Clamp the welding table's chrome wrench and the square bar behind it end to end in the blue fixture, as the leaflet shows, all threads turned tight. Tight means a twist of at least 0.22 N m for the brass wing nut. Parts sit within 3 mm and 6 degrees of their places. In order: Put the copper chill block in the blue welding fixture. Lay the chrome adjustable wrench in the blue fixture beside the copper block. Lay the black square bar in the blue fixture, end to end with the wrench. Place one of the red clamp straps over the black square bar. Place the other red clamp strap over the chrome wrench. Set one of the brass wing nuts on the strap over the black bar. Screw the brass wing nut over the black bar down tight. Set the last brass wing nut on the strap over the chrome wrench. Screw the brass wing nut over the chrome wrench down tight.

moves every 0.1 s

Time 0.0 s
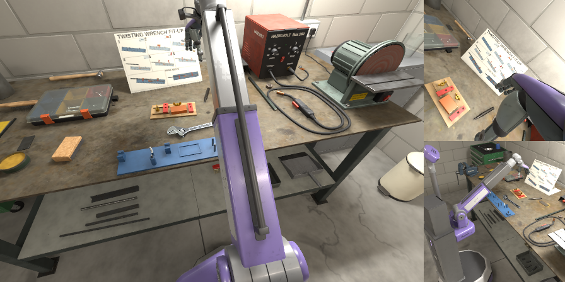C545 R483569438500600500454500589093t515490622i521603619m504605623r487605619l472601598e503533395

R501499499
R501499499
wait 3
R501500499e500500500
Re500499499
Re500499499
Re501500500
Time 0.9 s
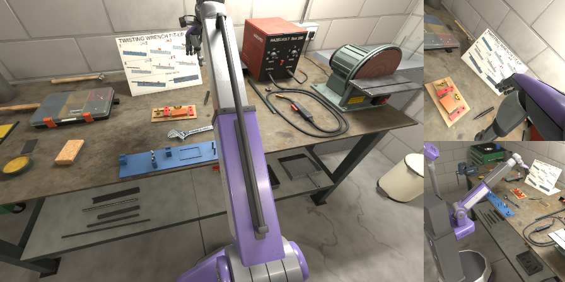C546 R482574437500600500453500588093t515490622i521603619m504605623r487605619l472601598e503538394

R500500500e500499500
Re500498500
hold
R501500499e500499499
Re500499499
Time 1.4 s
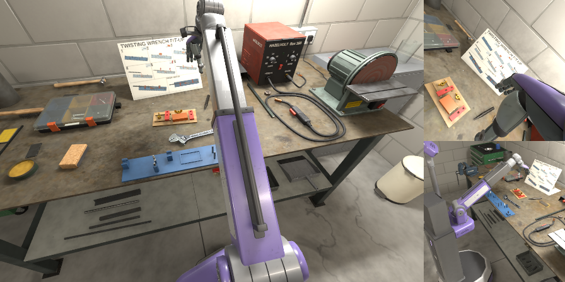C545 R485581441500600500453500588093t515490622i521603619m504605623r487605619l472601598e506544397

Re500497499
Re500498499
Re500497499
Re500498499
Re500497499
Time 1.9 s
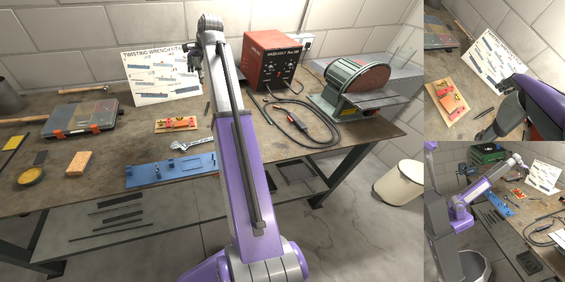C545 R482590439500600500452500588093t515490622i521603619m504605623r487605619l472601598e503551394

Re500498499
Re500497499
Re500498499
Re501497499
Re500497499
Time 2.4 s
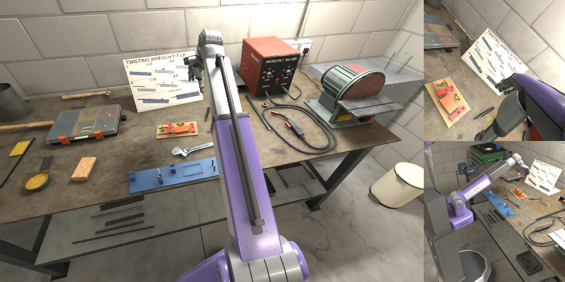C545 R482602439500600500453500588093t515490622i521603619m504605623r487605619l472601598e502562394

Re500497499
Re500497499
Re500497499
Re500497499
Re500497499
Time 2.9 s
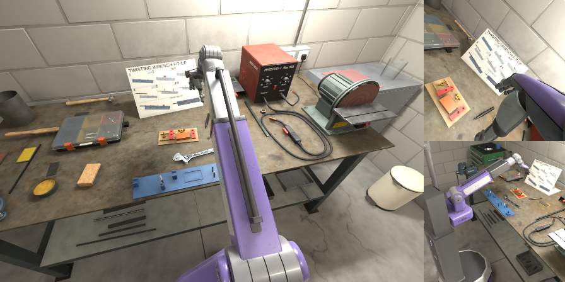C545 R486615439500600500452500588093t515490622i521603619m504605623r487605619l472601598e508573394

Re500497499
Re500496499
Re500497499
hold
Re500498499
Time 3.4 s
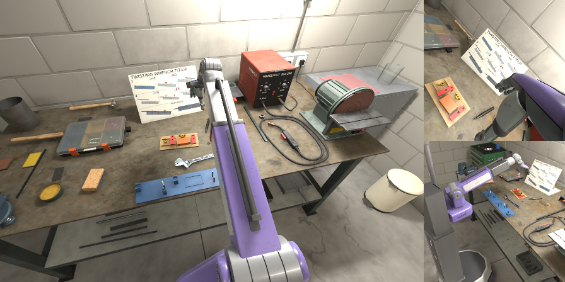C545 R482622440500600500453500588093t515490622i521603619m504605623r487605619l472601598e503580393

R501498500e500497500
hold
hold
R500499499e499500500
hold
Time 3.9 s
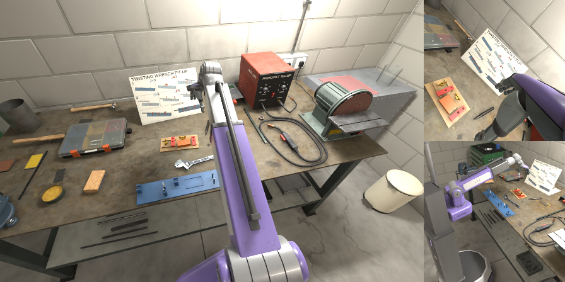C546 R482627434500600500453500588093t515490622i521603619m504605623r487605619l472601598e503584388

hold
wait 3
Rr500497501
Ri501500500m501500500r500478503l501490505
Ri502500500m502500500r501449493l503466506
Rr503434467l507442491
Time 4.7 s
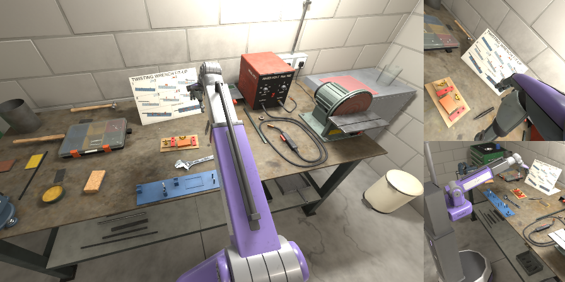C546 R482627434500600500453500588093t515490622i523603619m505605623r488570620l473581606e503584388

Rr503451460l508445473
Ri501500500r502475465l506464467
Rr501494484
Rr501498494l502497493
R500500499t500503500i500498501m500498500r501499497l502499496
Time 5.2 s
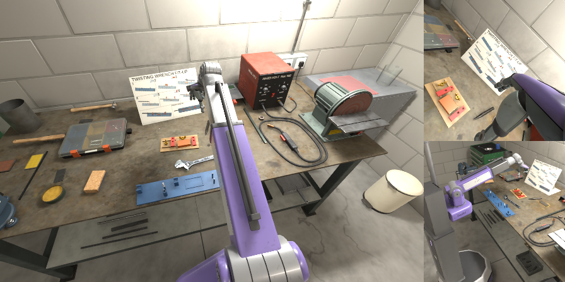C546 R482627434500600500453500588093t515490622i524603619m506605623r491532580l481533573e503584388

R496506498500502500500t500506500i500495502m500494500
R490515497500504500500t500509500i500492502m500491500
R482528496500507500500t500510500i500491503m500489500
R475539496500509500500t500511500i500490502m500489500
R472548495501510500500t500511500m501489500
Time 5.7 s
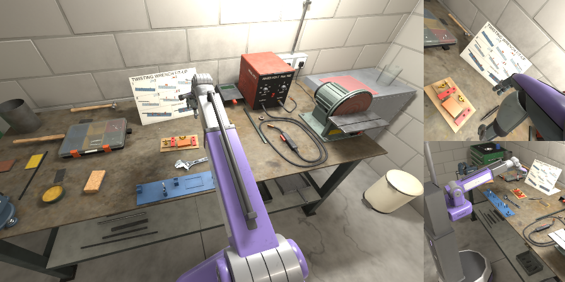C546 R474639433500600500462500592073t515504622i524591622m506591623r492531578l482533571e496592386

R472552495501510500500t500511500i500492501m501489500
R475552495501508500500t500509500i500492501m500495500
R480548496500507500500i500493500m500495500
R484548497500506500500m500497500
R488546497500504501500t500498500
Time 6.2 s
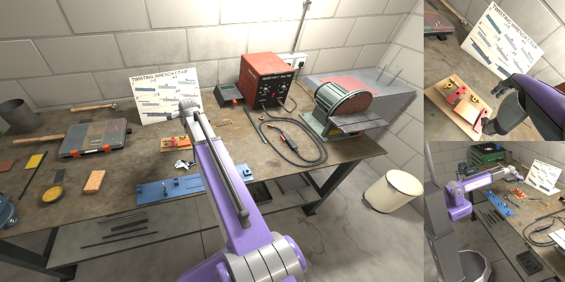C546 R464665431500600500474500597052t515514622i524581623m506582623r492531578l482533571e484613382

R493541498500503501500t500499500i500499500
R497534498t500498500i500498500m500498500
R499523499t500508499i500494500m500494499r500499497l501499498
R500514500t500502500i500499500m500499500r500500499l501500500
Ri500501500m500501500
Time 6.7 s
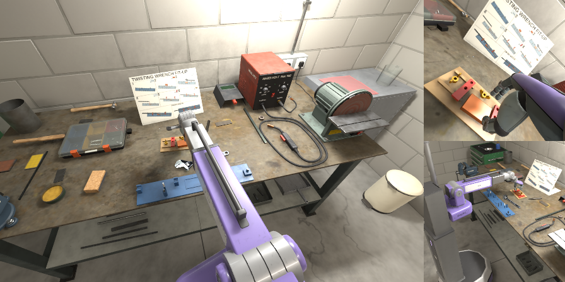C546 R462678431500600500476500597047t515517622i524578623m507578623r492531577l482532570e482626382

hold
Rl500500501
R501499499
R501499499
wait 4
R501498499
hold
hold
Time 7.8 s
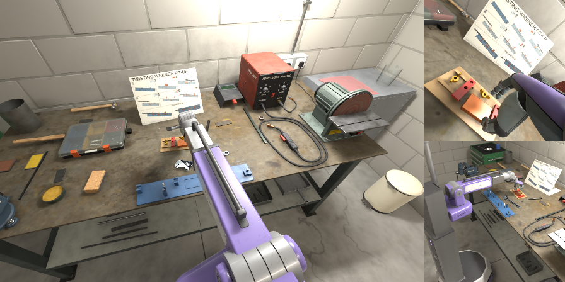C546 R462678431500600500476500597050t515515622i524580623m507580623r492531578l481532571e482626382

hold
R499504499
R497510499
R495518499500501500500
R495522499
R497523498
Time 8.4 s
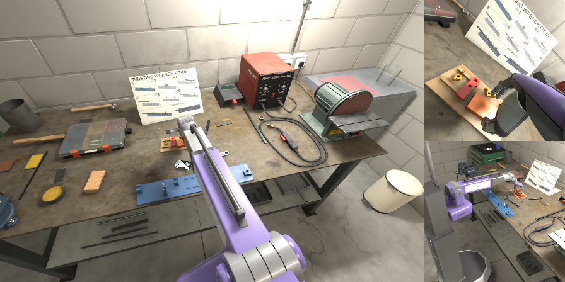C546 R460684431500600500477500597050t515515622i524580623m507580623r492531578l481532571e480631382

R499519499t500502500i500498500m500498500
R501514499t500505500i500494500m500495500
R501509500
Ri500495500m500495500
Ri500501500m500501500
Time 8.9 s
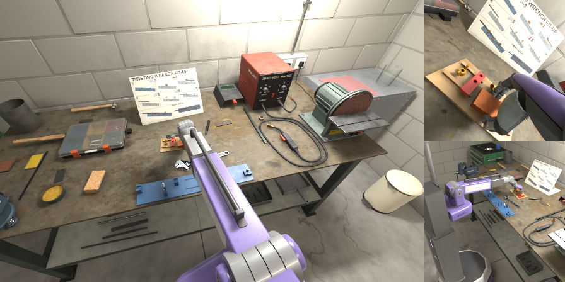C546 R460690431500600500477500597042t515519622i524576623m507577623r492531578l481532571e480637382

Rm500501500
Rt500502499i500496500m500496499l501500500
Rt501514496i499489499m499489497r500499496l501500497
Rt502525492i498484498m499484496l502499496
Rt502527491i498484498m499484496r500499496
Rt503528490i498483497m500483495r500499496l502500496
R501499499t503528490i499483497r500499496l502500496
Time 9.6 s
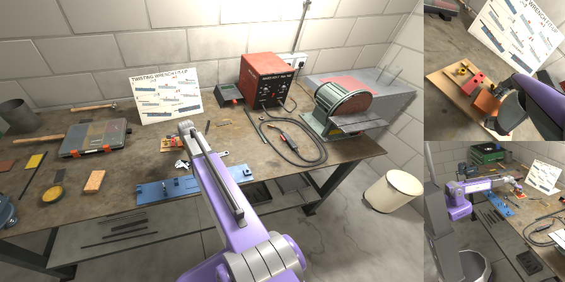C546 R460691431500600500477500597038t515521622i523575623m506575623r492530574l483531566e480637381

Rr500499496
Rm499483495r500499496l501499496
hold
Rt502528490r500499496l500499496
R501496499r500499496
R501491499
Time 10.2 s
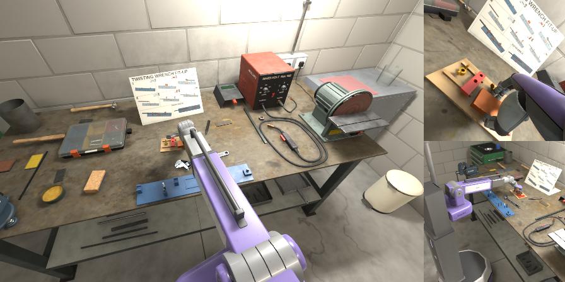C546 R460690431500600500477500597038t515521622i524574623m506574623r492528568l483530559e480637381

R501481499r500500496l501501498
R501470499
R501462499
R501464499
R500472500
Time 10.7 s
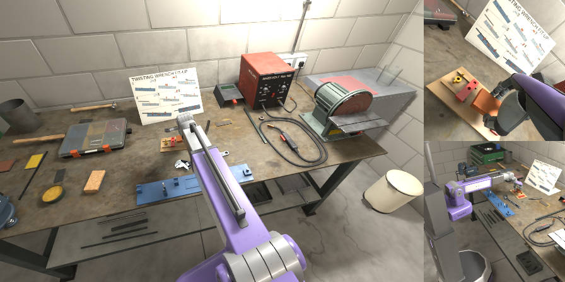C546 R460678430500600500477500597038t515521622i524574623m506574623r492528565l483531557e480627381

R500481500
R501489500
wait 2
R501497499
hold
B499500500
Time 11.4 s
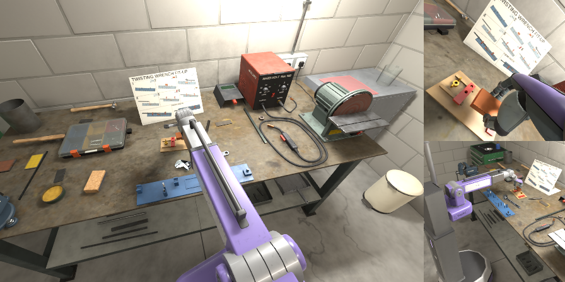C546 R460674430500600500477500597038t515521622i524574623m506574623r492528565l483531557e480623381

B493500500
B480500500
B465500500
B453500499
B444500499
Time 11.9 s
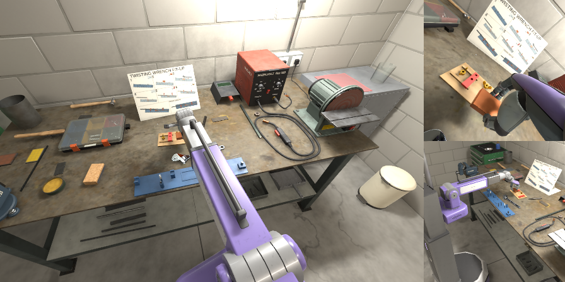C546 R460679430500600500477500597038t515521622i524574623m506574623r492528565l483531557e479628383

B438500499
B436500499
B439500499
B443500500
B453500500
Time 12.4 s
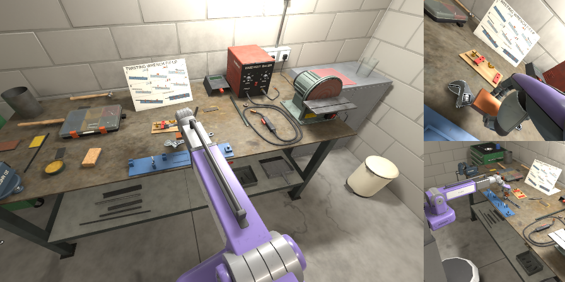C545 R467672436500600500476500597038t515521622i524574623m506574623r492528565l483531557e485621389

B466501500
B480501499
hold
hold
hold
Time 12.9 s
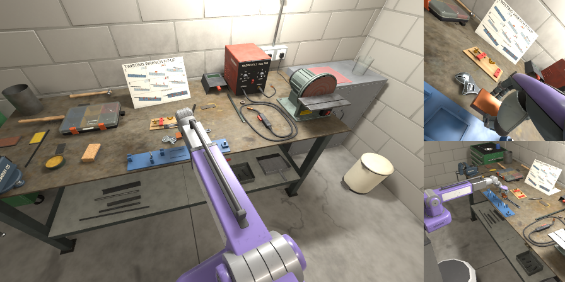C546 R462674436500600500477500597038t515521622i524574623m506574623r492528565l483531557e482623386

hold
hold
hold
hold
R498497495
R495498489
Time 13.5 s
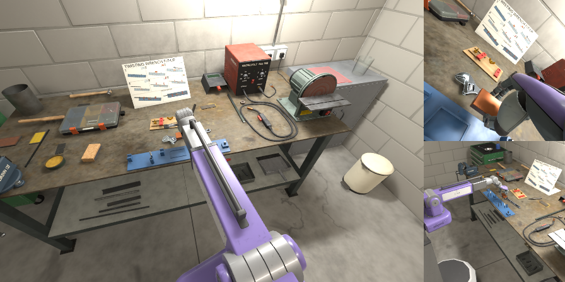C546 R462674435500600500477500597038t515521622i524574623m506574623r492528565l483531557e481623385

R489500478
R484503470
R482509467500501500500
R484516470
R490521480
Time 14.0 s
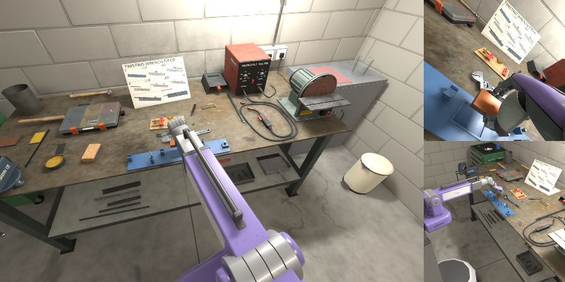C546 R455678423500600500478500598038t515521622i524574623m506574623r492528565l483531557e476627374

R495521489
R499516496
R501510498
hold
R501499500
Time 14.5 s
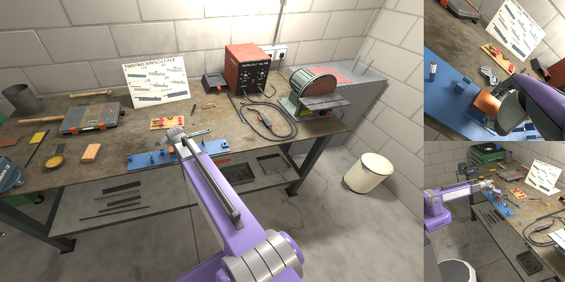C546 R453686420500600500478500598038t515521622i524574623m506574623r492528565l483531557e475633371

hold
hold
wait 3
R505498497
R508499495
R508504495
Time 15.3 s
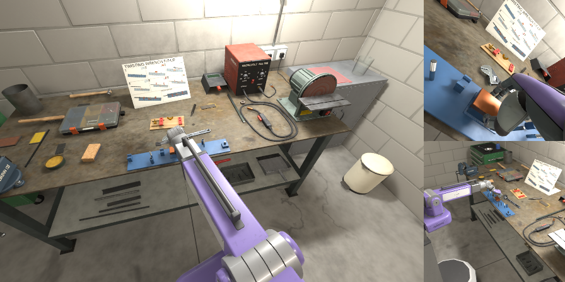C546 R454687419500600500478500598038t515521622i524574623m506574623r492528565l483531557e476634371

R505508497
R502509499
R501507500
hold
hold
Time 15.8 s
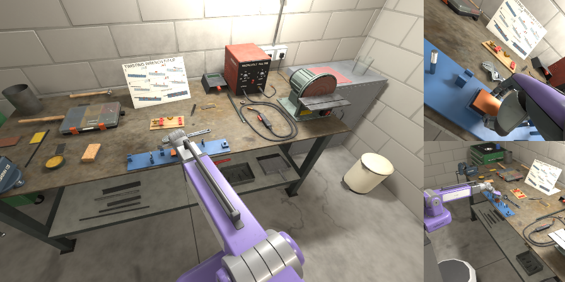C546 R455690419500600500478500598038t515521622i524574623m506574623r492528565l483531557e476637371

R501499499500499500500
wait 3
R501500500t501515497i499492499m500492498
Rt500501500i500501500m500501500r500501500
Rt500499500r500500499
Ri500501500m500501500r500499500
Rt500499500r500499500
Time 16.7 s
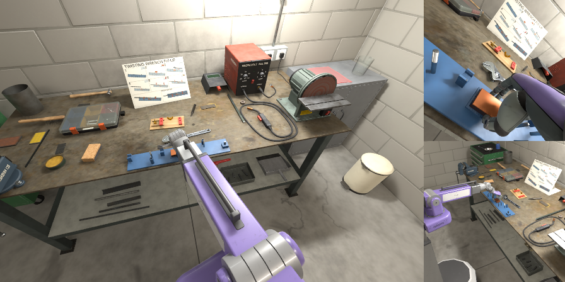C546 R455691419500600500477500597043t515518622i524576623m507576623r493528565l484531557e476637371

Ri500501500m500501500
Rt500495500i500505500m500505500r500501500l500500501
Rt500492500i500507500m500508500r499500503l499500502
Rt500494500i500505500m500506500r499502507l499500508
Rt500498500m500502500r499501507l499500506
R501495499l500501509
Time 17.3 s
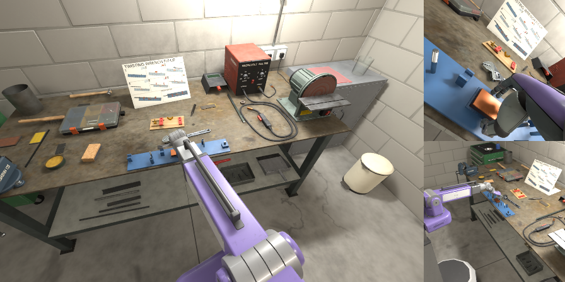C546 R455691419500600500477500597056t515512622i524582623m507583623r492529571l482531563e476637371

R501490499t500501500r500501503l500501505
R501481500r500502504l500501506
R501472502r500501503
R501468511500499500500t500503500i500498500m500496500r499501503l500501504
R501471525500497500500t500505500i500495500m500495500l500501502
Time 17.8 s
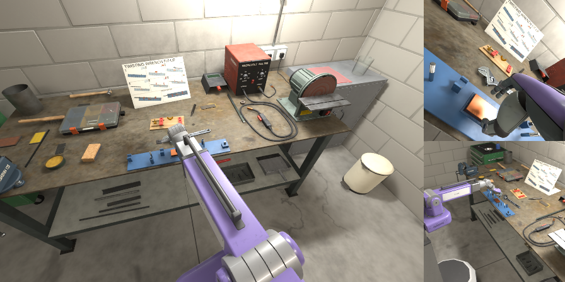C546 R455681420500600500477500597054t515513622i524582623m507582623r492531577l482532569e477629372

R501480540500495500500i500491500m500495500
R501489550500494500500i500497500m500495500
R501497553500493500500i500496500m500495500
R501502552501493500500t500501500i500497500
R501508542501494501500t500502500
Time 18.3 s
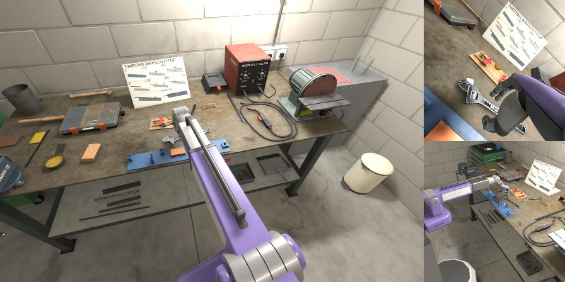C546 R455676443500600500467501594041t515518622i524574623m506574623r491531578l482532570e477625395

R501514529t500503500
R501516517500498500500t500501500m500499500
R501513507t500507499i499497499m500496499r500499498l501500499
R501508501t499503500i500501500m499500500r500500499l501500500
Ri500501500m500501500
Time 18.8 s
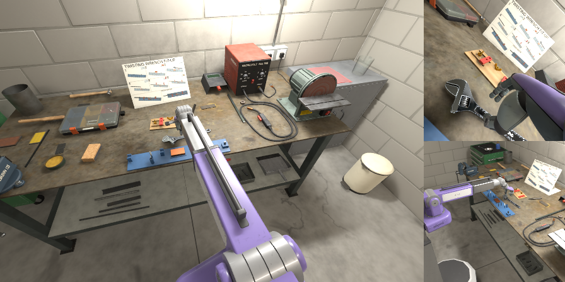C546 R455683451500600499464501593033t515523622i523571623m506571623r491531578l482532570e478631404

hold
hold
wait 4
R501503498
R501509496
R502516495501501501500
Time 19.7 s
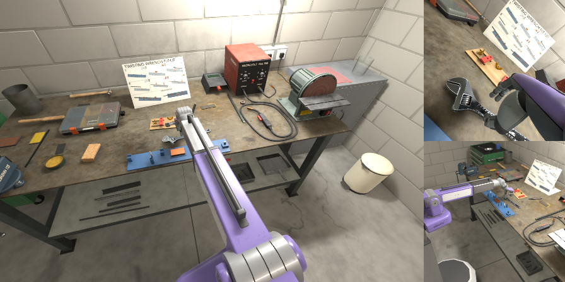C546 R455685451500600500464500593035t515523622i524572623m506573623r491532578l482532570e478632403

R502519496
R502520497
R501517499t500502500i500498500m500498500
R500511499t500505500i500495500m500495500
R500507500t500505500i500495500
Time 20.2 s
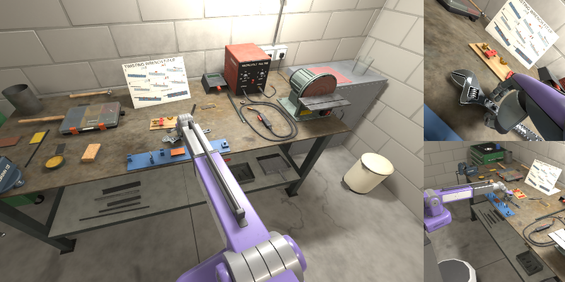C546 R456693450500600500464499593031t515524622i524571623m506571623r491532578l482532570e478640402

R501503499t500505500i500494500m500495500
Rt500504500i500494500m500495500
Rt500505500i500494500m500495500
Rt500505500i500499500m500499500
Rt500505500
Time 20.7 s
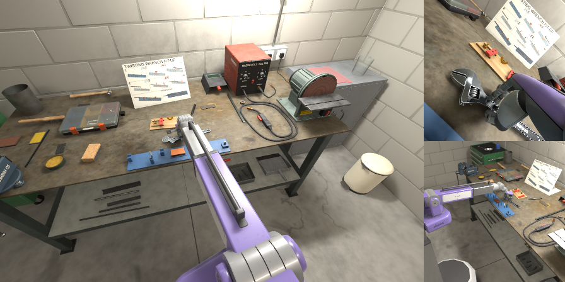C546 R456694450500600500464499593020t515530622i524564623m506565623r491532578l482532570e478641402

Rt500505498i499496499m500496499
Rt502516494i498489498m499490497r500499497l501500498
Rt503526489i498483496m499485494r500499496l501499496
Rt504529487i498483495m499485493l502499496
Rt504530486m499485493r500499496l502500496
Rr500499496l502500496
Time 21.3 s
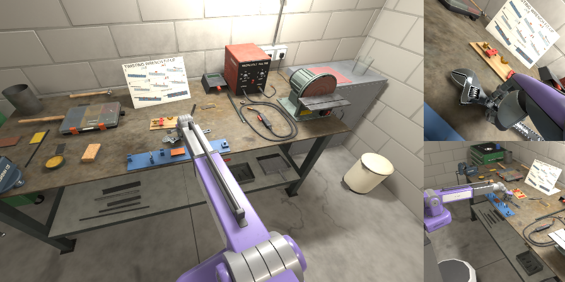C546 R456694450500600500464499593016t515531622i524562623m506563623r491531575l483531565e478641402

Rr500499496l501499496
Ri497484495r500499496l501499496
Rr500499496l500499496
hold
R501496500r500499496l500500498
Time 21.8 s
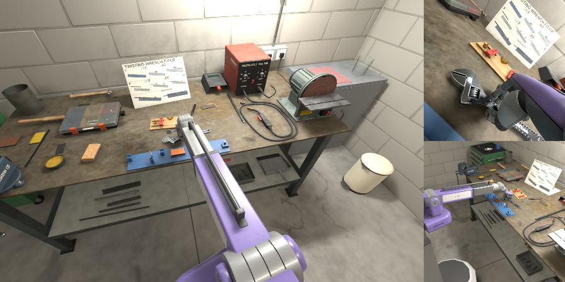C546 R456694450500600500464499593016t515531622i524562623m505563623r491529569l483530559e478641402

R501489500r500500496
R502477498
R504461494500501500500t503529486r500500496l500501499
R509454484500502500500
R516458472500503500500
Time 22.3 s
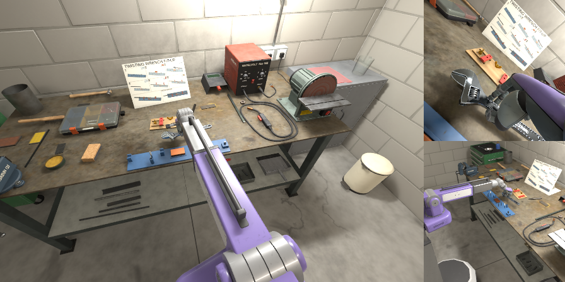C546 R458681446500600500466500594016t515531622i524562623m505563623r492528565l483531556e479631399

R522470460500505500500
R527484453500506500500
R527493452500506500500
R525497455500506500500
R521501463500505500500
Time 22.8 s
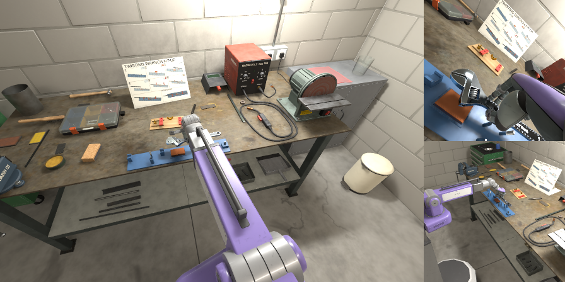C546 R469676425499600501475499597016t515531622i524562623m505563623r492528565l483531556e488625377

R515506474
R509510485499502499500
R504510494
R501507498
R501503499
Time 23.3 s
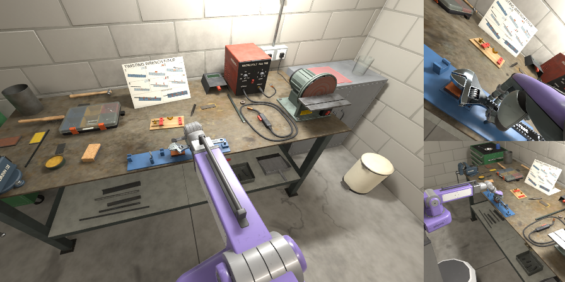C546 R472681420500600500478500597016t514531622i524562623m505563623r492528565l483531556e491629370

hold
hold
hold
hold
hold
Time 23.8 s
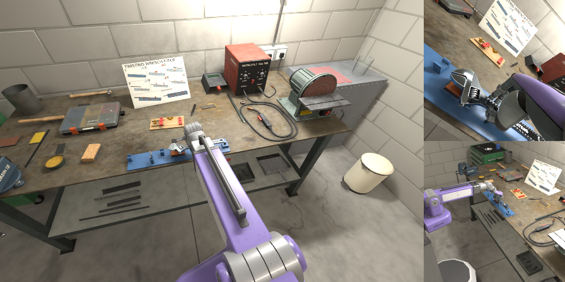C546 R472681420500600500478500597016t514531622i524562623m505563623r492528565l483531556e491629370

hold
R500500500501501501500
R499504501
R499509501
R500511500500501500500
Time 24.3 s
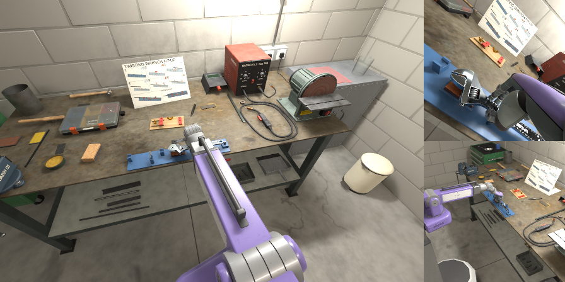C546 R472684420500600500478499598016t514531622i524562623m505563623r492528565l483531556e490631370

R501511499
R501507499
R501502499
hold
hold
R501499499t503523491i498487497m500489496
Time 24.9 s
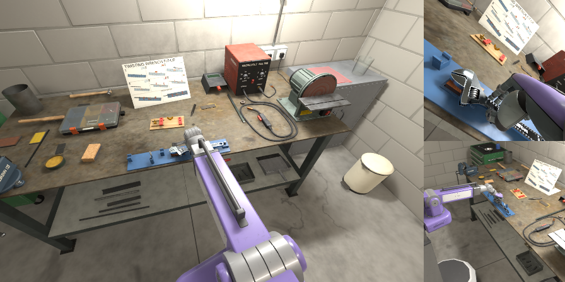C546 R472688420500600501479499598017t514531622i524562623m506563623r492528565l483531556e490634370

R501498499t501508498i499496499m500496499r500500499
Rt500499500i500501500m500501500r500500499
Rr499500500
Ri500501500r499500500
Rt500500499i500501500m500501500r500500499
Rt500498500i500503500m500503500r500500499
Rt500493499i500508499m500507499r500500503l500499504
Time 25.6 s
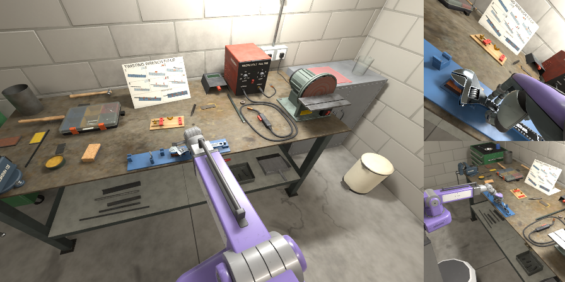C546 R472687420500600500479499598023t514528622i524566623m506567623r491528565l483531556e490634370

Rt500493500i500509499m500507499r500501506l500500505
Rt501495500i500505500m500504500l500501509
Rt501499500m501501500l500501505
R501496500r500501503l500500506
R501490500r500501503l500500505
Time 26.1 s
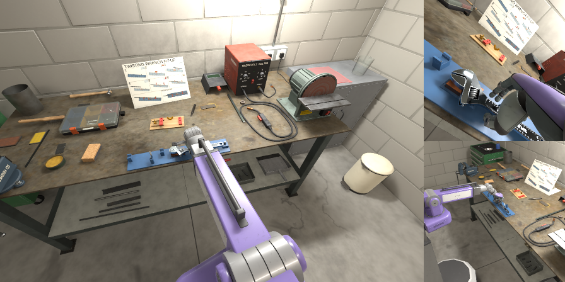C546 R472687420500600500479500598034t515523621i524572623m506572623r492530573l482531565e490634370

R502484500r500501503
R505478501r500501503l500501504
R515479503t500498501i500503500m500503501r500501503
R530486506500499500500
R543493510m500502500l500501502
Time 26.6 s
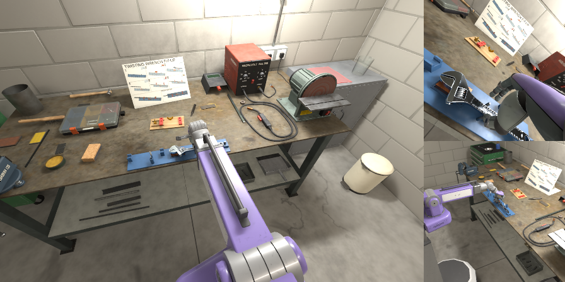C546 R479679422500600500478500598038t515521622i524574623m507574623r492531578l482532569e495628371

R552497512t500499500
R553499512
R552500511
R545500510500499500500
R537500508
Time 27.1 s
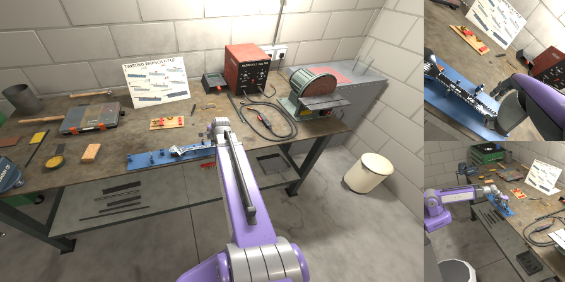C546 R502679427499600500477500597039t515520622i524575623m507574623r492532578l482532570e514627376

R526501506
R516503503500500499500
R508503502
R504502500
hold
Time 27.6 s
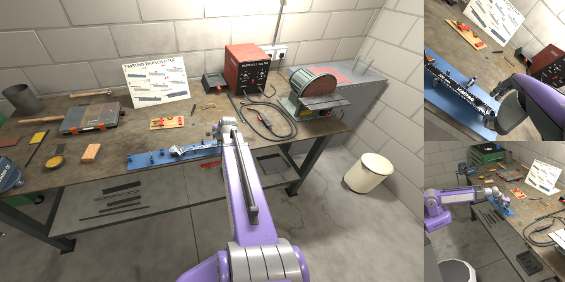C546 R509680429500600500477500597039t515520622i524575623m507574623r492532578l482532570e520628377

hold
hold
hold
R500499500
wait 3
R500506500
R500513500
R500519500
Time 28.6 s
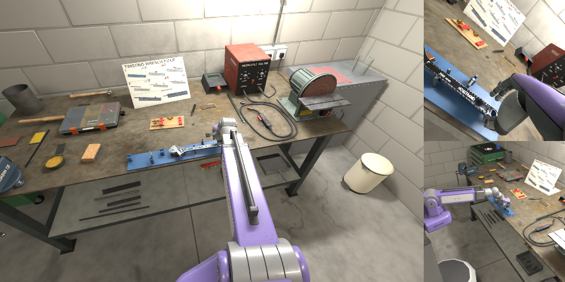C546 R509682429500600500477500597039t515520622i524575623m507574623r492532578l482532570e520630378

R501519500t500502500i500497500m500499500
R501516500t500506500i500494500m500495500
R501510500
R500505500t500505500i500494500m500495500
Rt500505500i500494500m500495500
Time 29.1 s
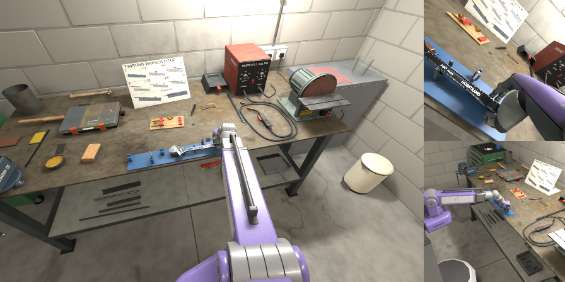C546 R509689429500600500477500597028t515526622i524569623m507569623r492532578l482532570e520636378

Rt500504500i500494500m500495500
Rt500500499i499496500m500495500
Rt500506498i499496499m500498499r500500499
Rt501516495i498492498m499495498r500499496l501500497
Rt503525491i498488497m499491496l502499496
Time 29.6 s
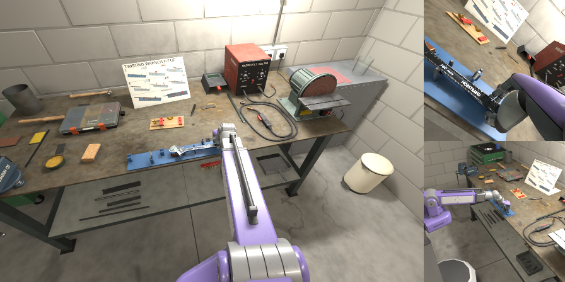C546 R509689429500600500477500597024t515527622i524565623m506566623r492531578l482532570e520636378

Rt503526491i498487497m499490496r500499496
Ri498486497m500489496r500499496l502499496
Rt503524491r500499496l501499496
Rr500499496l501499496
Rr500499496l501499496
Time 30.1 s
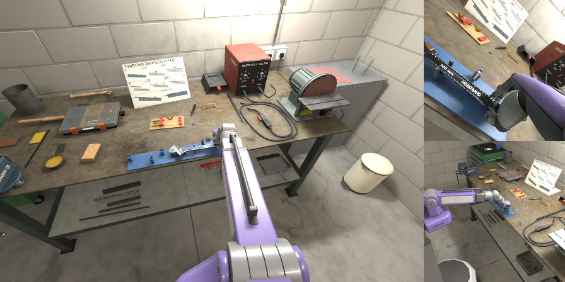C546 R509689429500600500477500597022t515528622i523565623m507565623r492529571l484530562e520636378

Rr500499496l501500497
hold
Rr500499496l500500498
R500496499
R500492499i499487497r500500496l500501498
R501487500
R503484500
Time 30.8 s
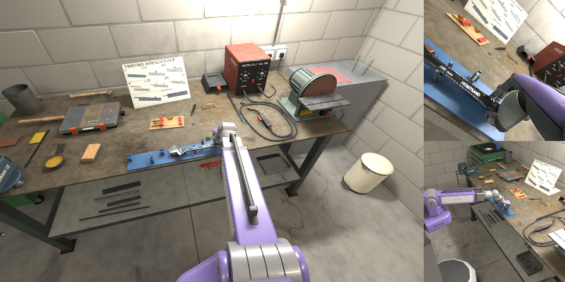C546 R509687429500600500477500597022t515528622i524564623m507565623r492529566l483531557e520634378

R507485502r500500497
R512489504500499500500
R515494505
R513497504500499500500
R508498503500499500500
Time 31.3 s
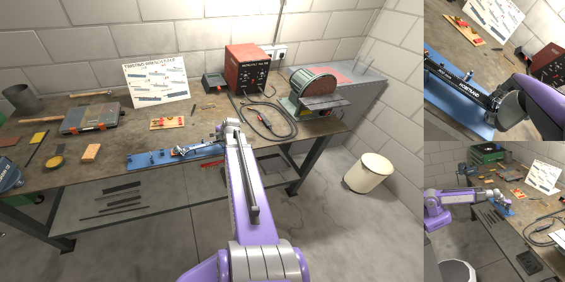C546 R513683431500600500476500597022t515528622i524564623m507565622r492529565l483531557e524631379

R504498501
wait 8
R500499499
hold
hold
hold
R500501498499501501500
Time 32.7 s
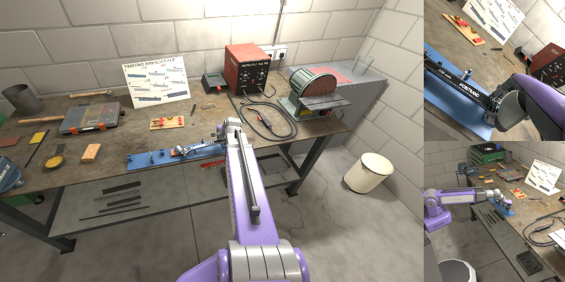C546 R514683431500600500476500597022t515528622i524564623m507565622r492529565l483531557e525631380

R500505498499502501500
R500510498
R500513499500501500500
R500512499
R500508499
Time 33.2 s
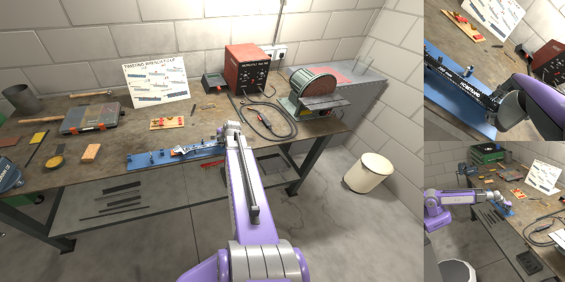C546 R514688431499600500478500598022t515528622i524564623m507565623r492529565l483531557e525635380

R500504499
hold
hold
hold
Rt502513496i499494499m499495498r500500499
R500499499t499500500i500499500m500501500r500500501
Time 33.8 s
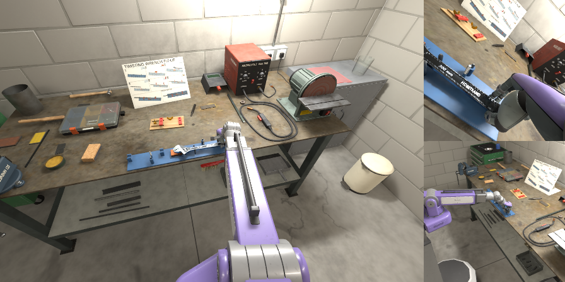C546 R514689431499600500478500598023t515527622i524564623m506565623r492529565l483531557e525636380

Rt500499500i500501500r499500500
Rr500500499
Rt500500499i500501500m500501500r500500499
Rt500499500i500501500m500502500
Rt500496500i500506500m500505500r500500501l500500501
Rt501493500i500511499m500510500r500500504l500500502
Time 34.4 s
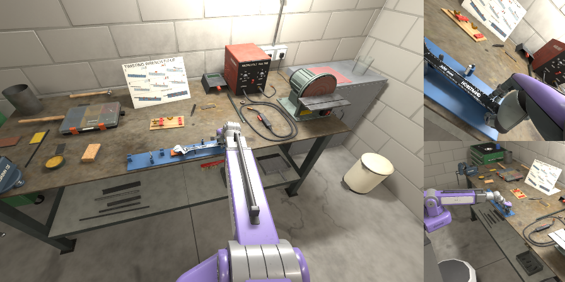C546 R514689431499600500478500597031t514523622i524569624m507570623r492529566l483531557e525635380

Rt501496499i500508499m500507500r499502509l499500509
Ri500503499m500503500l499500506
Rt500501500r499502508l500501509
R500495500l500501506
R500488500r500501503l500501506
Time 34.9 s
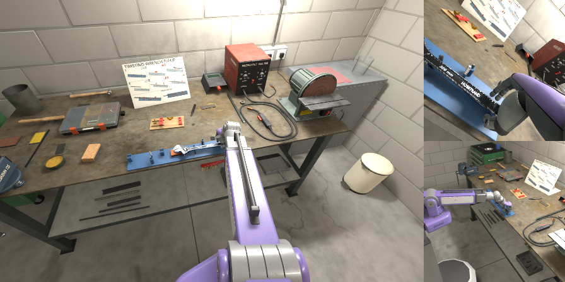C546 R514688431499600500478500597039t515521622i524574623m507575623r491531577l482532568e525635380

R500479499l500501502
R501471499l500501502
R501471499
R500477500
R500487500
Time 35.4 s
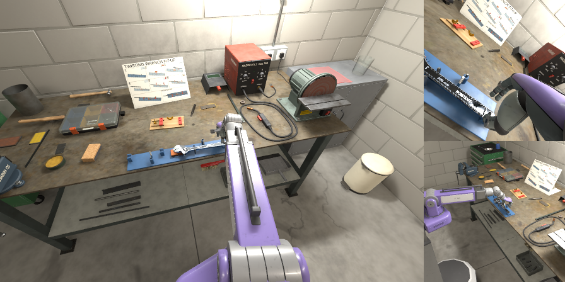C546 R514677431500600500478500597038t515521622i524574623m507575623r491531578l482532570e525626379

hold
hold
hold
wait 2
B505496500
B514488500
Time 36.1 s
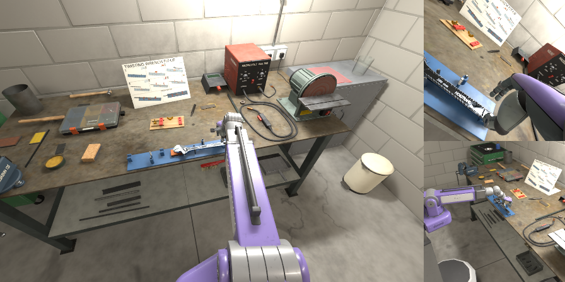C546 R514676431499600500478500597038t515521622i524574623m507575623r491531578l482532570e525625380

B525478500
B534470500
B541464500
B546459500
B548457500
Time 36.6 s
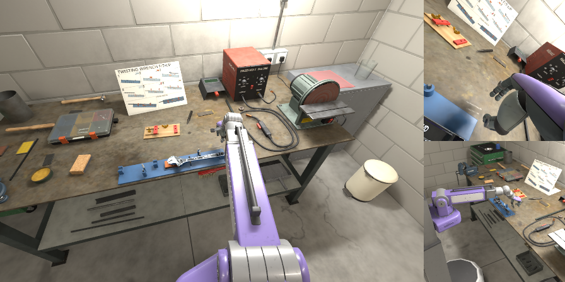C547 R516681425499600500478500598038t515521622i524574623m507575623r491531578l482532570e527630374

B549456500
B549457500
B544462499
B538467499
B530474500
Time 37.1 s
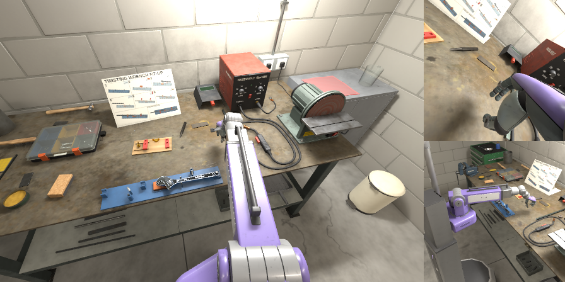C545 R508674432499600500476500597038t515521622i524574623m507575623r491532578l482532570e520622381

B520482500
B510491500
hold
hold
hold
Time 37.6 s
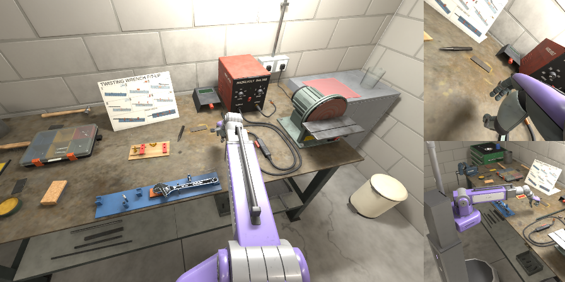C546 R513677428499600500478500597038t515521622i524574623m507575623r491532578l482532570e524626377

hold
hold
hold
R502499503500504500500t500501500
R503499508500509500500t500505500i500496500m500496500
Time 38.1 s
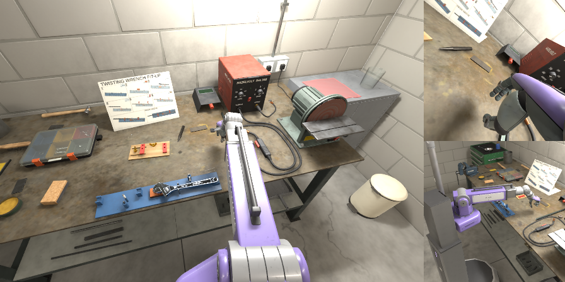C546 R513678429499600500479500598038t515521622i524574623m507575623r491532578l482532570e523626377

R506499516500518500500
R508500522500526500500m500496500
R511500527500532500500t500503499i499500500m500499500
R511499530500535499500t501510497i499496499m499495499r500499497l501500499
R512499532500537499500t499500500i500499500m500499500r499500500l500500501
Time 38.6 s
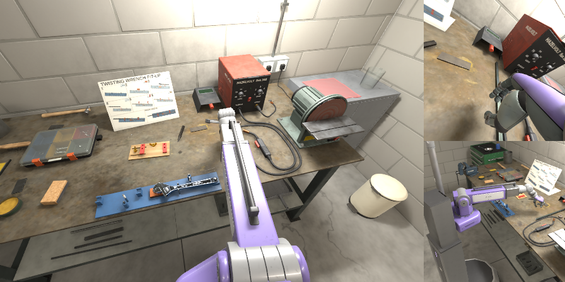C546 R517678439499600499522501598027t515528621i523570623m506570622r491531578l482532570e517626387

R511499532501537499500t500506499i500497500m500497499r500499499l501500500
R512499531501537499500t499495502i500503501m500501501r500500501l500500502
R512499531500537499500t500498500i500502500
R512499531500537499500t500495501i500501500
R512500532500536499500i500499500
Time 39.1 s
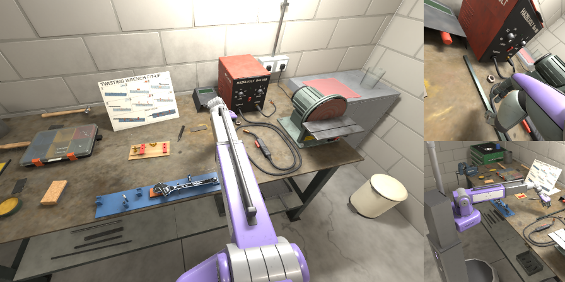C546 R523678455499600500574501567027t515528622i524570623m506569623r491531579l482532570e508627408

R512501530500535499500
R511505527500532500500
R508511521500525500500
R506516514500517500500
R503515507500509499500
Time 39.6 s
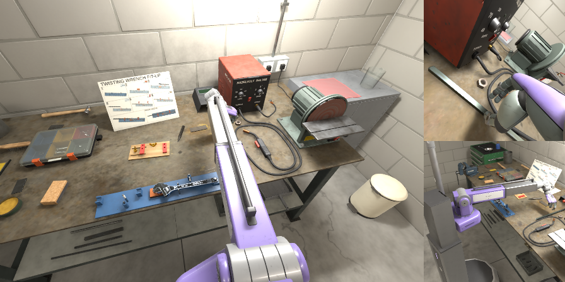C546 R527682467500600500597500526028t515526622i523569623m506569623r491531579l482532570e505630431

R502511502
Rr500500499
hold
R500499499
hold
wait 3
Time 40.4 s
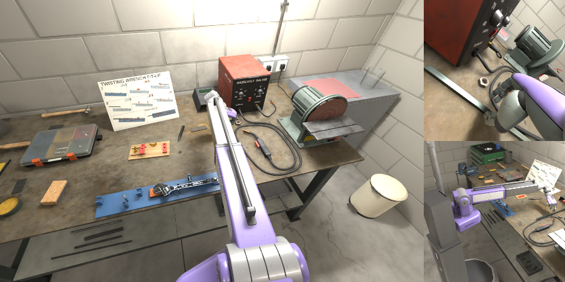C546 R528685467500600500597500523028t515526622i523569623m506569623r491531579l482532570e505633432

R502503498
R504508496
R505515496500500501500
R504519496
R503520498
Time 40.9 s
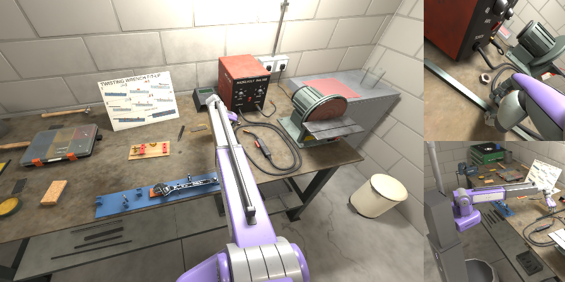C546 R529691466499600500597500523028t515526622i523569623m506569623r491531579l482532570e506637431

R502517498t500502500i500498500m500498500
R501512499t500505500i500495500m500494500
R500507499t500505500i500495500
Rt500505500i500494500m500494500
Rt500504500i500494499m500494500
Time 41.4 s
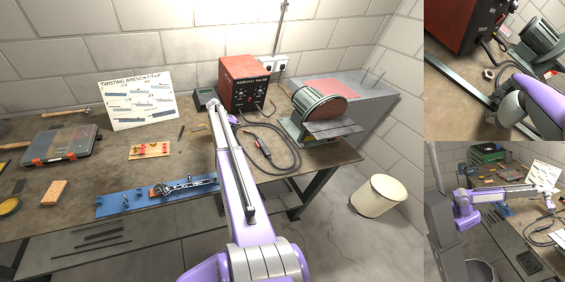C546 R529696466500600500597500523017t515531622i524563623m506562623r491531579l482532570e506642431

Rt500505500m500494500
Rt500505500i500496500m500499500
Rt500504500i500503501
Rt501508497i499499500m500495498r500500498l500500499
Rt502515493i499493498m499489495r500499496l501500497
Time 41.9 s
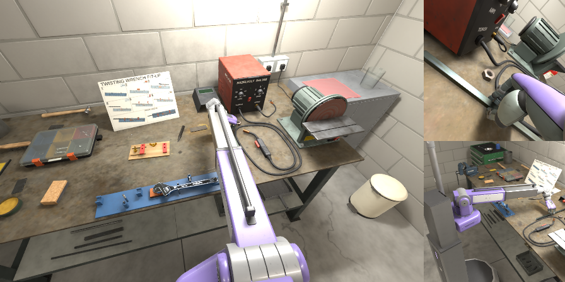C546 R529696466500600500597500523011t515535622i523561623m506561623r491531578l482532570e506642431

Rt503521490i498489497m499485493l502499496
Rr500499496l502499496
Rt502521491m499486494r500499496l502499496
Rr500499496l501499496
Rr500499496l501499496
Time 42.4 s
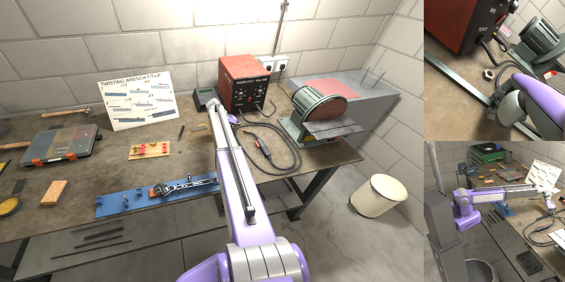C546 R529696466500600500597500523009t515536621i523560622m505559623r492530573l484530563e506643431

Rt503521490r500499496l501499496
Rr500499496l501500497
Rr500499496
R501496499r500499496l500501499
R501490499
R499478498500500500500r500500496l500501499
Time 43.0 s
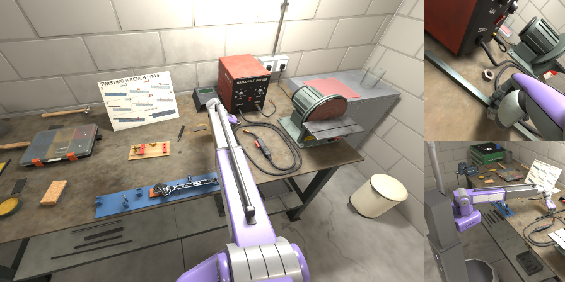C546 R529695466500600500597500523009t515536621i523560622m505559623r492528567l483530558e506642431

R495464495500499500500
R488458488500496500500
R479459480500493500500t500521491i499489497r500500497l500500499
R470466473500490500500
R464475469500488500500
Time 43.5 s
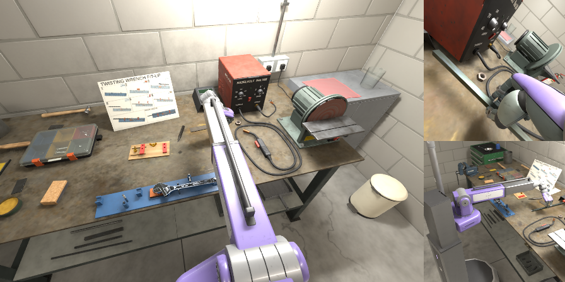C546 R520678458500600500594500533009t516536621i523561622m505558623r492528564l483531556e501628422

R460483465500487500500
R458489464500486500500
R457492463500486500500
R458495463500486500500
R458497463500487501500
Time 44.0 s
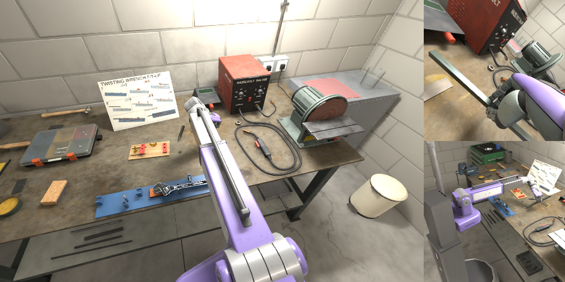C546 R500674441501600500584499554009t516536621i523560622m504558623r492528564l483531556e487624401

R458498463500487501500
R459498463500486501500
R458498463500486500500t499521490i499490497m501488494
R459498463499486500500
R458497463499486500500
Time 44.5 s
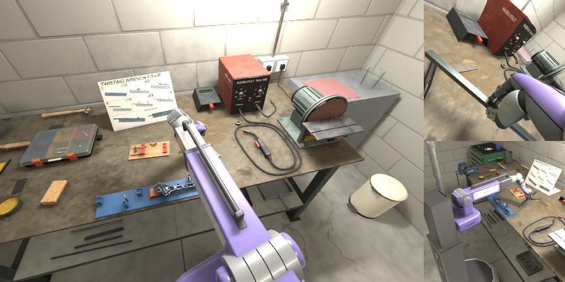C546 R479675424501600500570499572009t515535621i523560622m506559623r492528564l483531556e474624380

R459497463500486501500
R458497463500486501500
R459498463500487501500
R458497463499486501500
R459497464499486501500
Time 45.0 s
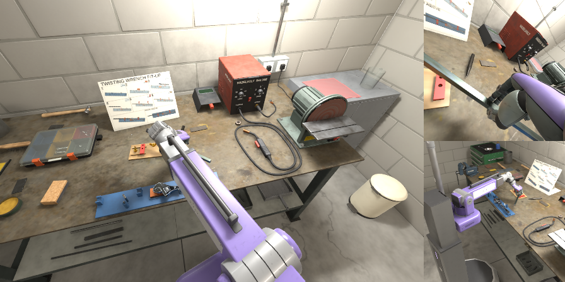C546 R458674406500600500551500586009t514536621i523559622m507559623r492528564l483531556e463624362

R458497464500486501500
R459498463500487500500
R459498463500486500500t502521491i499492498m499486494
R459497464499486501500
R458497463499486501500
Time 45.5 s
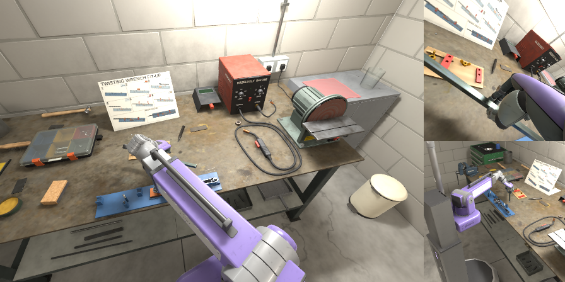C546 R437674389500600500530500595009t514535621i523559622m507559624r492528564l483531556e452624345

R458497463499486501500
R458497463500486501500
R460497464500486501500
R460497464500486501500
R459498464499486500500
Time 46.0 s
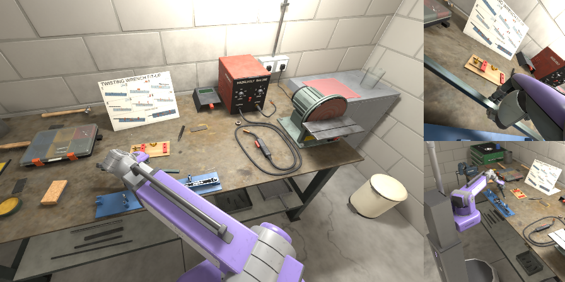C546 R417674372500600501507499600009t514535621i523559622m507559624r492528564l483531556e440624330

R459498465499487500500t503521491m498486493
R458497464499486500500
R459497464500486501500
R461499465500487501500
R462503466500487501500
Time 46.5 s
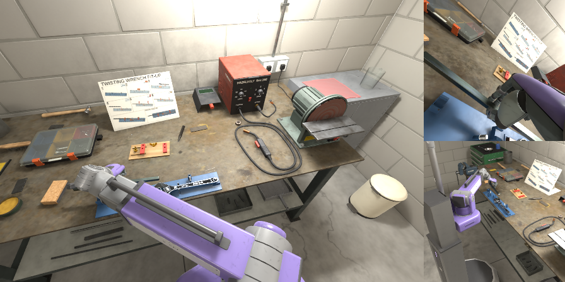C546 R396675355501600501485499599009t515535622i523559622m506559623r492528564l483531556e428624318

R470509473499490501500
R479517481499493501500
R490519491499496501500
R497515496
R500508499
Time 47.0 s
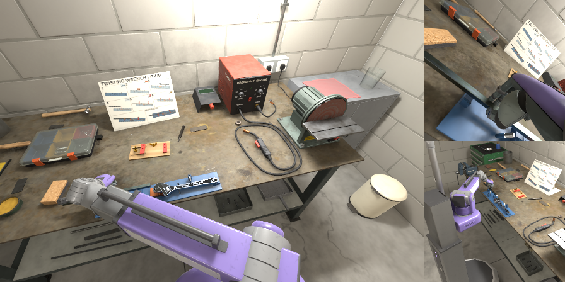C546 R388683348500600500476500597009t515535622i523559622m506559623r492528564l483531556e422630312

hold
hold
hold
hold
hold
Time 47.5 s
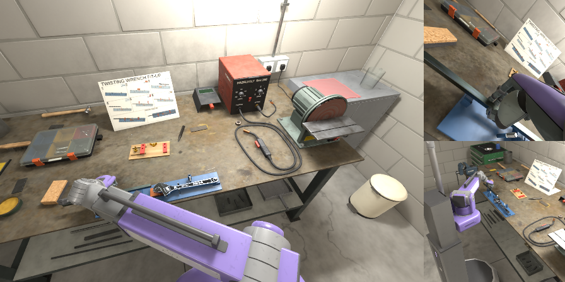C546 R388684348500600500476500597009t515535622i523559622m506559623r492528564l483531556e422631312

hold
hold
hold
R502497500
hold
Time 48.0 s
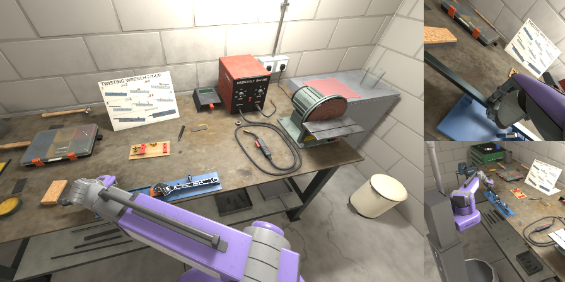C546 R388683348500600500476500597009t515535622i523559622m506559623r492528564l483531556e422631313

R502496501
hold
R502497500
hold
hold
R501500500501501500500
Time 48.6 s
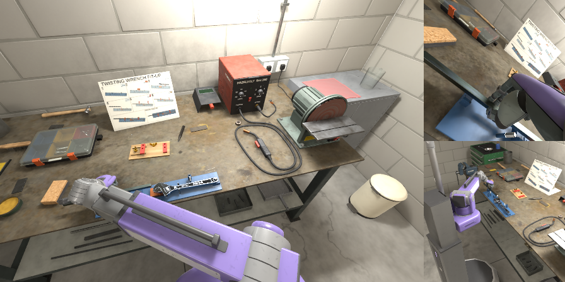C546 R389683348500600500476500597009t515535622i523559622m506559623r492528564l483531556e423631313

R501503500501502500500
R500506500
R501508500
R502507500
R504505501
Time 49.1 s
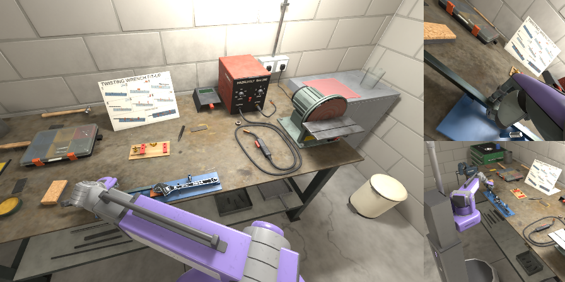C546 R388687348500600500477500597009t515535622i523559622m506559623r492528564l483531556e422634312

R505501501
R505499501
hold
R502498500
hold
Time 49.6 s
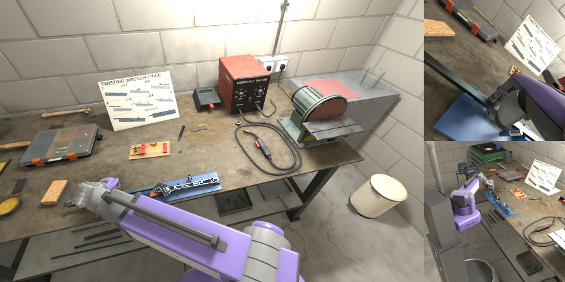C546 R390688349500600500477499597009t515535622i523559622m506559623r492528564l483531556e423635313

hold
R501499500t501511496i499496499m500493497
R501498500t500499500i500499500m500501500r500500501
Ri500501500r500500499
Rr500500499
Rt500500499i500501501m500501500r500500499
Ri500501501m500501500
Rt500496500i500505501m500505500r500500501l500500501
Rt500492500i500508500m500508499r499501505l500501505
Rt500494500i500507500r499501506l500500505
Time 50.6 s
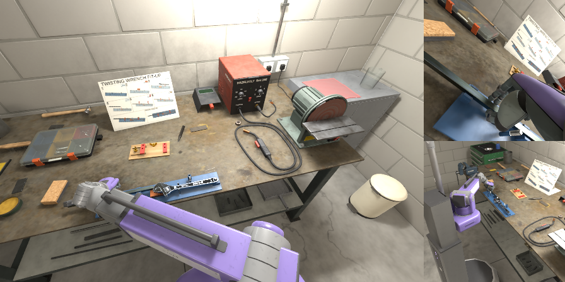C546 R390688349500600500477499597020t515529622i523564623m506565623r492528566l483531557e423635313

Rr499503507l500501509
Rm500501500r500502507l500500505
R501496500r500502507l500501508
R501489500
R504481504500502500500l500501505
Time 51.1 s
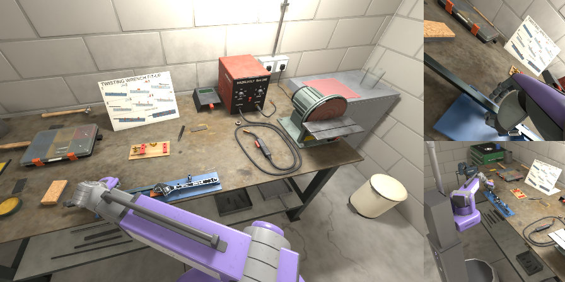C546 R390687349500600501477499597028t514526621i523568623m506569623r491531577l483532568e423634313

R508474510500506500500
R514475522500513500500t501496500i500505500m500505500
R522482536500522500500
R528491547500529500500
R531496552500531500500
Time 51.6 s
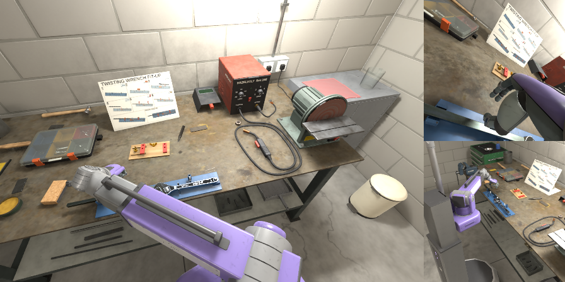C546 R397678361500600500503500600036t515522621i523573623m506573623r491532578l482532570e423626322

R531499552500532500500
R532499554500533499500
R532500553500532499500
R532500553500532499500
R533500554501533500500
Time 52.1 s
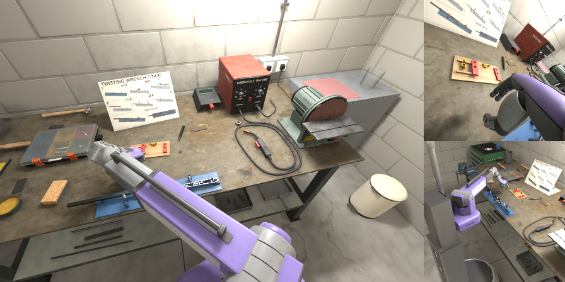C546 R412677386500600499554501584036t515522621i523573623m506573623r491532578l482532570e421626346

R533499554501533500500
R532499553501532500500
R532499552500532499500
R531500550500531499500
R528500545500528499500
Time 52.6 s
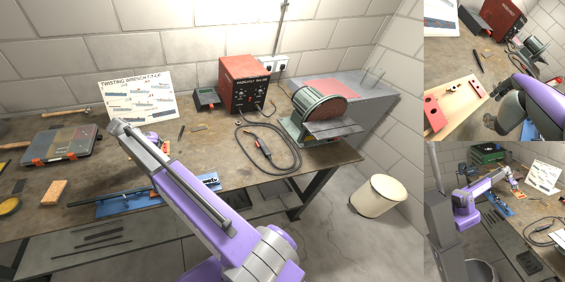C546 R427677411500600500589500545036t515522621i523573623m506573623r491532578l482532570e422626377

R523502537500523500500
R518507528500517500500
R512511518500511500500
R507511509
R503508502
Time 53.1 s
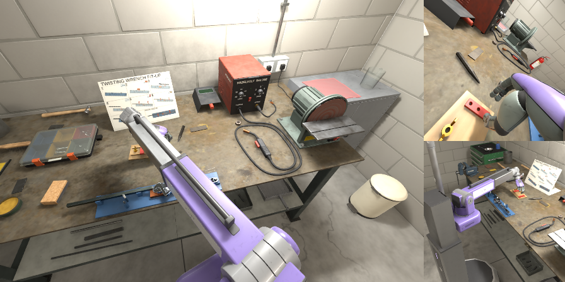C546 R435681424500600499598500520036t515522621i523573623m506573623r491532578l482532570e424630395

R501503499501500500500
R501500499
hold
hold
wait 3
R500503501
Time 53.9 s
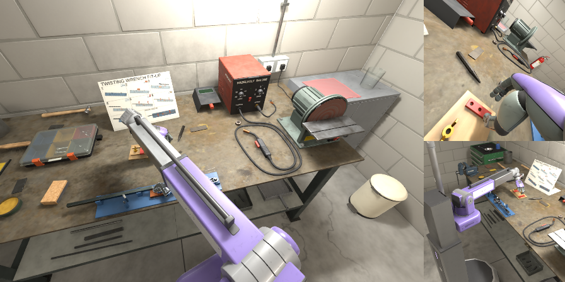C546 R435682424500600500598500519036t515522621i523573623m506573623r491532578l482532570e424631395

R500508503
R500515504
R500520504
R500520502
R501516500t500501500m500499500
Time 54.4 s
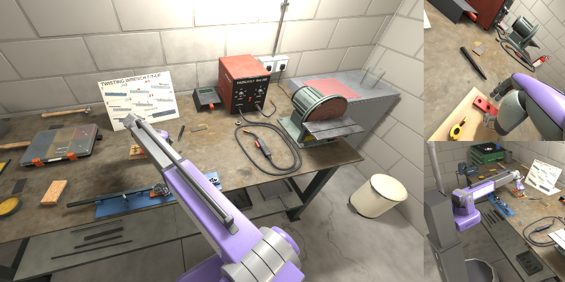C546 R434691426500600500598500519036t515522621i523573623m506573623r491532578l482532570e423637397

R501511499t500504500i500497500m500495500
R501507499
R501503500m500495500
Rt500503500i500497500m500495500
Rm500495500
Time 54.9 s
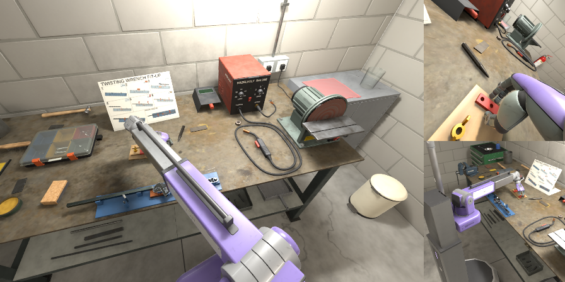C546 R434694426500600500598500520027t516526621i523569623m506567623r491532578l482532570e423641397

Rt500503500i500497500m500495500
Ri500497500m500495500
Rt499503500i500497500m500495500
Rt499503500i500497500m500497500
Rt499499500i500497500m500500499
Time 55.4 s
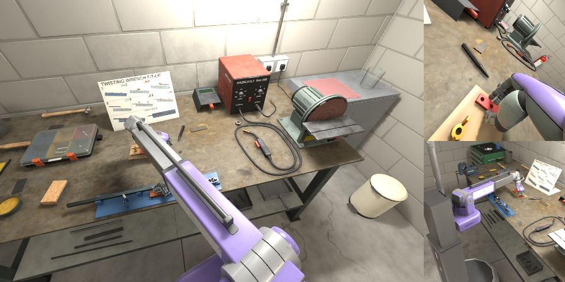C546 R434693426500600500598500520021t515528622i523565623m506563623r491532578l482532570e423640397

Ri500497500m500501499
Ri500497500
Ri500496499
Rt500502500i500501500
Rt501508498i500498499m500497499r500499498l500500499
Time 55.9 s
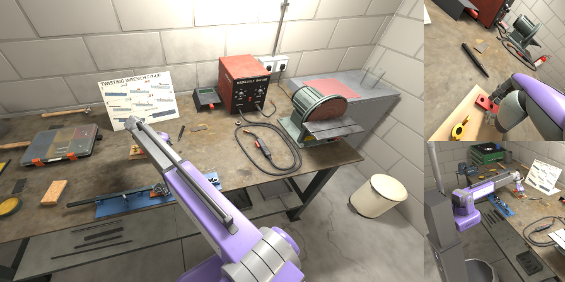C546 R434694426500600500598500520021t515528622i524563623m506564622r491532578l482532570e423641397

Rt502514496i499496499m500494498r500499496l501499497
Rt502515496i499493499m500493498l501499496
R502495499t501513496r500499496l502499496
R502489499i499492498m500493497r500499496l501499496
R501477498500498500500m499492497r500499496l501500496
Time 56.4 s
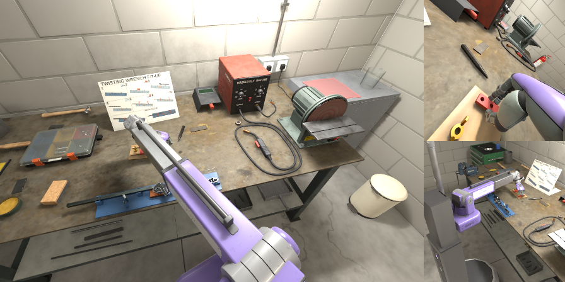C546 R434691425500600500598500520017t515530621i523563623m507563622r492530573l483531564e424639397

R499464494500495500500r500499496l501499496
R497458486500486500500t501513496r500499496l501500496
R494461477500475500500r500499496
R491471470500467500500
R490481467500463500500r500499496l500500498
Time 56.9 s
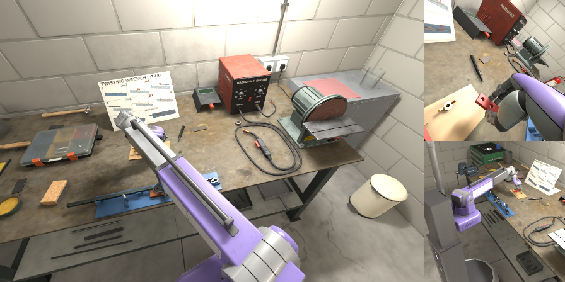C546 R431675416500600500585500552017t515530621i523562623m506562622r492529569l484530559e426625382

R490489467500462500500
R490494466500462500500r500500496l500501499
R490497466500462500500
R489498465500462501500
R490498466500462501500r500500497
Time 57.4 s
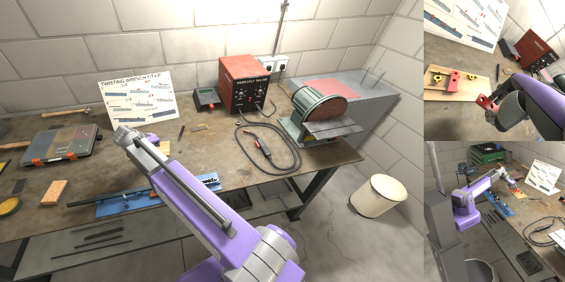C546 R425673400500600500537500593017t515530621i523562623m506562622r492529565l484531557e435623358

R490499466500462501500
R490499466500462501500
R490499466500462501500
R490499466499462501500
R490499467499462500500
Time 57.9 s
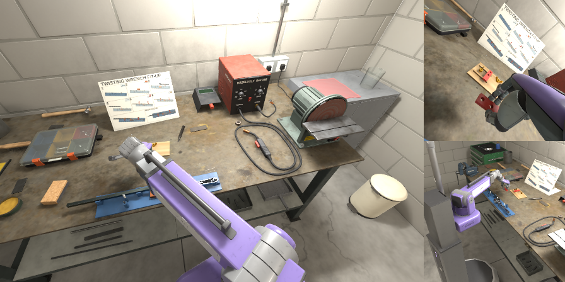C546 R419673384501600500473500596017t515530621i523562623m506562622r492528565l483531556e448623342

R489499467499462500500
R489499467499462501500
R489500466499461501500
R490500467499462501500
R489500466499461501500
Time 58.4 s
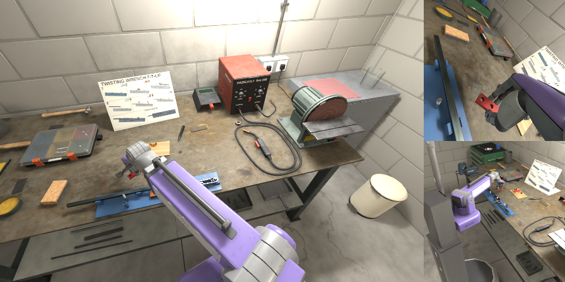C546 R413673368501600501421500562017t515530621i523562623m506562622r492528565l483531556e455623336

R489499466499461501500
R489499466498461501500
R490499467498462500500
R490499469498464500500
R490499471499466500500
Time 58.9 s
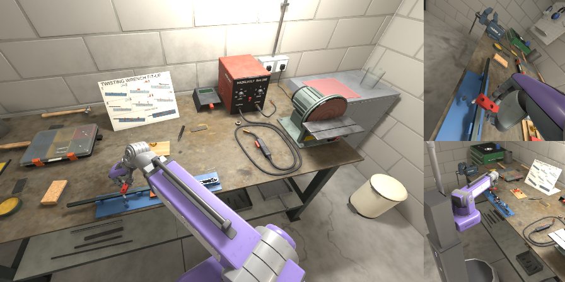C546 R408673352500600501400500504017t515530621i523562623m506562622r492528565l483531556e455623337

R492501477498473501500
R495503482498479500500
R497506489498487500500
R499508495
R501508499
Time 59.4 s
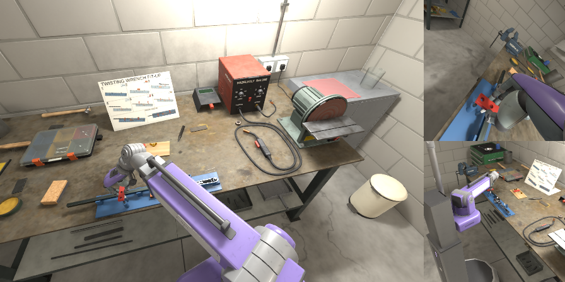C546 R405676346500600500403500478017t515530621i523562623m506562622r492528565l483531556e450625338

hold
hold
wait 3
Rt500513496i499494499
hold
hold
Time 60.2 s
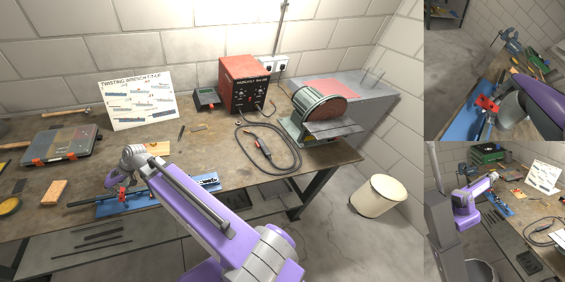C546 R405677346500600500402500478018t515530621i523562623m506562622r492528565l483531556e450626338

R501501500500499500500
R500504500500498500500
R500509500
R501512500
R501513500
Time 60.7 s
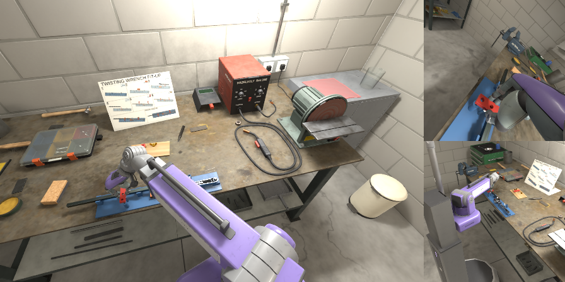C546 R405680346500600500403500476018t514530621i523562623m506562622r492528565l483531556e450629339

R502513500
R501510500
R501506501
R501502500
R502500500
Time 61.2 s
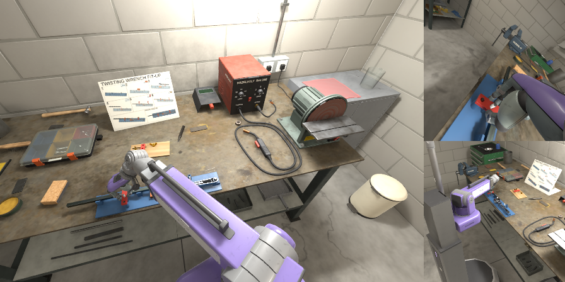C546 R405685346500600500403500476018t514530621i523562623m506562622r492528565l483531556e450632339

hold
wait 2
Rt501507498i500497499m500497499r500500499
R501498500t500501500i500501500m500501500r500500499l500500499
Rt500499500r499500500l500500499
Rr499500500l500500501
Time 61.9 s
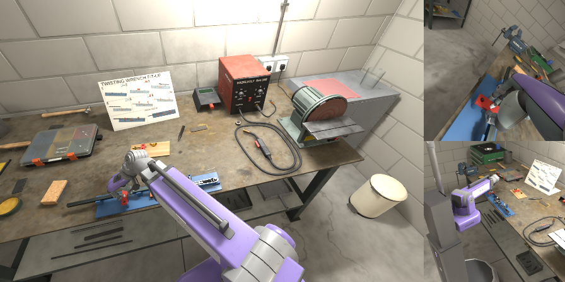C546 R405685346500600500403500476021t514528622i523563623m506564623r492528565l483531556e450632339

Rt500499500i500501500m500501500r500500501l500500501
Rt500499500r501500500
Rt500495500i500505500m500505500l500500501
Rt501493500i500509500m500508500r500500503l500499505
Rt501495500r499502506l500500509
Rt501499500r499502509l500501510
Rr499501506
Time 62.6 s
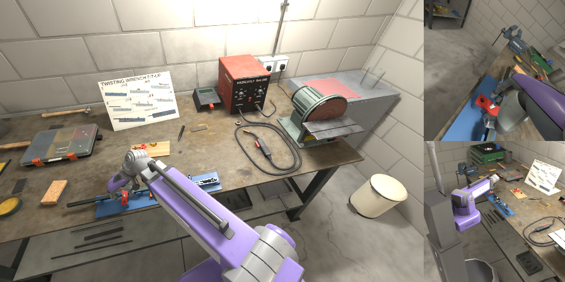C546 R405685346500600500403500476036t515522622i523572623m506572623r492530572l483531564e450632339

R501495500r500500504l499501504
R501488500r500501503l500501502
R501482502l500501502
R501480507r500501502l500501504
R501483519t500502500i500498500m501499500l500500503
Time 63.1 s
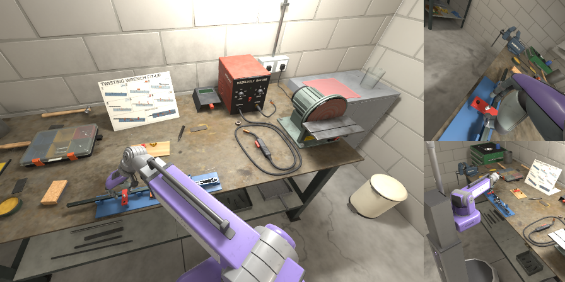C546 R405679347500600500403500476035t515523622i523573623m506572623r492531577l482532569e450628340

R500489536500501500500t500507498i500496499m500496499r500500499l500500501
R500495551500502500500t500502500i500498500m500499500r499500500l500500501
R499499560500502500500t500499500
R499499563500502500500t500497501i500501500
R499499564501502500500
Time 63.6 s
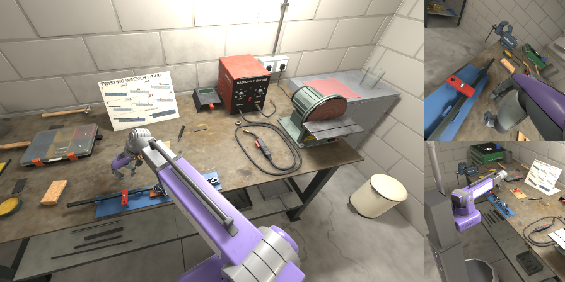C546 R404677370500600499402500478031t515525622i523570623m506571623r491531578l482532570e447626361

R500499563501503501500
R500499562
R499499563500503500500
R499499562
R499499560501503500500
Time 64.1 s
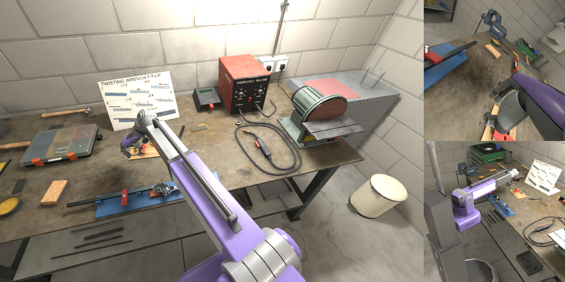C546 R404677400500600499402500483032t515524622i523571623m506571623r491531578l481532570e445626389

R499499558
R500500552501502500500
R500503541
R501506528
R501508513
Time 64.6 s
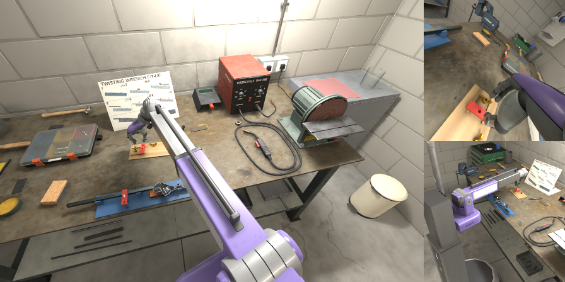C546 R403678423500600499401500485032t515524622i523571623m506571623r491531578l481532570e443627410

R501507504
hold
R501501499
hold
hold
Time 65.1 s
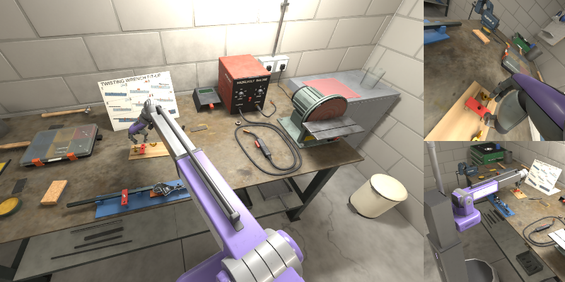C546 R403681424500600500401500485032t515524622i523571623m506571623r491531578l481532570e443629411

hold
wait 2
R502502497500501500500
R502507494
R502514492
R502519493
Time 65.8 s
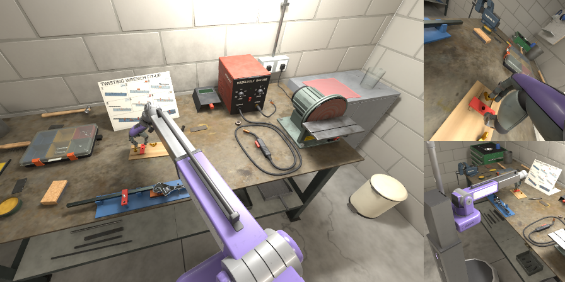C546 R403685422500600500401500486032t515524622i523571623m506571623r491531578l481532570e443632409

R501520495500501501500
R501517497t500502500i500501500m500499500
R501511499t500505500i500498500m500495500
R501507500
Rt500505500m500495500
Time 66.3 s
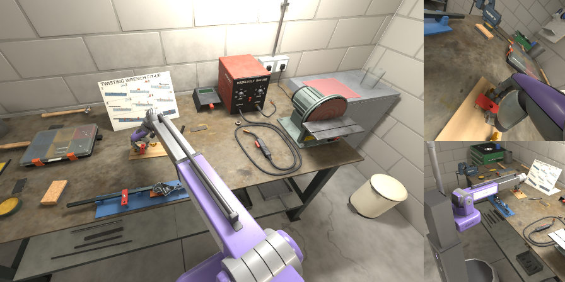C546 R403692422500600500401500487025t515528622i523569623m506567623r491531578l481532570e444639408

R501500499t500504500i500498500m500495500
Rt500504500i500498500m500495500
Rt500499500i500498500m501500500
Ri500498501
Ri500498501
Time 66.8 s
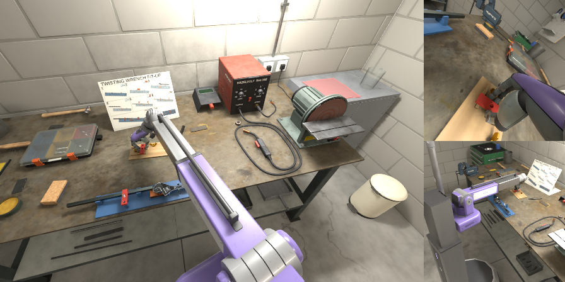C546 R403692422500600500401500487022t515529622i523567623m507565623r491531578l481532570e444639408

Ri500496500
Ri500493499
Ri500493499m499500500
Rt500503500i500498500m499498500
Rt501510497i500498499m499496498r501500497l501500499
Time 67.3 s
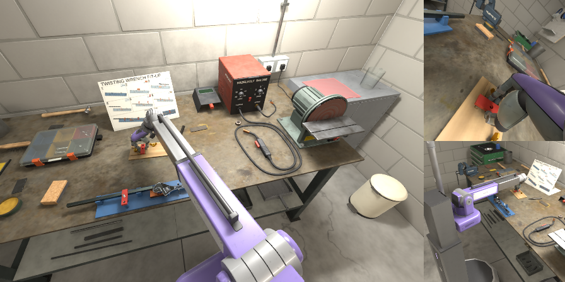C546 R403692422500600500401500487020t515528622i524562623m506564623r491531578l481532570e444639408

Rt502516495i499496499m500493497r501499496l502499496
Rt502516494i499493498m500493497
Rt502514495i499492498r500499496l502499496
Ri499491498r500499496l502499496
R502495499r500499496l501499496
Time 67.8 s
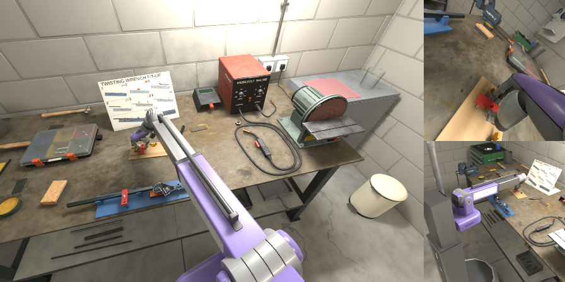C546 R403692422500600500401500487017t515531621i524563623m506564622r492530573l484531564e444639408

R502489499r500499496l501499496
R501480500r500499496l501500496
R501469500r500499496
R501463500r500499496l500500498
R501464499r500499496l500500498
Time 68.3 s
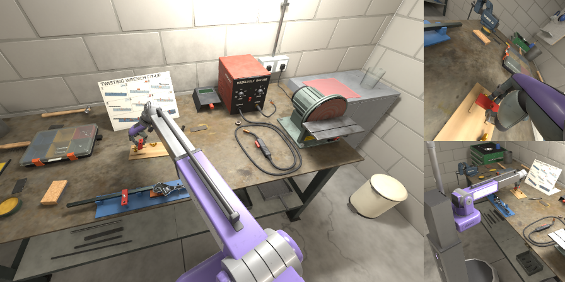C546 R404680422500600500401500487017t515531621i524563623m506564622r492528568l484530559e444630407

R501472500
R501481499
R501488500r500500497l500501499
hold
hold
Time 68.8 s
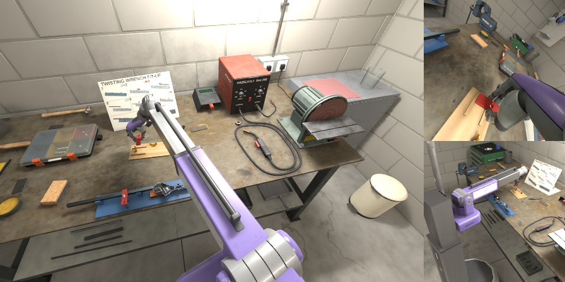C546 R403673422500600500401500487017t515531621i524563623m506564622r492528565l483531556e444623407

hold
hold
R502498499r499501498 B500501500
B501508500
B502522500
R499499499 B503538499
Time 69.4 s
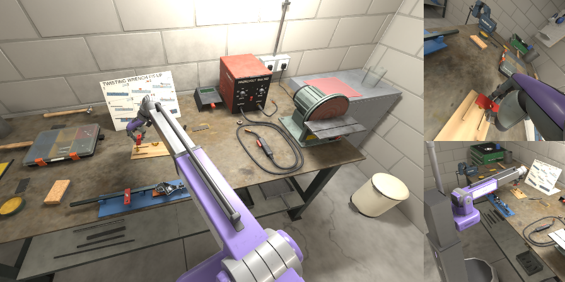C545 R400669424499600500401499486017t515531621i524563623m506564622r492529564l483531556e442619410

B504550499
B504558499
B505560500
B505558499
B504549500
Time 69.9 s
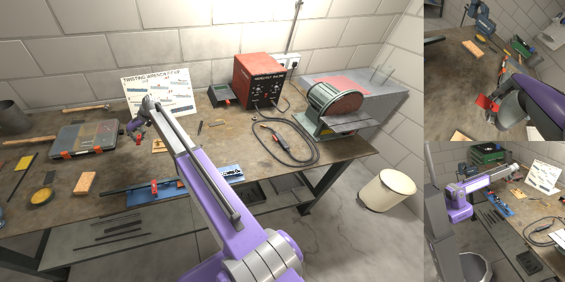C545 R402671420500600500401500488017t515531621i524563623m506564622r492529564l483531556e445620406

B503537499
B501521500
hold
hold
hold
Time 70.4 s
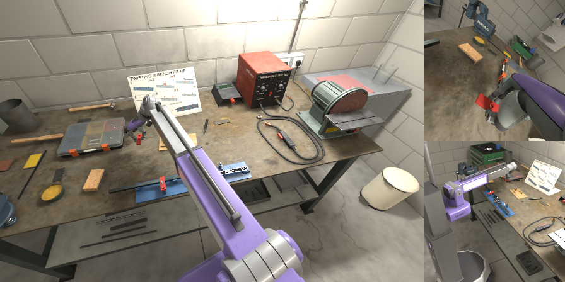C545 R405670424499600500401499487017t515531621i524563623m506564622r492529564l483531556e445620410

hold
hold
hold
hold
R507498497
R515498495
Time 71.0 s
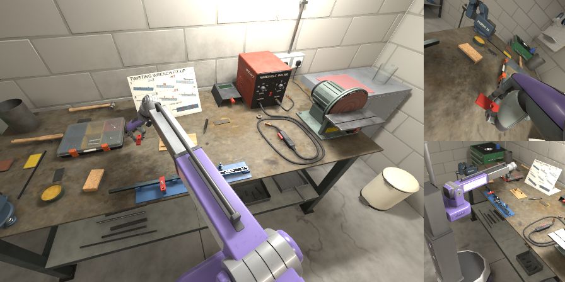C545 R405670424500600500401500487017t515531621i524563623m506564622r492529564l483531556e445620409

R530498490
R542499487500499500500
R551499483
R555499481500499500500
R556499480500499500500
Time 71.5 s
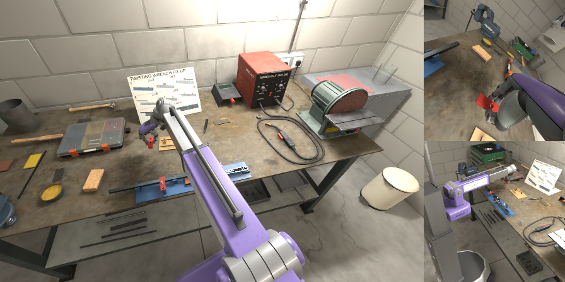C545 R424670417499600500401499486017t515531621i524563623m506564622r492529564l483531556e463620402

R557499481
R558499481500498499500
R558498481
R558498480
R557499481499499500500
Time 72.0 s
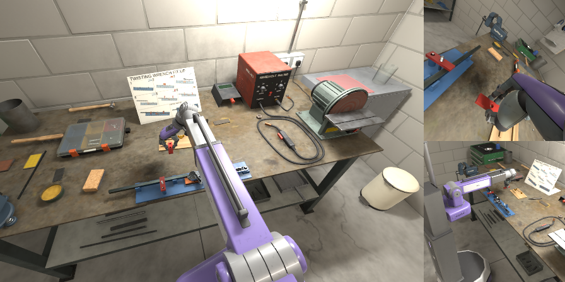C545 R451670408499600501401499484017t515531621i524563623m506564622r492529564l483531556e487620392

R557499481
R557499481499498499500
R557499480
R557499481
R558499481500499499500
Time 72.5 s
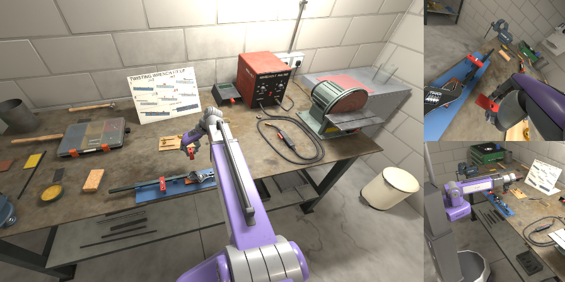C545 R479670398499600500402499482017t515531621i524563623m506564622r492529564l483531556e510620382

R557499481
R557499481500498499500t503513496i498491498m500494498
R555500482
R549500484
R542501486
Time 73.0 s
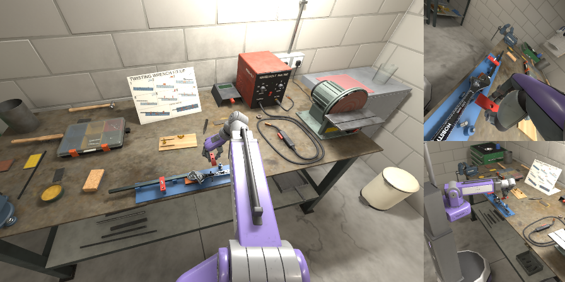C545 R504670389499600501402499480017t516530622i524562623m507563622r492529564l483531556e530620373

R530505490
R519510494499499499500
R509512498
R503510500t501515495m499496499
R501506500500500500500
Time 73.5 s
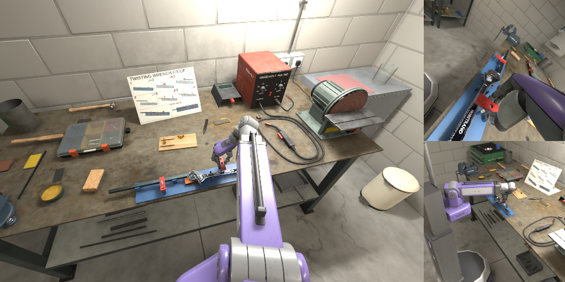C545 R513675387500600500402500479017t516530622i524562623m507563622r492529564l483531556e537623371

hold
hold
hold
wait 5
R499499500
R499500499
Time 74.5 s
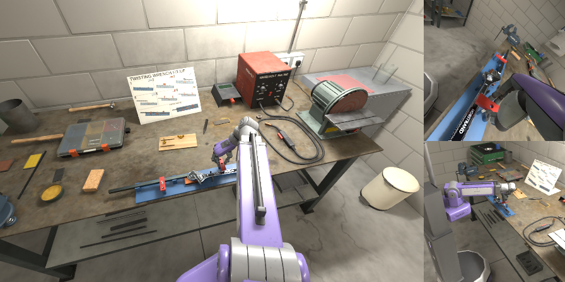C545 R513675387500600500402500479017t515530622i523562623m506564623r492529564l483531556e537624371

hold
hold
hold
R501502500500499500500
R501505499
R501509499
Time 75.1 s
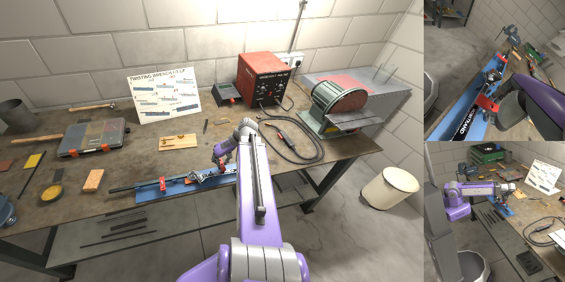C545 R513677386500600500402500479017t515530622i523562623m506563623r492529564l483531556e537625371

R500512499
R500513500
R500513500
R500509500
R500507499
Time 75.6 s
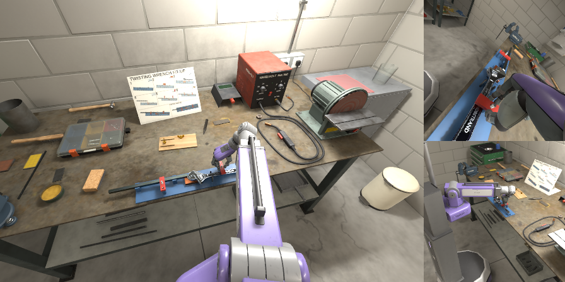C545 R513683386500600500402500479017t515530622i523562623m506563623r492529564l483531556e537630371

hold
hold
hold
Rt501507498i499496499m500498499r500500499
R500499499t499500500i500499500m500499500r500500501l501500500
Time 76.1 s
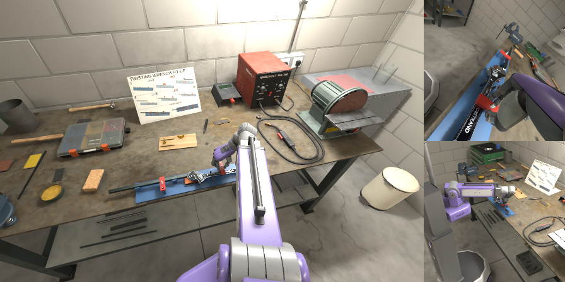C545 R513683386500600500402500479018t515529622i523562623m506563623r492529564l483531556e537630371

Rt500499500i500501500m500501500r499500500l499500500
Rr500500499l499500500
R500499500t501500500i500502500m500502500r500500499l500500501
Rt501500500m500502500l501500500
Rt501496499i500505500m500505500r500500501l501500501
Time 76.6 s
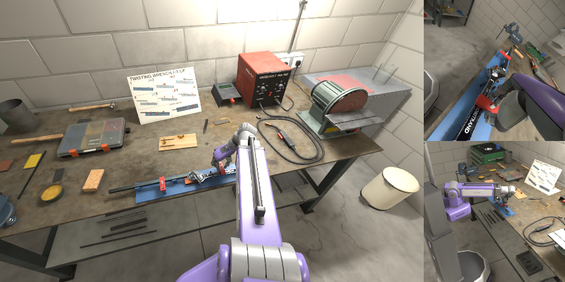C545 R513683386500600500402500479023t515527622i523564623m506565623r492529564l483531556e537630371

Rt500493499i500509500m500507500r500501506l500501504
Rt500494500l500500507
Rt500498500m500504500l500500510
Rr499502508l500501507
R501496500t500501500l500501507
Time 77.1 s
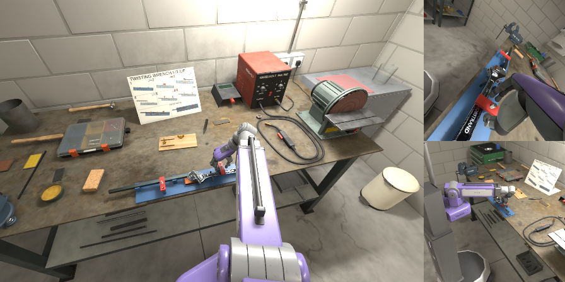C545 R513683386500600500402500479035t515522622i523573623m506572623r492530574l482532565e537630371

R501489500r500500504l500501506
R498482501r500501503
R494477503
R484479510t500501500i500499500
R471487519500499500500t500506499i500496499m500497499r500500498l501500500
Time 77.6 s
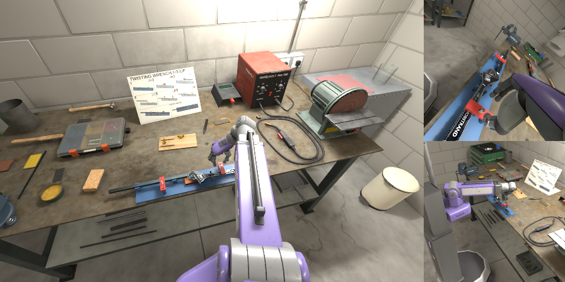C545 R509674389500600500402500479035t515523622i523572623m506572623r491532578l482532570e535624373

R458494528t500501500i500499500m500499500r500500499l500500501
R452498532t500503500i500498500m500499500
R449499534t501507499i500497500m500497500r500499497l501500498
R449499534t500500501i500501500m501500500r500499500l500501500
R449500534t500497500l500501501
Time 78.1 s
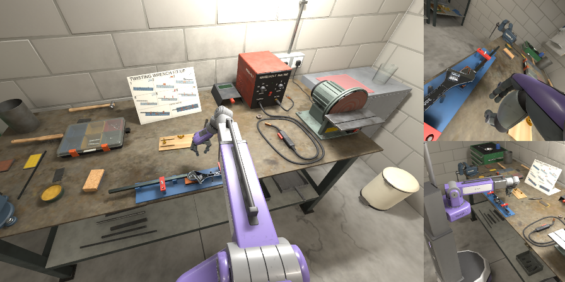C545 R486673405501600499403501478027t516528622i523570623m506570622r491531577l482532569e517623388

R450500533t499495501r500500501
R450500533i500501500
R449499533
R449499534501500501500
R449499534
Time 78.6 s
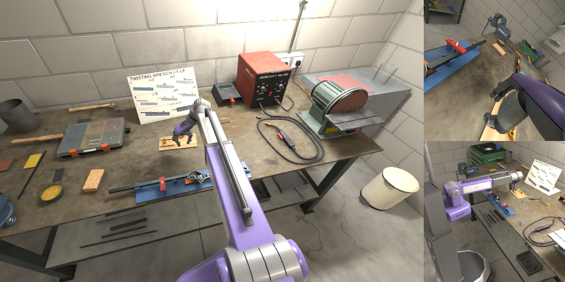C545 R462674421501600499403500477033t515524622i523571623m507571622r491531578l481532570e496623405

R450499534
R450499534
R451500533
R453500531
R460504527
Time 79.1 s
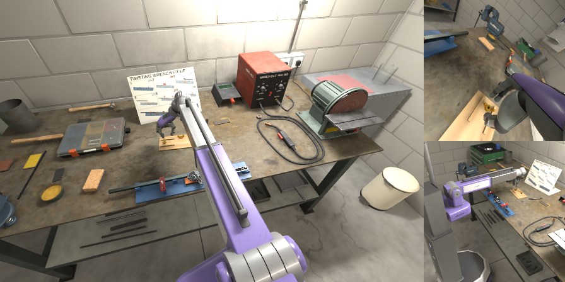C545 R438674437500600499403500477033t515524622i523571623m507571622r491531578l481532570e475623422

R470509520
R482513513
R491512506
R498508501
R501504499
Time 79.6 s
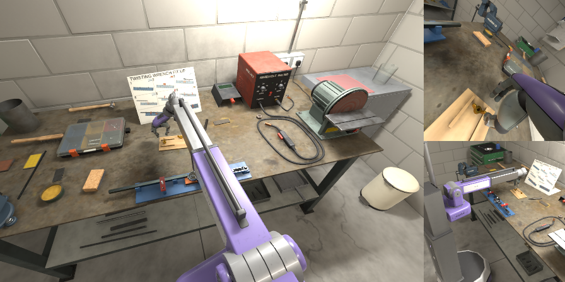C545 R431679442500600500403500478033t515524622i523571623m507571622r491531578l481532570e466627428

hold
hold
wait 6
R502498500
hold
hold
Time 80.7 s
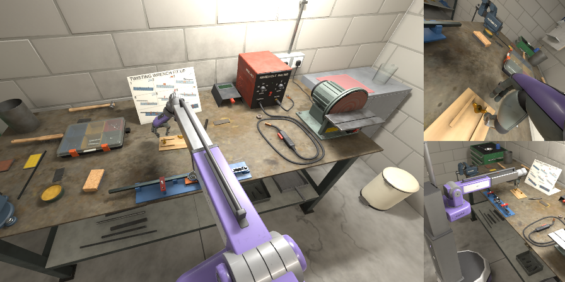C545 R431679442500600500403500478033t515524622i523571623m507571622r491531578l481532570e467628428

hold
R502503497
R503508494500499500500
R504515493
R504519494
R503520496
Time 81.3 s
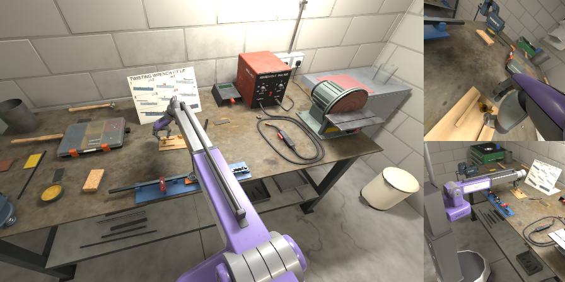C545 R432684440500600500403500477033t515524622i523571623m507571622r491531578l481532570e468632427

R502517498t500503500m499499500
R501512499t500506500i500496500m499496500
R501508499
Rt500505500i500496500m500496500
Rt500505500i500496500m500496500
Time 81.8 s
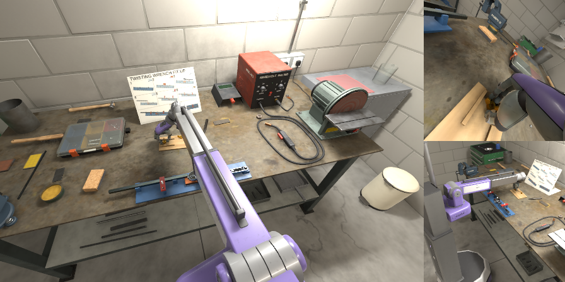C545 R433690440500600500403500477024t515529622i523568623m506567622r491531578l481532570e468637426

Ri500496500m500496500
Rt500505500i500496500m500496501
Rt500505500i500496500m500496501
Rt500505499i500496499m500496500
Rt500505499i500496499m500494499
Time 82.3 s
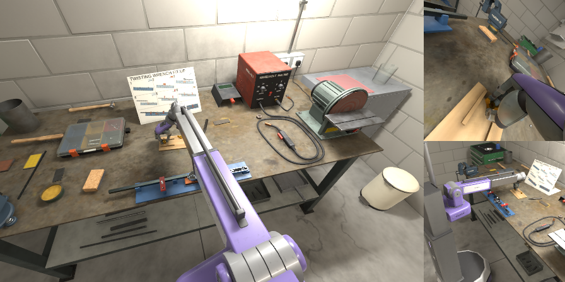C545 R432690440500600500403500477013t515533623i523562623m506562623r491531578l481532570e468637426

Rt500501499m500498499
Rt501506498i500499500m500497499r500500499l501500500
Rt501512496i499497500m500495498r500499496l501499497
Rt502517494i499495499m500493497l502499496
Rr500499496
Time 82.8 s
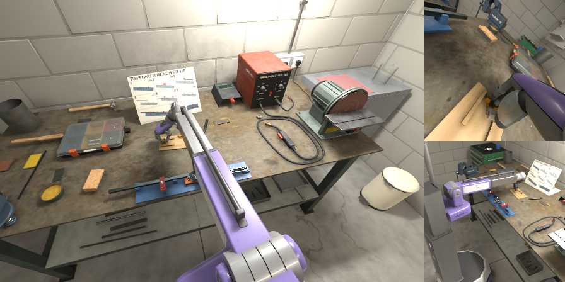C545 R432690440500600500403500477011t515535622i523562623m506560623r492530576l482532568e468637426

Rt501513495r500499496l502500496
Rt500509497m500494498r500499496l502499496
Rr500499496
R500495499r500499496l501499496
R501489499r500499496l500499496
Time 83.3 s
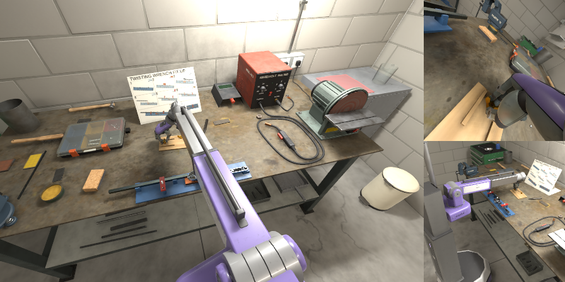C545 R432690440500600500403500477010t515535622i524561623m507560623r492529571l484530562e468637426

R501478499
R501466499i499495499r500499496l500500498
R501460500
R501460500r500500496l501501499
R501468500
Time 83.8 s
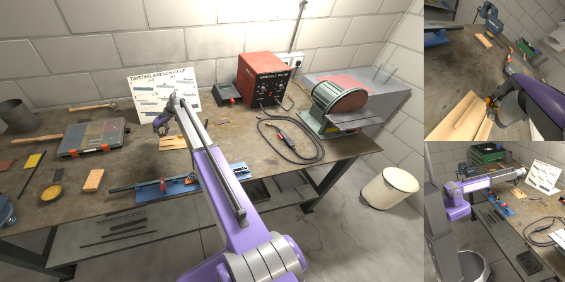C545 R432675440500600500403500477010t515535622i523561623m507560623r492528567l483530558e468624426

R501478499t500511496l500501499
R501487499t501512495i499494498m499494497r500500497
Rt501514495m499493497
Rt500510497i499495499m499495498r500501498
Rm500495498r500501498
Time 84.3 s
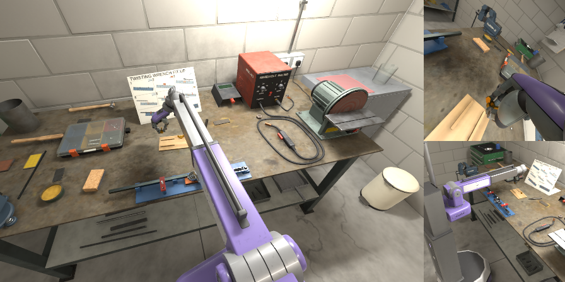C545 R432670439500600500403500477010t516536622i523562623m506559623r492528564l483531556e468619426

Rt500509497
B499500500
B491502500
B477506500
B462510500
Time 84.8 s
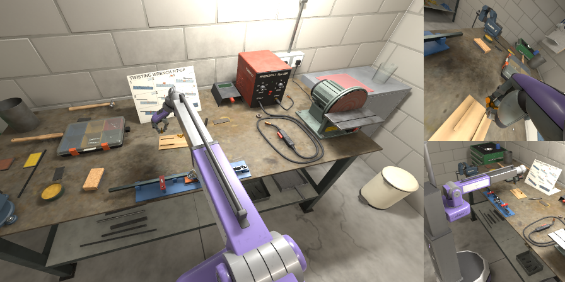C545 R433670437500600500403500477010t515535622i523561623m506559623r492529564l483531556e469619423

R501496496 B451513501
B446514501
B448513501
B456511500
B471508500
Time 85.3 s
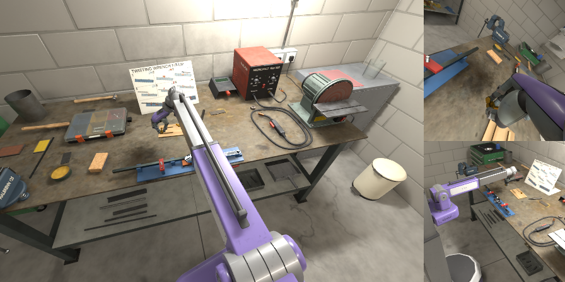C546 R432671436500600500403500476010t515535622i523561623m506559623r492529564l483531556e467621424

B486504500
hold
hold
hold
hold
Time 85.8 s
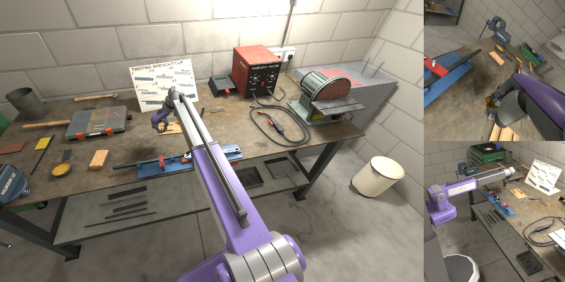C545 R430669442500600500403500475010t515535622i523561623m506559623r492529564l483531556e466619429

hold
hold
hold
R502499493
R503499485500499500500
R505498472500498500500
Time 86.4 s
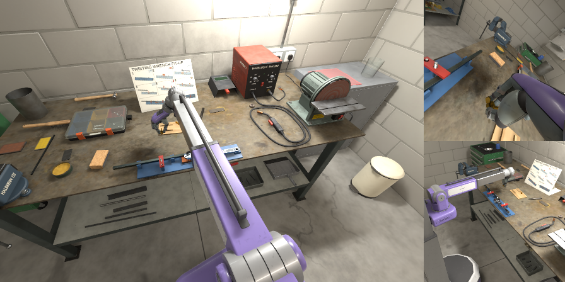C545 R430669439500600500403500475010t515535622i523561623m506559623r492529564l483531556e466619426

R506498461500497500500
R508499450500497500500
R508499445500497500500
R508499444500497500500t499511496i500494499
R508499446499496500500t499513495m500494497
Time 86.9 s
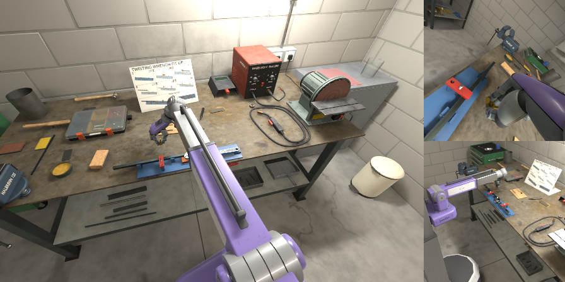C545 R434669417500600501405500470010t515535622i523561623m506559623r492529564l483531556e469619405

R508500453499497500500t500514494i499493498m500493497
R506500461499497500500
R504503472
R503507482t500509497i499495499m499495498
R502509492
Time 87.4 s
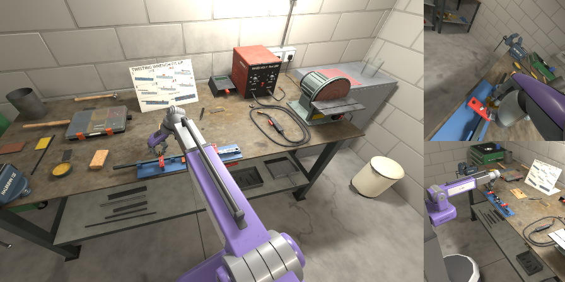C545 R436671400500600500406500467010t515536622i524561623m506560623r492529564l483531556e472620390

R502508497
R501505500
hold
hold
hold
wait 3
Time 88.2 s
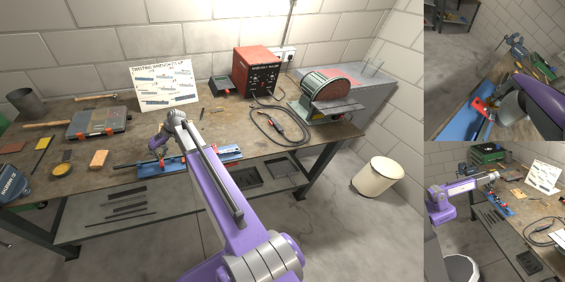C545 R436673399500600500406500467010t514535622i524561623m506560623r492529564l483531556e472623390

R501502499
R501505499
R501508500
R501509500
R501508500t502509497
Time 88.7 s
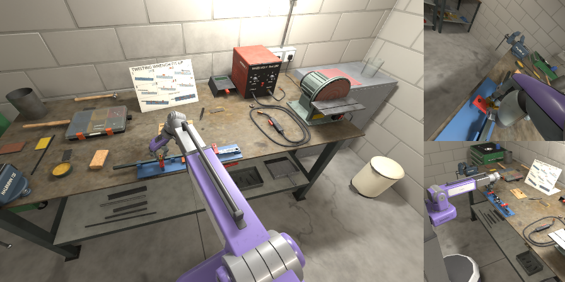C545 R436677399500600500406500467010t514535622i524561623m506560623r492529564l483531556e472625390

R501504500
R501501500
R501500499
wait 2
R501499499t501508497i499496499m500496498
R501498499t500503499i500499499m500499499r500500499
Rt500499500i500501500m500501500r500500501
Rr499500500
Rt500499500i500501500m500501500r500500499
Ri500501500m500501500r500500499
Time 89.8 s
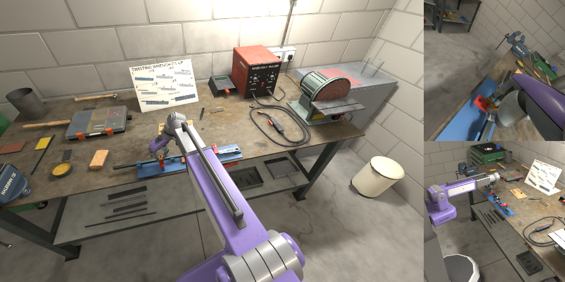C545 R436678399500600500406500467014t515533622i524562623m506561623r492529565l483531557e472626390

Rt500497500i500503500m500503500
Rt500494500i500506500m500507500r500500503l500500504
Rt500492500i500508500m500509500r500499505l499500505
R501499500r499501509l500500505
Rl500501508
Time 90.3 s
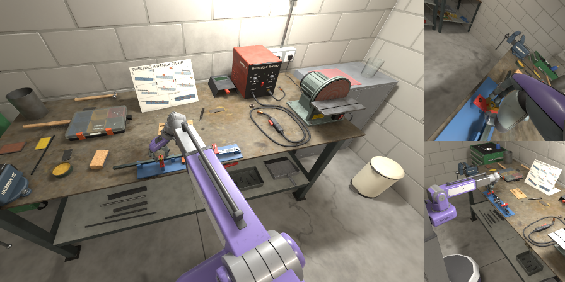C545 R436678399500600500406500467029t515526622i524570623m506570623r492528569l482531561e472626390

Rm501501500r499502507l500501507
R499498499t500498500i500502500m501502500r499502505l500501507
R496496497t500496500i500503500m500503500r500501503l500501502
R494496494m500503500r500501502l500501502
R494497489501501500500l500501502
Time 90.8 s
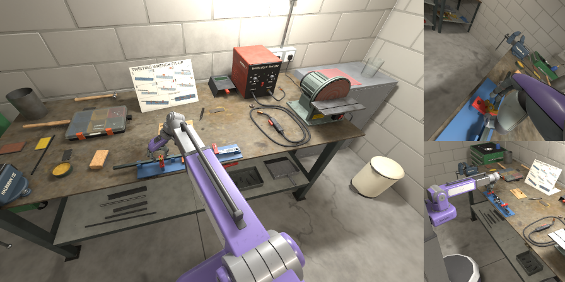C545 R435677398500600500406500467036t514522622i524573623m506573623r491531577l482532568e471625389

R494499487501502500500
R493499487500502500500
R491499490500502501500l500500501
R489499494500502501500t501500500
R488499497500503500500t501502500
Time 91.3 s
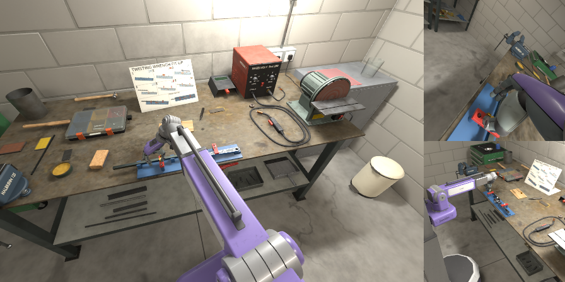C545 R431677393500600500405500470042t514517622i524574623m506574623r491531579l482533570e468625383

R486499501500503500500
R486499505500503500500t501507499
R487500510500502501500t499509499
R490500514500502501500t497510498
R495500518500502501500t495509498
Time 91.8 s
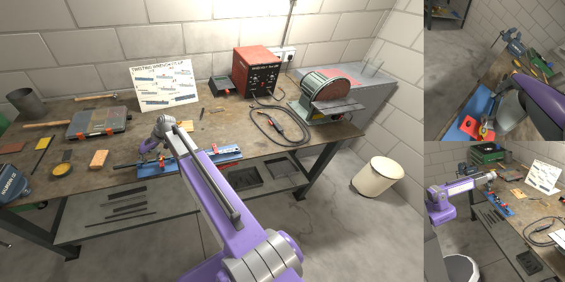C546 R422679393500600500403500475039t519520622i524574623m506574623r491531579l482533570e460628382

R502499518500503500500t494506498
R510499517t494502499
R516499511500502500500t495499500
R519500504500502501500t496496501
R518500497500503500500t497494502
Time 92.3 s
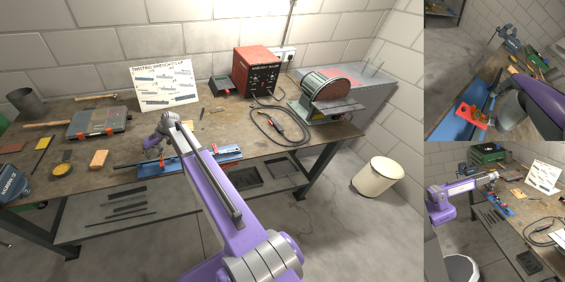C545 R428677402500600500402500478030t514529620i524574623m506574623r491531579l482533570e467625390

R515500492500503500500t498492502
R512500490t500492502
R508500488500502500500t502492501
R504499487500503500500t503493501
R499499486500503500500t504494501
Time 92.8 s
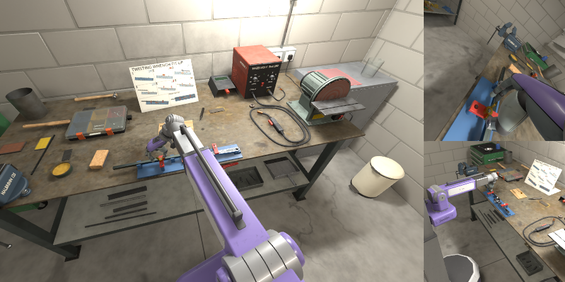C545 R433677398500600500402500482038t510521622i524574623m506574623r491531579l482533570e471625384

R495499487500503500500t505496501
R491499490t507499501
R489499494500503501500t507502500
R487499498500503501500t507504500
R486499502500503500500t506507499
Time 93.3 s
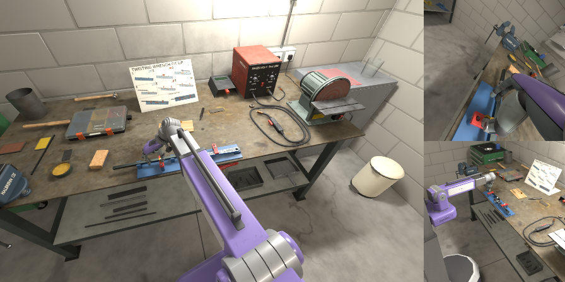C545 R429677394500600500401500487046t515513623i524574623m506574623r491531579l482533570e469625380

R486499506500503500500t504509499
R488499510t502510499
R491499514500503501500t499511498
R496499517t496510498
R503499519500503500500t495508498
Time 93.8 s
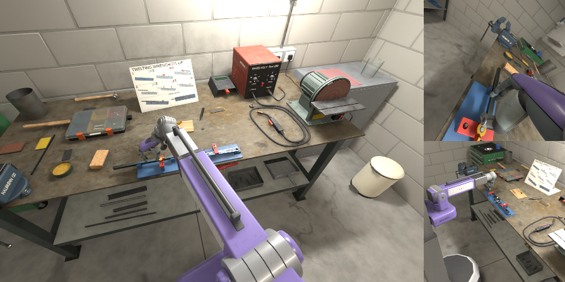C546 R422679396500600500400500493038t522521622i524574623m506574623r491531579l482533570e462628380

R510499516t493506499
R516500511501502500500t492502500
R518500503501502500500t493498501
R517500496500503500500t494494501
R514500492500503500500t496492502
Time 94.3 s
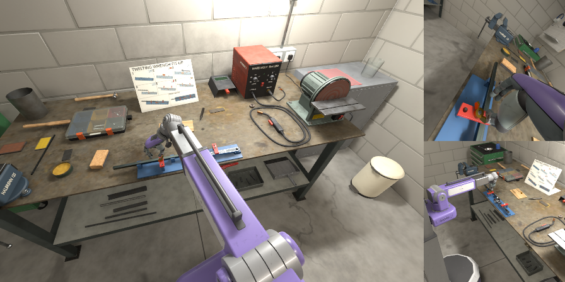C545 R430677403500600500400500495029t513530620i524574623m506574623r491531579l482533570e469625386

R511500489t498490502
R507499487500502501500t501489502
R503499486500503501500t503490501
R499499487500503500500t504493501
R495499488500503500500t506495501
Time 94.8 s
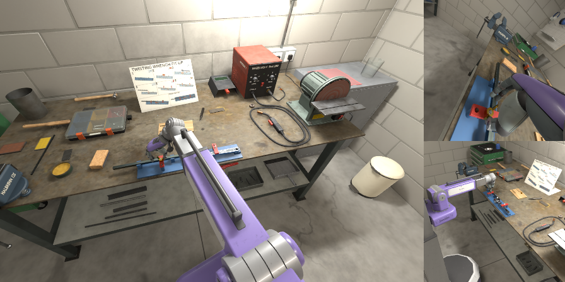C545 R433677398500600500400500500041t510518622i524574623m506574623r491531579l482533570e472626379

R490499491t507498501
R487499494500503500500t507501500
R486499499t506504500
R487499503500503500500t505506499
R488499507500503501500t504508499
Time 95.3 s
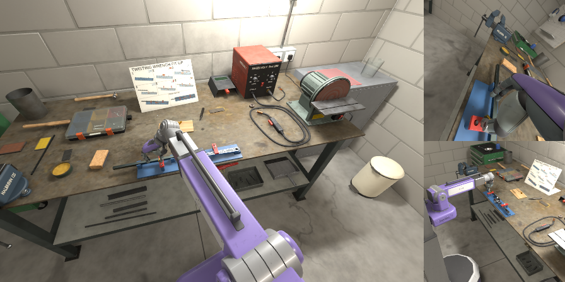C545 R427677396501600500400501503046t516513623i524574623m506574623r491531579l482533570e468625377

R489499511500503501500t503510499
R492499515500502501500t500511499
R496500518500502500500t497512499
R504500518500503500500t494510498
R511499515t492508498
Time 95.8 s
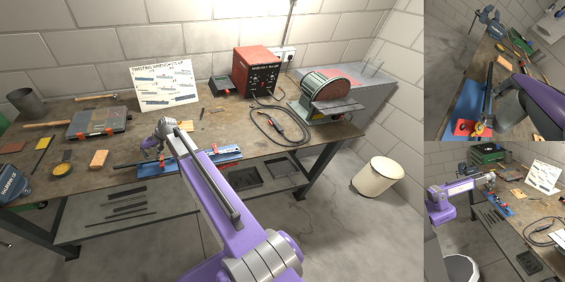C546 R422680399500600500400500510035t522524622i524574623m506574623r491531579l482533570e463628379

R516499509500502501500t491504499
R518499502500502500500t492499500
R517500495500503500500t494495501
R514500491t496493502
R510500488500502500500t498491502
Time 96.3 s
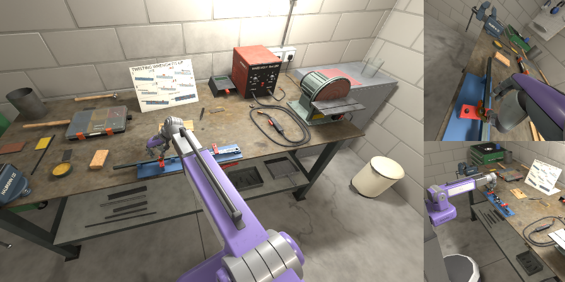C545 R432677403500600500401500512029t512530620i524574623m506574623r491531579l482533570e472626381

R506500487500502500500t500489502
R503499488500502500500t502490502
Rt504491501
Rt505494501
Rt506496500
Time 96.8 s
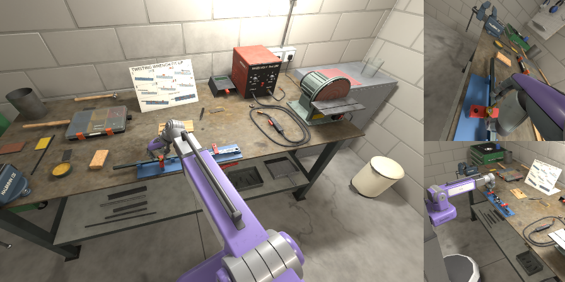C545 R433677399500600500401500514041t511518622i524574623m506574623r491531579l482533570e473626377

Rt506498500
Rt506499500
Rt505501500
Rt505502500
Rt504503500
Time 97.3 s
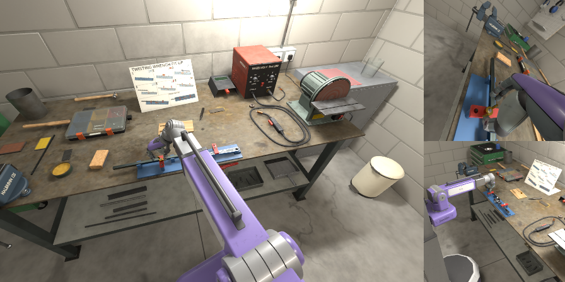C545 R433677399500600500401500514042t515517622i524574623m506574623r491531579l482533570e473626377

hold
Rt503504500
hold
Rt502504500
Rt502504500
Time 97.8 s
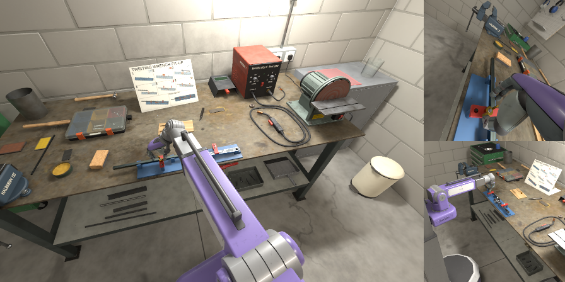C545 R433677399500600500401500514040t516519622i524574623m506574623r491531579l482533570e473626377

R500499499
R498500495500502501500t501505500
R495500491
R491500491500503500500t501505499
R488500494500503500500
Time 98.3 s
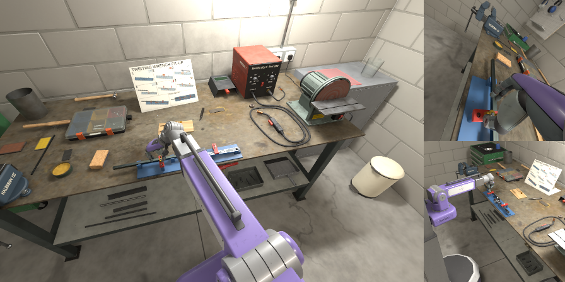C545 R431677397500600500401500517038t515521623i524574623m506574623r491531579l482533570e472626374

R487500498500503500500t502504499
R487500502500503500500
R488500507t502506499
R490499511501503500500
R493499515
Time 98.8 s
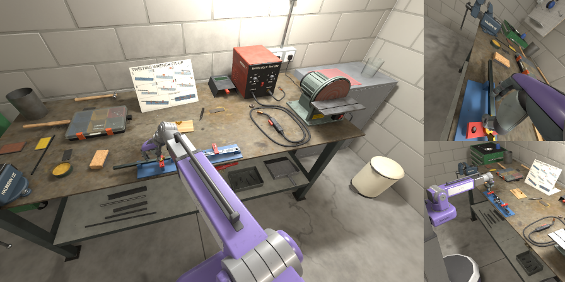C545 R425678399500600500402500521039t518520622i524574623m506574623r491531579l482533570e466626375

R497499516500503501500t499506499
R503499517t497505499
R510500516500502500500t496503499
R516500511t495500499
R519500504500501500500t494498500
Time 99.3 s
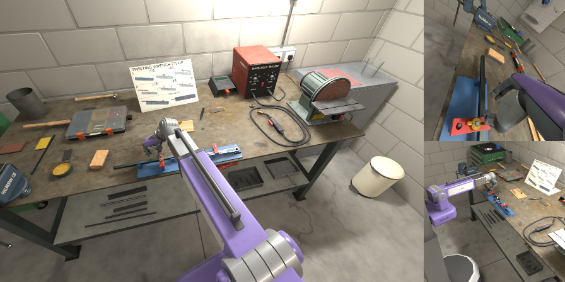C545 R427678406500600500403500525031t518528621i524574623m506574623r491531579l482533570e467626381

R519499496t495495501
R516500491t496493501
R511500487t497492501
R506500485t499491501
R502499485t501492501
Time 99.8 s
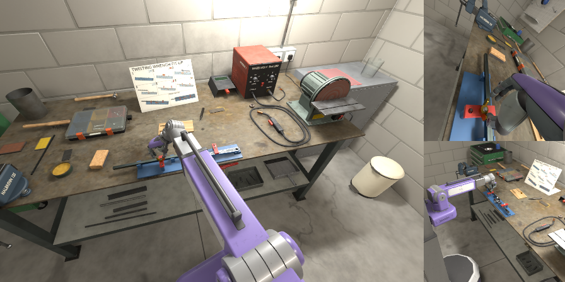C545 R433678402500600500403500525035t511524621i524574623m506574623r491531579l482533570e473626376

R499499486t503498501m500498500
R501499490500504500500t504504501i500496500m500495500
R503499494500508500500t505507501i500493500m500495500
R505498497500510500500t504500500i500491500m500495500
R505498499500511501500i500496500m500495500
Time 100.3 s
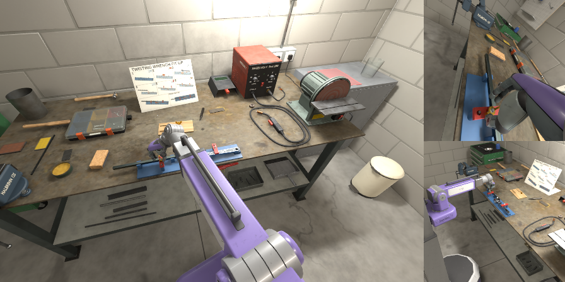C545 R434678398500600500405500532029t512525622i524567623m506569623r491531579l482533570e474626371

R505499499500511501500t503501500i500499500m500499500
R505499500500511500500t502508499m500499499r500500498l501500500
R503499500500515500500t502514497i499498499m500497498r500499496l501499497
R502499500500519500500t502514496i499496499m500495498l501499496
R500499500501521500500t501505499i500499500m500496499r500499496l501499496
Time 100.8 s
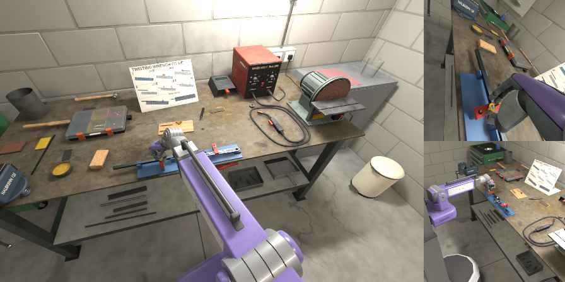C545 R435678398500600500415500553019t514531620i523564622m506566622r491531576l482532567e474626365

R500499500501522500500t501503500i500499500m500497499r500499496l502499496
R500499500500522500500t501503500m499496499r500499496l501500496
R500499500500522500500t502506498i500498499r500499496l501500496
R500499500500522500500t503505499i500498500m499494499r500499496l501499496
R500499500500523500500t502501500i500500501m500496499r500499496l501500496
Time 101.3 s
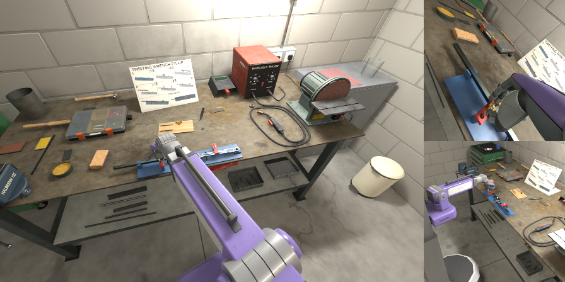C545 R435678398500600500440500580017t514532620i523562622m506565622r492529571l484531561e469626358

R501499501500523500500t501502500r500499496
R500499500500522500500t501503500i500499500m500496499r500499496
R501499500500522500500t501505498i500498499m500495498r500500496l500500499
R501499500500522500500t501503499i500499499m500496498
R501499501500523500500t502504499i500499499m499494498
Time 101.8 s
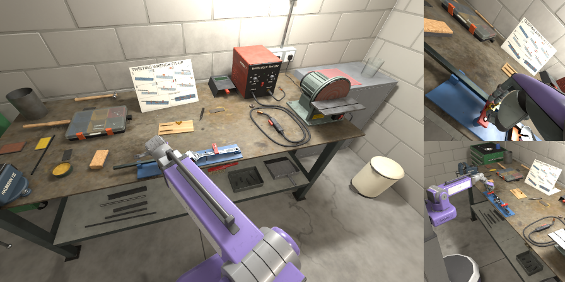C545 R435677399499600500473500596016t513532621i523561622m507565622r492528566l484531557e462626354

R501499501500523500500t503506499i500498500m499492498r500501497l500500501
R501499501500522500500t503510498i500496500m499490498
R501499500500522499500t504512497i500496500m499490497
R502499500500522499500t504510497i500498499m499492497l501500500
R502500500500523500500t504506498i500501500m499494497r500500498
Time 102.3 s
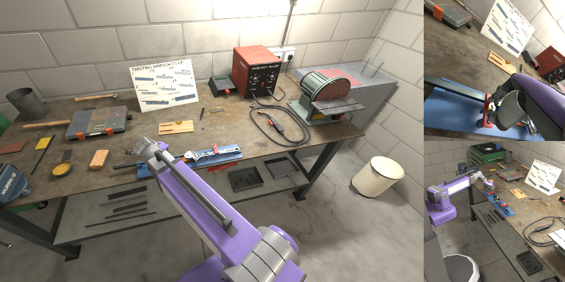C545 R435677399500600500510500600014t513533621i523557622m507565623r492529565l483531557e453626353

R502500501500523500500t504503499i500503500m499495498
R502500501500523500500t504502500i500504501r499500499l500500502
R502499500500522500500t505502500m499495499r499500501l500500504
R502500500500523500500t504503500i500503501m499497499r499501503l500500506
R503500500499523500500r500501505l500500506
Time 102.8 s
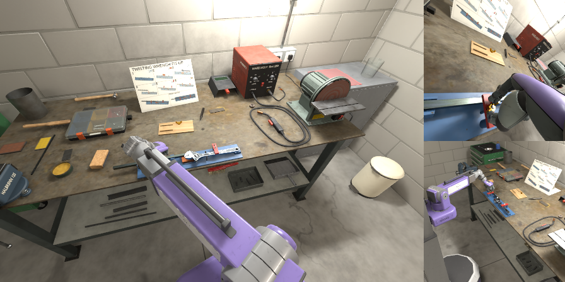C545 R435677400500600501545499589019t510530622i523562623m508567624r492529567l483531559e444626355

R503500500499523500500t505503500r500501504l500501506
R503500499499523500500r500500504l500501505
R503500499500523500500t507502500i501501500m498497499l500501505
R503500499499523500500t507502500r500500502
R504500498499522500500r500501502
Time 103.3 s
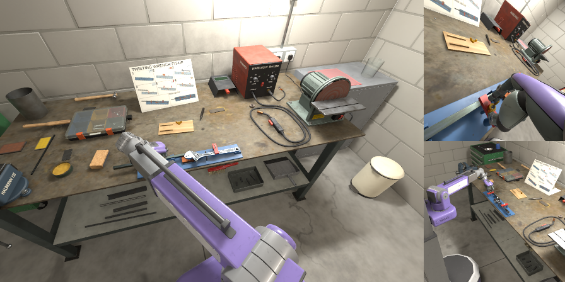C545 R435677400499600501574500567021t507530622i524563623m509568624r492530574l482531566e436626361

R504500498499515499500l501500502
R503500498499508499500
R503500497
Rl500501501
Rr499500500
R503500497499499500500
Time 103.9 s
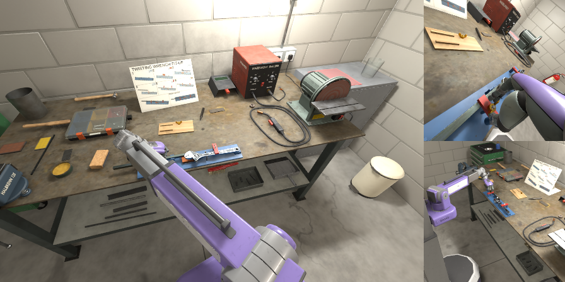C545 R435677400500600501582499558021t505530621i524563623m510568624r492531576l482532568e433626363

R503500497499494500500l500500501
R503500497500489500500
R503499497500484500500
R503499497499481500500
R502499497499480500500
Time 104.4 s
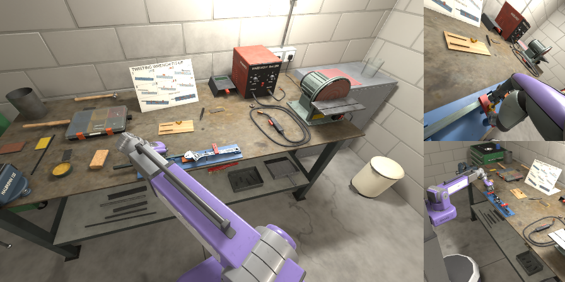C545 R435677400500600501568499573021t510530622i524563623m508567623r491531576l482532568e437626359

R502499498500480501500
R502498498500481501500
R502493499500484500500i500499500m499496499
R501485499500490500500
R502481504500494500500t500501500m500498500
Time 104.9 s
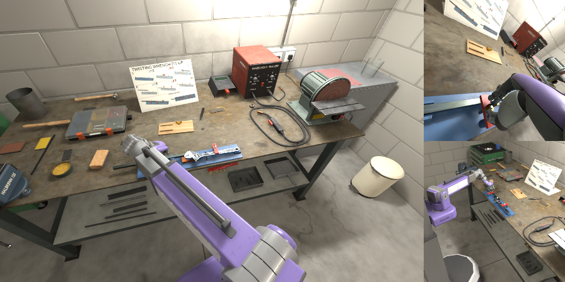C545 R435675399500600500546499589018t514531622i524563623m507566623r491531576l482532568e444624355

R503484512500496501500t499500500i500501500m500501500
R505491526500494500500t500496500i500505500m500505500r500500501l500500501
R508495541500491500500t500493500i500508500m500508500
R510497552500489500500t501493500i500507500m500505500r500500501l501501502
R511499557500488501500r500500501
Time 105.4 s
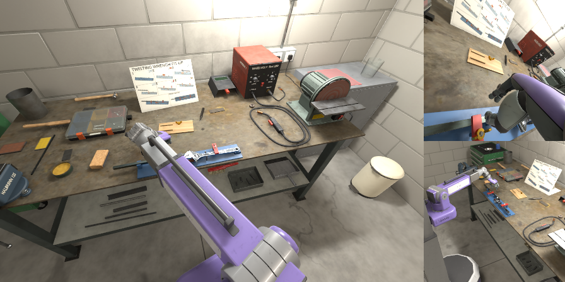C545 R437671414500600500535500594029t514526622i524569624m507571623r491531577l481532569e447620368

R511499559500488501500
R511499560501488500500m499500500
R511499560501488500500
R510499558501487500500
R511499558501487501500
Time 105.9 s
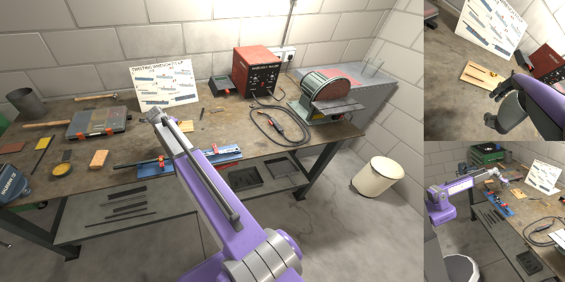C545 R441671442500600499515501599032t515524622i524571623m506571623r491531578l482532570e454620393

R511499559501487501500
R511500560501488501500
R511499559501488500500
R511501557501488500500
R510504553501489500500
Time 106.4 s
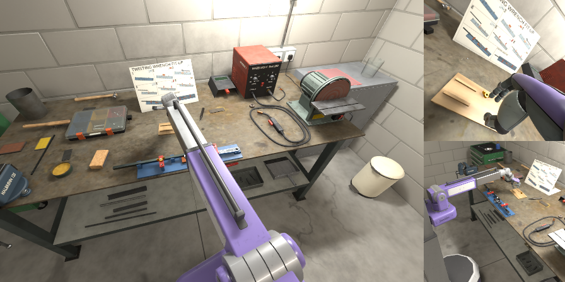C545 R446671471500600499495501600032t515524622i524571623m506571623r491531578l482532570e461620420

R508510543501491501500
R506516532501493501500
R504517518
R502514508501498500500
R501509501
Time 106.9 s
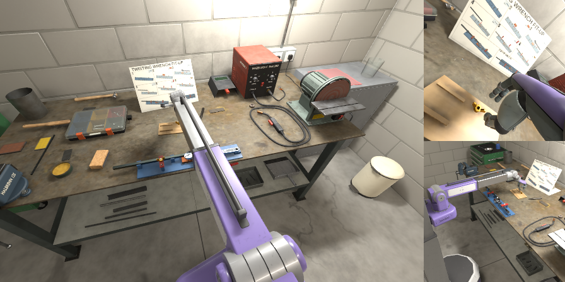C545 R448678485500600500485500599032t515524622i524571623m506571623r491531578l482532570e465626434

R500504499500500500500
hold
hold
hold
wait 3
R498503499
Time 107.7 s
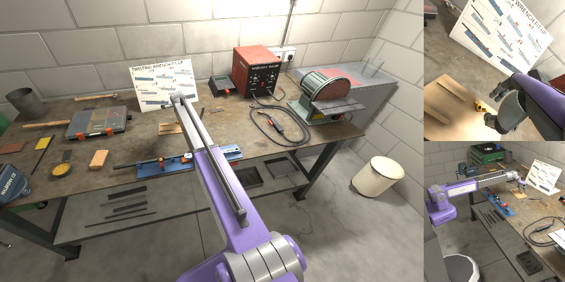C545 R448679485500600500485500599032t515524622i524571623m506571623r491531578l482532570e465627434

R496508499500499500500
R494515500
R495519500
R497520500
R499518499t500502500i500498500m500498500
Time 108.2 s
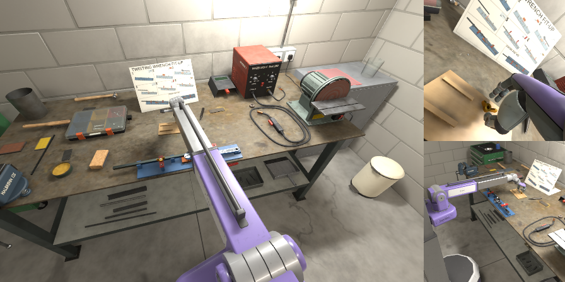C545 R445687485500600500484500599032t515524622i524571623m506571623r491531578l482532570e463634435

R500512499t500505500i500494500m500495500
R501507499m500495500
R501503499t500504500i500494500m500495500
Rt500504500i500494499m500495500
Rt500504500i500494499m500495500
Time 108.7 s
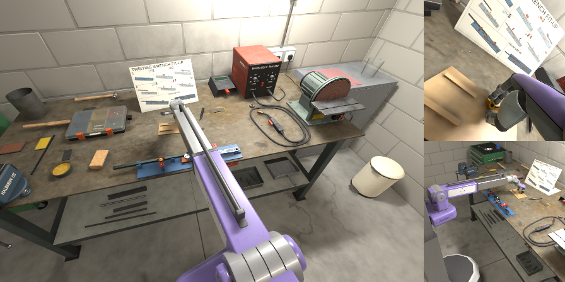C545 R445690485500600500484500599018t515530622i524562623m506564623r491531578l482532570e463637435

Rt500504500m500495500
Rt500504500m500495500
Rt500505500m500495500
Rt501500500
Rm500500499
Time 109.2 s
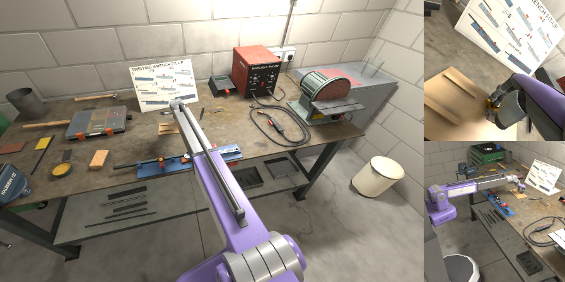C545 R445690485500600500484500599013t515531623i524559622m506559624r491531578l482532570e463637435

Rt500500499
hold
hold
Rt500503500i499503501m500499500
Rt501509498i499500500m500496499r500500497l501500499
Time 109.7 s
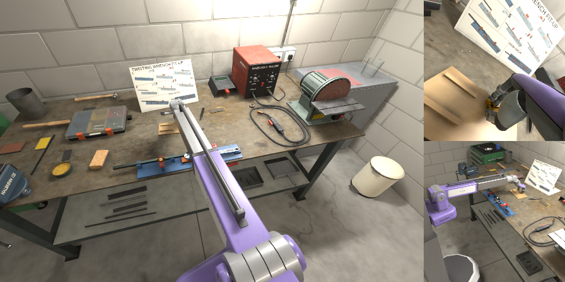C545 R445690485500600500484500599014t515532622i524561623m506560623r491531578l482532570e463637435

Rt501514495i499496499m500493497r500499496l501499496
Rt501515495i499494499m500492497l502499496
R501495500i499493498m500491496r500499496l502499496
R501489499r500499496l502500496
R503478498500499500500t500508498i499495499m499494498r500499496l501499496
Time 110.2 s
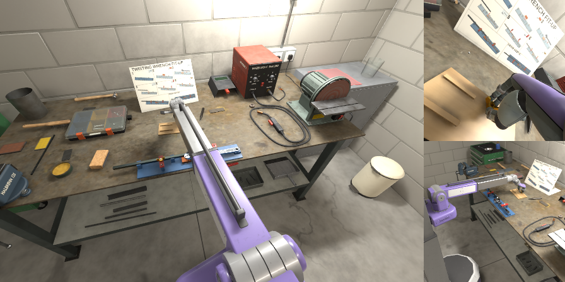C545 R445688485500600500484500599010t516535621i524560622m507559623r491530573l484531564e463636435

R505466494500497500500r500499496l501499496
R512460488500493500500t500509497i499496499r500499496l500499496
R520462479500488500500r500499496
R527471471500484500500t500511496r500499496l500500498
R531479466500481501500t500512496i499495499m500494497r500500496l500501498
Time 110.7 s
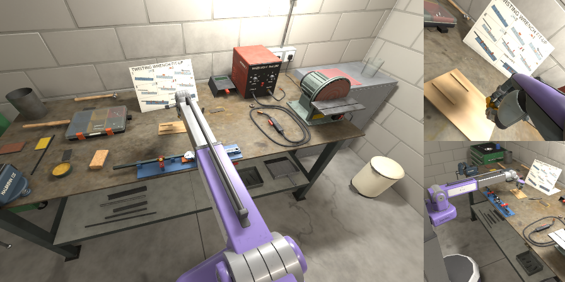C545 R453672476500600500467500594010t516534622i523560622m506558623r492528568l483530558e472622428

R533486465500480501500t500513495i499494499m500493497r500500496
R535491464500479500500t500514495r500500496
R534496463500478500500
R534498464499479500500r500500497
R534499464499479500500
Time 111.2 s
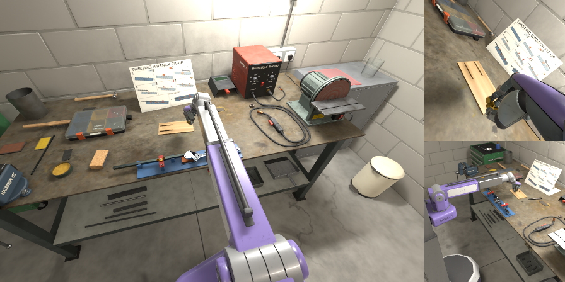C545 R469669459500600501437499578010t516534622i523560622m506558623r492528565l483531557e494619416

R535500463499479500500
R535500463499478500500
R535500463499479500500
R534500464499479500500
R534500463499479500500
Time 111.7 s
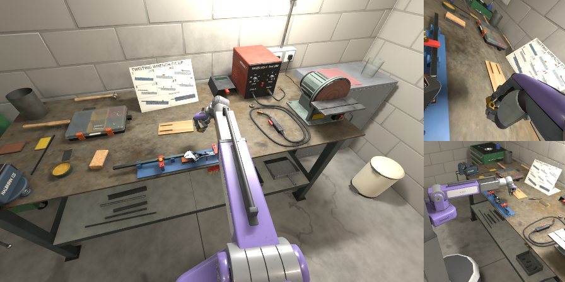C545 R485669442500600501414499551010t516534622i523560622m506558623r492528565l483531556e512619406

R535500463499478500500
R535500463499478500500
R533501466499480500500
R530501468499482499500
R524504474499485499500
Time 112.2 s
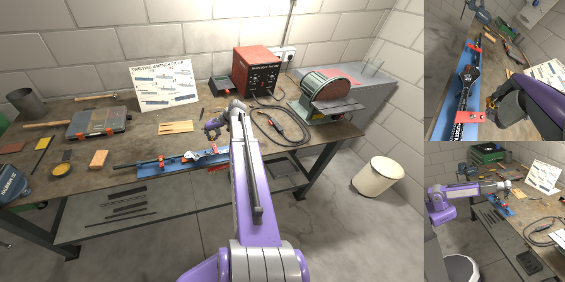C545 R501669426500600501402499520010t516534622i523560622m506558623r492528565l483531556e528619399

R517509482499489499500
R510513490499494500500
R504512496t498511496i500495499m500494497
R501508499t498509497i500496499m500495498
R500504500
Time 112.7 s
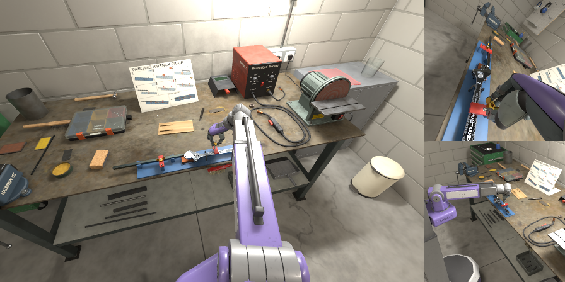C545 R504674422499600500401499513010t515534622i524560622m506558623r492528565l483531556e532623397

Ri499497499
hold
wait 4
R501503499
R501506499
R501509500
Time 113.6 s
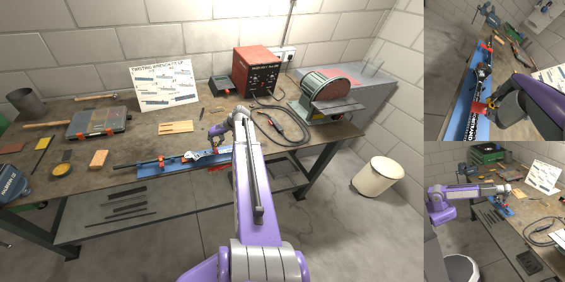C545 R504676422500600500401500513010t514534622i523560622m506559623r492528565l483531556e532625397

R500509500
R500508500500499499500t501509497
R500505500
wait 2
Rt500507498m500496498
R500499499t500502499i500499500m500499499r500500499
Rt500499500i500501500m500501500r500500501l499500500
Rr499500500l500500499
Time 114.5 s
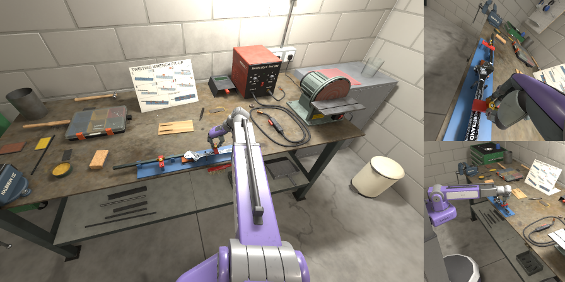C545 R504679423500600500401500512013t515532622i523561623m506560623r492528565l482531556e531627398

Ri500501500m500501500r500500499l501500500
Rt500499500i500501500m500501500r500500499l501500500
Rt500497500i500503500m500503500
Rt500493500i500507501m500509500r500500503l500500502
Rt500492500i500508500m500510500l500500509
Rt500495500i500506500r500502509l500499509
Ri500503500l499501509
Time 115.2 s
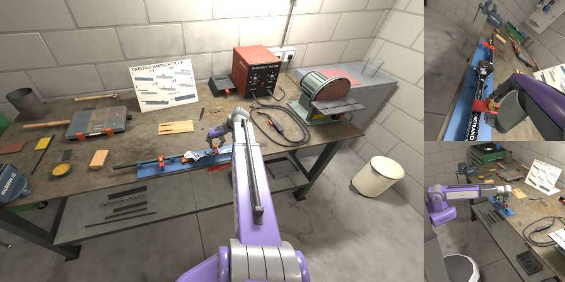C545 R504679423500600500401500512030t515525622i523569624m506570623r492529570l483531562e531627398

Ri500501499r500501505l500501504
Rr500501503l500501502
Rr499501503l500501502
Rl500501505
R498499500t500497500i500503500m500502500
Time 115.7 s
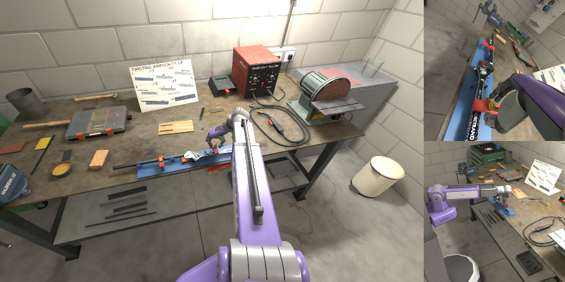C545 R504679423500600500401500512031t515524622i523570623m506571623r491531577l482532568e531627398

R495497500i500504500m500503500l500501502
R492496498500501500500l500500501
R490497493500502500500
R489499491l500500501
R488499492500502501500
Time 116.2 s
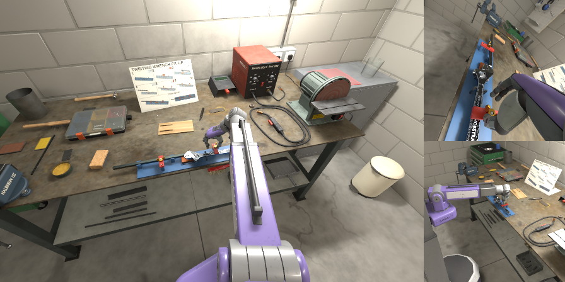C545 R500678421501600500401501514037t514521622i523574623m506574623r491531578l482532570e528626396

R488499496500503501500
R487499499500503500500t501501500
R487500503500503500500
R487500507500503500500t502505499
R490500511t501507499
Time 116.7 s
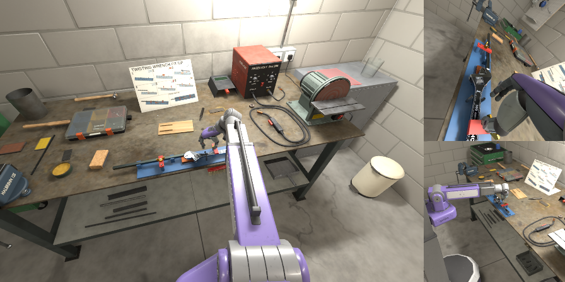C545 R494678421500600500402500518043t516516623i523574623m506574623r491531578l482532570e523626395

R493499515500502500500
R498499518501503500500t498508499
R503499519t497507499
R510500515500502501500t495506499
R516500510500502501500t494502499
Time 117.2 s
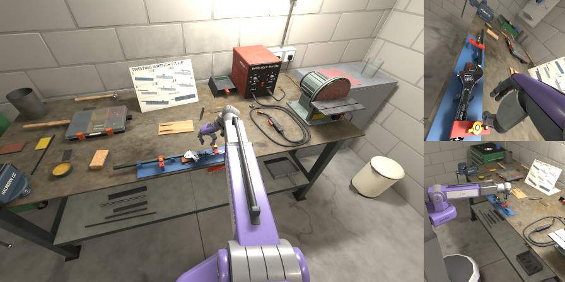C546 R492680424500600500403500524033t518526621i523574623m506574623r491531578l482532570e520629396

R519500503500503500500t494499499
R518500496t495496500
R514500490500502500500t497494501
R510500487500503500500t498492501
R505500485500503500500t500491502
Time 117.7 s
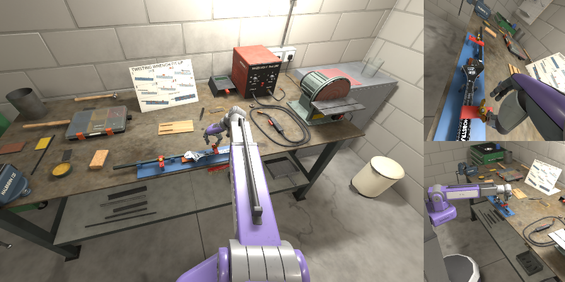C545 R501678427500600500404500527033t512526621i523574623m506574623r491531578l482532570e529626398

R501500485500503500500t501492502
R497499486t503493502
R493499489500502500500t505495501
R490499492500503500500t506497500
R487500495500503500500t507500500
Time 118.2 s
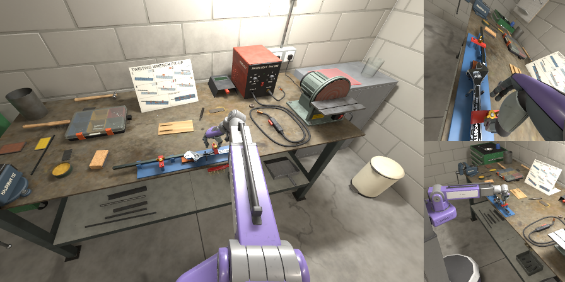C545 R499678421500600500405500531043t511516622i523574623m506574623r491531578l482532570e527626391

R487499500500503500500t507502500
R487499504t506505500
R488499508500503501500t505507500
R490500511500503501500t504509499
R494500515500503500500t502510499
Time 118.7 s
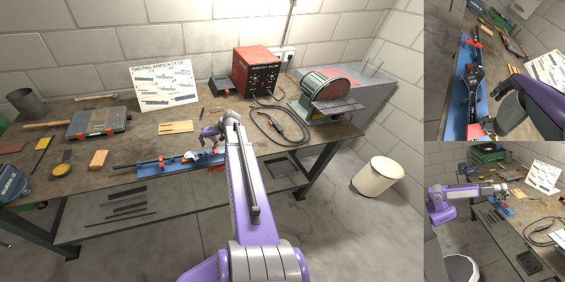C545 R494678423500600500406500535044t519515623i523574623m506574623r491531578l482532570e522627392

R498500518501502500500t500510498
R504499518501502500500t497509498
R511499515500503500500t495508499
R516499509500503500500t493505499
R519500502t493501500
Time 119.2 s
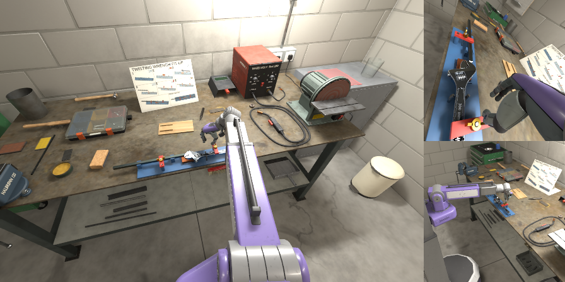C545 R496678430500600500408500539031t519528621i523574623m506574623r491531578l482532570e524626398

R517500495501502500500t494497501
R514500489500503500500t495494501
R509500486500503500500t496492502
R504500485500502500500t498491502
R500500485500502500500t500490502
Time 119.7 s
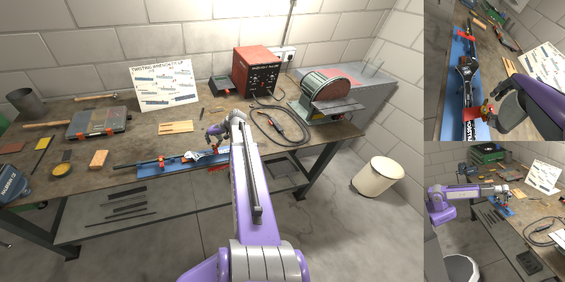C545 R502678426500600500410500543033t511526621i523574623m506574623r491531578l482532570e528627392

R496500486500502500500t502491501
R492500489500503500500t504493501
R488499492500503500500t505496500
R487499496500503501500t507498500
R486499501500503501500t507501500
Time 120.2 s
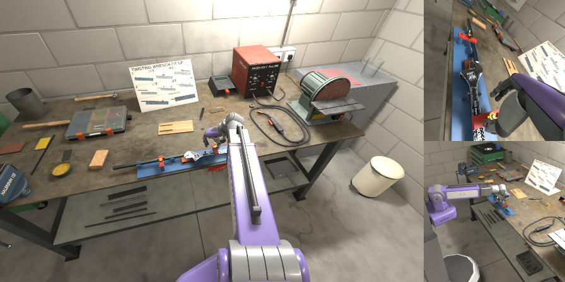C545 R498679422500600500412500547044t511515622i523574623m506574623r491531578l482532570e525627387

R487499506t507504500
R489499509500502500500t506506500
R492499513500503500500t505508499
R495500515500503500500t503510499
R499500517500503500500t500511499
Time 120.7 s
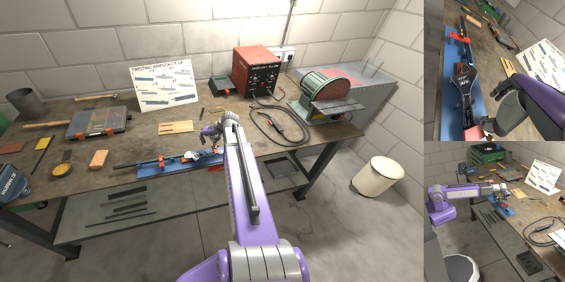C546 R492681422500600499414500552044t520515622i523574623m506574623r491531578l482532570e518629386

R505499517501503500500t498511499
R512499515t496509499
R517499509501502500500t494507499
R519500502500502500500t493503499
R517500494500503500500t492498500
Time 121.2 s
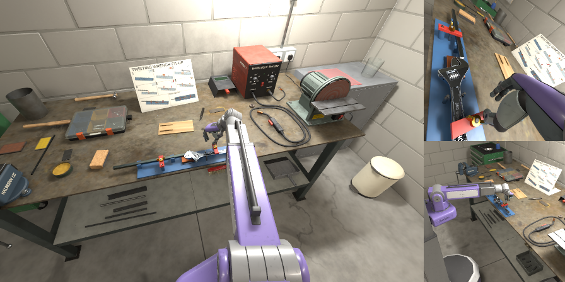C545 R499679431500600500416500554029t518529621i523574623m506574623r491531578l482532570e525627394

R513500488500503500500t494495500
R508500485t495492501
R503500485500502500500t497490501
R498500486500502501500t499490502
R497499489500502501500t502491502
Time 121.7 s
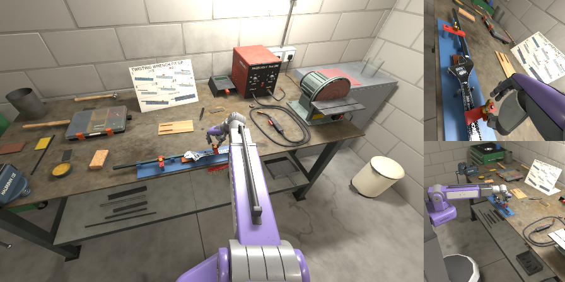C545 R502679425500600500418500558035t510524621i523574623m506574623r491531578l482532570e527627387

R498499493t504493502
R499499497500501500500t505495501
Rt506497501
Rt506498500
Rt506499500
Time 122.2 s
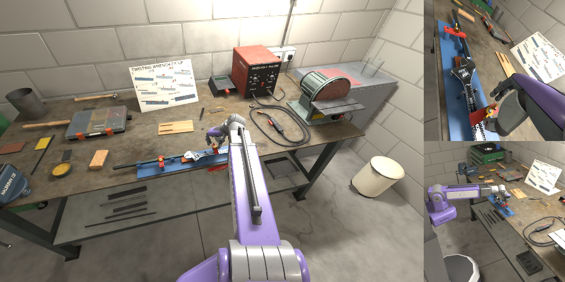C545 R502679424500600500419500559041t512518622i523574623m506574623r491531578l482532570e527627386

Rt506501500
hold
Rt504502500
Rt504503500
hold
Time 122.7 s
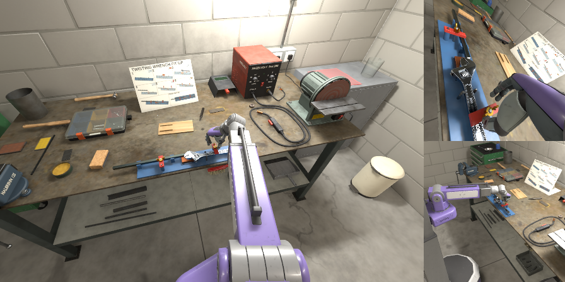C545 R502679424500600500419500558041t515518622i523574623m506574623r491531578l482532570e527627386

Rt503504500
hold
R498499498t502504499
R494499496500501500500
R490499495500502500500t502504499
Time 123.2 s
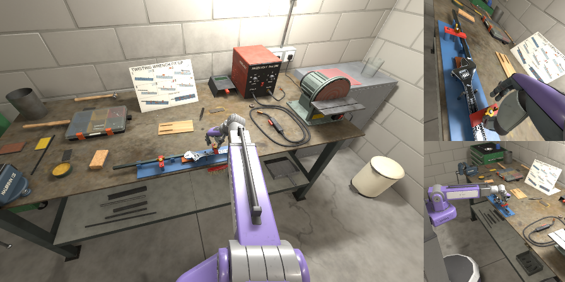C545 R501679423500600500419500559039t516520622i523574623m506574623r491531578l482532570e526627385

R488500497500503500500
R487500501500503500500t502504499
R488500506500503500500
R490499510500503500500t502505499
R493499513
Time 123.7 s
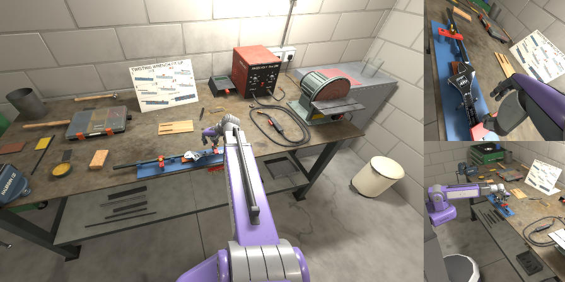C545 R496679425500600500422500562040t517519622i523574623m506574623r491531578l482532570e521627385

R496499515501503500500t501506500
R501500516t499507500
R506500516500503500500t498506499
R513500513500503500500t497504499
R517499508t496502499
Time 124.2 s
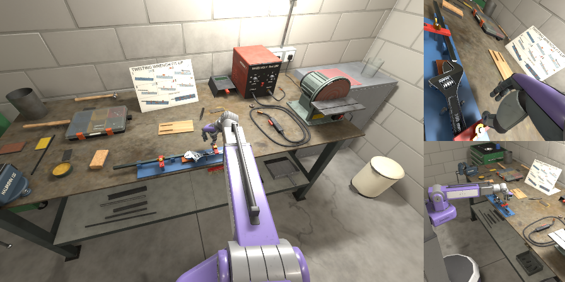C545 R496679432500600500425500566034t519525621i523574623m506574623r491531578l482532570e521627391

R519499500t495500500
R517500493t494498500
R512500487t494495501
R507500484t496493501
R502500483t497492502
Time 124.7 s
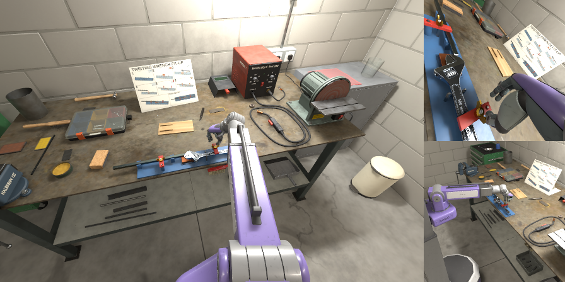C545 R503679429500600500425500566031t513528621i523574623m506574623r491531578l482532570e526627388

R498500484t499491502
R494500487t501492501
R493500490500502500500t504502501i500499501m500497500
R497499493500505500500t505507500i500495500m500495500
R501498495500508500500t505507500i500494500m500495500
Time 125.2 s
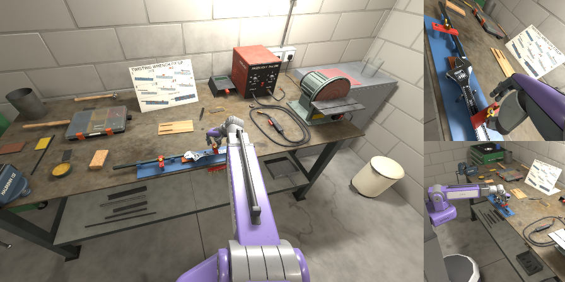C545 R501679423500600500427500568034t510523622i523573623m506571623r491531578l482532570e525627382

R503498496500510500500t505501500i500493500m500495500
R503499496500511500500t505502500i500497500m500499500
R503499497500511500500t505507498m500498499r500500498l501500500
R503498497500512500500t504513497i500497499m500496498r501499496l501500497
R501498499500516500500t504516495i499495498m500494497l502499496
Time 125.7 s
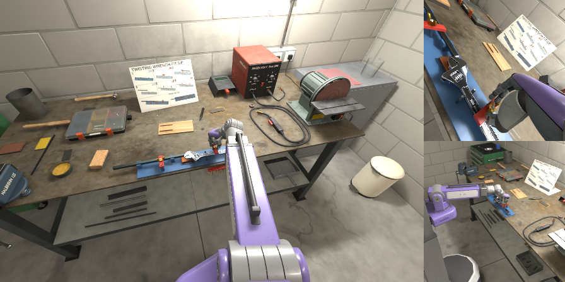C545 R503679422500600500440500580023t513529621i523566623m506567622r491531577l482532569e524627377

R500498500501520500500t503513496m500494498r500499496
R499499501501523500500t502511497i500496499m500493498r500499496l501499496
R499499501501523500500t502508498m500495499r500499496l501499496
R499499501500522500500i500498500r500499496
R499499501500522500500t501508497i500498500m500495499r500499496l501500496
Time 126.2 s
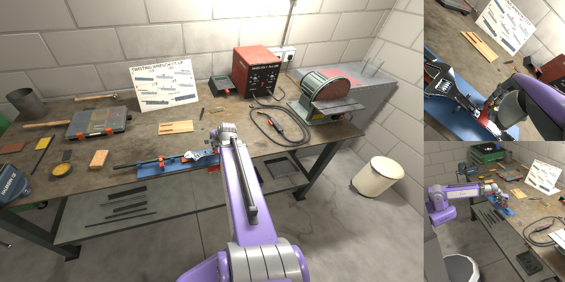C546 R501681418500600500473500596012t514535620i523560621m506563621r492529572l484530563e514629367

R500499501500522500500t501509497r500499496
R500499501501523500500i500498500r500499496l501500497
R500499502501523500500t502507498i500499500r500499496l500500498
R500499502500523500500t502502500i500502501m500498500r500500496l500500498
R500499501500523500500t502499501i500504501m500499500l500501500
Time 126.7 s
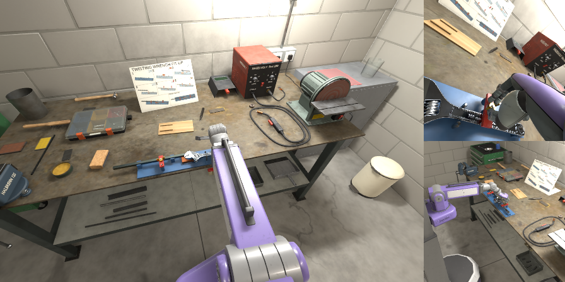C546 R501681418500600500509500600012t512535621i523559622m507564622r492528567l483530558e507629366

R500499501500522500500r500501499l500501503
R501500501500522499500r500501501l500501505
R501500501500522500500t504500500i501502500r500501503l500500505
R501500500500523500500m499499499r499501503l500500505
R501500500500522500500t505500500r499501503l500500505
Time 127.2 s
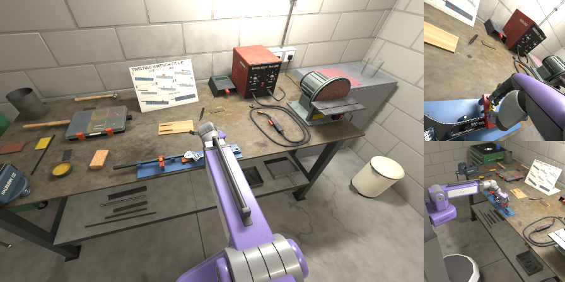C545 R503679423500600500543500590017t511532621i524563622m507565623r492530570l483531562e501627372

R501500500500522500500r499501503l500501504
R501500500500523500500t506502500m499497499r500500502l500501503
R502500500499523500500t507506499i499498500m498495499r500500499l501500501
R502500500499523500500t508509498i499496500m498493499r500499496l501500497
R502500500500523500500t505508498m499494499
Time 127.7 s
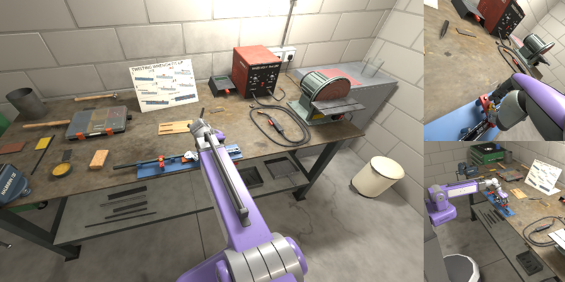C545 R503679423500600500573500568016t511532621i523562622m507566623r492530573l483531564e494627378

R502500499500523500500t505506499i500499500m499495499r500499496l501500496
R502500499499523500500t505504499i500501500m499496499r500499496
R502500499499523500500t507503499i500502500r500500497l501500500
R502500498499523500500t507502500i500502500m498496499r500500499l500500502
R502500498500523500500t508502500m498497499r500501501l500500504
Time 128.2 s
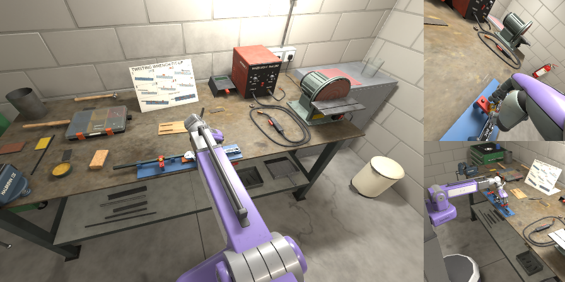C545 R503678424500600501593500538018t507532621i523562622m509567624r492529569l483531561e488627386

R502500497499523500500t508501500i501502500r500501503l500500505
R502501497499520500500r500501503
R502501497499513500500r500500503l500501504
Rm497497499l500501503
R501500496m497497499r500500502l500501503
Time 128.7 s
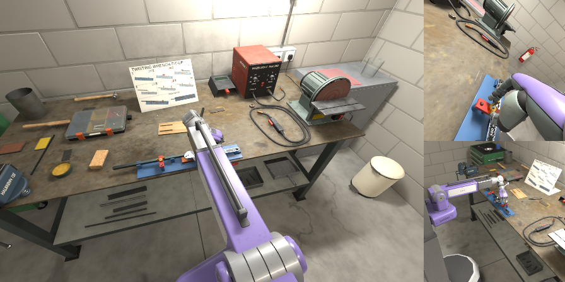C545 R504679424501600501599499514019t505531621i524564622m509567623r492530574l482531566e485627392

Rt510504500i499499500m497496499r499500500l501500501
Rt510505500i499498500m497495499r500500498l501500499
R501500496499498501500r500499496l501500498
R501500496499493501500t510504500i500499500l501500498
R501500496499488500500t510503500i500501500m497496498r500500497
R501500496500484500500t509502500r500500499
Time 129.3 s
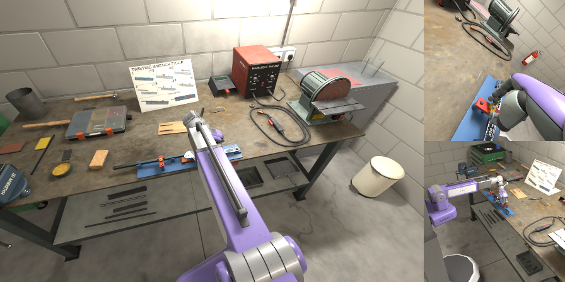C545 R504678424500600500597500523018t507531621i523562622m509567624r492530572l483531564e486627390

R500500496500481500500m497497499l500500502
R500499497500480501500t507501500r499500501
R500498498499480500500t506502500r499501502l500500503
R501497498500482500500
R501489498500487500500t504501500i500501500m499498499l501501502
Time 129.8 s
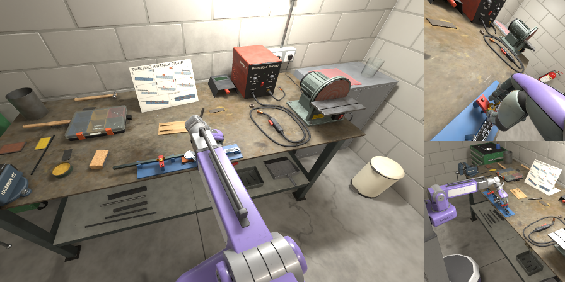C545 R503678424501600500585499552018t512532622i523563622m507566623r491530574l482531566e490626382

R501480497500493501500t503499500r500500502l501501502
R501471491500502501500t501495500i501506500m500503499r500501503l500501502
R503468482500510500500t500490501i501509501m500507500l500501502
R504470474500516500500t500488500i500511500m500511500l500501502
R506472470500519500500t500488500i500512500m500511500r500500501
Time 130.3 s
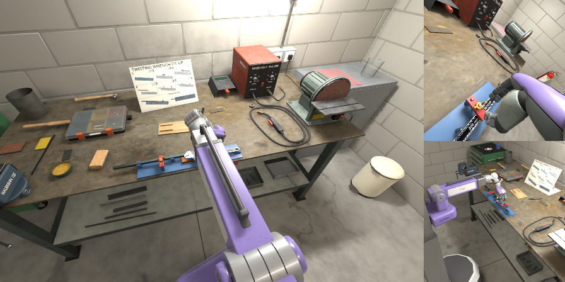C545 R504666418500600500588500547033t515524622i524572623m506572623r491532577l482532569e490616378

R506475469500519500500t500488500i500511500m500512500l500500502
R506476470499519500500t500488500i500512500m500511500
R505479472499517500500t500488500i500510500m500511500
R504481477499515500500t500488500i500511499m500511500
R503487483499511500500t500488500i500511498m500512500
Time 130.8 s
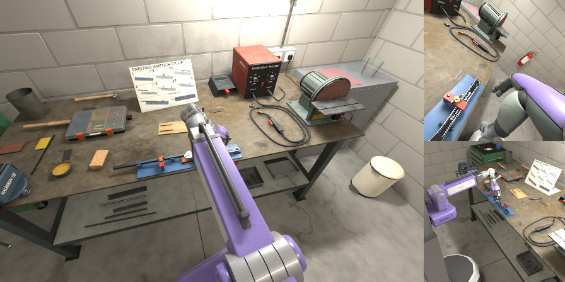C545 R507655404500600501598500519068t515506622i524589623m507589623r491531578l482532570e489608372

R502491489500507500500t500489500i500511498m500512500
Rt500489500i500510497m500512500
R501498498t500491500i500508498
R501499500499500500500
hold
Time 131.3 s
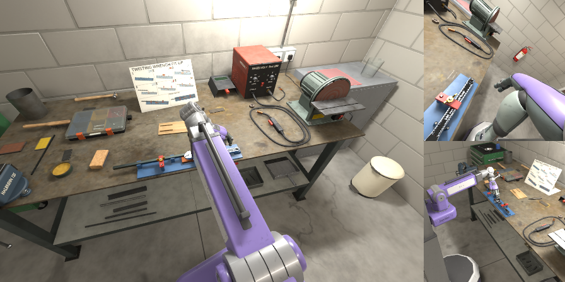C545 R507653401500600500599500513093t515490622i524603619m507604623r491531578l482532570e489606371

R501500500
hold
hold
hold
hold
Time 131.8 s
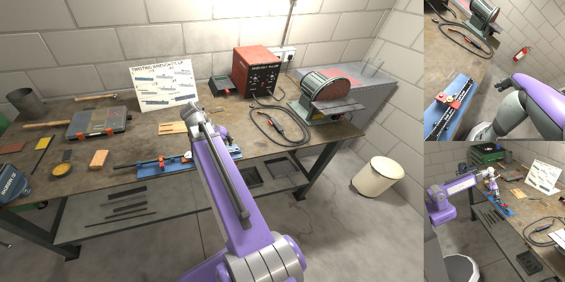C545 R507653401500600500599500513093t515490622i524604619m507605623r491531578l482532570e489606371

hold
hold
hold
hold
hold
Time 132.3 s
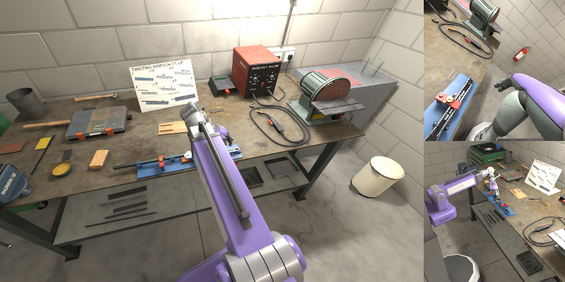C545 R507653401500600500599500513093t515490622i524604619m507605623r491531578l482532570e489606371

done
